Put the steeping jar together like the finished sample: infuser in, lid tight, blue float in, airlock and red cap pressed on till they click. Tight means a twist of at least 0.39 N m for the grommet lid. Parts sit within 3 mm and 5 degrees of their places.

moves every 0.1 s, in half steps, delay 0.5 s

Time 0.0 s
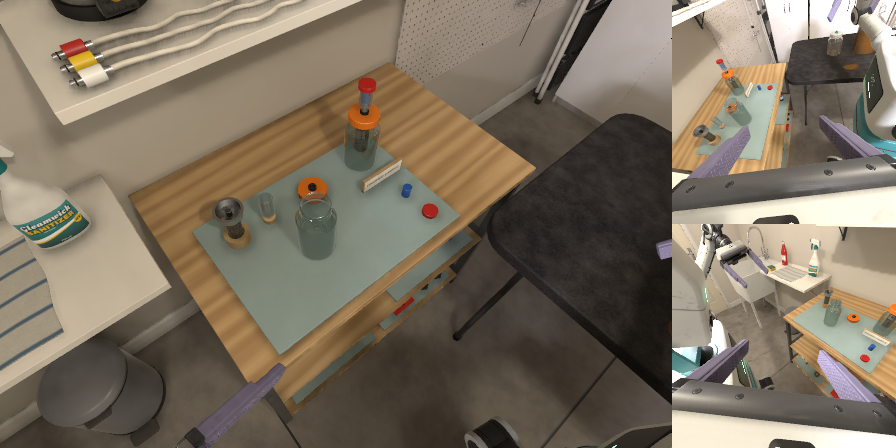C558 R603608289419558495510522597128e695631312 L497619259547561564578506438128e474630163

hold
B504500502
B513500507
B525500515
B537501522
B547501527
B555502531
B559502534
L498502500 B561502536
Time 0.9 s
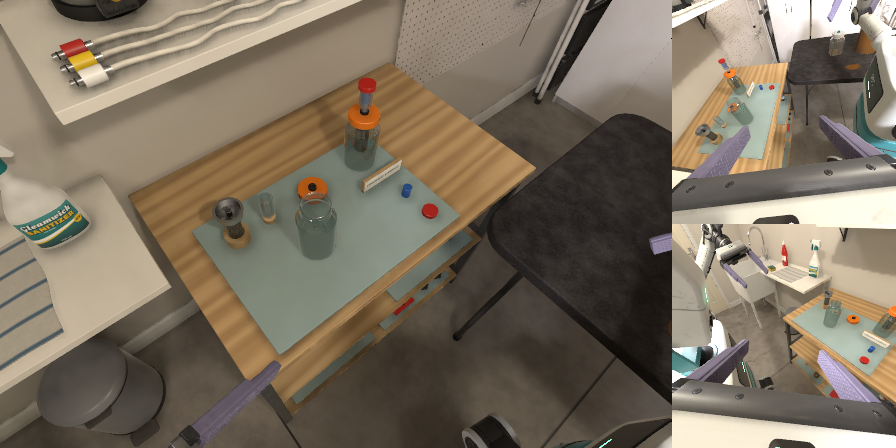C558 R600608294419558493508522597128e691631319 L494618261545561565580506440128e473630165

B561502536
B558502534
B552501530
B543501525
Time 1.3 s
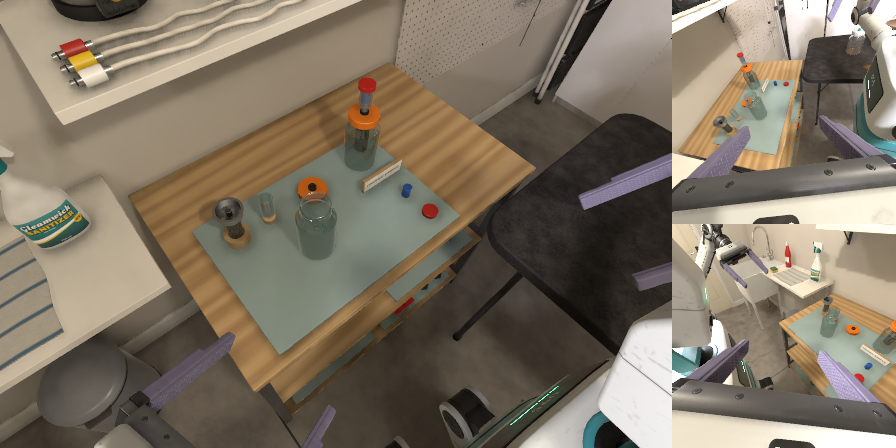C558 R580609314420558485498522598128e669631348 L478618272539561569585506447128e467630174

L502498498 B533501519
B522501513
L502498500 B510500506
hold
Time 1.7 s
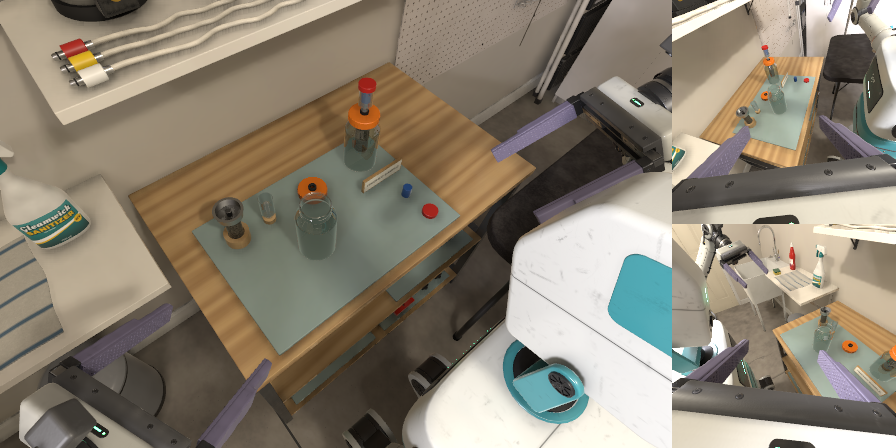C558 R557609335422559477488522597128e642631377 L460619281531561573590506457128e459631183

hold
L500500498
hold
hold
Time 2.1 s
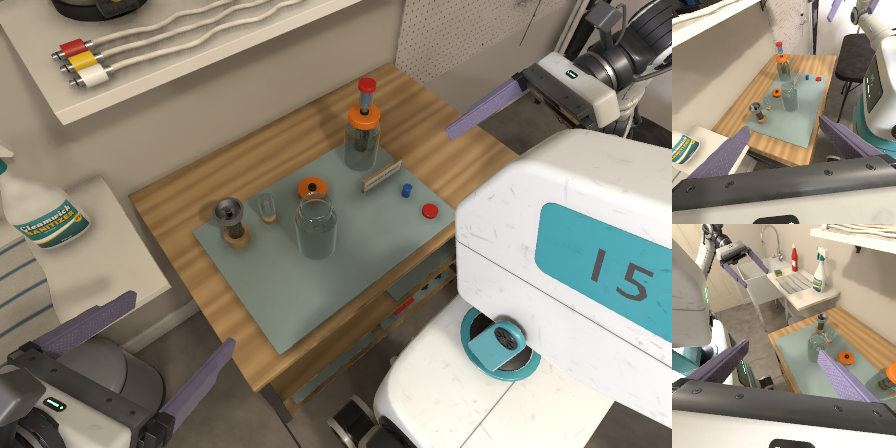C558 R546609342424559473484522596128e629631388 L452619285528561574592505460128e455630186

hold
R484522514506490497466 L500530500500500500460
R466546528513482491500 L500562502500500500460
R455562537516476488500 L497584508498500498460
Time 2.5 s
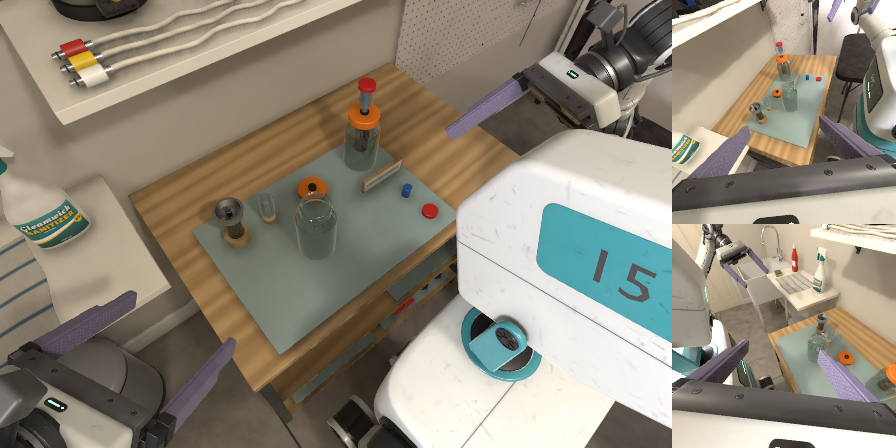C558 R547609342423559474484522596128e630631388 L453619284528561574592506460128e456630186

R453566541518474486500 L497594512
R452568545520474488500 L496596520498498500460
R452568545520474488500 L494596530498498500460
R454568545520474486500 L493586545496500498460e504554515
R453568543520474486500 L491574561496500498460
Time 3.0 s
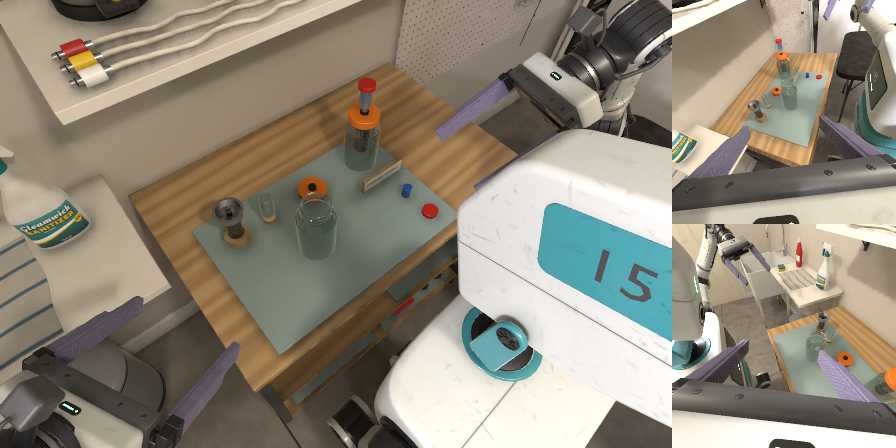C558 R542615346428563471476517596128e625635390 L453628285528561574592506461128e450647190

R455566543520474488500 L487558573498500500475
R457564543519474490500 L484544581
R459560541517476490500e457504503 L483528578500498500500e476480533
R461554538517480490500e468492500 L483516575500496498500
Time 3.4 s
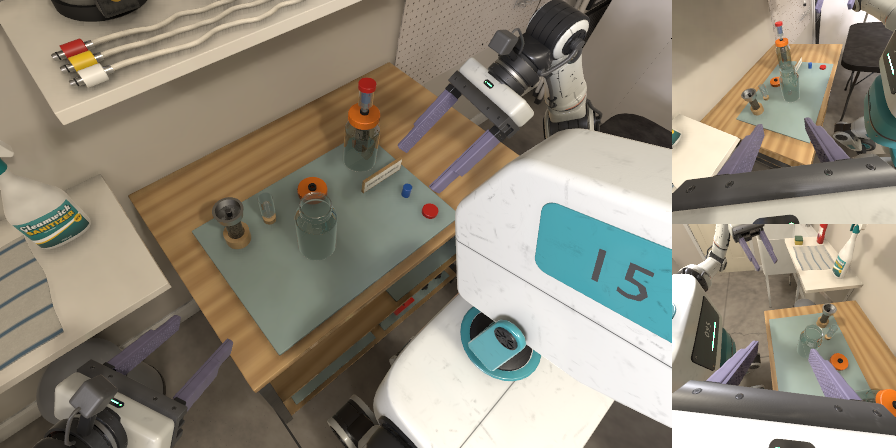C558 R532630355442574467457507590094e613639394 L451649291528561574592504462054e447668198

R461552538517480490500e470486498 L485510579
R459558541517476490500e462486497 L483508589500498500500
R454564545520474488500e452490496 L480506598
R452566547520474488500e455482493 L480502600500498500500
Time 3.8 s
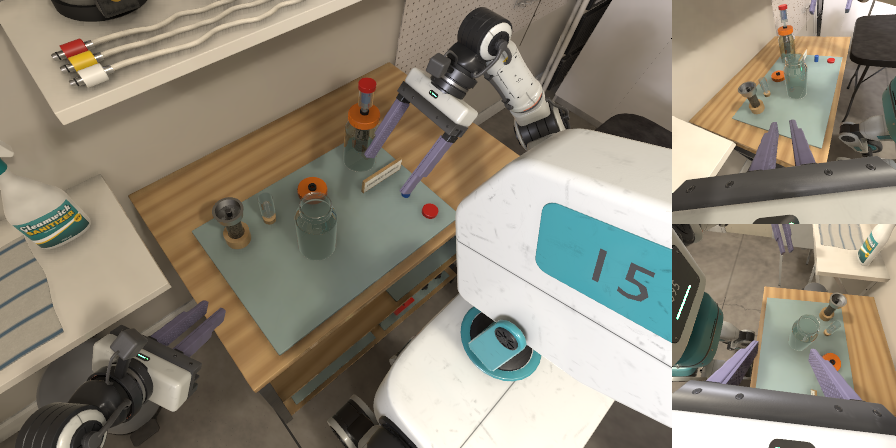C558 R521645365457584467439499579094e602642395 L448661307529562573592503461021e444665202

R454566549520474488500e451482490 L480500596500496500500
R454564551520474488500 L481500594498496500500
R452564549521472490500 L483498589
R450566548521472490500 L486500571
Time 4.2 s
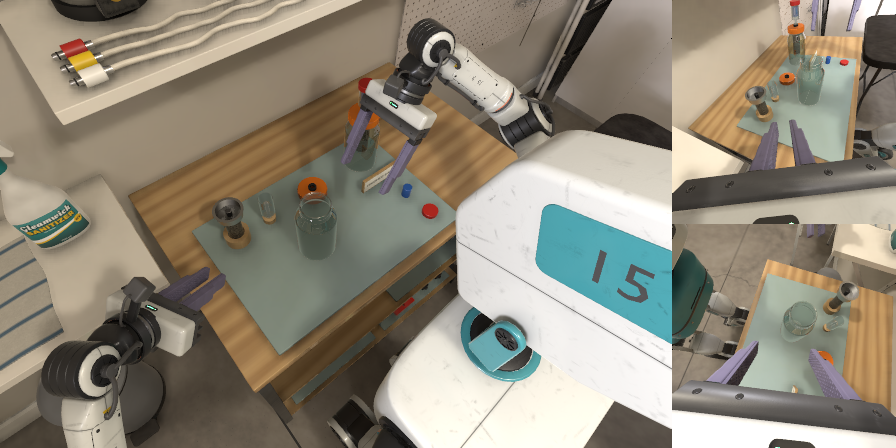C558 R512658374470591472425496566094e593639394 L445664326529563573592501462021e438669223

R450564548520474488500 L488498547
R450564548520474488500 L491498521502498498500
R454560545519476490500
R461548538517480492500
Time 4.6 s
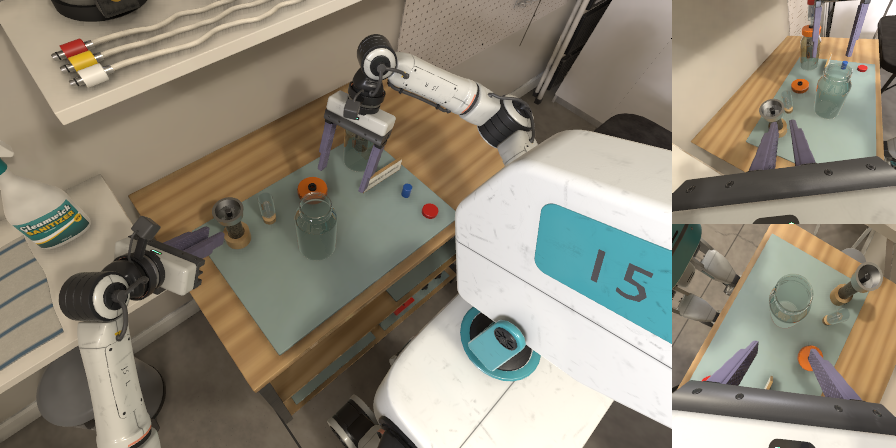C558 R502673384484597481413495548094e580637391 L441664347528564572593500463021e436668245

R473534527513484495500
R484516512506492499500
hold
hold
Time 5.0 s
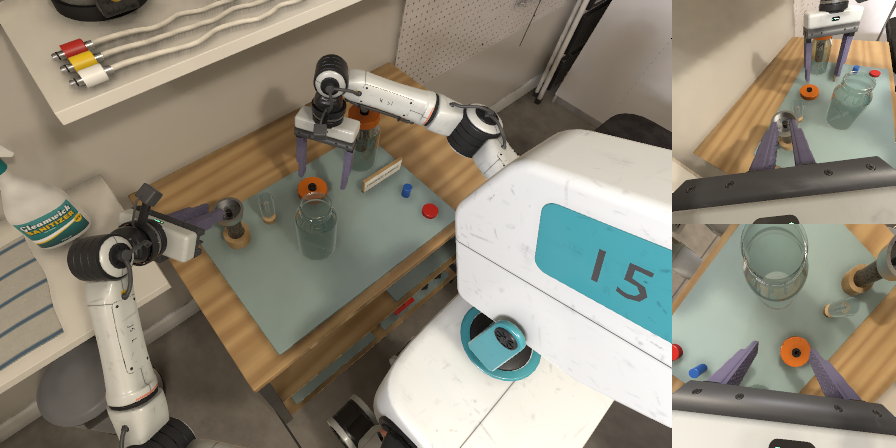C558 R491688395496600493404498528094e563639385 L439664356528563572593500463021e437667250

hold
R500500500
hold
hold
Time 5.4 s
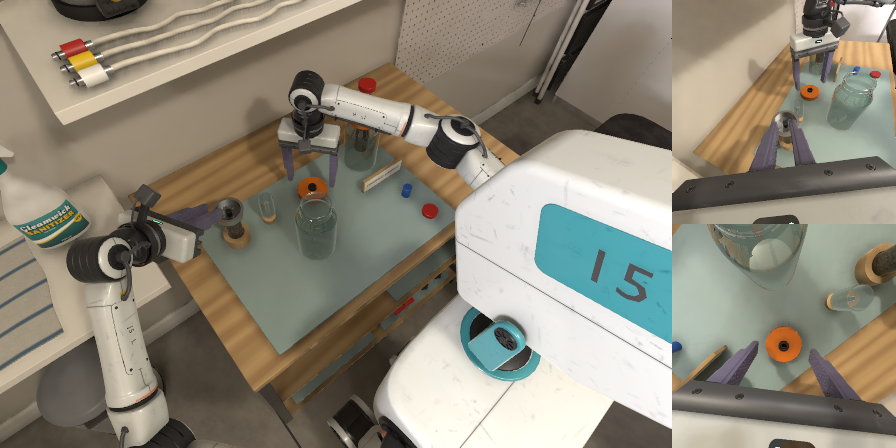C558 R486694400500600500402500519094e557639381 L439664356528563572593500464021e437668250

L508518519
L516534536
L517538540
L514534532
L511530525
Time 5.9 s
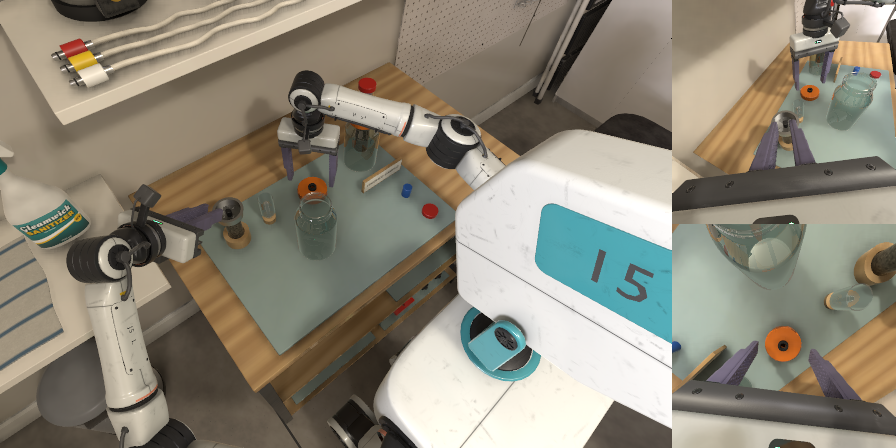C558 R486694400500600500402500519094e558639381 L439664356528563572593500464021e437668250

L508522521
L505512511
hold
L500500500
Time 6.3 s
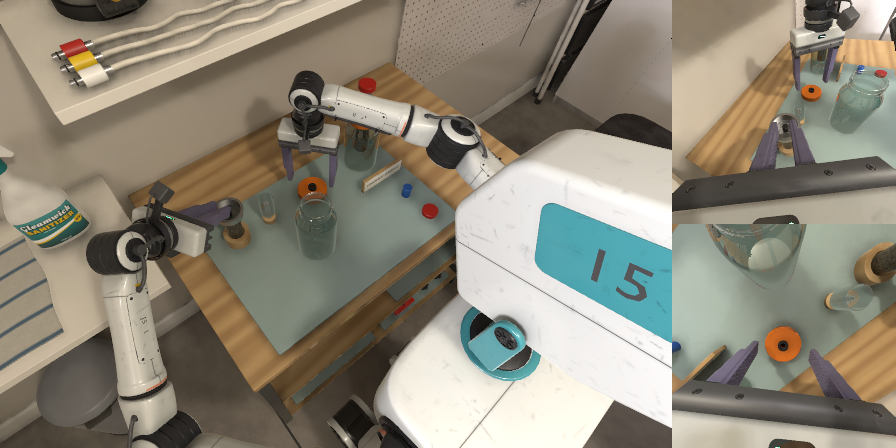C558 R486694400500600500402500519094e558639381 L442671363529563572593500464021e439671254

hold
L500500500500500502479
hold
hold
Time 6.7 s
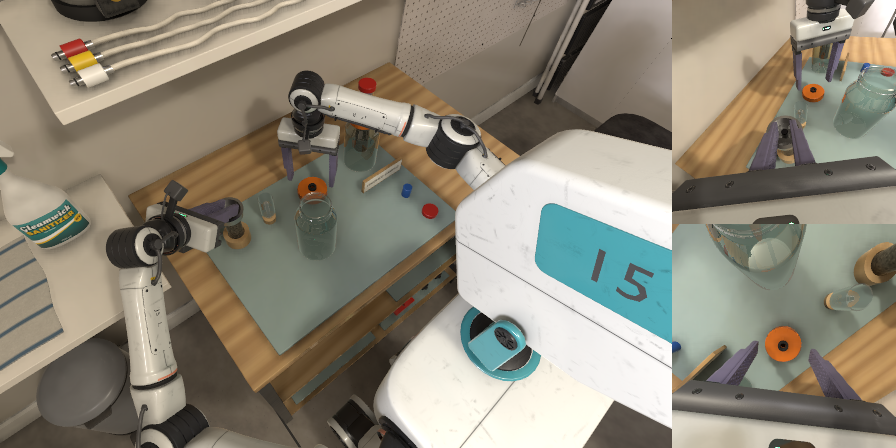C558 R486694400500600500402500519094e558639381 L443675366528563572593500464021e439672255

hold
hold
hold
L500496500
L500476500
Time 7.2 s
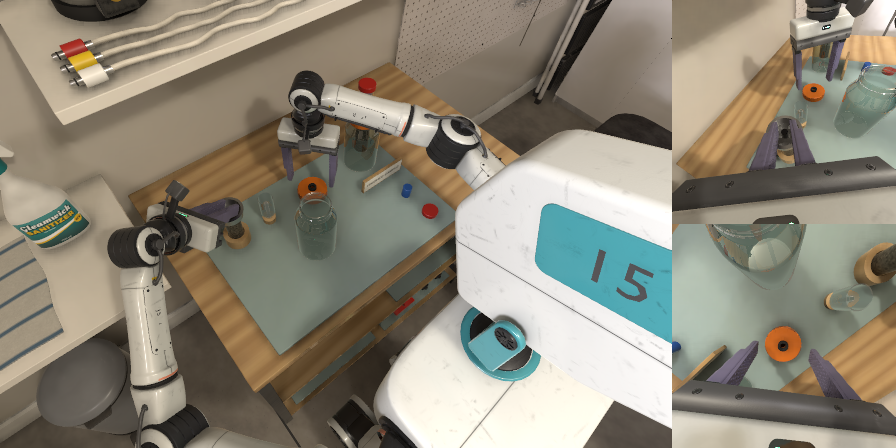C558 R486694400500600500402500519094e558639381 L443675366528563572593501464021e439672255

L500456500
L500444500
L500444500
L500466500
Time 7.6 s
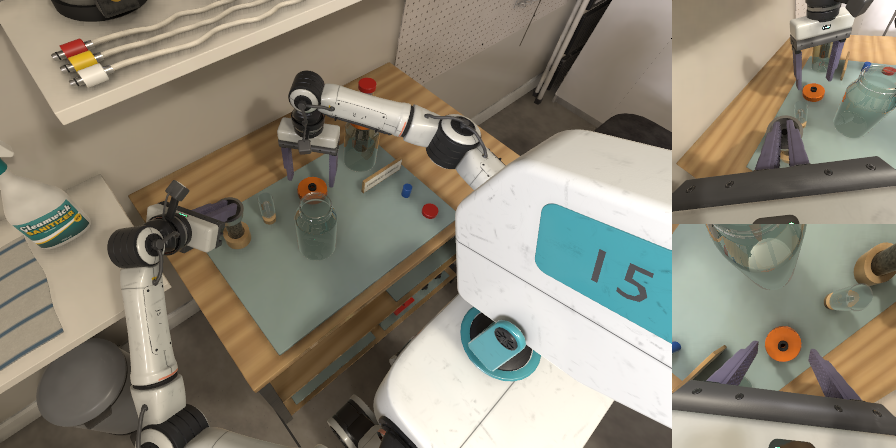C558 R486694400500600500402500519094e558639381 L443675366528563572593500464012e439672255

hold
L500500500
hold
L504496498
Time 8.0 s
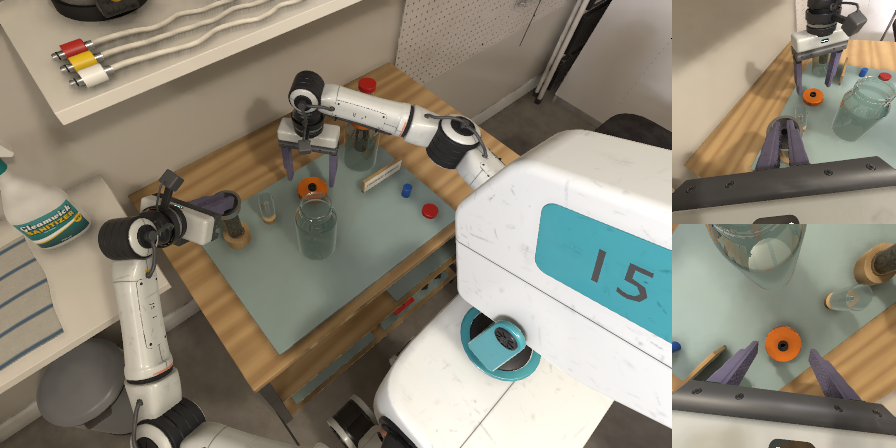C558 R486694400500600500402500519094e558639381 L443665366528563572593501464012e438666259

L519476490500502500500
L539452480500506500500
L555434474500508500500
L566426470500508500500
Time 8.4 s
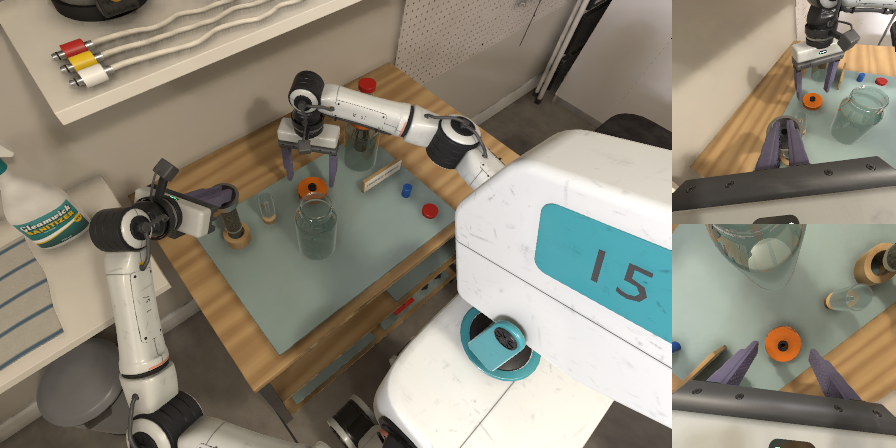C558 R486694400500600500402500519094e558639381 L443662366528563572593501464012e438665259

L568426468500508500500
L568428470500510498500
L557442477500508498500
L544458485500506500500
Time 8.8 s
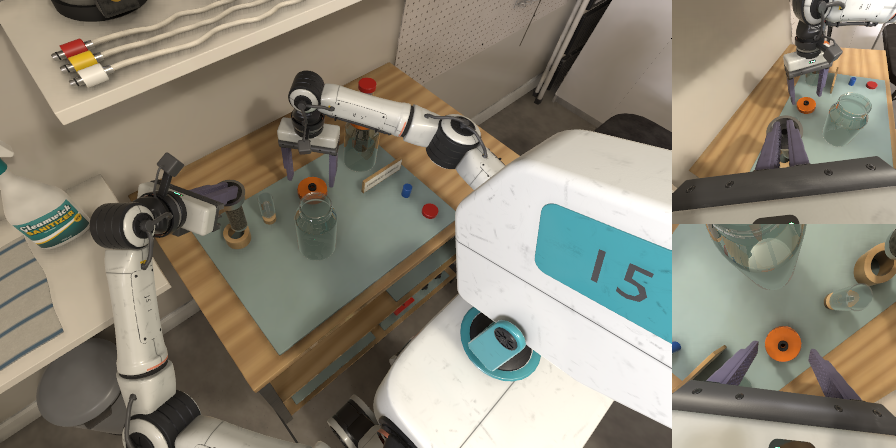C558 R486694400500600500402500519094e558639381 L451653363530563571592501461012e437661259

L525478495
L506494499
L498500500
hold
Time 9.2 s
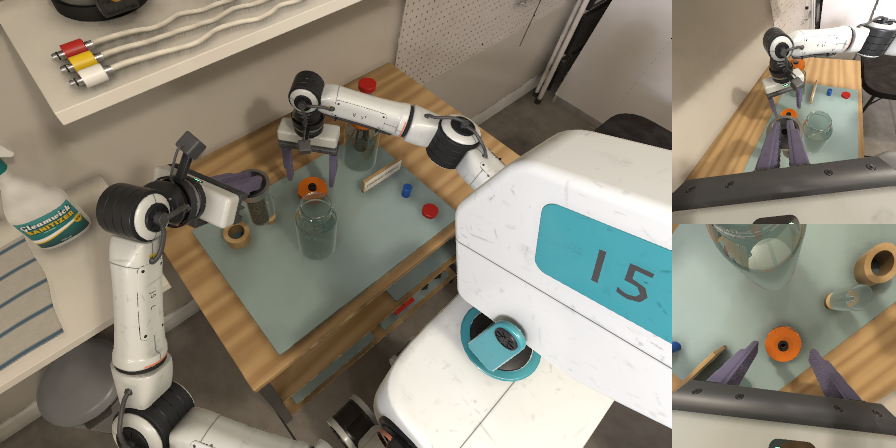C558 R486694400500600500402500519094e558639381 L466638356534563569589500455012e437653262

hold
L526484503500502500500
L554470506500504498500
L575468513500506500500
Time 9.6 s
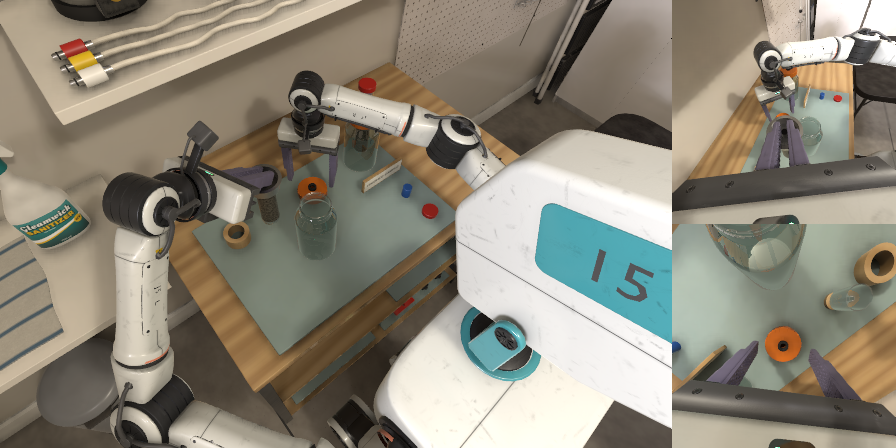C558 R486694400500600500402500519094e558639381 L469635356536563569589500454012e438651263

L582476520500506500500
L573492527500506500500
L555508527502506498500
L528526517e506522515
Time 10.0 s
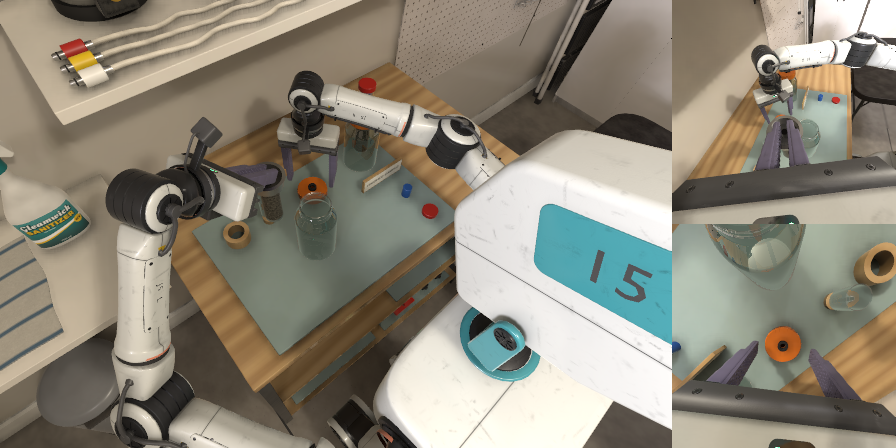C558 R486694400500600500402500519094e558639381 L475632356537563568588500453012e439649266

Re502500500 L507542505e500536500
L500556500500500500500
L498568498
L498580500
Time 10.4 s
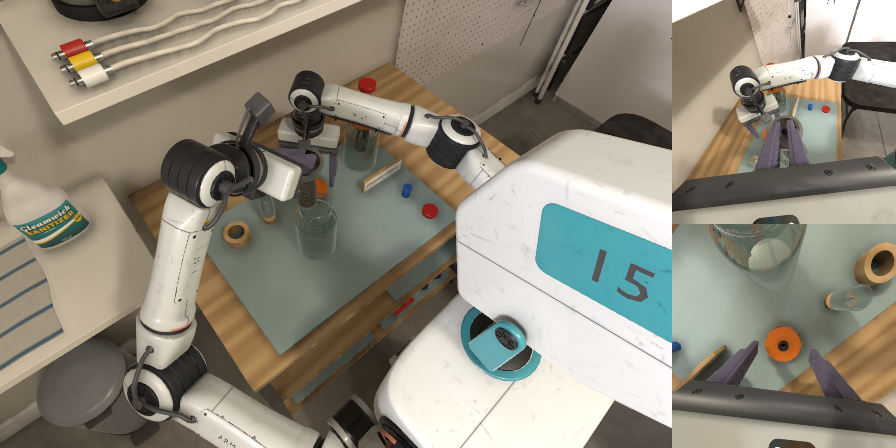C558 R486694400500600500402500519094e558639381 L490630362540563567586500449012e442646274

L500586500
L500578498
L500564498
L500548500
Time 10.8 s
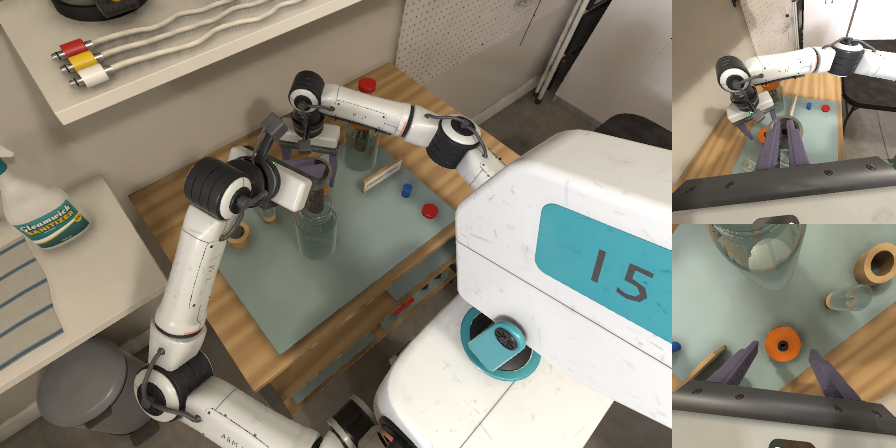C558 R486694400500600500402500519094e558639381 L491642363540563567586500448012e442655272

L500532500
L500516500
hold
hold
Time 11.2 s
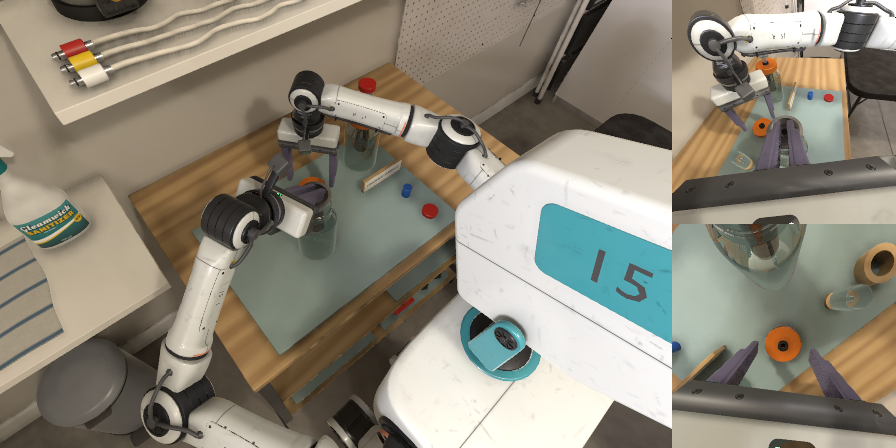C558 R486694400500600500402500519094e558639381 L491659362540562567586500448012e441667266

hold
L500500500500500500510
L500500500500500500507
hold
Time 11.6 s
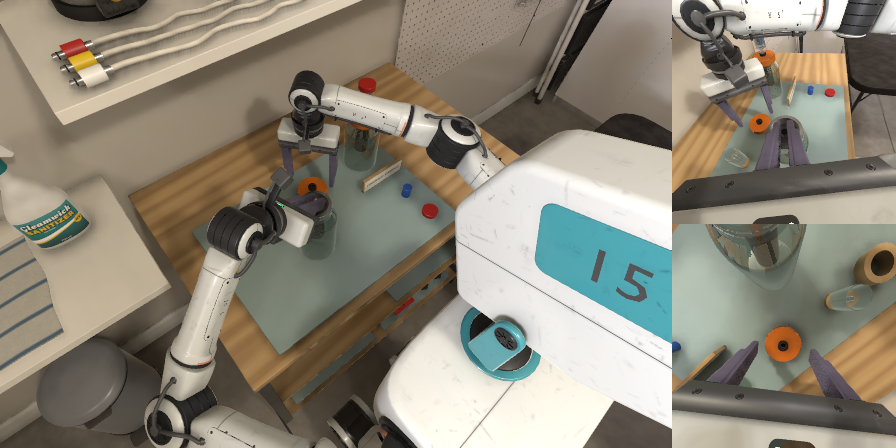C558 R486694400500600500402500519094e558639381 L491664362540563567586500448012e441669264

hold
R500514500 L497492494
R502542498 L490480485
R502556498 L485468476
R502548500 L481462472
R500530500 L481462472
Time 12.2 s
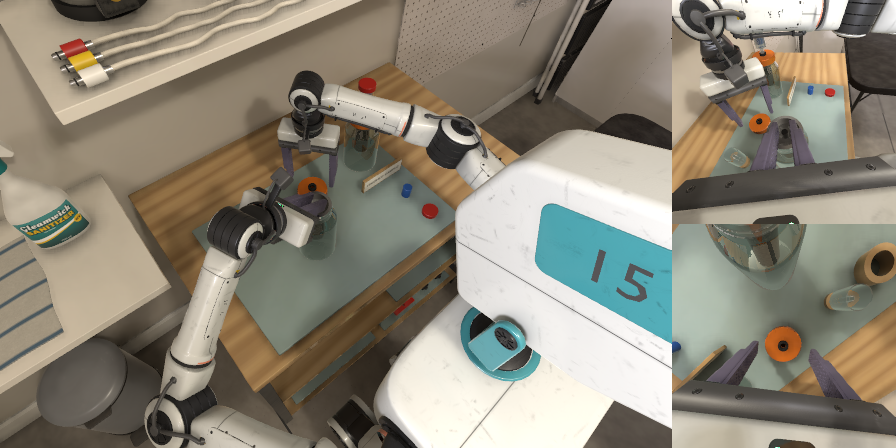C558 R486694400500600500402500519094e558639381 L491663362540563567586500448019e441669265

R500514500 L487468476
L490478483
hold
hold
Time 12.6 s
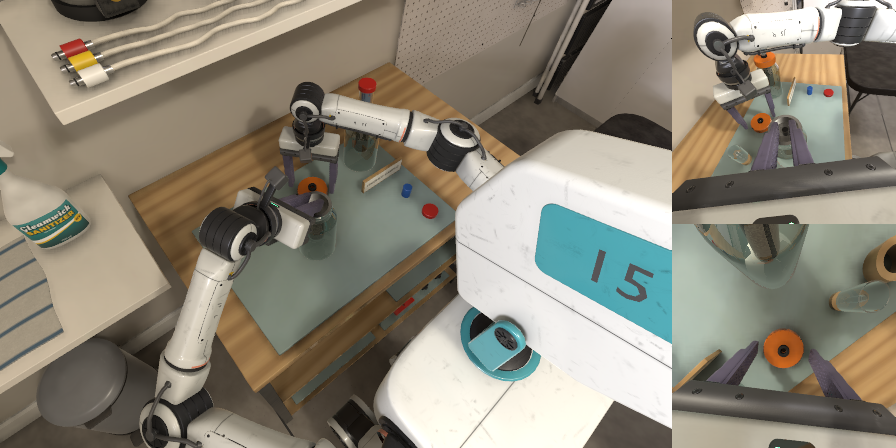C558 R486702399500600500402500519094e559645383 L489658359540563567586500448019e439666262

hold
hold
hold
R500500502500502500478 L500500500500500500540
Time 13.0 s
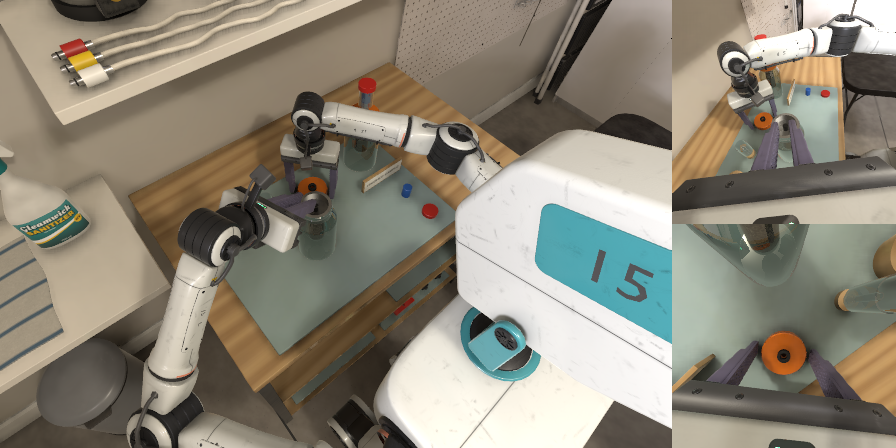C558 R486705399500600500402500519094e559646383 L486652354540563567586500448019e438663260

L500500500500500500540
L500500500500500500540
L500500500500500500540
L500500500500500500540
L500500500500500500540
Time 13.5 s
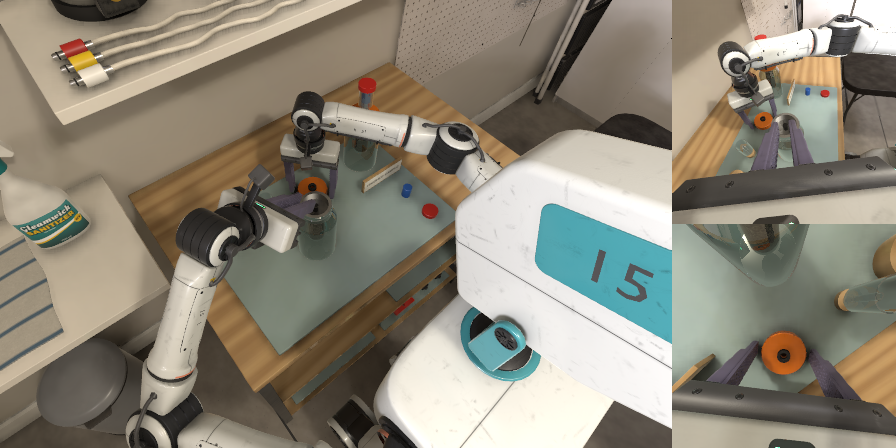C558 R486705400500600500402500520094e559645383 L486652354540563567586500448019e438663260

L500500500500500500540
L500500500500500500532
hold
hold
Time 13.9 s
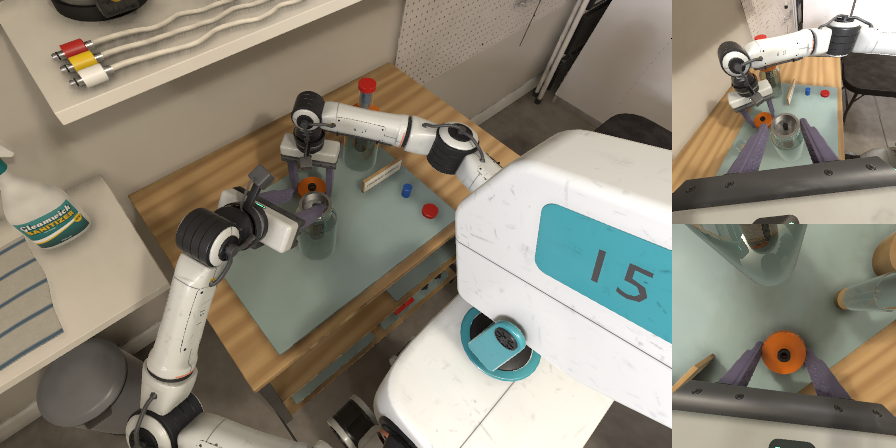C558 R486705400500600500402500520076e559645383 L486652354540563567586500448062e438664260

R500492498 L496514500502504498500
R500478498 L492542499504512497500
R500468500 L486570496507520495500
R500466500 L482588496509526493500
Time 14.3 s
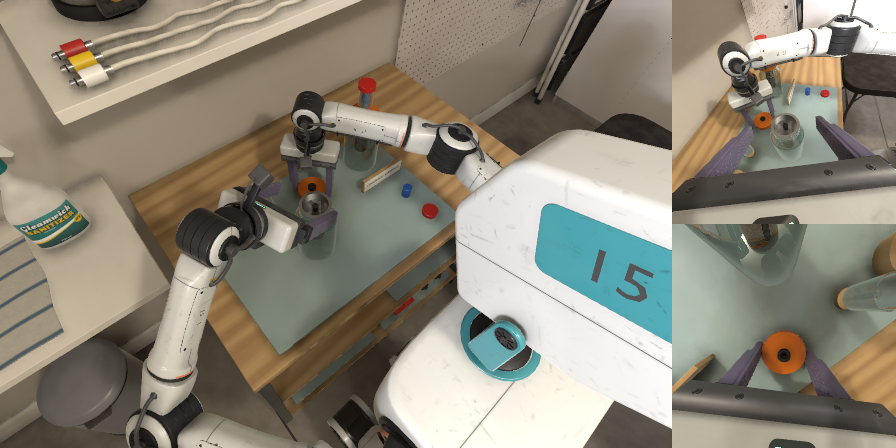C558 R486705400500600500402500520076e559645383 L486652354540563567586500448116e438664260

R500474500 L483594494509528491500e522572466
R500488500 L481594494509528491500e525564475
L484584496507524493500e522548484
L486566496507518495500
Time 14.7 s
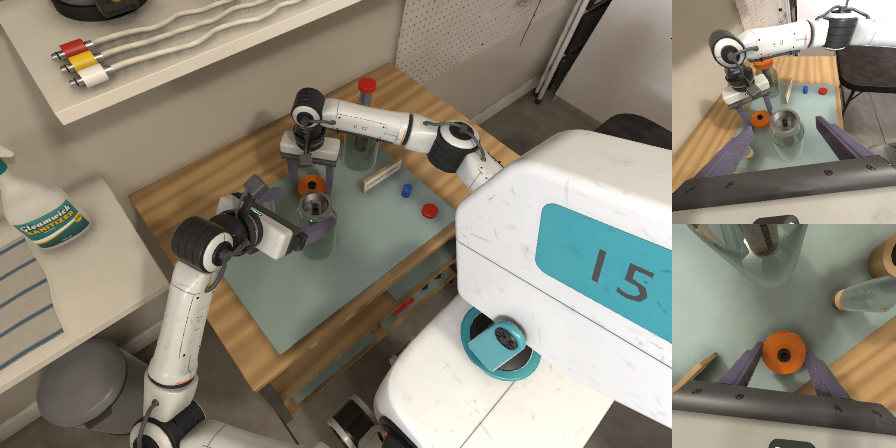C558 R486701400500600500402500520076e559643383 L484661354547560565581500441116e439671256

L492542497504512498500
L498518498
hold
L500500500500500500500
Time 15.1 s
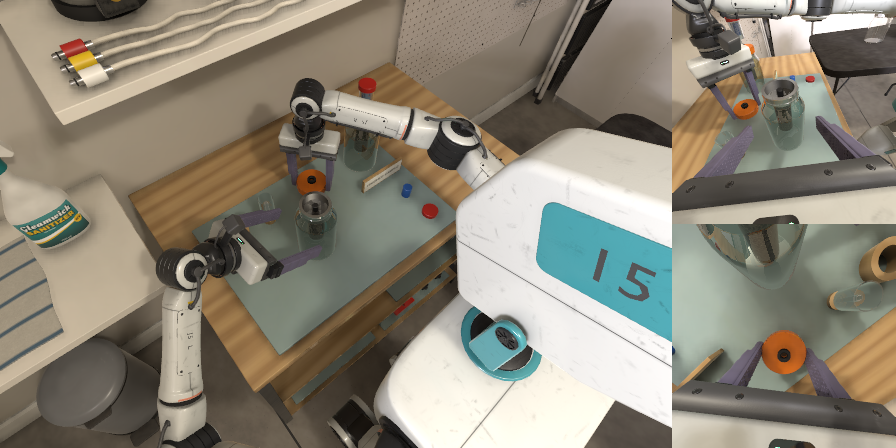C558 R486698400500600500402500520076e559641382 L480681352564552557567499426116e444685250

hold
hold
hold
R517474490500496500500
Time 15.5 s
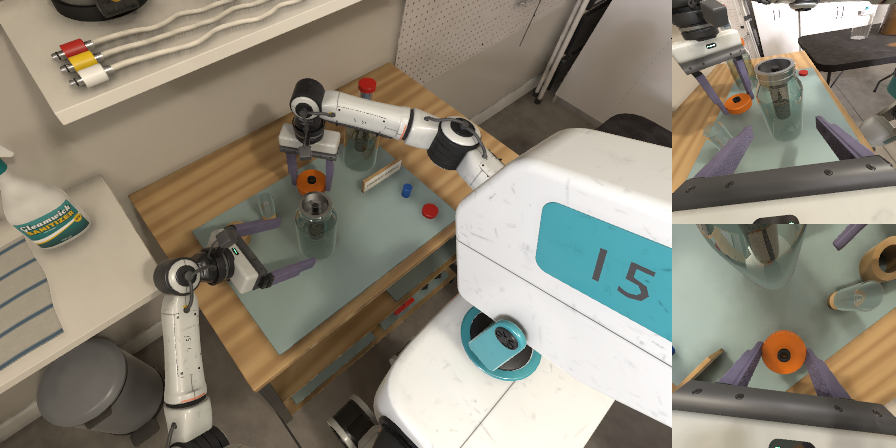C558 R486698400500600500402500520076e559641382 L479687352567550554563500422116e445688249

R535448480500490500500
R546430471500488500500
R550422466500488500500
R551418462498486500500e549438510
R549418458498486498500e546420499
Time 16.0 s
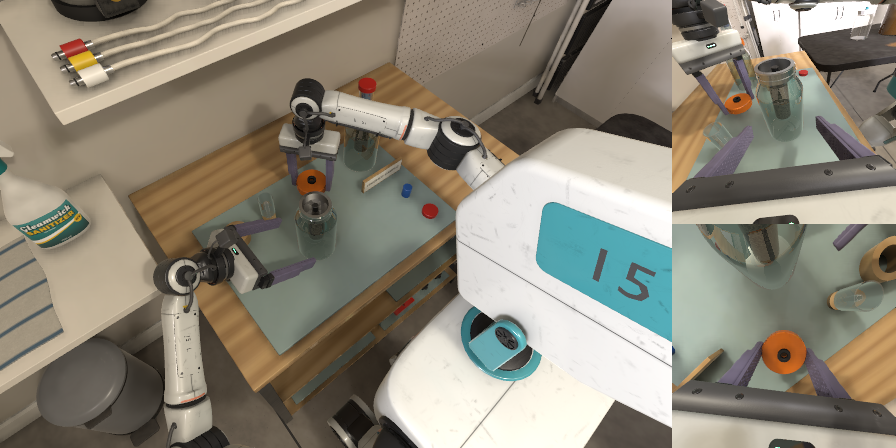C558 R487697399500600500402500520076e560641383 L479687352568550554563500422116e445688249

R538418448498486498500e536418488
R525422443498486498500e521422478
R498434435498486498500e494432467
R470448430498484500500e466450462
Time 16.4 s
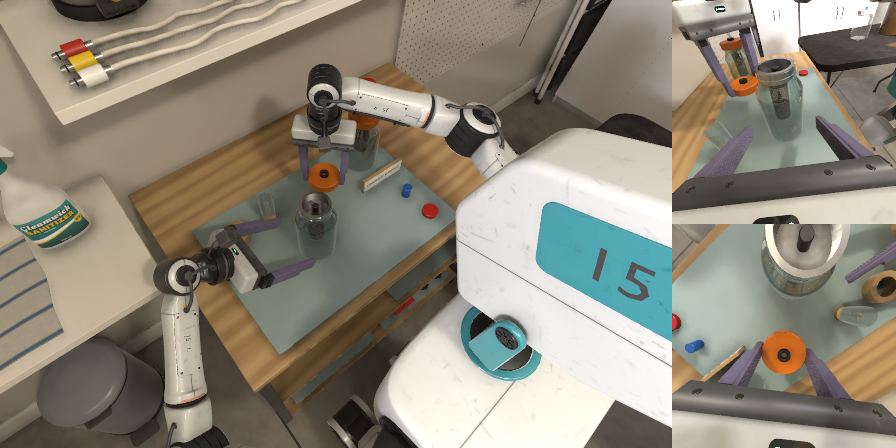C558 R497681393499600501401499510076e572631388 L479687352568550554563500422116e445688249

R448472427500484500500
R440494430500486500500
R449512442500488500500
R465520456500490502500
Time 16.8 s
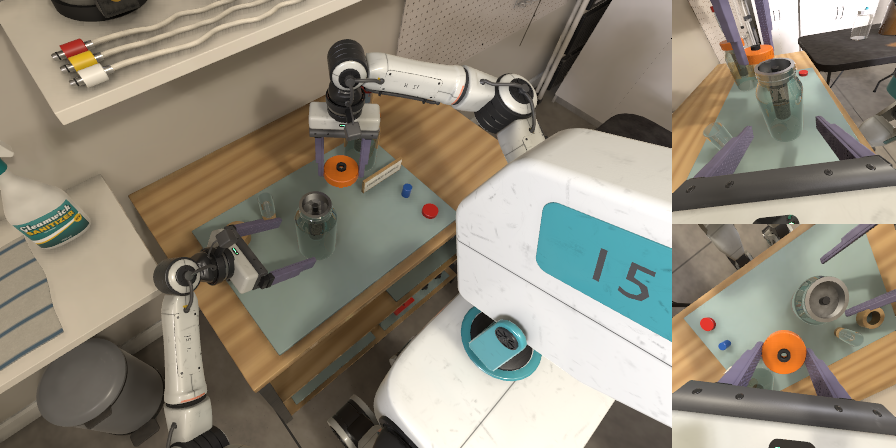C558 R504664381500600500400500499076e576614383 L479687352568550554563500422116e445688249

R483512478
R495504493
R500500500
hold
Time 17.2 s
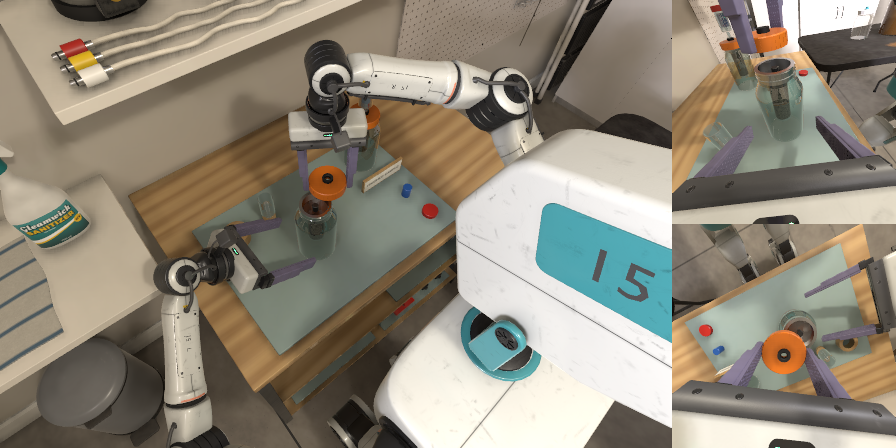C558 R493659365501600500401501488076e564611375 L479687352568550554563500422116e445688249

hold
hold
hold
R500510500 L524510519
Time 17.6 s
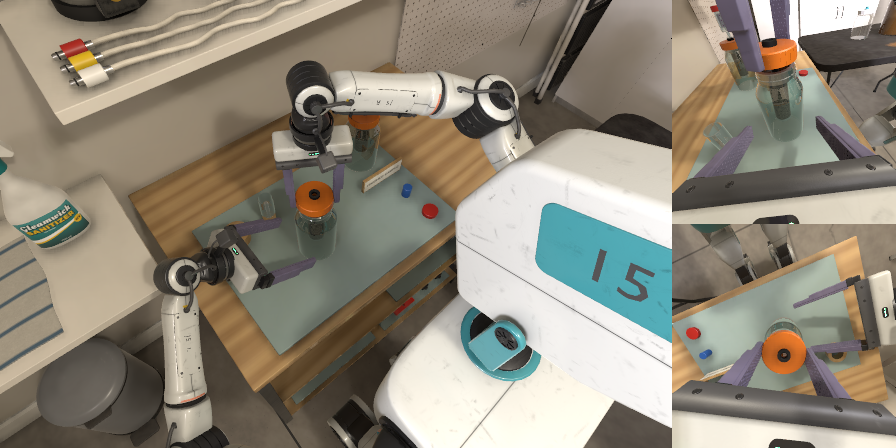C558 R490661361500600500401500485076e562612374 L479687352568550554563500422116e445688249

R502520500500500498500 L548520538
R502522500 L552522540
R500518500 L542520533
R500510500 L533516528
L525512523
L515506512
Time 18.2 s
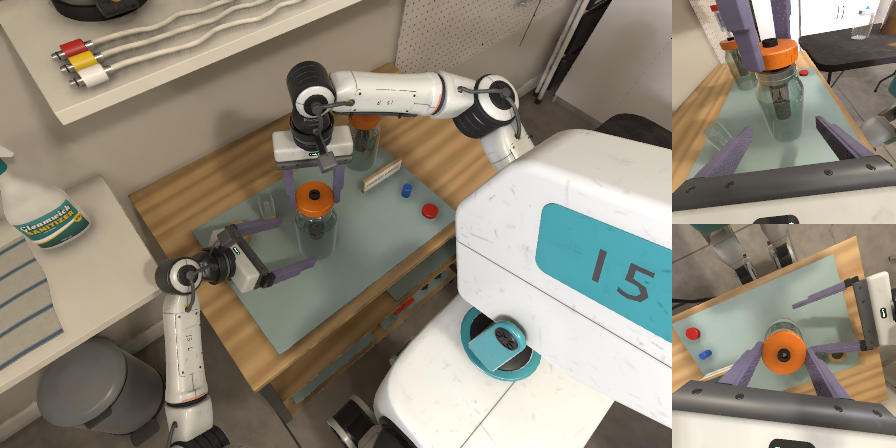C558 R490663361500600500401500485076e562613375 L483688355568550554563500422116e447689253

hold
L500500500
hold
L500500500500500500460
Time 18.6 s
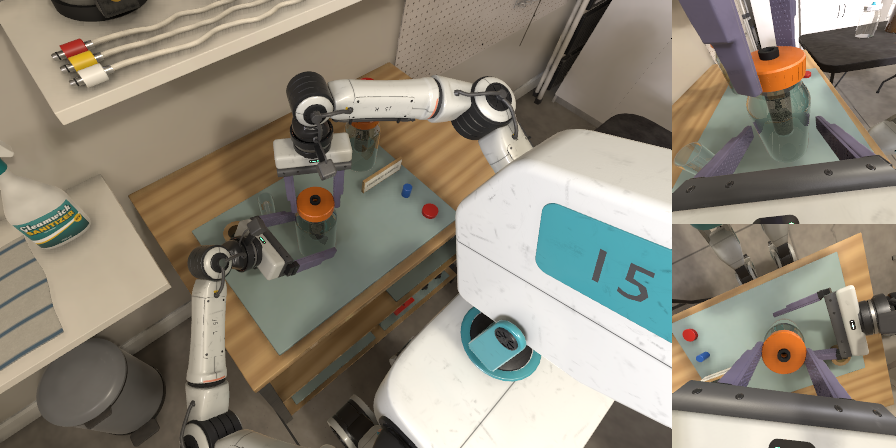C558 R490666361500600500401500485076e562614376 L492692362568550554563500422116e450691258

L500500500500500500460
L500500500500500500460
hold
L500500500500500500460
L500500500500500500490
R500500500500508500500 L500500500500500500490
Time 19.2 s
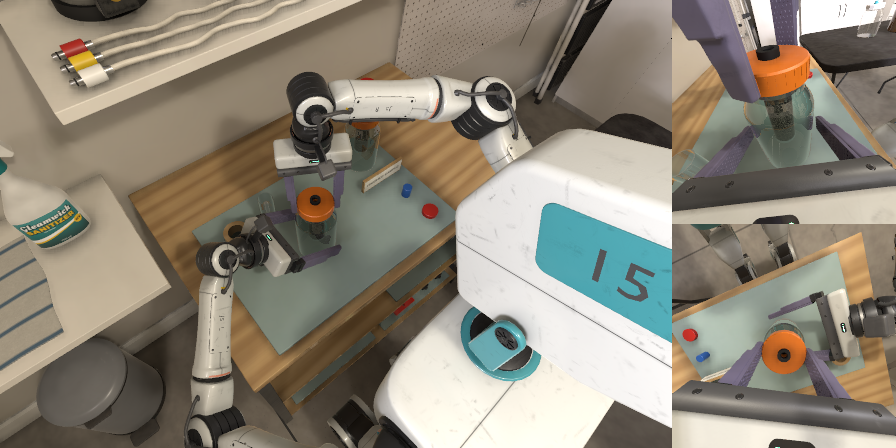C558 R490666361500600500401500485076e562614376 L493693363568550554563500422116e450691258

R500500500500544500500 L500500500500500500490
R500502500500582500500
R500502500500600500500
R500502500500602500500e507478491
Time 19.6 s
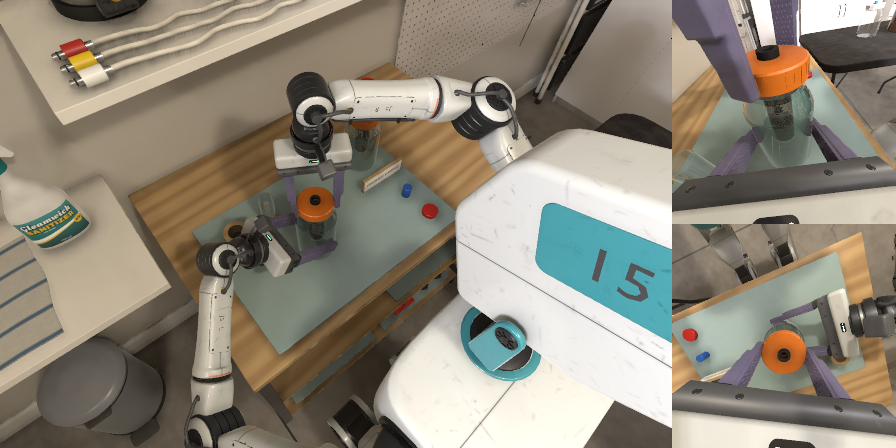C558 R490666361500600500401500485076e562614376 L493693363568550554563500422089e450691258

R500502500502602500500
R500502500502604500500
R500502500500604500500
R498502500500602500500
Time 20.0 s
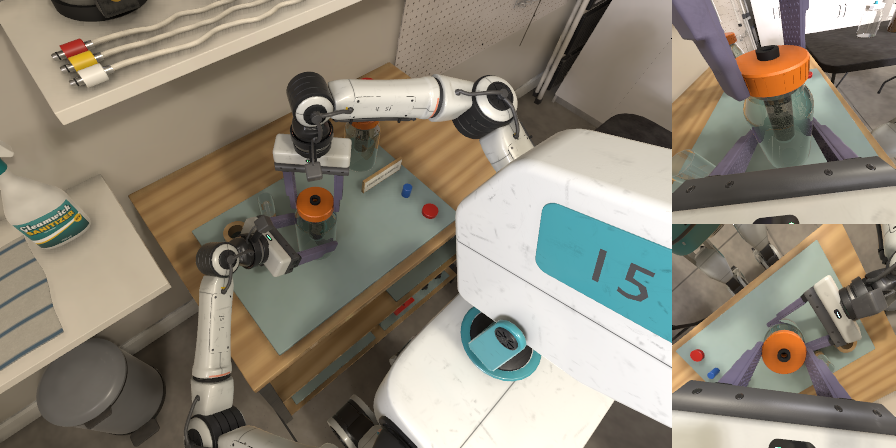C558 R490666361500600500404501527076e563612375 L493693363568550554563500422089e450691258

R498502500502602500500
R498502500502602500500e504478484
R500502502502602500500
R500502502502602500500
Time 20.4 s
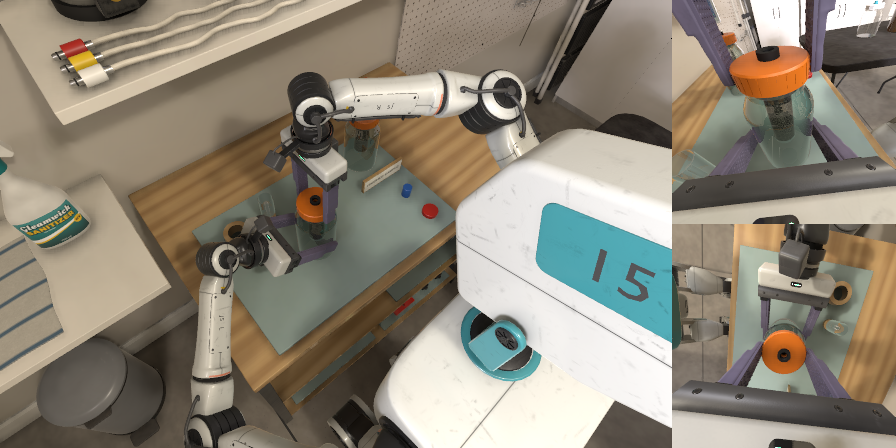C558 R490666361500600500452501588076e564608373 L493693363568550554563500422089e450691258

R500502502502604500500
R500502502500604498500e500476480
R500502502500602498500
R500502500502602498500
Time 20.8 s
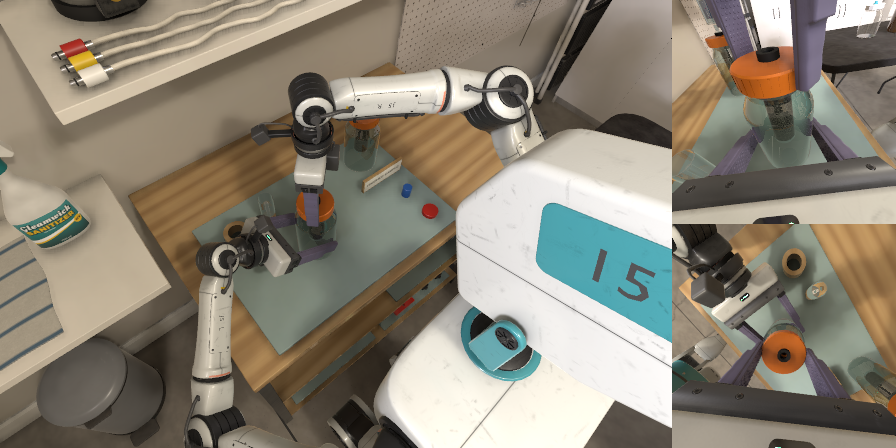C558 R490666361500600500529500596076e565604370 L493693363568550554563500422089e450691258

R500502500502602498500
R500502502500602498500
R500502502500602498500
R500502500500604498500e496478469
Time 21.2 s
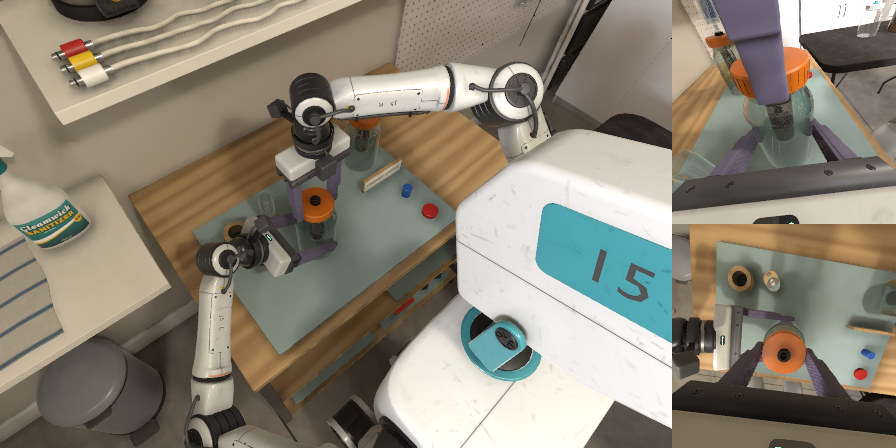C558 R490666361500600499588500547076e565599366 L493693363568550554563500422089e450691258

R500502500500604498500
R500502500500594498500
R500500500500558498500
hold
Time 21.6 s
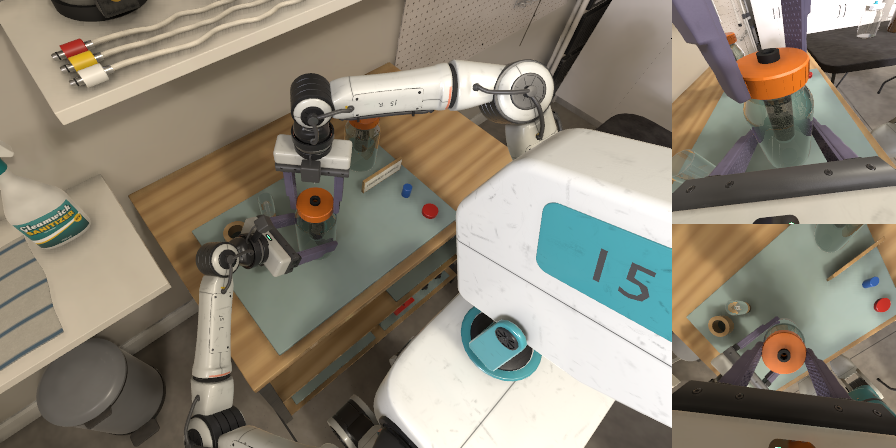C558 R490667361500600499595500470076e565595362 L493693363568550554563500422089e450691259

hold
hold
R502500500500500500512
hold
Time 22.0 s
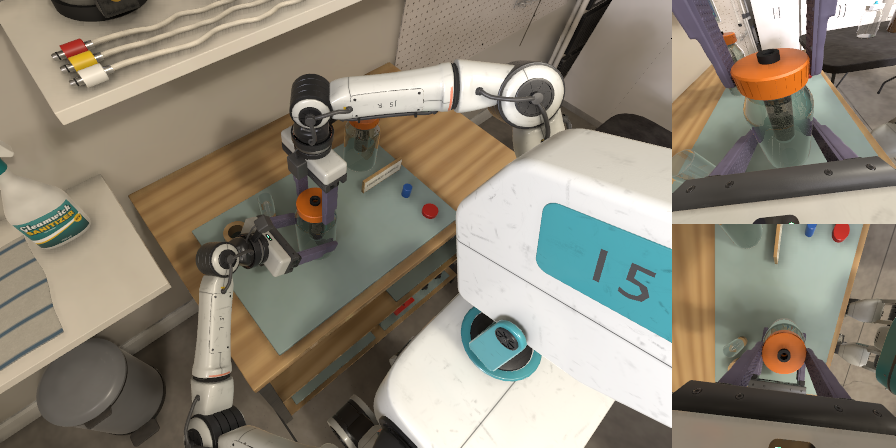C558 R490667361500600500552500415076e565591356 L493693363568550554563500422089e450691258

hold
hold
hold
hold
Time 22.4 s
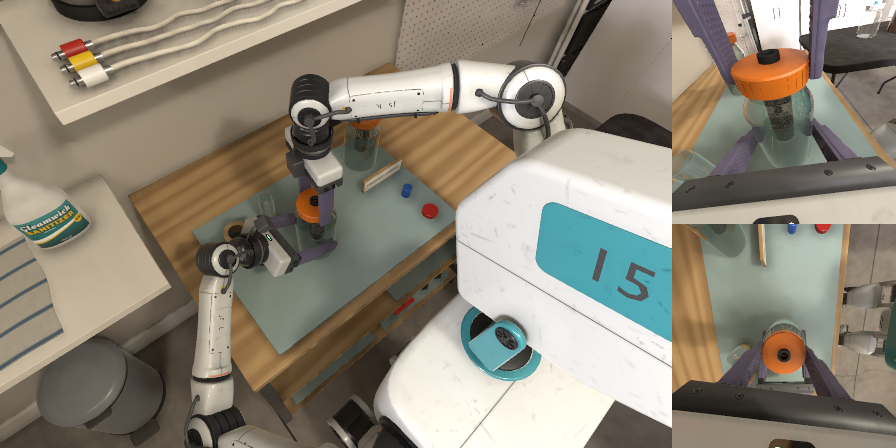C558 R490667361500600500549500413076e565591356 L493693363568550554563500422089e450691258

R500500500500476498500
R500500500500432500500
R500502500498404500500
R500500500498396500500
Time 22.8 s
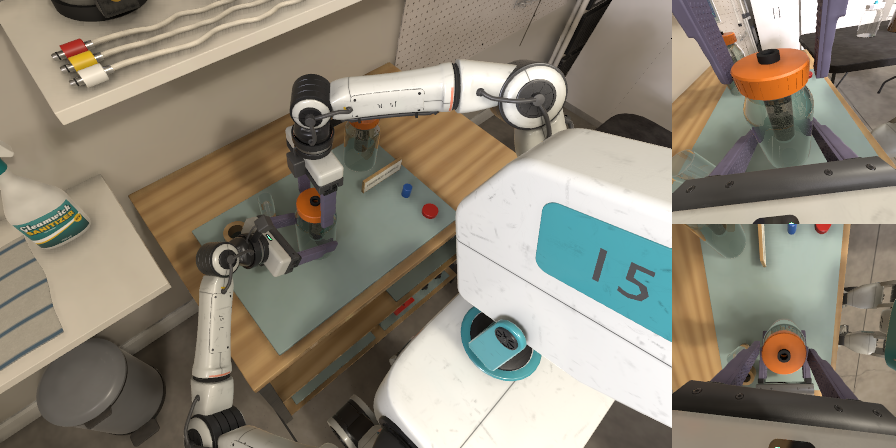C558 R490667361500600500549500413088e565591356 L493693363568550554563500422089e450691258

R498500500500394500500
R500500500500394500500
R500500500500394500500e500516518
R500500500500394500500
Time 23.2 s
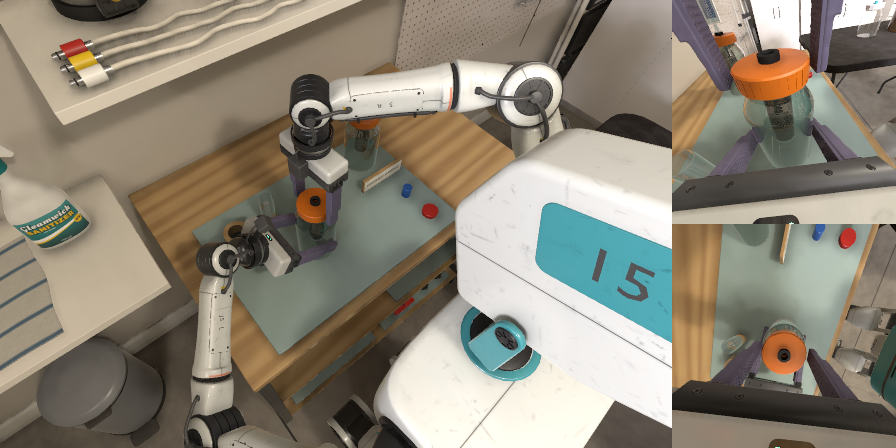C558 R490667361500600500582500442088e565594360 L493693363568550554563500422089e450691258

R500500498500394500500
R500502500500394500500
R500500500498396500500
R500500500498396500500
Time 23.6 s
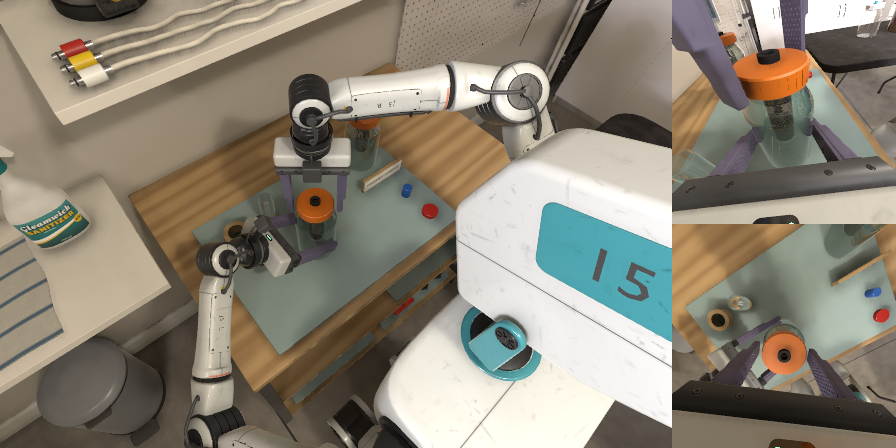C558 R490667361501600500598499520088e565598366 L493693363568550554563500422089e450691258

R500500500500394502500e501516512
R500500500500394500500
R500500500500394500500
R500500500500394500500
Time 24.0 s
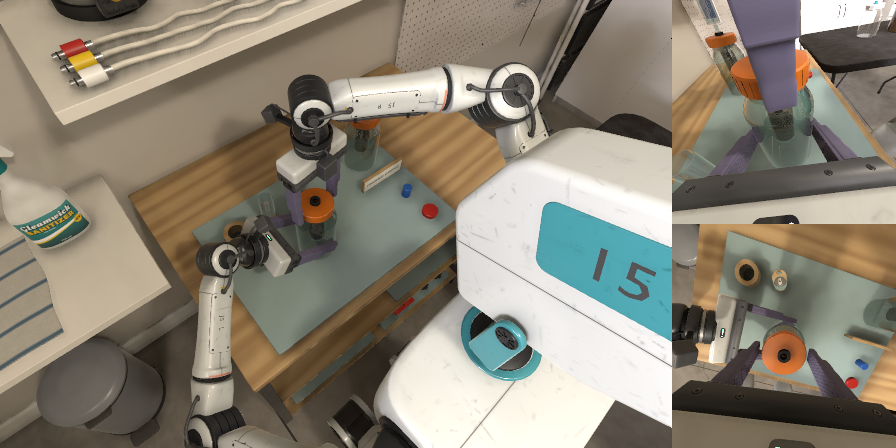C558 R490667361501600500552500585088e564603370 L493693363568550554563500422089e450691258

R500500500500394500500
R500500500498394500500e497514508
R500500500498396500500
R500500500500396500500
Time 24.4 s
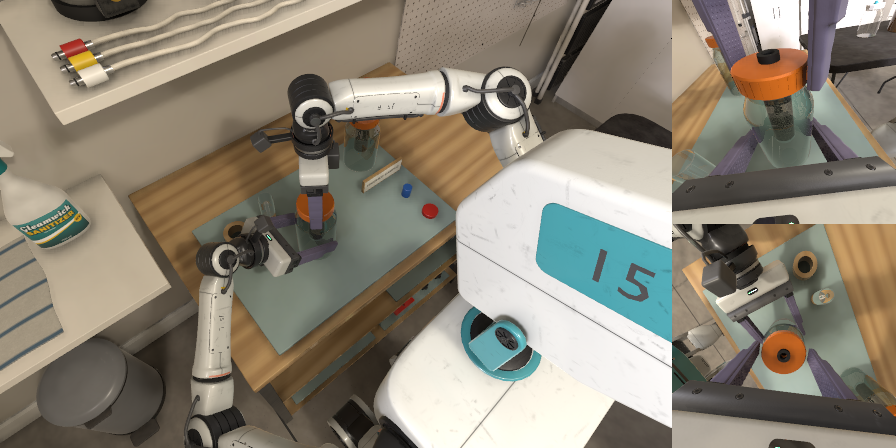C558 R490667361500600500473500596088e564608373 L493693363568550554563500422089e450691258

R500502500500394500500
R500500500500394500500
R500500500500394500500
R500500498500394500500e496510503
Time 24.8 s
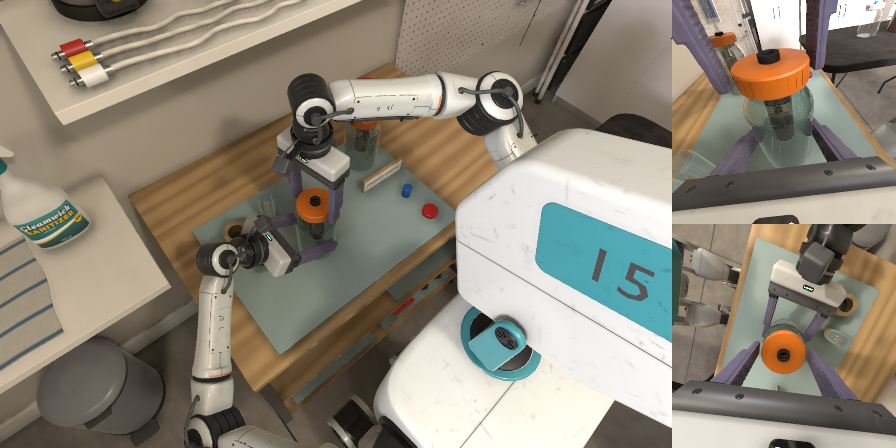C558 R490667361500600500412500547088e563611375 L493693363568550554563500422089e450691258

R500500500500394500500
R500500500500394500500
R500502500500418500500
R500500498500462500500
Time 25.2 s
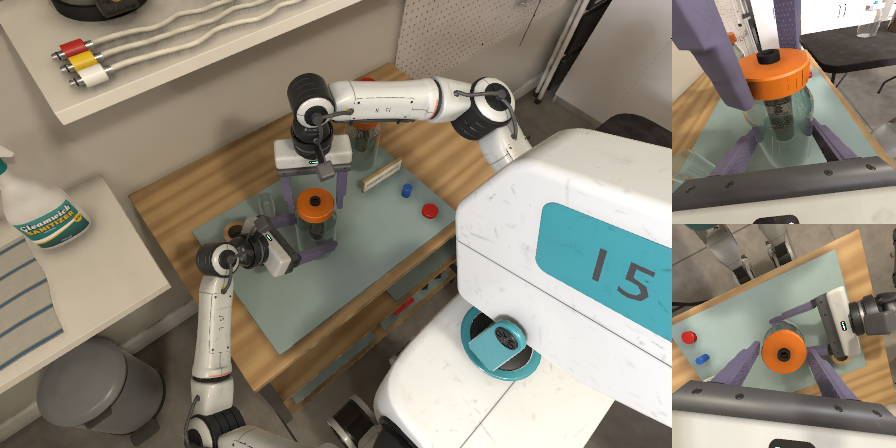C558 R490667361500600500406500467088e562616377 L493693363568550554563500422089e450691258

R500500500
hold
hold
R500500500500500500483
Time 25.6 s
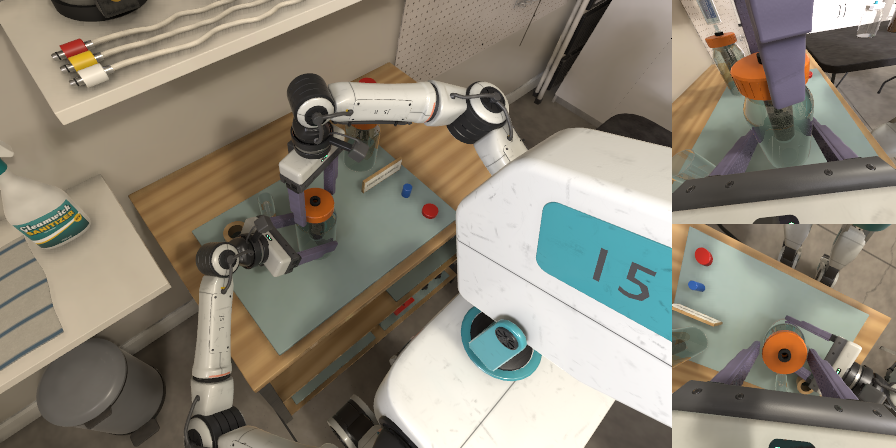C558 R490667361500600500453500412088e561618377 L493693363568550554563500422089e450691258

hold
hold
hold
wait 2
R500500500500524500494
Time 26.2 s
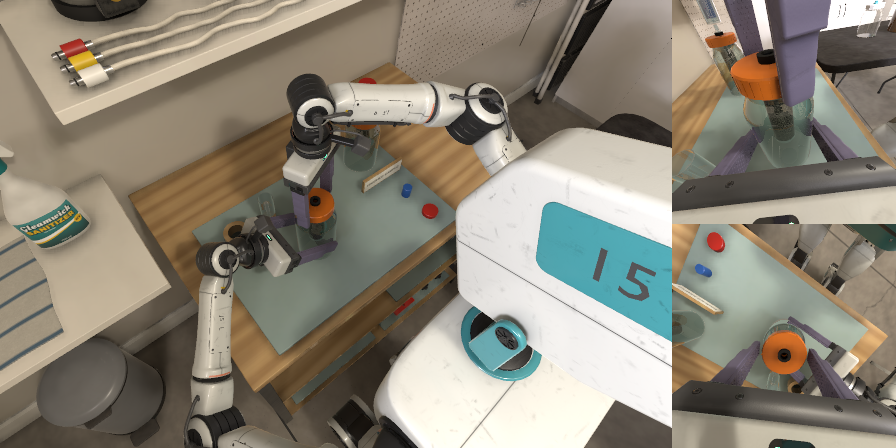C558 R490667361500600500456500410088e561619377 L493693363568550554563500422089e450691258

R500500500500566500500
R500500500500594500500e507484495
R500500500500600500500
R500500500500602500500
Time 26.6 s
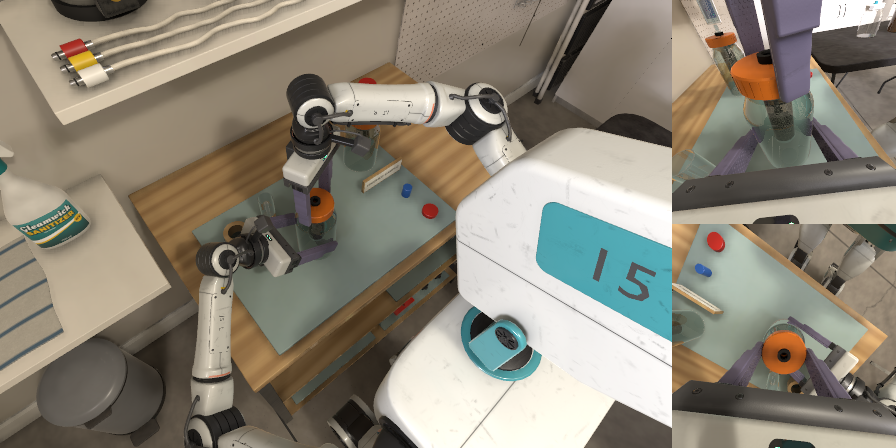C558 R490667361500600500456500410076e561619377 L493693363568550554563500422089e450691258

R500500500500602500500
R500500500500602498500
R500500500500602498500e503480490
R500500500500602498500
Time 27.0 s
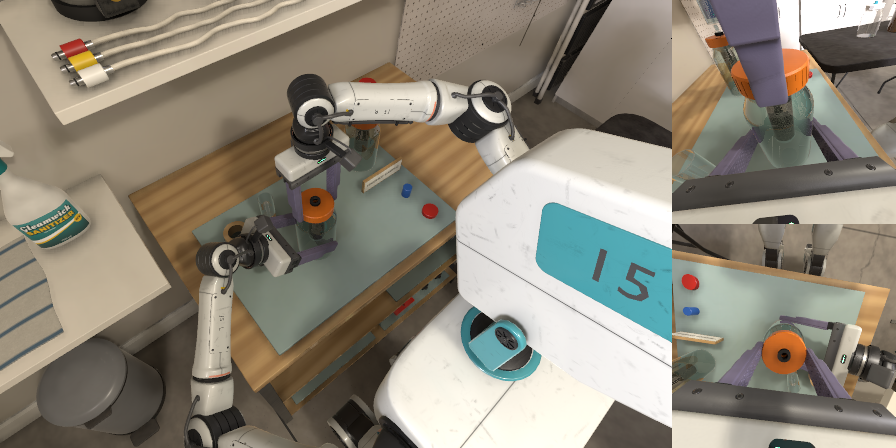C558 R490667361500600500412500453076e562616377 L493693363568550554563500422089e450691258

R500500500500602500500 L500500500500500502500
R500500500500602500500
R500500500500602498500
R500500500500602498500e502478486
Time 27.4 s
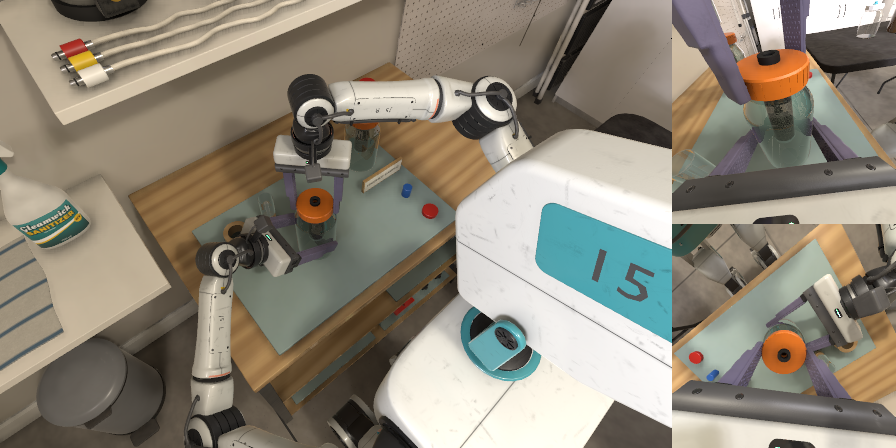C558 R490667361500600500404500529076e563613375 L493693363568550554563500422089e450691258

R500500500500602498500
R500500500500602500500
R500500500500602500500
R500500500500602500500
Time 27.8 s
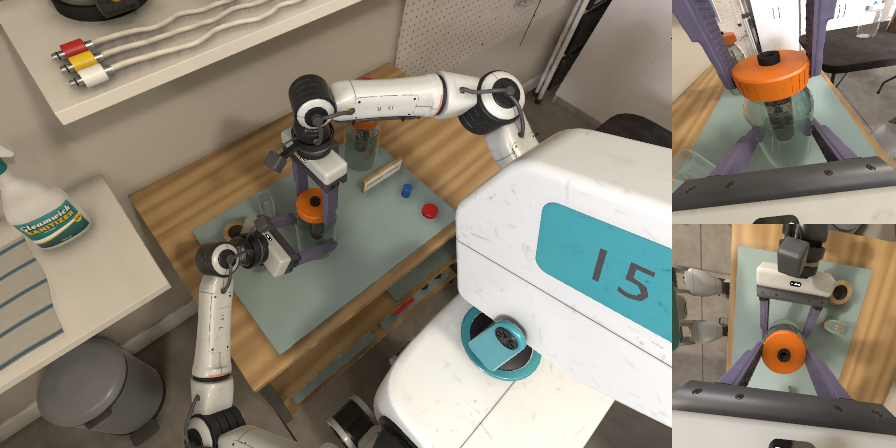C558 R490667361500600500453500588076e564609374 L493693363568550554562499422089e450691259

R500500500500602498500
R500500500500602498500e500476480
R500500500500602500500
R500500500500578500500
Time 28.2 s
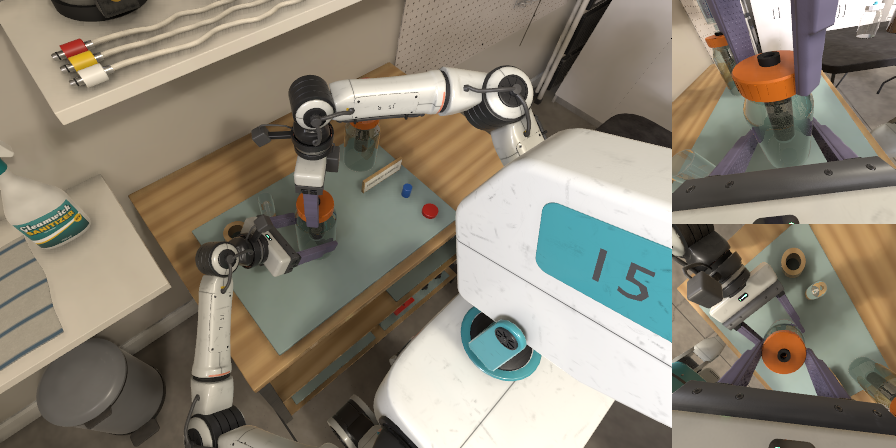C558 R490667361500600500529500596076e565605371 L493693363568550554562499422089e450691259

R500500502500544500504
R498500500500520500500
hold
R500500498
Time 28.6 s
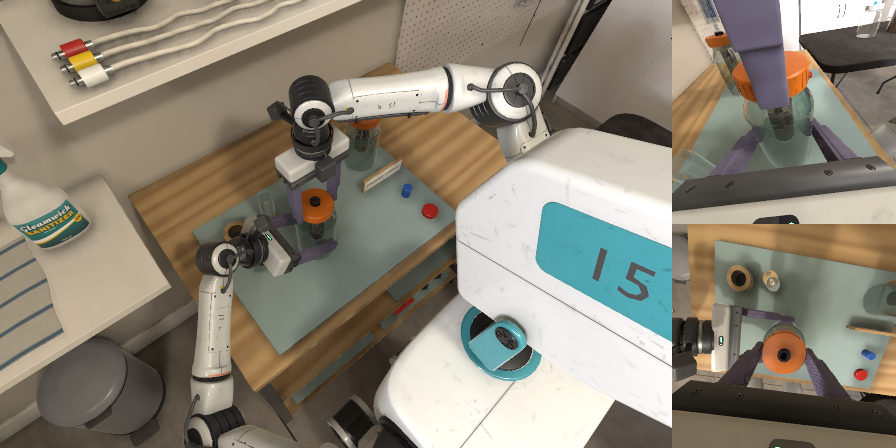C558 R490667361500600500587500550077e565600368 L493693363569550552560500420089e450691259

R500500498500506500504
hold
hold
R500500500498504500518 L498500504500494500527
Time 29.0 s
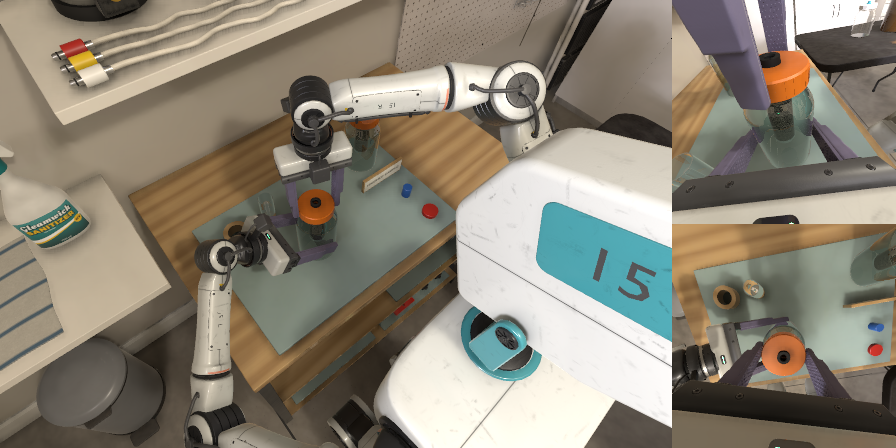C558 R490667361500600500594500534076e565599367 L493693363569550552560500420089e450690259

hold
hold
hold
hold
hold
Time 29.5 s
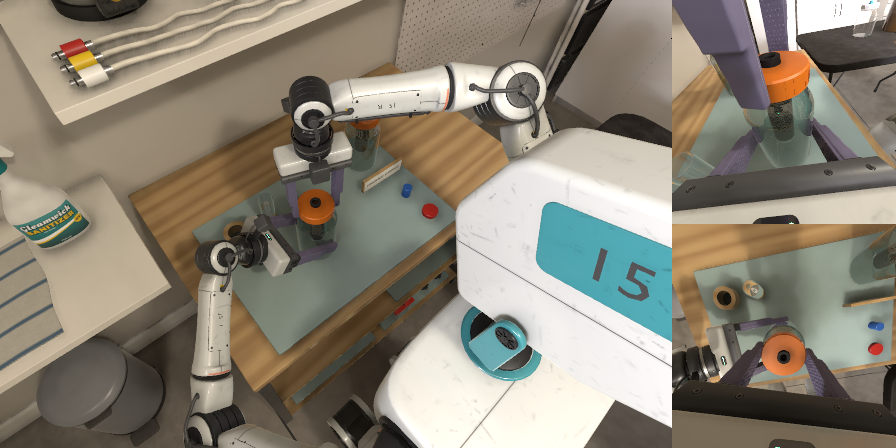C558 R490667361500600500594500534076e565599367 L493693363569550552561500421089e450691259

R500488500 L489492491
R500466500 L471478474
R507456507504496502500 L458466465
R517462522511488509500 L456462465
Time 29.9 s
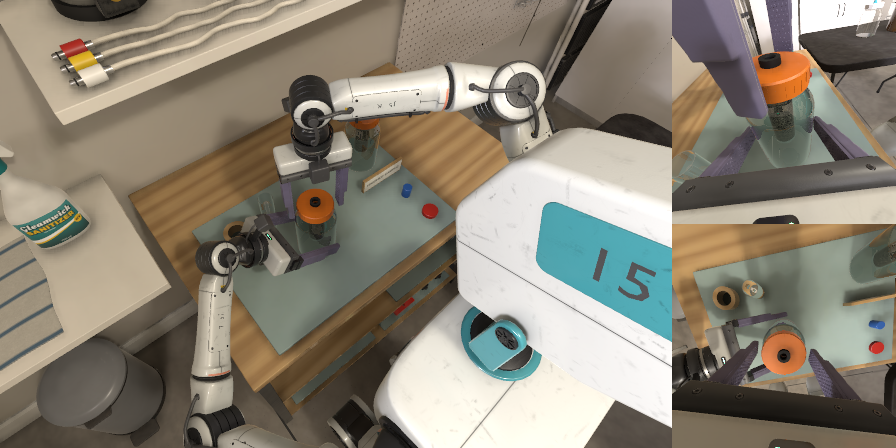C558 R490667361500600500595500533094e565600367 L493693363568550554562500422116e450691259

R528468540514482514500 L467454474498498502500
R535470548516478516500 L483444488498496502500
R538472553516476516500 L502430502498494502500
R538472553516476516500 L522418517498492502500
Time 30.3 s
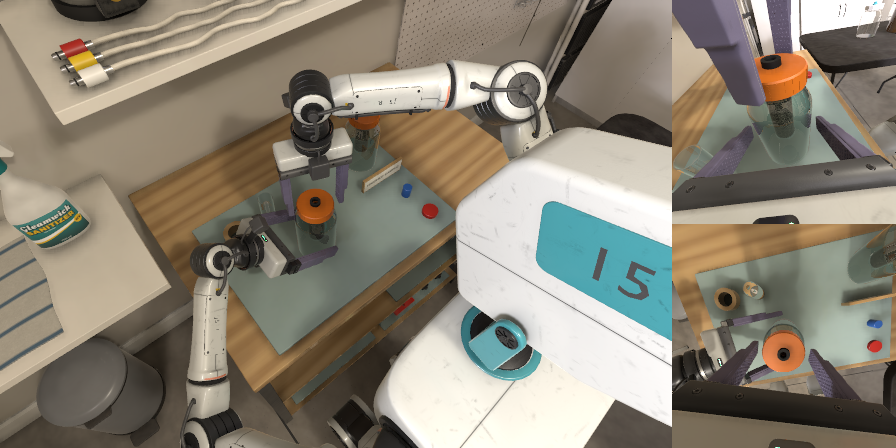C558 R490663361500600500595500533094e566598366 L488690359567550554563500422116e447689255

R540472553516476516500e584498518 L541416531498492504500
R540474555518476516500 L551420542496492503500
R540474555518476516500 L561432550496490503500
R540472555516476516500 L568446554498490502500e521458575
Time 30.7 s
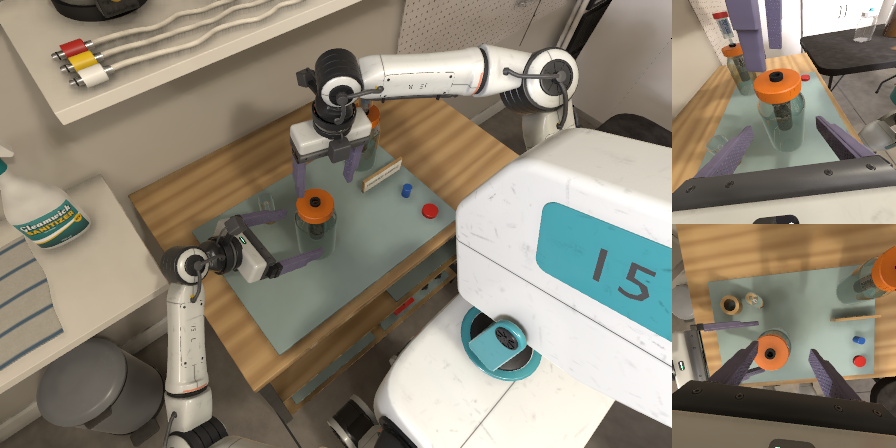C558 R497655370488599510588506546094e582594371 L482678355566551555565500424116e443682255

R540470557516478516500 L576460557498490502500
R540472557516478516500 L579476562498490504500
R540472557516476516500 L581496562498490504500
R541474559518476516500 L581516560498490502500
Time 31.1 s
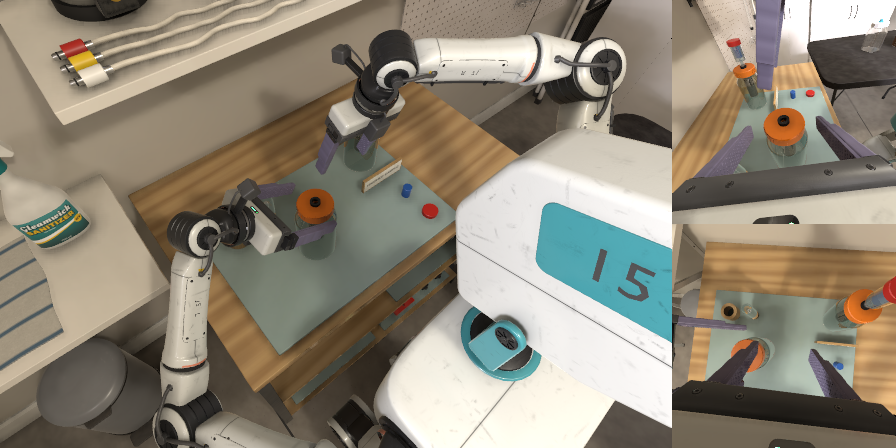C558 R505649382472594519577510563094e601596375 L492660363561555558569499428116e443670269

R541472559518478518500e574546505 L578534556498490502500
R541472559516478518500 L575548549500490504500
R541474559516476516500 L570564541500490504500
R543474562518476516500 L565578532498490502500
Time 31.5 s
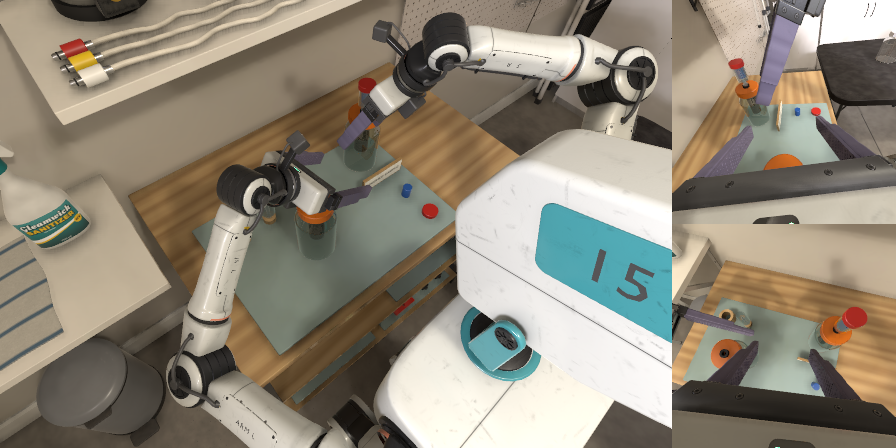C558 R514643395456587524562510577094e619604379 L509653376555558560575499434116e451662285

R540476557516480514500 L558584521496490502500e536540518
R533480546513482512500 L553588508496490503500e533544512
R521486531509488507500 L542580501498490504500
L533564496498494502500
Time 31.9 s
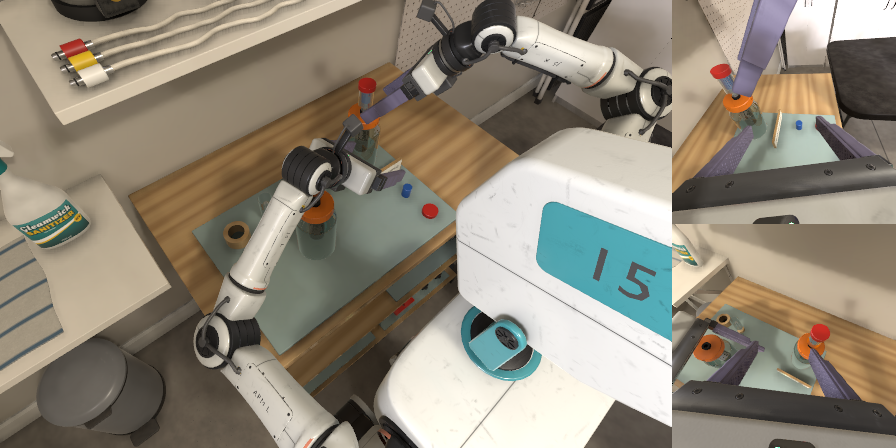C558 R523637408440576526546507589094e634616381 L526661388548560563580500439116e460663294

L521540494498496502500
R500500500 L508518497
L502504498500500500500
R500500500
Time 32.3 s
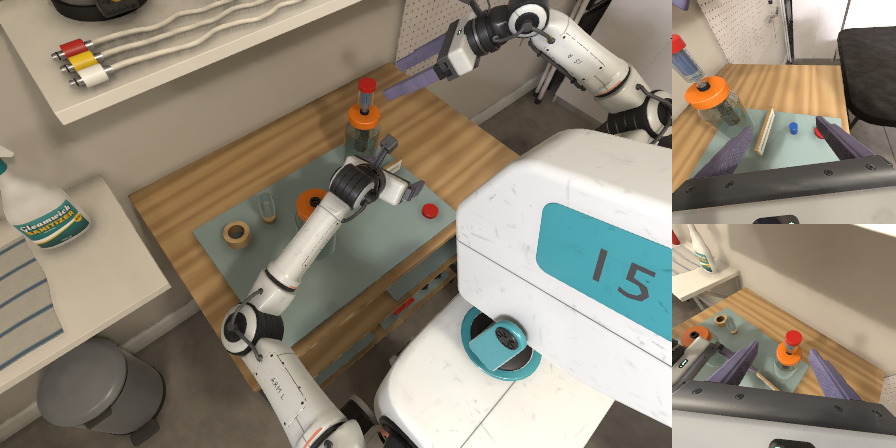C558 R531632420429566523532501595094e640624380 L539680392542564565584500446116e467671297

L498500500
hold
hold
hold
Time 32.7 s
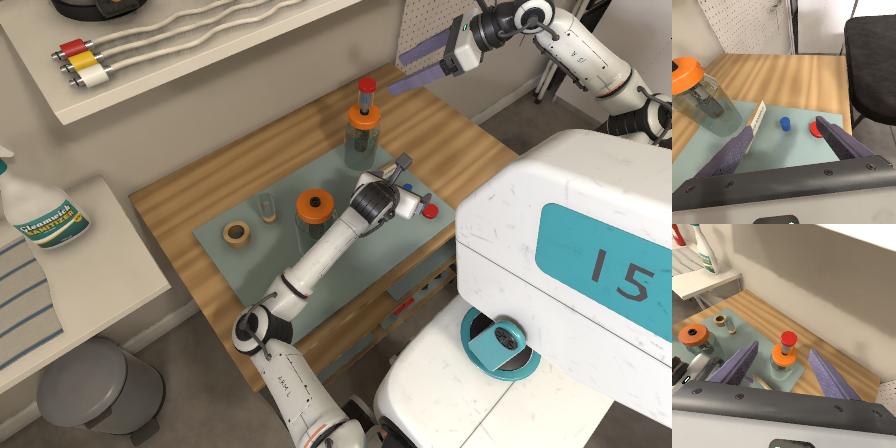C558 R532631421429566524531500595094e641624380 L543688391539565565586500448116e469674297

L500500500500500500460
R500500500500500502500 L500500500500500500460
L500500500500500500460
hold
L500500500500500500460
L500500500500500500473
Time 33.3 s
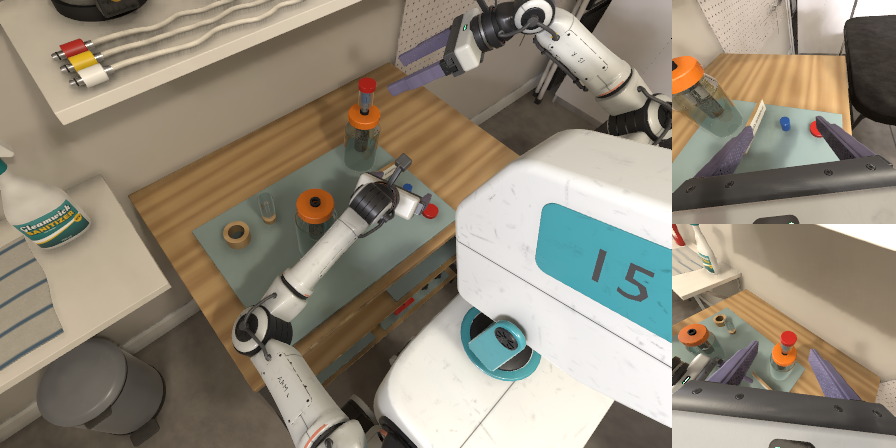C558 R532631421429566524531500595094e641624380 L543688391540564565585500448116e468674297

hold
hold
hold
hold
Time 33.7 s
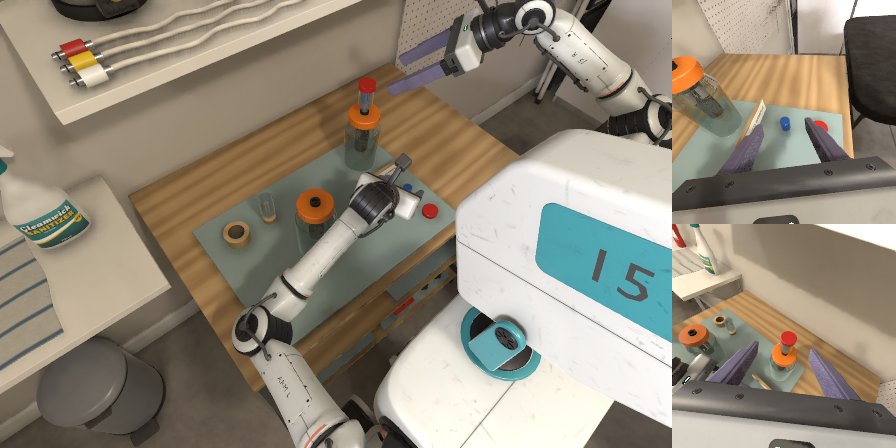C558 R532631421428565524531500595094e641625380 L543688391540564565585500448076e468674297

L505510509
L515524524
L520534533
L520532533
L517528528
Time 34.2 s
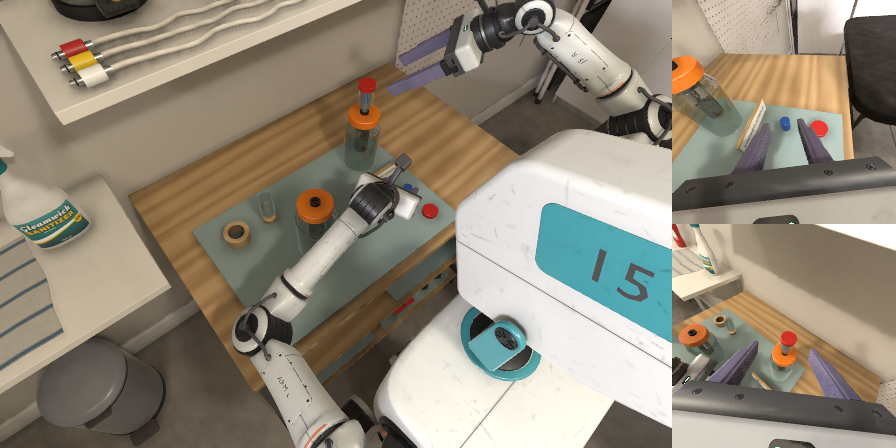C558 R532631421428565524531500595094e641625380 L543688391540564565585500448050e468674297

L514522522
L509514513
L503506506
hold
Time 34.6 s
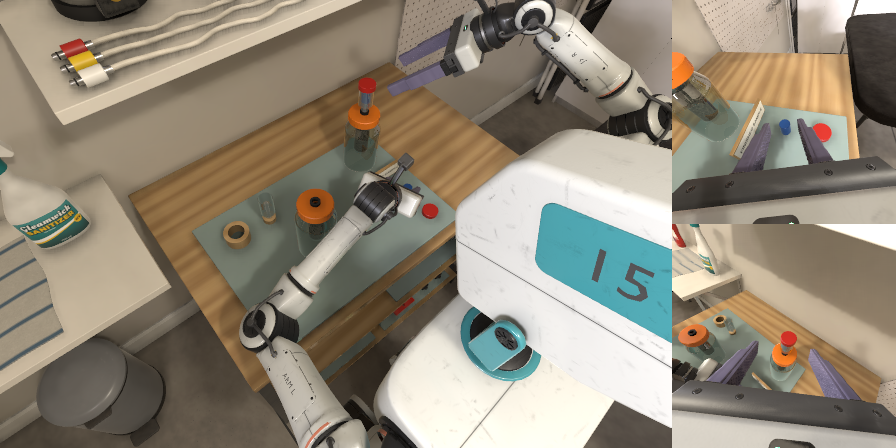C558 R532631421428565524531500595094e641625380 L546693397540565565585500448050e473676300

L500500500
hold
L500500500500500500471
L500500500
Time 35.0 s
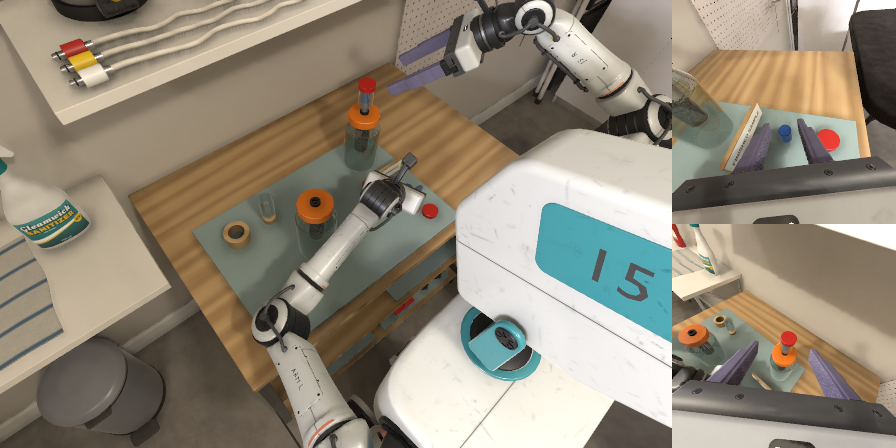C558 R532631421428565524531500595094e641625380 L549697401540564565585500448050e476676301

hold
hold
hold
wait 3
L500492500
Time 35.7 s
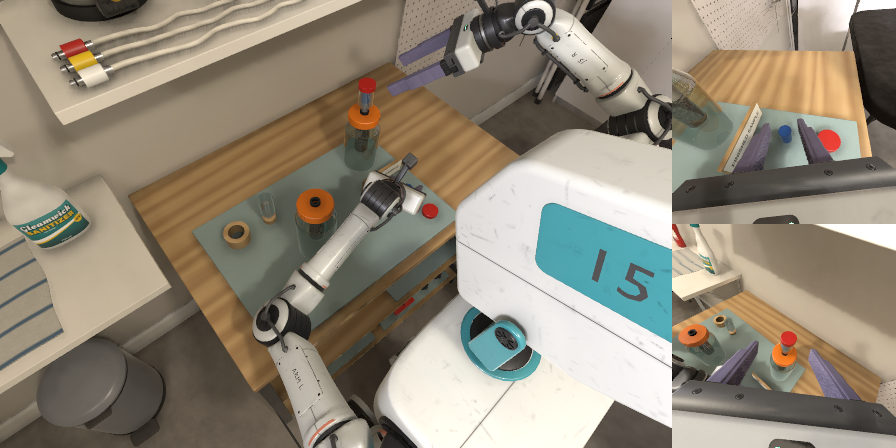C558 R532631421428565524531500595094e641625380 L549697401540564565585500448046e476676301

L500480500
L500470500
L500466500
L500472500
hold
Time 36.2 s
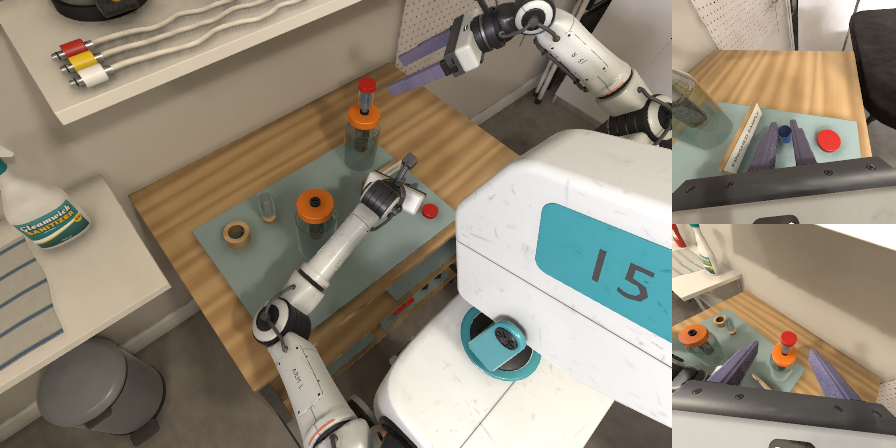C558 R532631421428565524531500595094e641625380 L549697401540564565585500448023e476676301

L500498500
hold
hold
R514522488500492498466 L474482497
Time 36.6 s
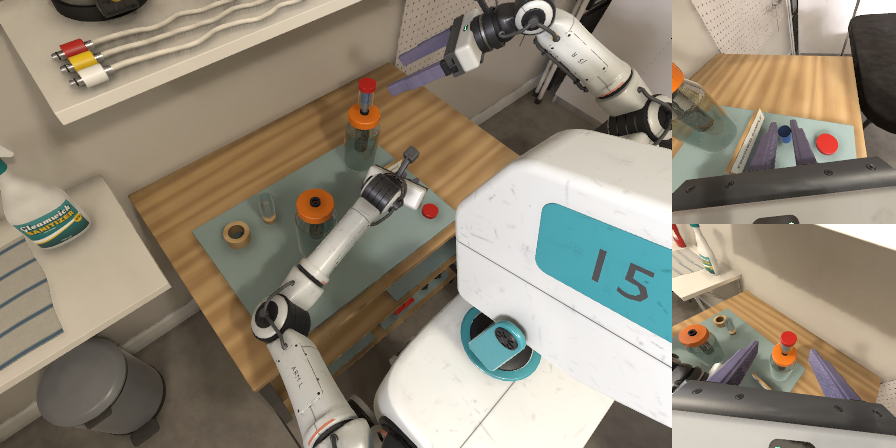C558 R532631421428565524531500595094e641625380 L549691401540564565585500448024e476672303

R527548475500486496500 L446462494
R538564466498482496500 L427452491
R545574461498478496500 L417450490
R547578459498476496500 L410450491
R547578457499476494500 L408454491
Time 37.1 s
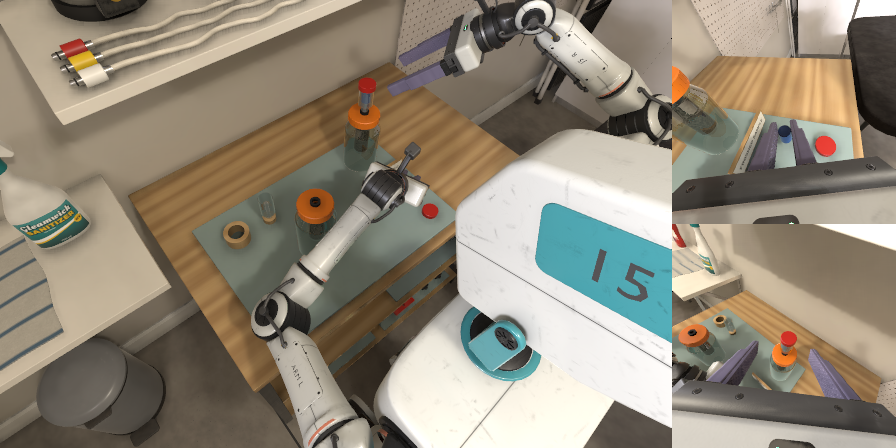C558 R532632420428565523530500595094e642626380 L548690401540564565585500448023e475672302

R545578457499476494500 L405462489
R547578459501476494500 L403470484
R547578459499476494500 L402478480
R547576459499478494500e526550465 L400486478
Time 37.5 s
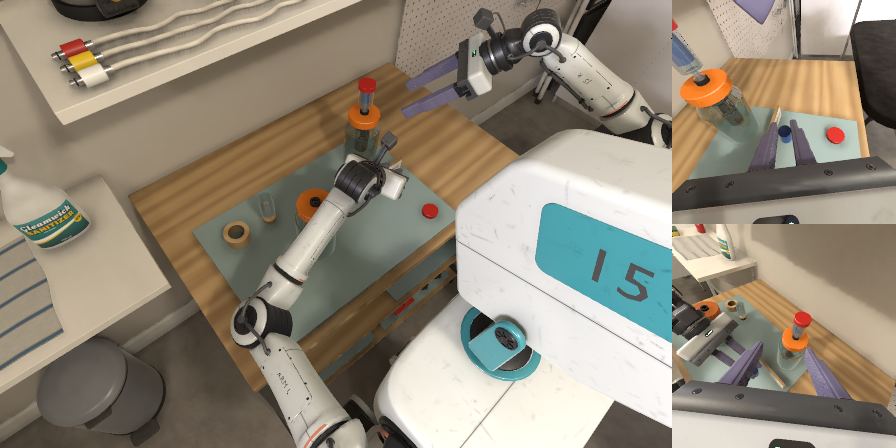C558 R541647413427567512516499599060e652639376 L531679399540564566585500448023e465667297

R547576457498478496500 L400492476e468506462
R549576458498476496500 L403498472
R549578462499476494500 L401502470
R545572463501478494500 L401506470
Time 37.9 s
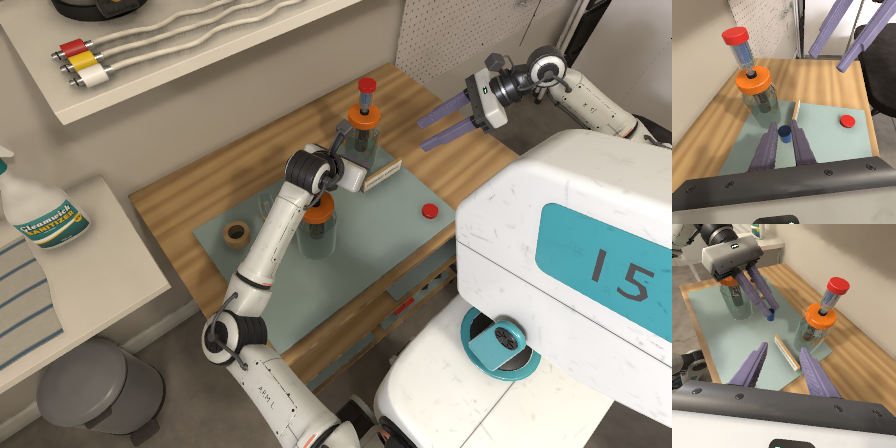C558 R552664403429570499497498600060e660650369 L510671395540564566585500448023e455664290

R538558468501482494500 L403510470
R527542477498488496500 L409512469
R514522488498494498500 L424512475
R504508497 L446512481
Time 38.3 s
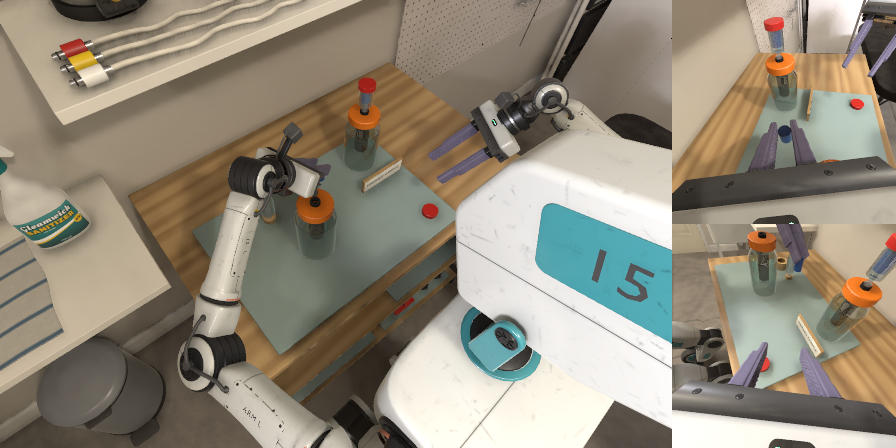C558 R563681394432572487480499598060e665661360 L487669389540564566585500448023e448665280

L471508490
hold
hold
hold
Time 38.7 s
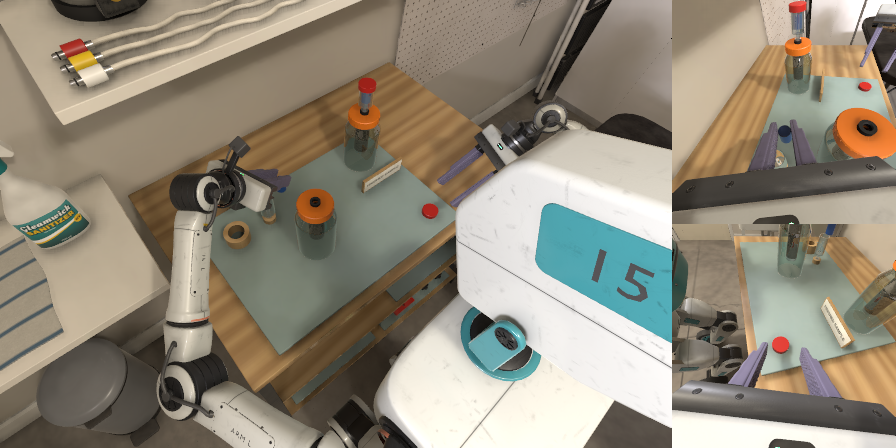C558 R570693388436574479468500595060e667665355 L466671382540564566585500448023e444665272

hold
hold
hold
L502512500
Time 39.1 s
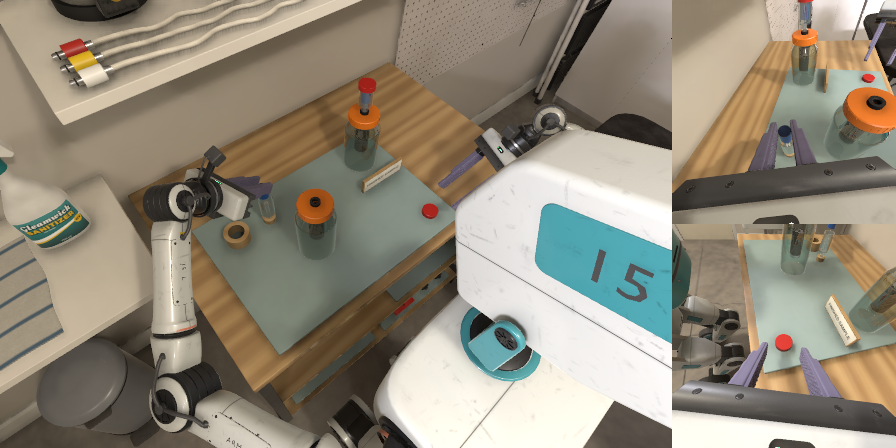C558 R570693388437574478468500595060e667665355 L461673380540564565585500448023e443665271

L502524500
L500528500
L500526500
L500524500
L500522500
L500512500
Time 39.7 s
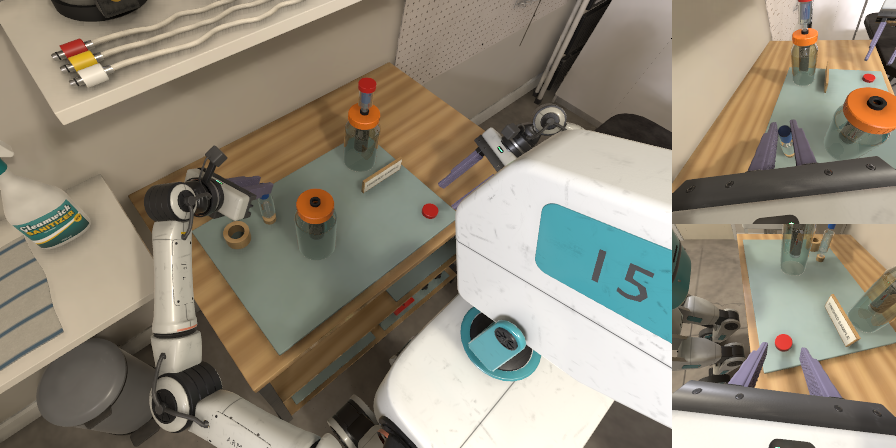C558 R570693388437574478468500595060e667665355 L461674380540564565585500448023e443667270

hold
hold
L502500500500500500531
hold
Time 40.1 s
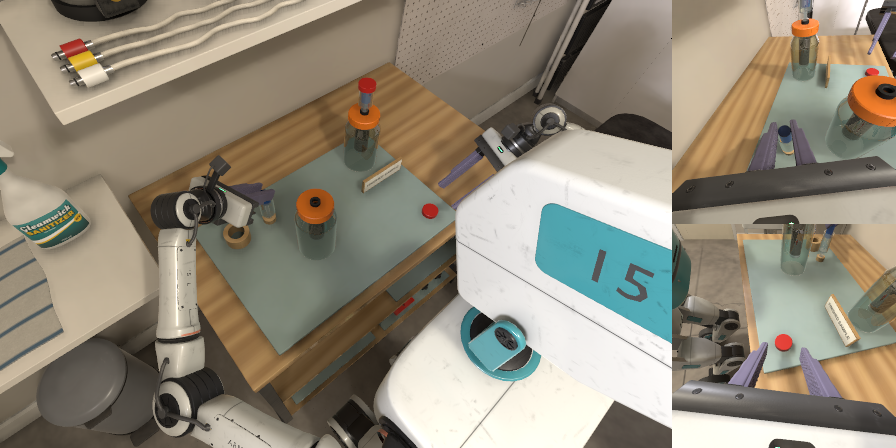C558 R570693388437574478468500595060e667664355 L461680380540564565586500448023e443670269

L500500500
hold
hold
hold
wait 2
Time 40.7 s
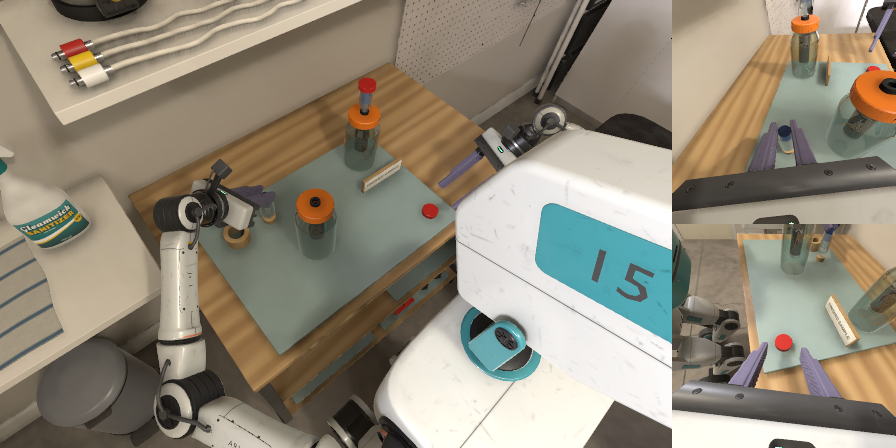C558 R570693388437574478468500595060e667664355 L461681380540564565585500448023e443670269

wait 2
L502526502
L502552504500500498500
L502554504
L500540500
L500522500
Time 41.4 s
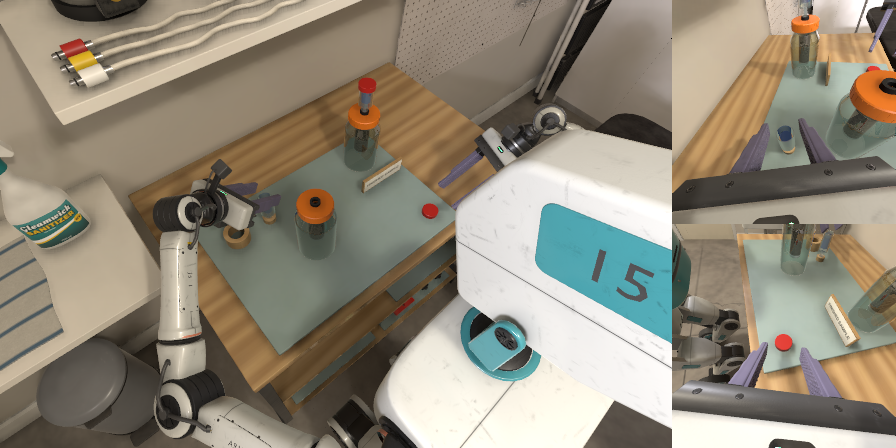C558 R570693388437574478468500595060e667665355 L461681380540564565585500448054e443670269

hold
L500500500
hold
hold
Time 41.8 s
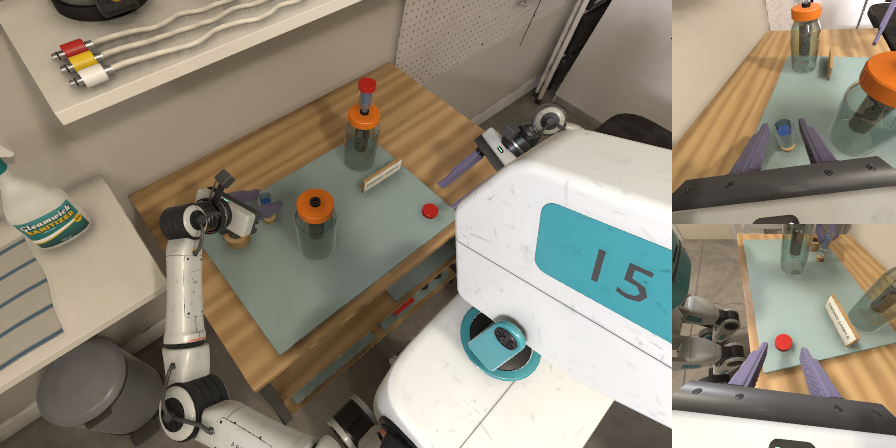C558 R570693388437574478468500595060e667665355 L462690381540564566585499448054e445675267

hold
L500500500500500500460
L500500500500500500460
L500500500500500500460
hold
hold
L500500500500500500465
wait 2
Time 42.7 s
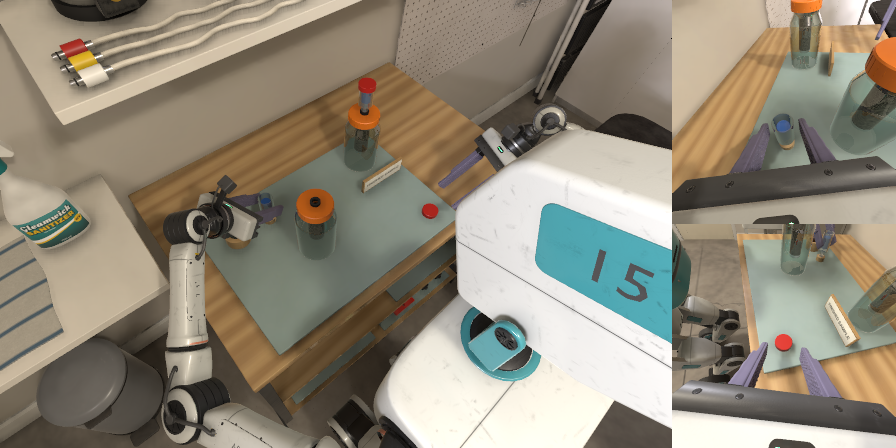C558 R570693388437574478468500595060e667665355 L462692381540564566585500448054e445676267

R490508497 L500492500
R473524491502498500500e495500507 L500476500
R463536486 L500464500
R465534488 L500460500
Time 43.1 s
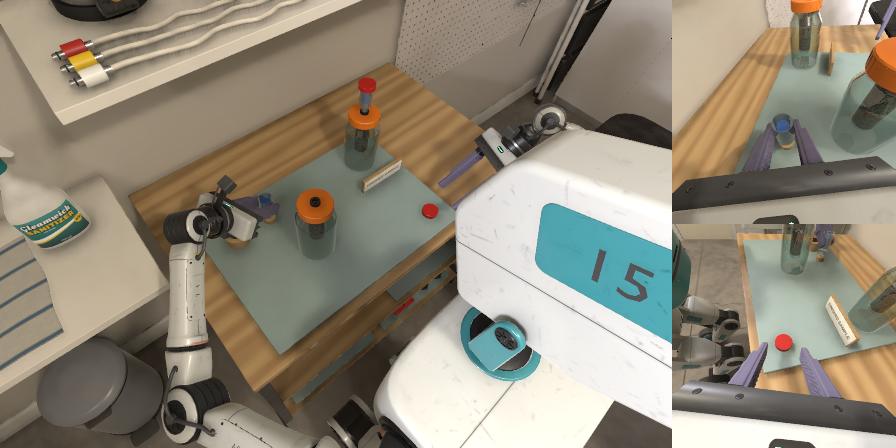C558 R570693388437574478468500595060e667664355 L462692381540564566585500448034e445676267

R471528490 L500468500
R475522493e499482510
R483516494e499482508 L500496500
Re500488504 L500500500
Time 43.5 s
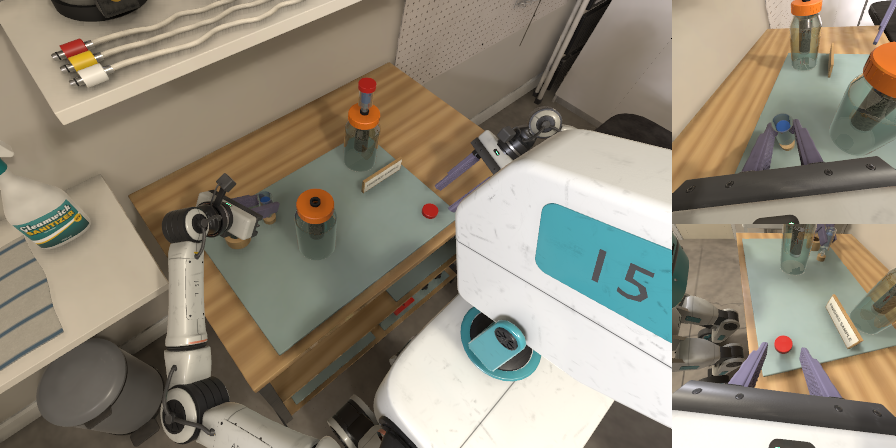C558 R566697387437574478467500594060e667664356 L461689381540564566586500448034e444673268

hold
hold
hold
R500500500500500500460
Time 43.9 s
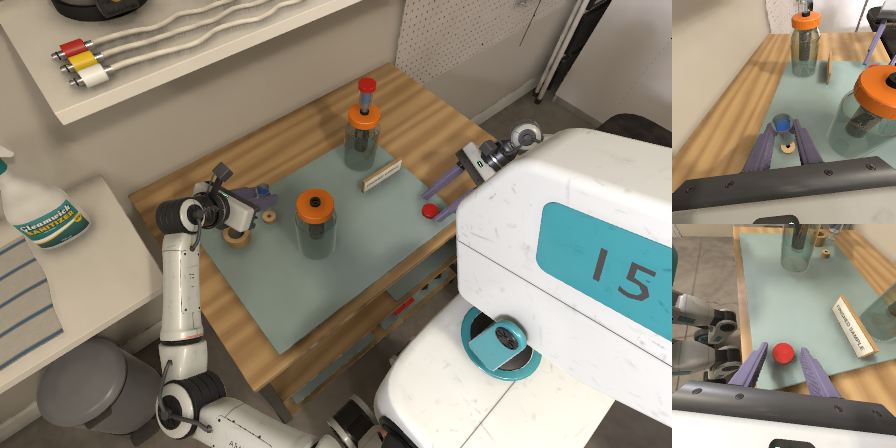C558 R560703384437574478467500594060e666660359 L461684381540564566585500448034e444671269

R500500500500500500460
R500500500500500500460
hold
R500500500500500500460
R500500500500500500490
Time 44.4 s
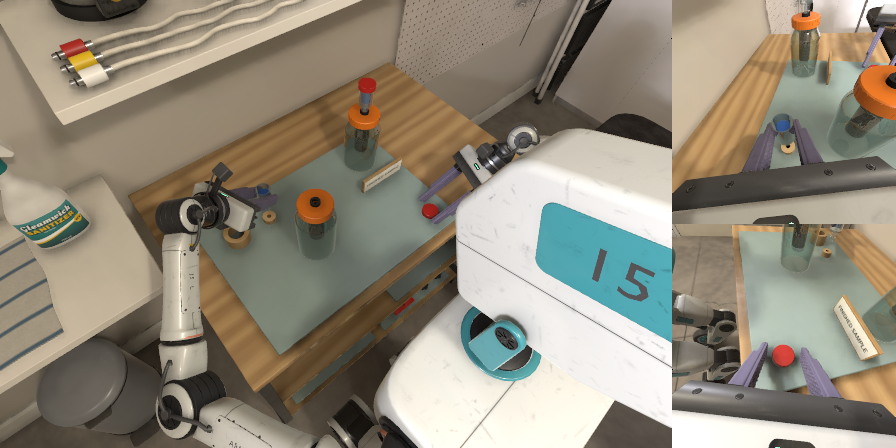C558 R560703384437574478467500594060e666660359 L461683381540564566585500448034e444671269

R500492500500500500490 L500496500
R500480500500500500490 L502490498
R500470500 L504482497
R500466500 L505476495
R500474500 L505472495
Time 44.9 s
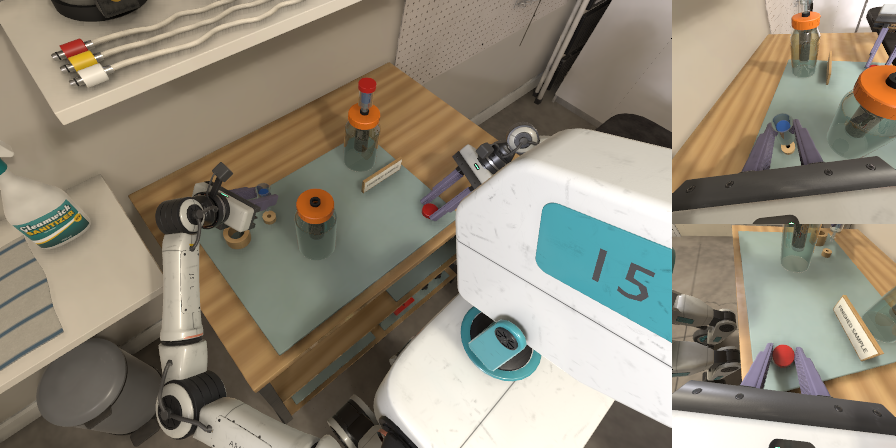C558 R560703384437574478467500594040e666660359 L462684381540564566585500448034e444671269

R500488500 L505468495
L507462491
L509458489e500490504
L511454489e499486506
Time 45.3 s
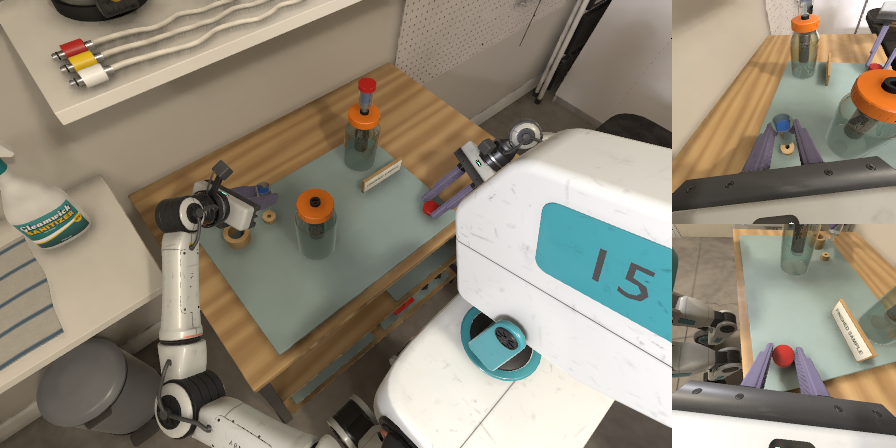C558 R560698384437574479467499595040e666659360 L462681380540564566586500448034e443670269

L514454488
L516454486
L518454486
L518456484
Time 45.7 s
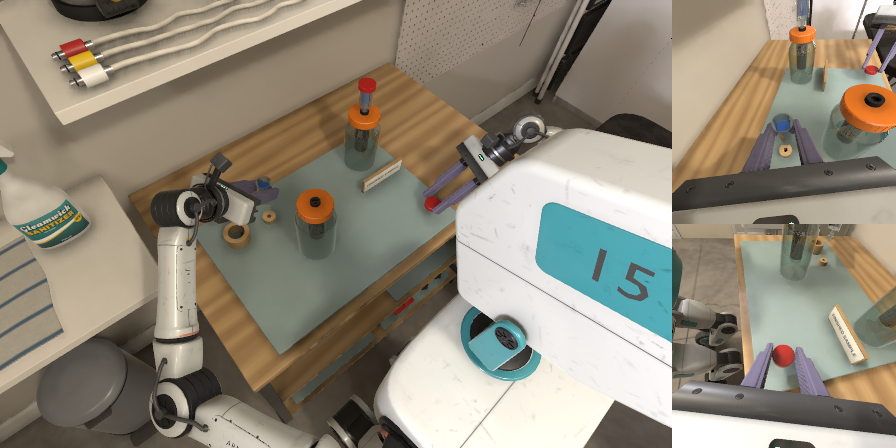C558 R560696384437574478467500594040e665659360 L464673379540564566586500448034e443667269

L522456483
L526458483
L528462483
L532466484
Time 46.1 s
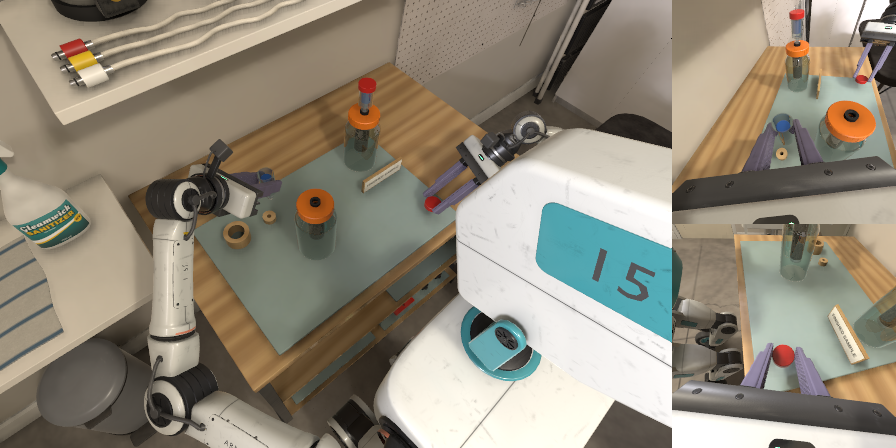C558 R560696384437574478467500594040e665659360 L467663376540564566586500448034e442662270

L536468482
L541476481
L541482481
L539488480
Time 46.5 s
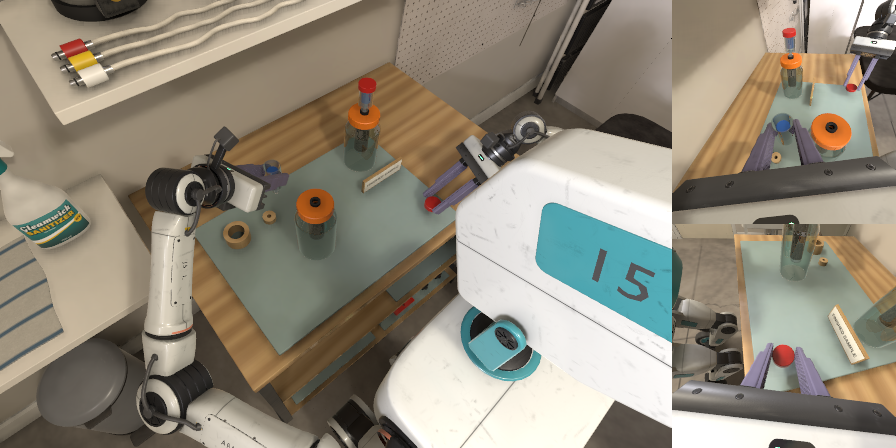C558 R560696384437574478467500594040e665659360 L472653372540564566586500448034e441657270

L536494482
L530498485
L526502487
L521504490
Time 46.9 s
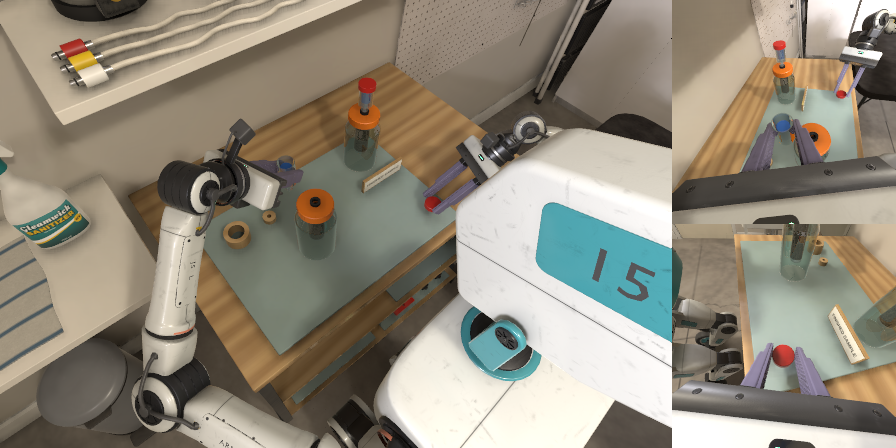C558 R560696384437574478467500594040e665659360 L481647368540564566586500448034e441655270

L517504492
L511502495
L504502498500500502500
hold
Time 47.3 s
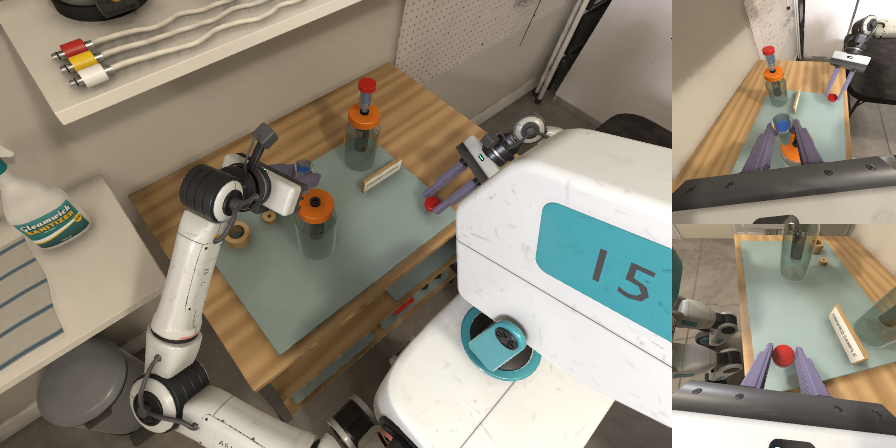C558 R560696384437574478467500594040e665659360 L488645364540564566586500448034e441655270

hold
hold
hold
L502508500
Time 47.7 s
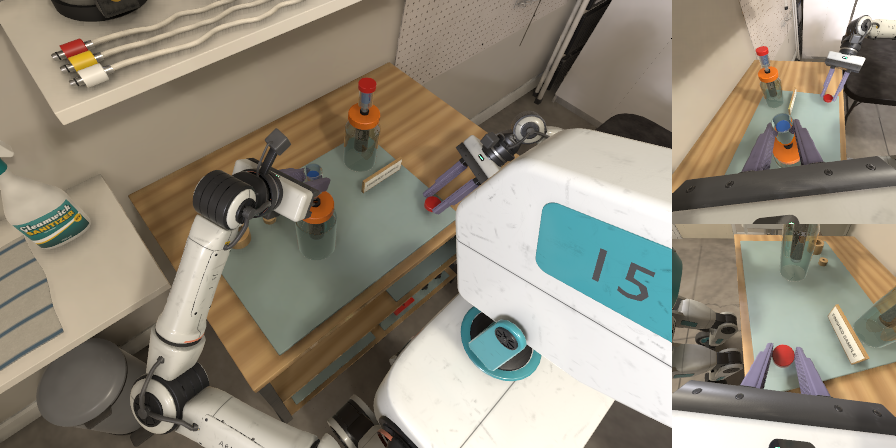C558 R560696384437574478467500594040e665659360 L491646363540564566586500448034e441655270

L502516500500500498500
L502518500
L500516498
L500510498
L500504500
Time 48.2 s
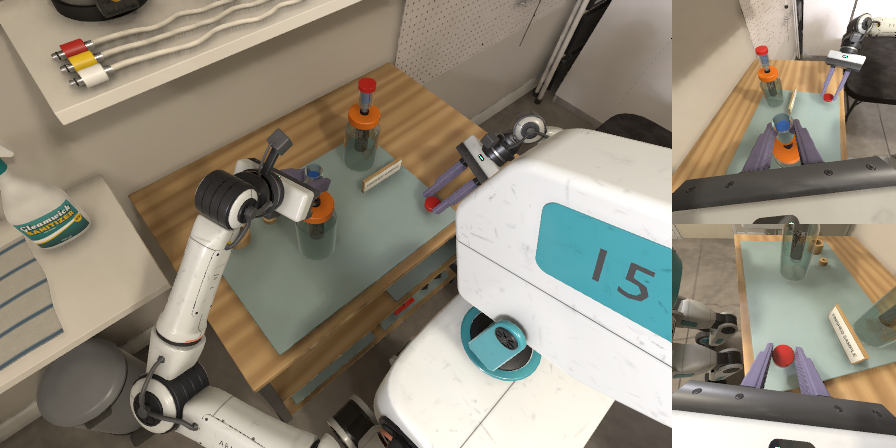C558 R560696384437574478467500594040e665659360 L492647363540564565585500448034e441655270

hold
hold
hold
hold
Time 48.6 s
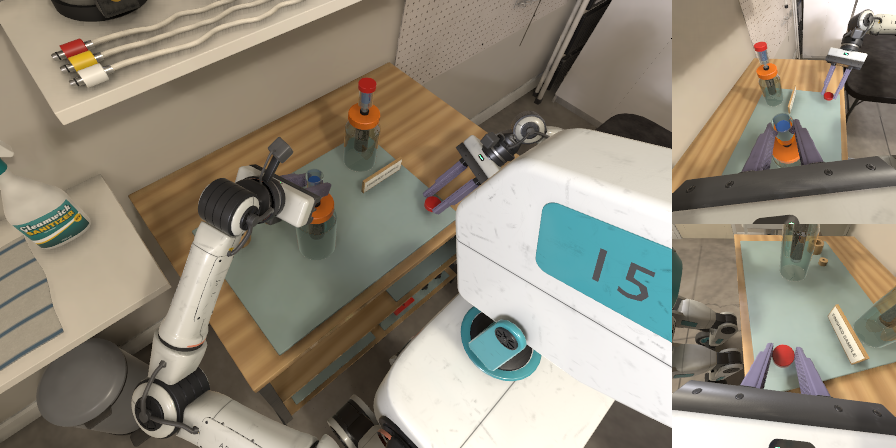C558 R560696384437574478467500594040e665659360 L492650363540564566586500448034e440658268

L500506500
L500512500498500502500
L500514500
R500500500 L500520498496500502500
L500528498494500501500
L500536498492500503500
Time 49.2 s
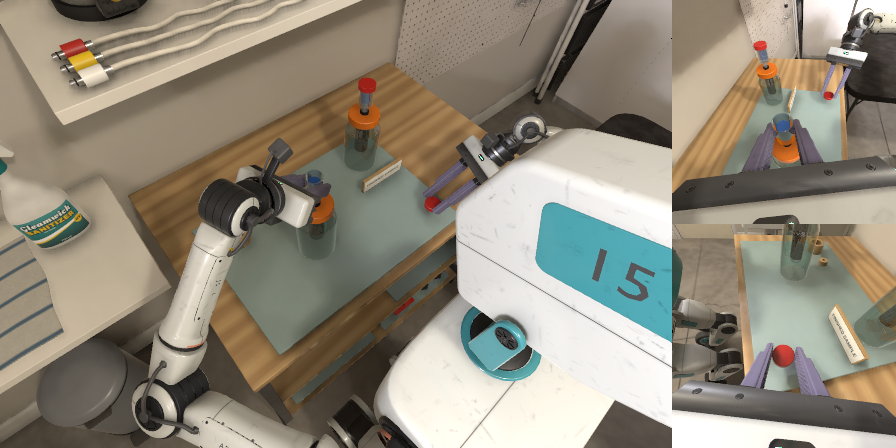C558 R560696384437574478467500594040e665659360 L492651363540564566586500448034e440658269

L498542500489500505500
L498546500
L500546498488502503500
hold
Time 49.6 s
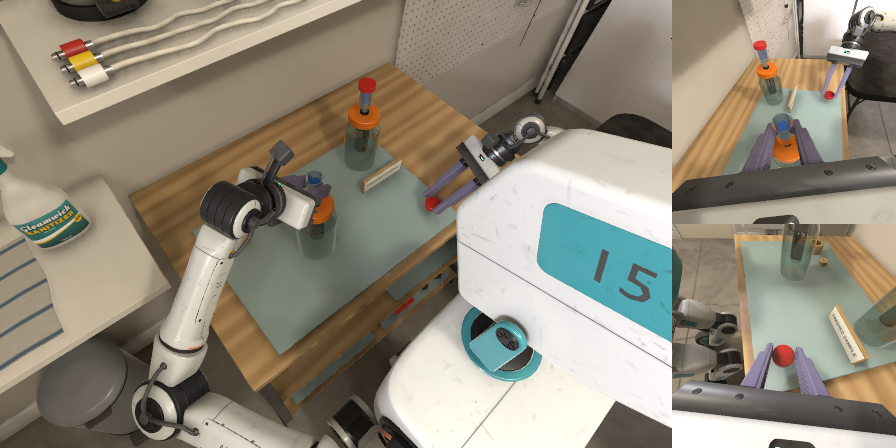C558 R560696384437574479467499594040e665659360 L492651363539564566586501448034e440658268

hold
L500532500490500503509
L500520500492500501500
L500512500496500500500
L500504500498500500500
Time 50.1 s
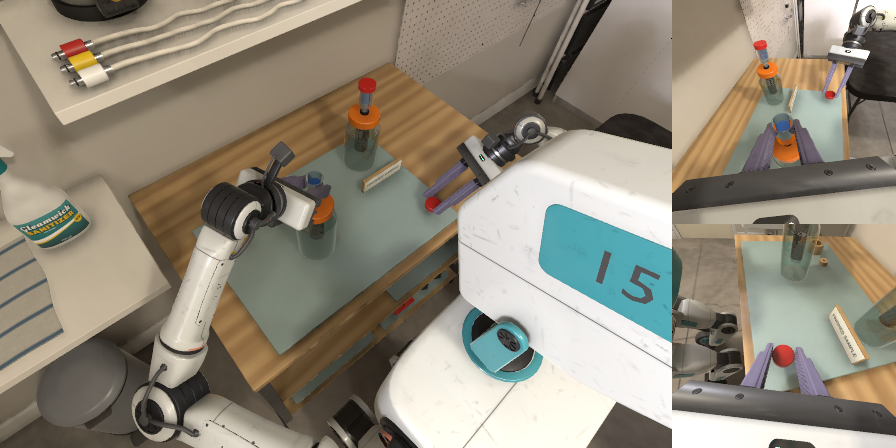C558 R560696384437574479467499594040e665659360 L492651363539564566586501448034e440659268

L502500500
L502498500
L500496500
L500494498
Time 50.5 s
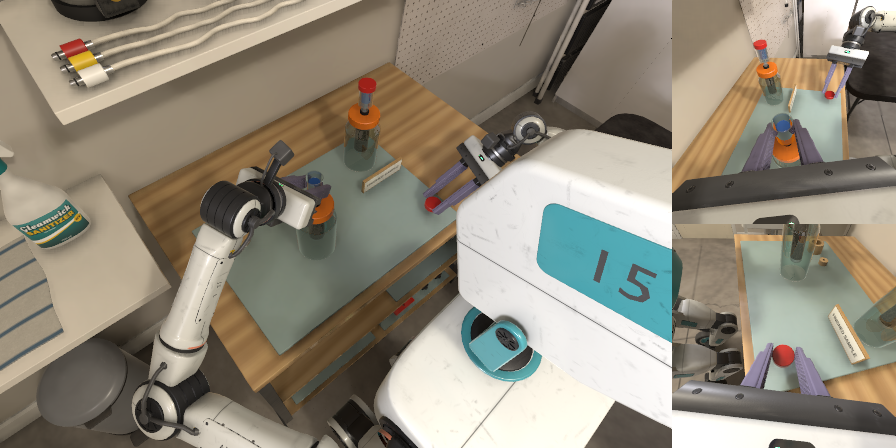C558 R560696384437574478467500594040e665659360 L492651363539564566586500448034e440658268

hold
hold
hold
hold
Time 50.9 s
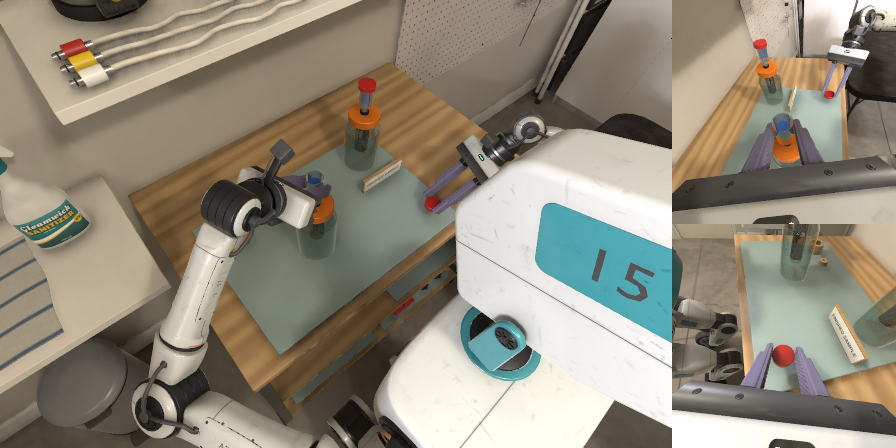C558 R560696384437574478467500594040e665659360 L492651363539565565586500448035e440658269

L500498500502500498509
L500502500
L500504500
L500504500500500500509
L498506500500500500509
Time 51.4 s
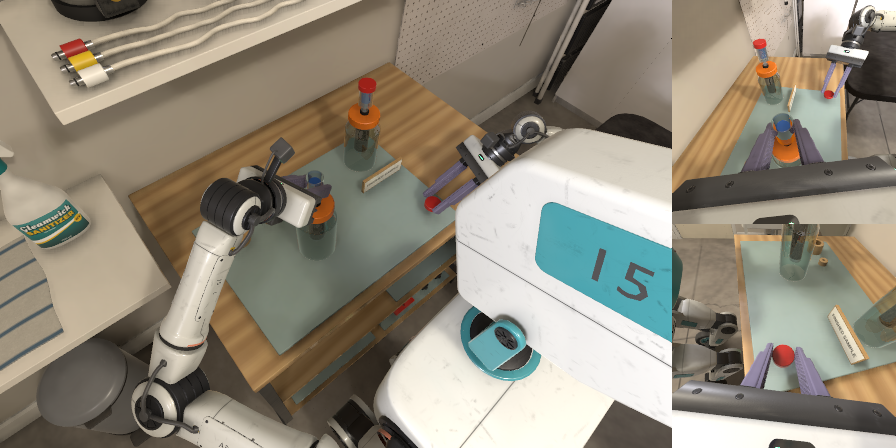C558 R560696384437574478467500594040e665659360 L492651363539565565586500448035e440657269

L498508500
L498510500498500500509
L498510500498500500509
hold
L498508500498500502509
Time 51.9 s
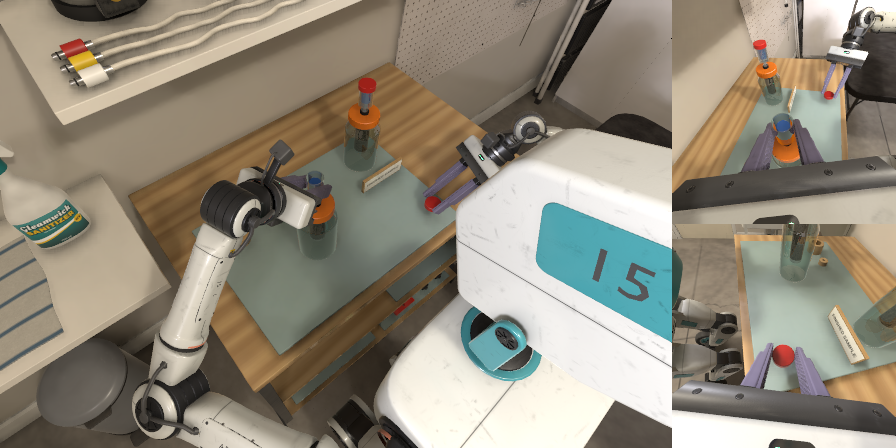C558 R560696384437574478467500594040e665659360 L492651363540564566586500448035e440658268

hold
L498508500498500502519
hold
hold
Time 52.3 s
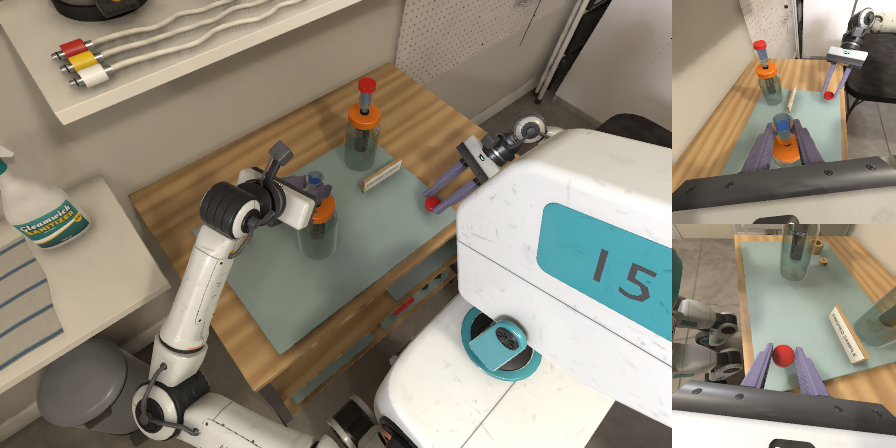C558 R560696384437574478467500594040e665659360 L492651363540563566585500448035e440659268

hold
R496496500 L498498498
R482478496 L490484483
R465454492 L480470465
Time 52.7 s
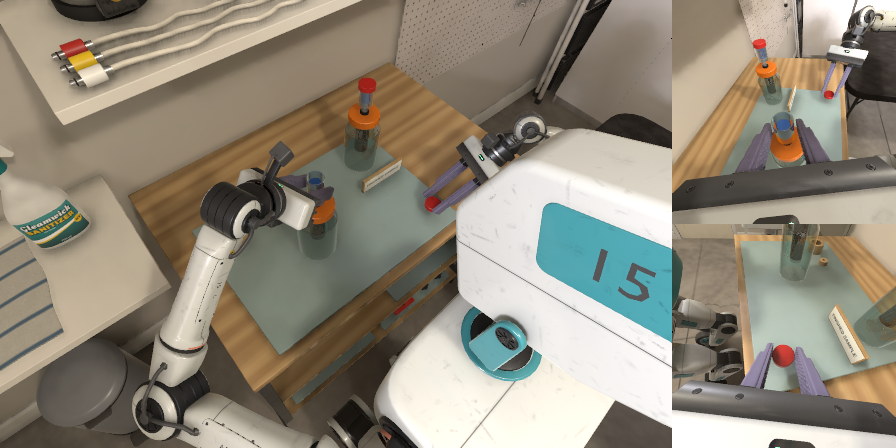C558 R560696384437574478467500594040e665659360 L492652363540564566585500448054e440659268

R449438488 L474474449500494500500
R439430485 L475484437498490500500
R437426484 L481490423498488500500e484502446
R437424484 L488494418498486502500
R437424484 L496498431498488502500
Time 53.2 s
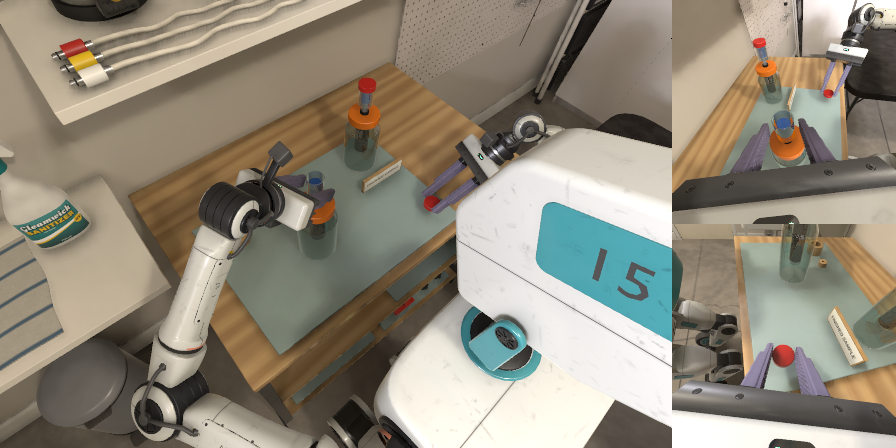C558 R557692384437574478467500594040e663656363 L490650360540564565585500448054e439657266

R438426483e450436534 L502502450498492500500
R438426483e451432526 L503504474498496500500
R438426481 L501502492
R438428479
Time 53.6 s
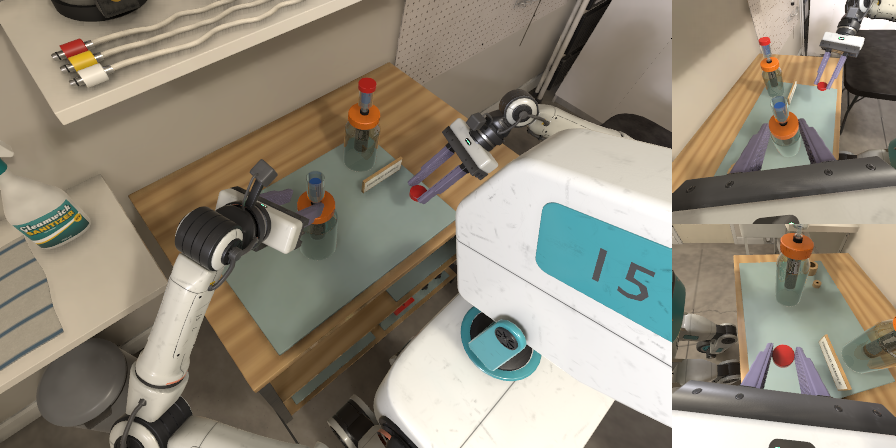C558 R544677380437575478467500594040e654644374 L485646345534565568590500455054e435657253

R438428479
R436430476500502502500
R433436474
R425446471e430440500
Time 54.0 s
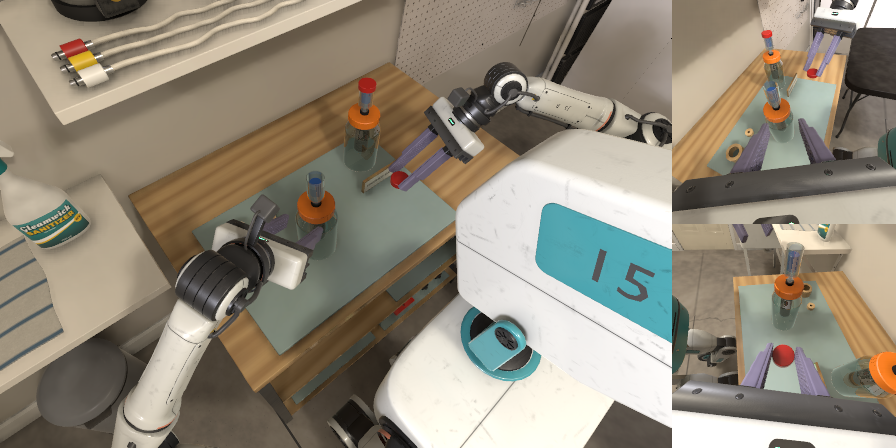C558 R530660376437575478467500594040e642629381 L486646336530565570592500461054e434657248

R419456468e426444495
R415474468e424456495
R417492470e424466495
R430504476e440478495
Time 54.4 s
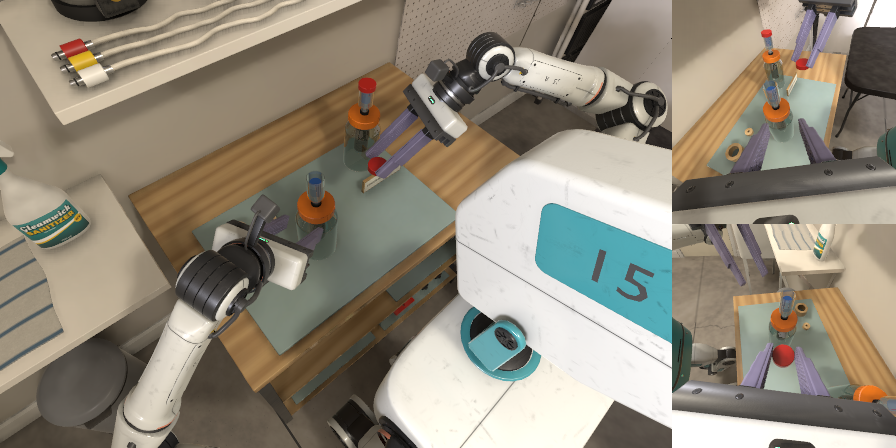C558 R516644371437575479468500595040e628615383 L486647336530566569592500460054e434657248

R450510482
R475508491
L500498500
hold
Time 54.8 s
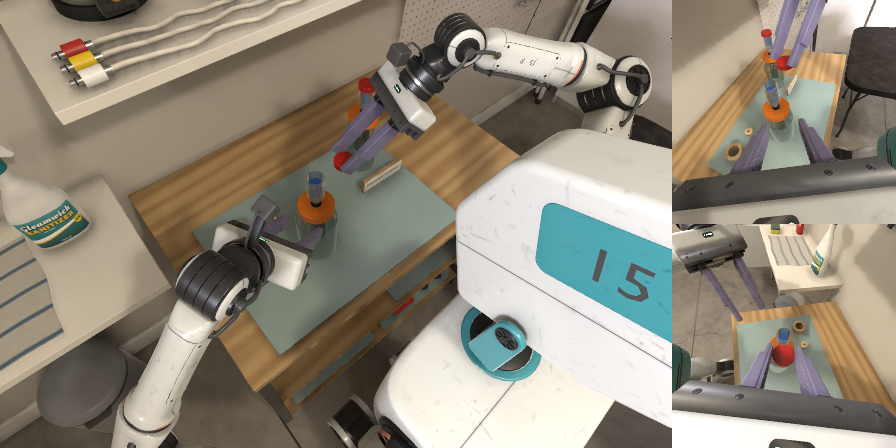C558 R497636363437575479468500595040e610604382 L486647336530566569592500460054e434657248

hold
hold
hold
hold
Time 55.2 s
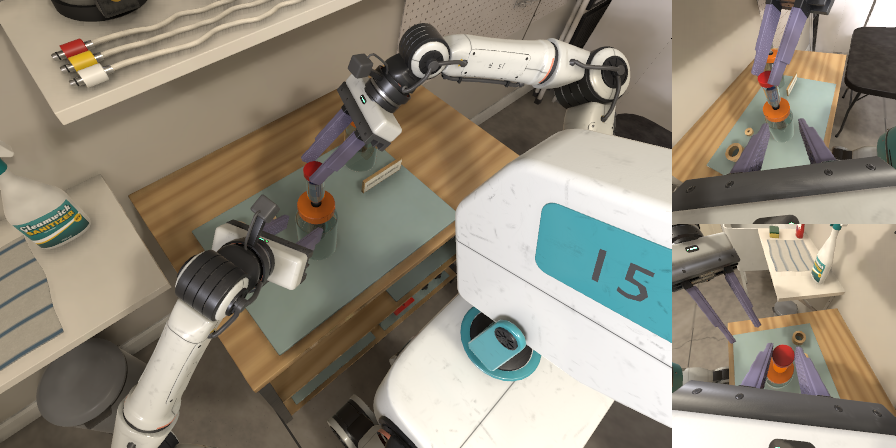C558 R488637360437574479468500595040e605603381 L486647336530566569592500460054e434657248

R500510500
R500518500
R500520500498500500500
R502518500
R500512500
hold
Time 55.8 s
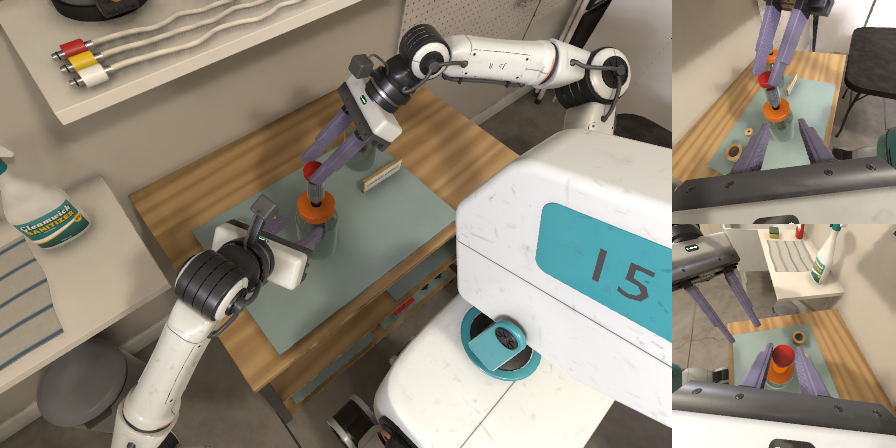C558 R489638360436574479468500595040e605603381 L486646336530566569592500460054e434657248

hold
hold
hold
R500504500
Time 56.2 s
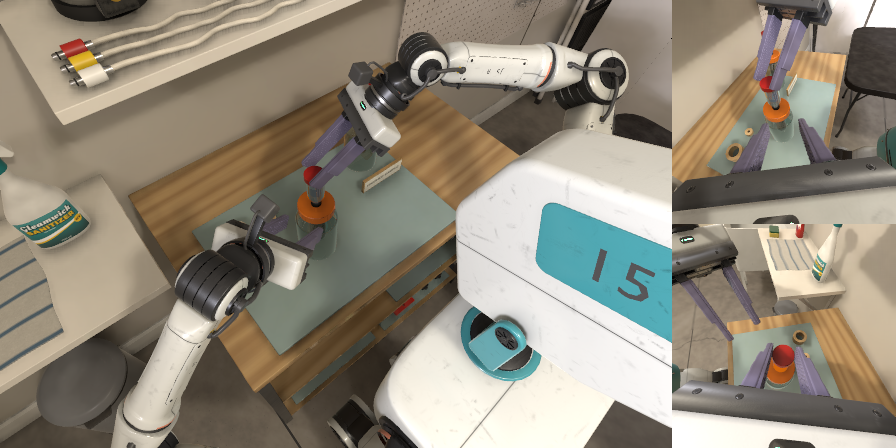C558 R489641360436574478468500595040e605605382 L486646336530566569592500460054e434657248

R500510500500500498500
R500514500
R500518500502500496500
R502526500501500494500
R502532500501500492500
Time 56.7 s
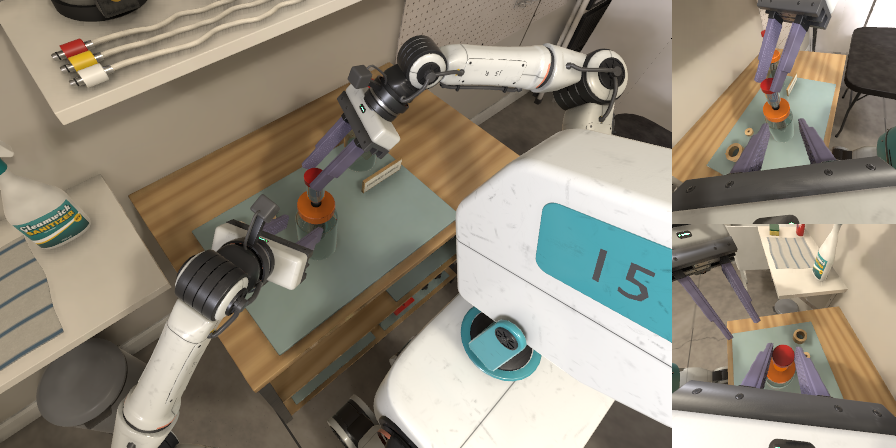C558 R489642360437574478468500595040e605605382 L486646336530566569592500460054e434657248

R502536500
R502540500501498490500
hold
hold
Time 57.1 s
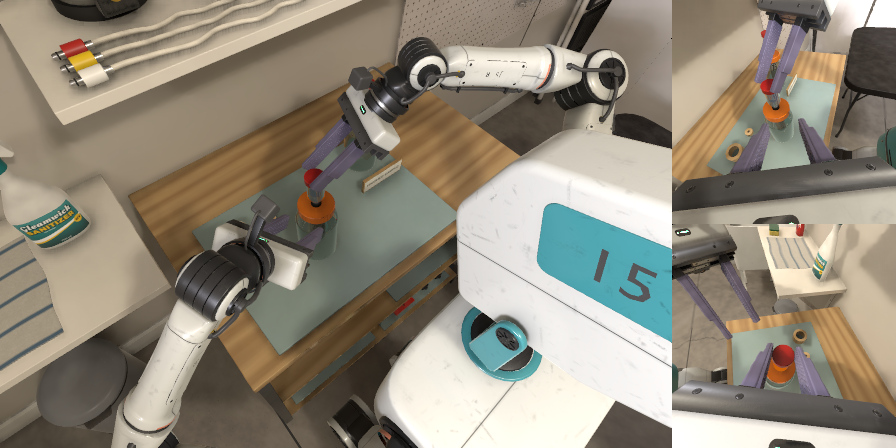C558 R489642360436574479468499595040e605605382 L486646336530566569592500460054e434657248

R500528500501500492509
R500518500501500494500
R500510500498498498500
R498502500498498500509
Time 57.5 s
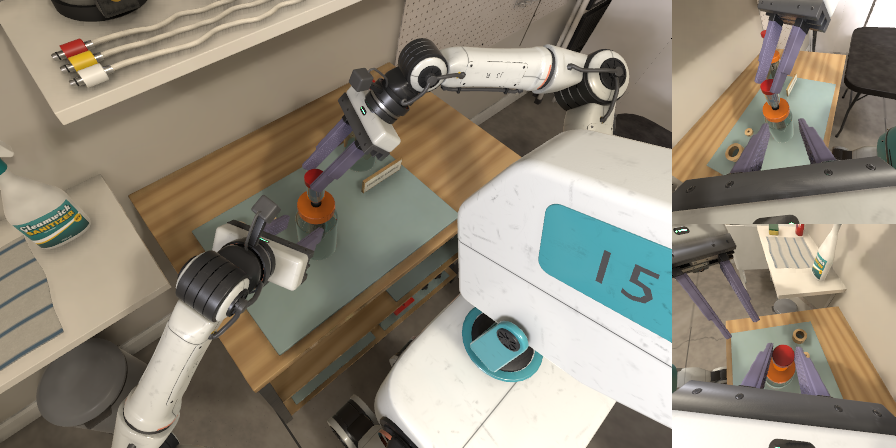C558 R489643360436574479468499595040e605605382 L486646336530566569592500460054e434657248

R498498500500500500500
R498496500
R500494500
R500492500
hold
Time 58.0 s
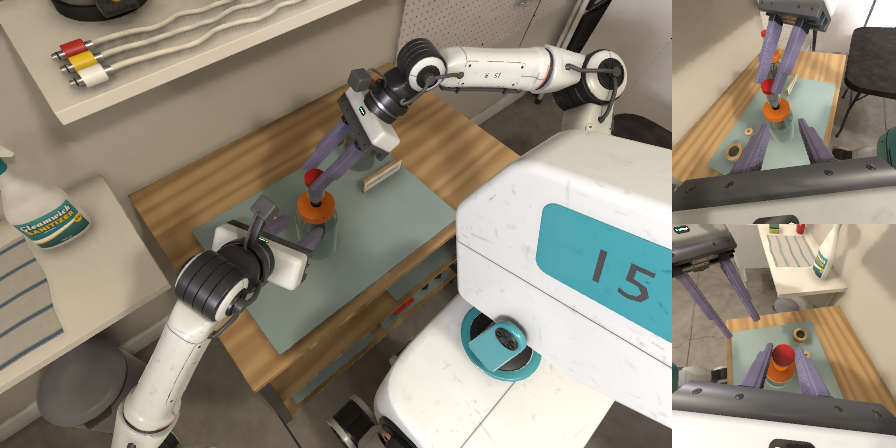C558 R489643360437574478468500595041e605606383 L486646336530566569592500460054e434657248

hold
hold
hold
R500500500
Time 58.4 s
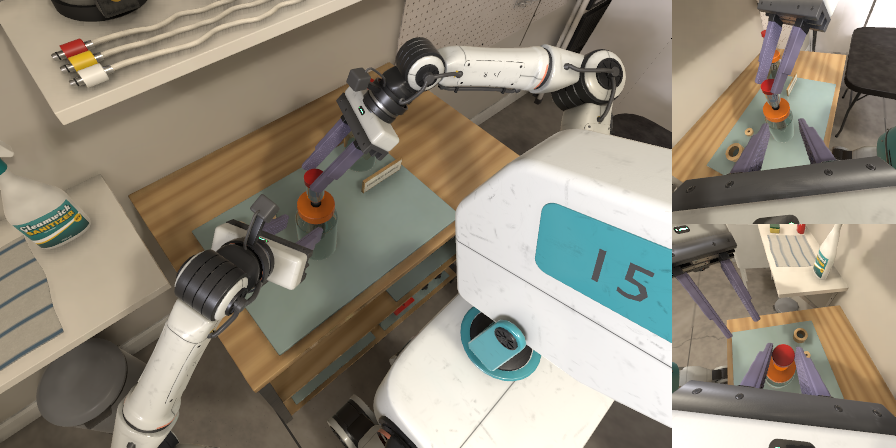C558 R489643360437575478468500595042e605605382 L486646336530566569592500460054e434657248

R500502500
R502504500
R500508500
R500510500
R500512500
hold
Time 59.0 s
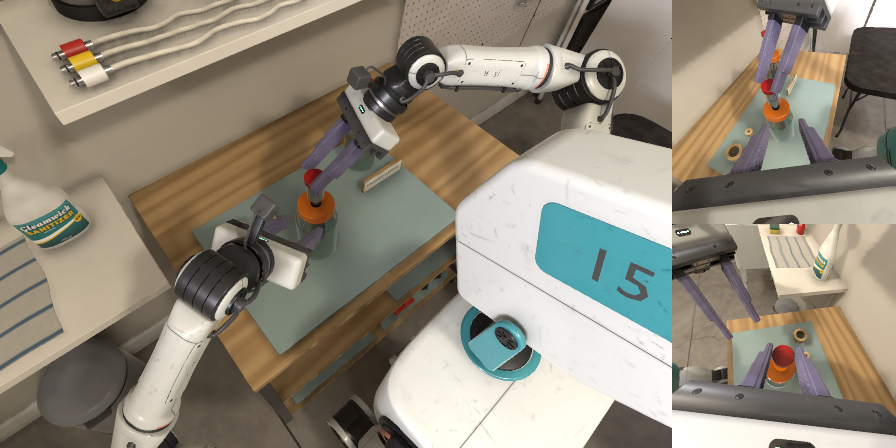C558 R488642360437574478468500595041e605605382 L486646336530566569592500460054e434657248

hold
hold
R500508500500500498519
hold
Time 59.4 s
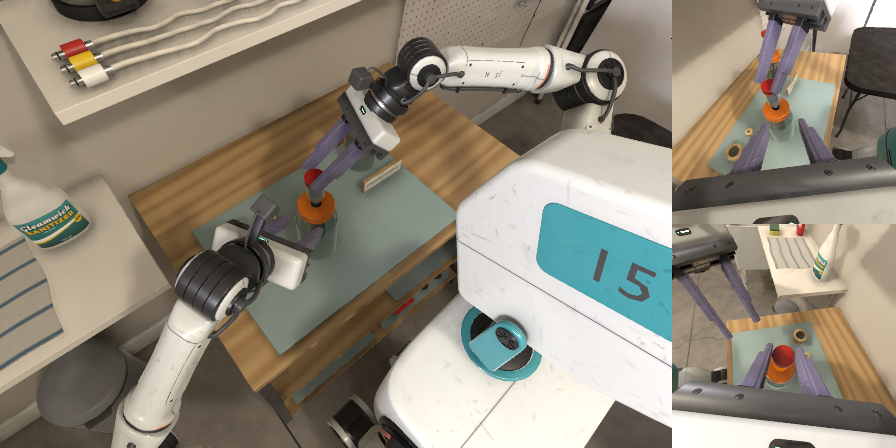C558 R489643360436574479468500595042e605605383 L486646336530566569592500460054e434657248

hold
hold
hold
hold
R510490503e509494495
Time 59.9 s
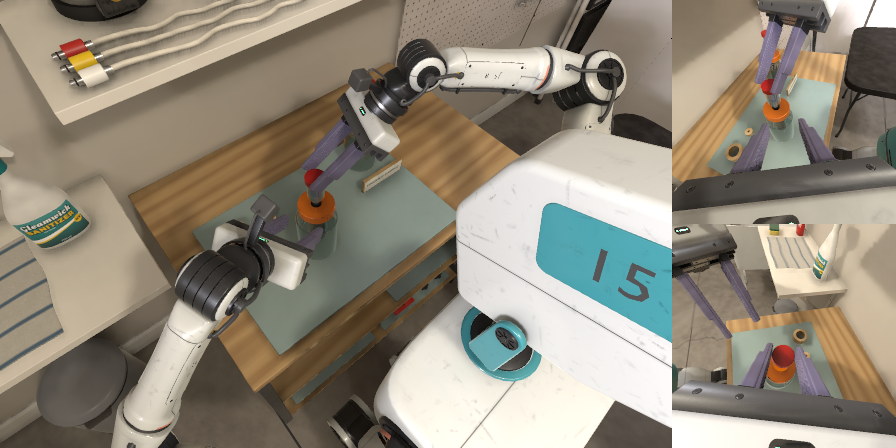C558 R489643360436574479468500595052e605605383 L486646336530566569592500460054e434657248

R523474507e521494494
R537458512e531496496
R544448515e533498494
R541450515e529498493
R533460510e521498494
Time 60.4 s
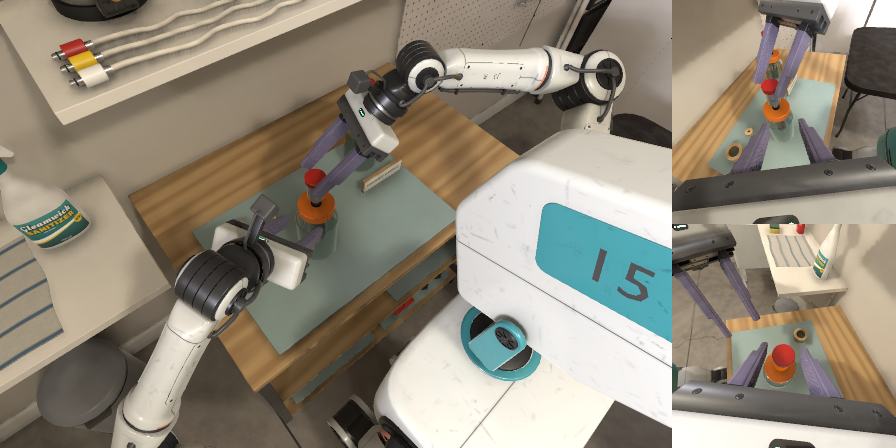C558 R489643360437575478468500595061e606605382 L485646336530566569592500460054e434657248

R521474507e515498496
R510490503
hold
hold
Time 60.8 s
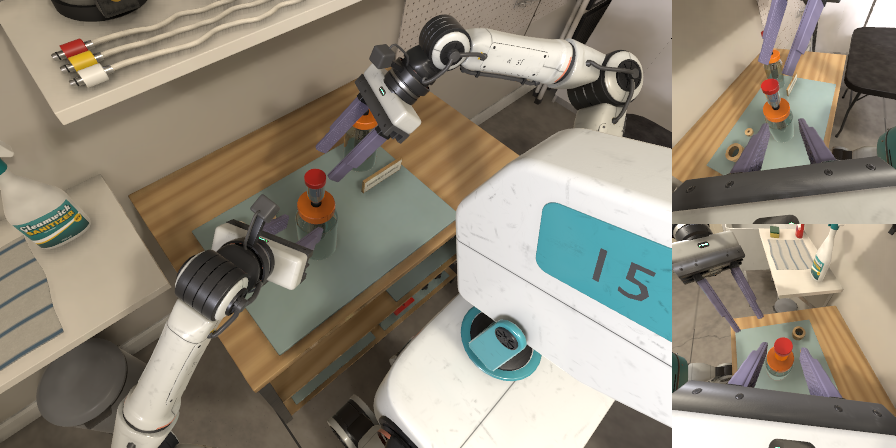C558 R498633363437574479468500595061e613604381 L486646336530566569592500460054e434657248

hold
hold
hold
hold
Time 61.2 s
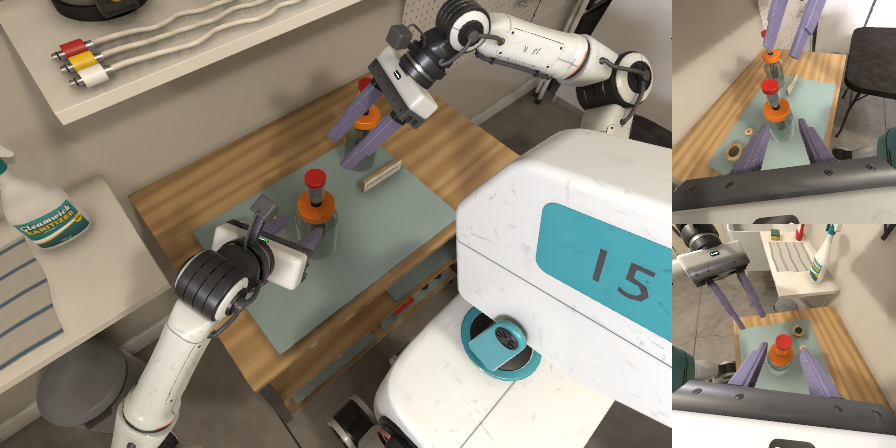C558 R501629364437574479468500595061e614604381 L486646336530566569592500460054e434657248

hold
hold
hold
hold
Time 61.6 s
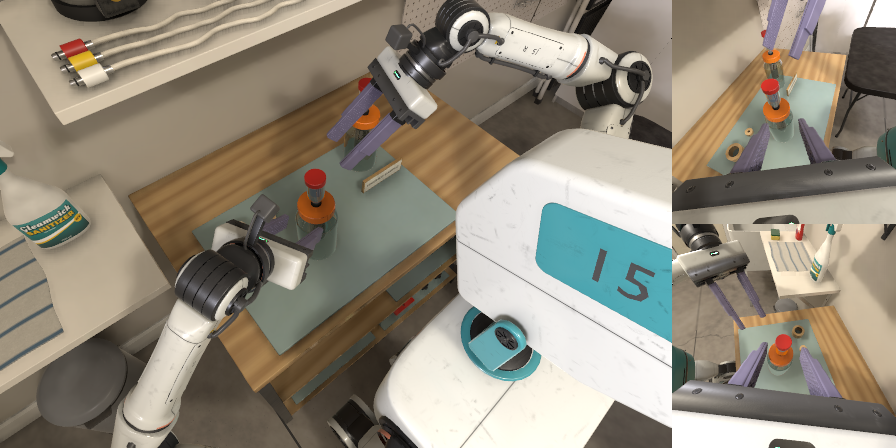C558 R501629364437575479468500595061e614604381 L486646336530566569592500460054e434657248

hold
hold
hold
hold
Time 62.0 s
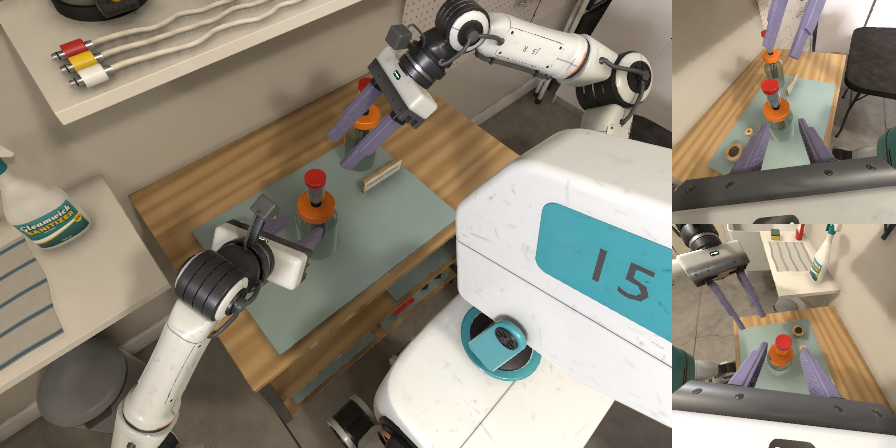C558 R501629364437575479468500595061e614604381 L486646336530566569592500460054e434657248

done
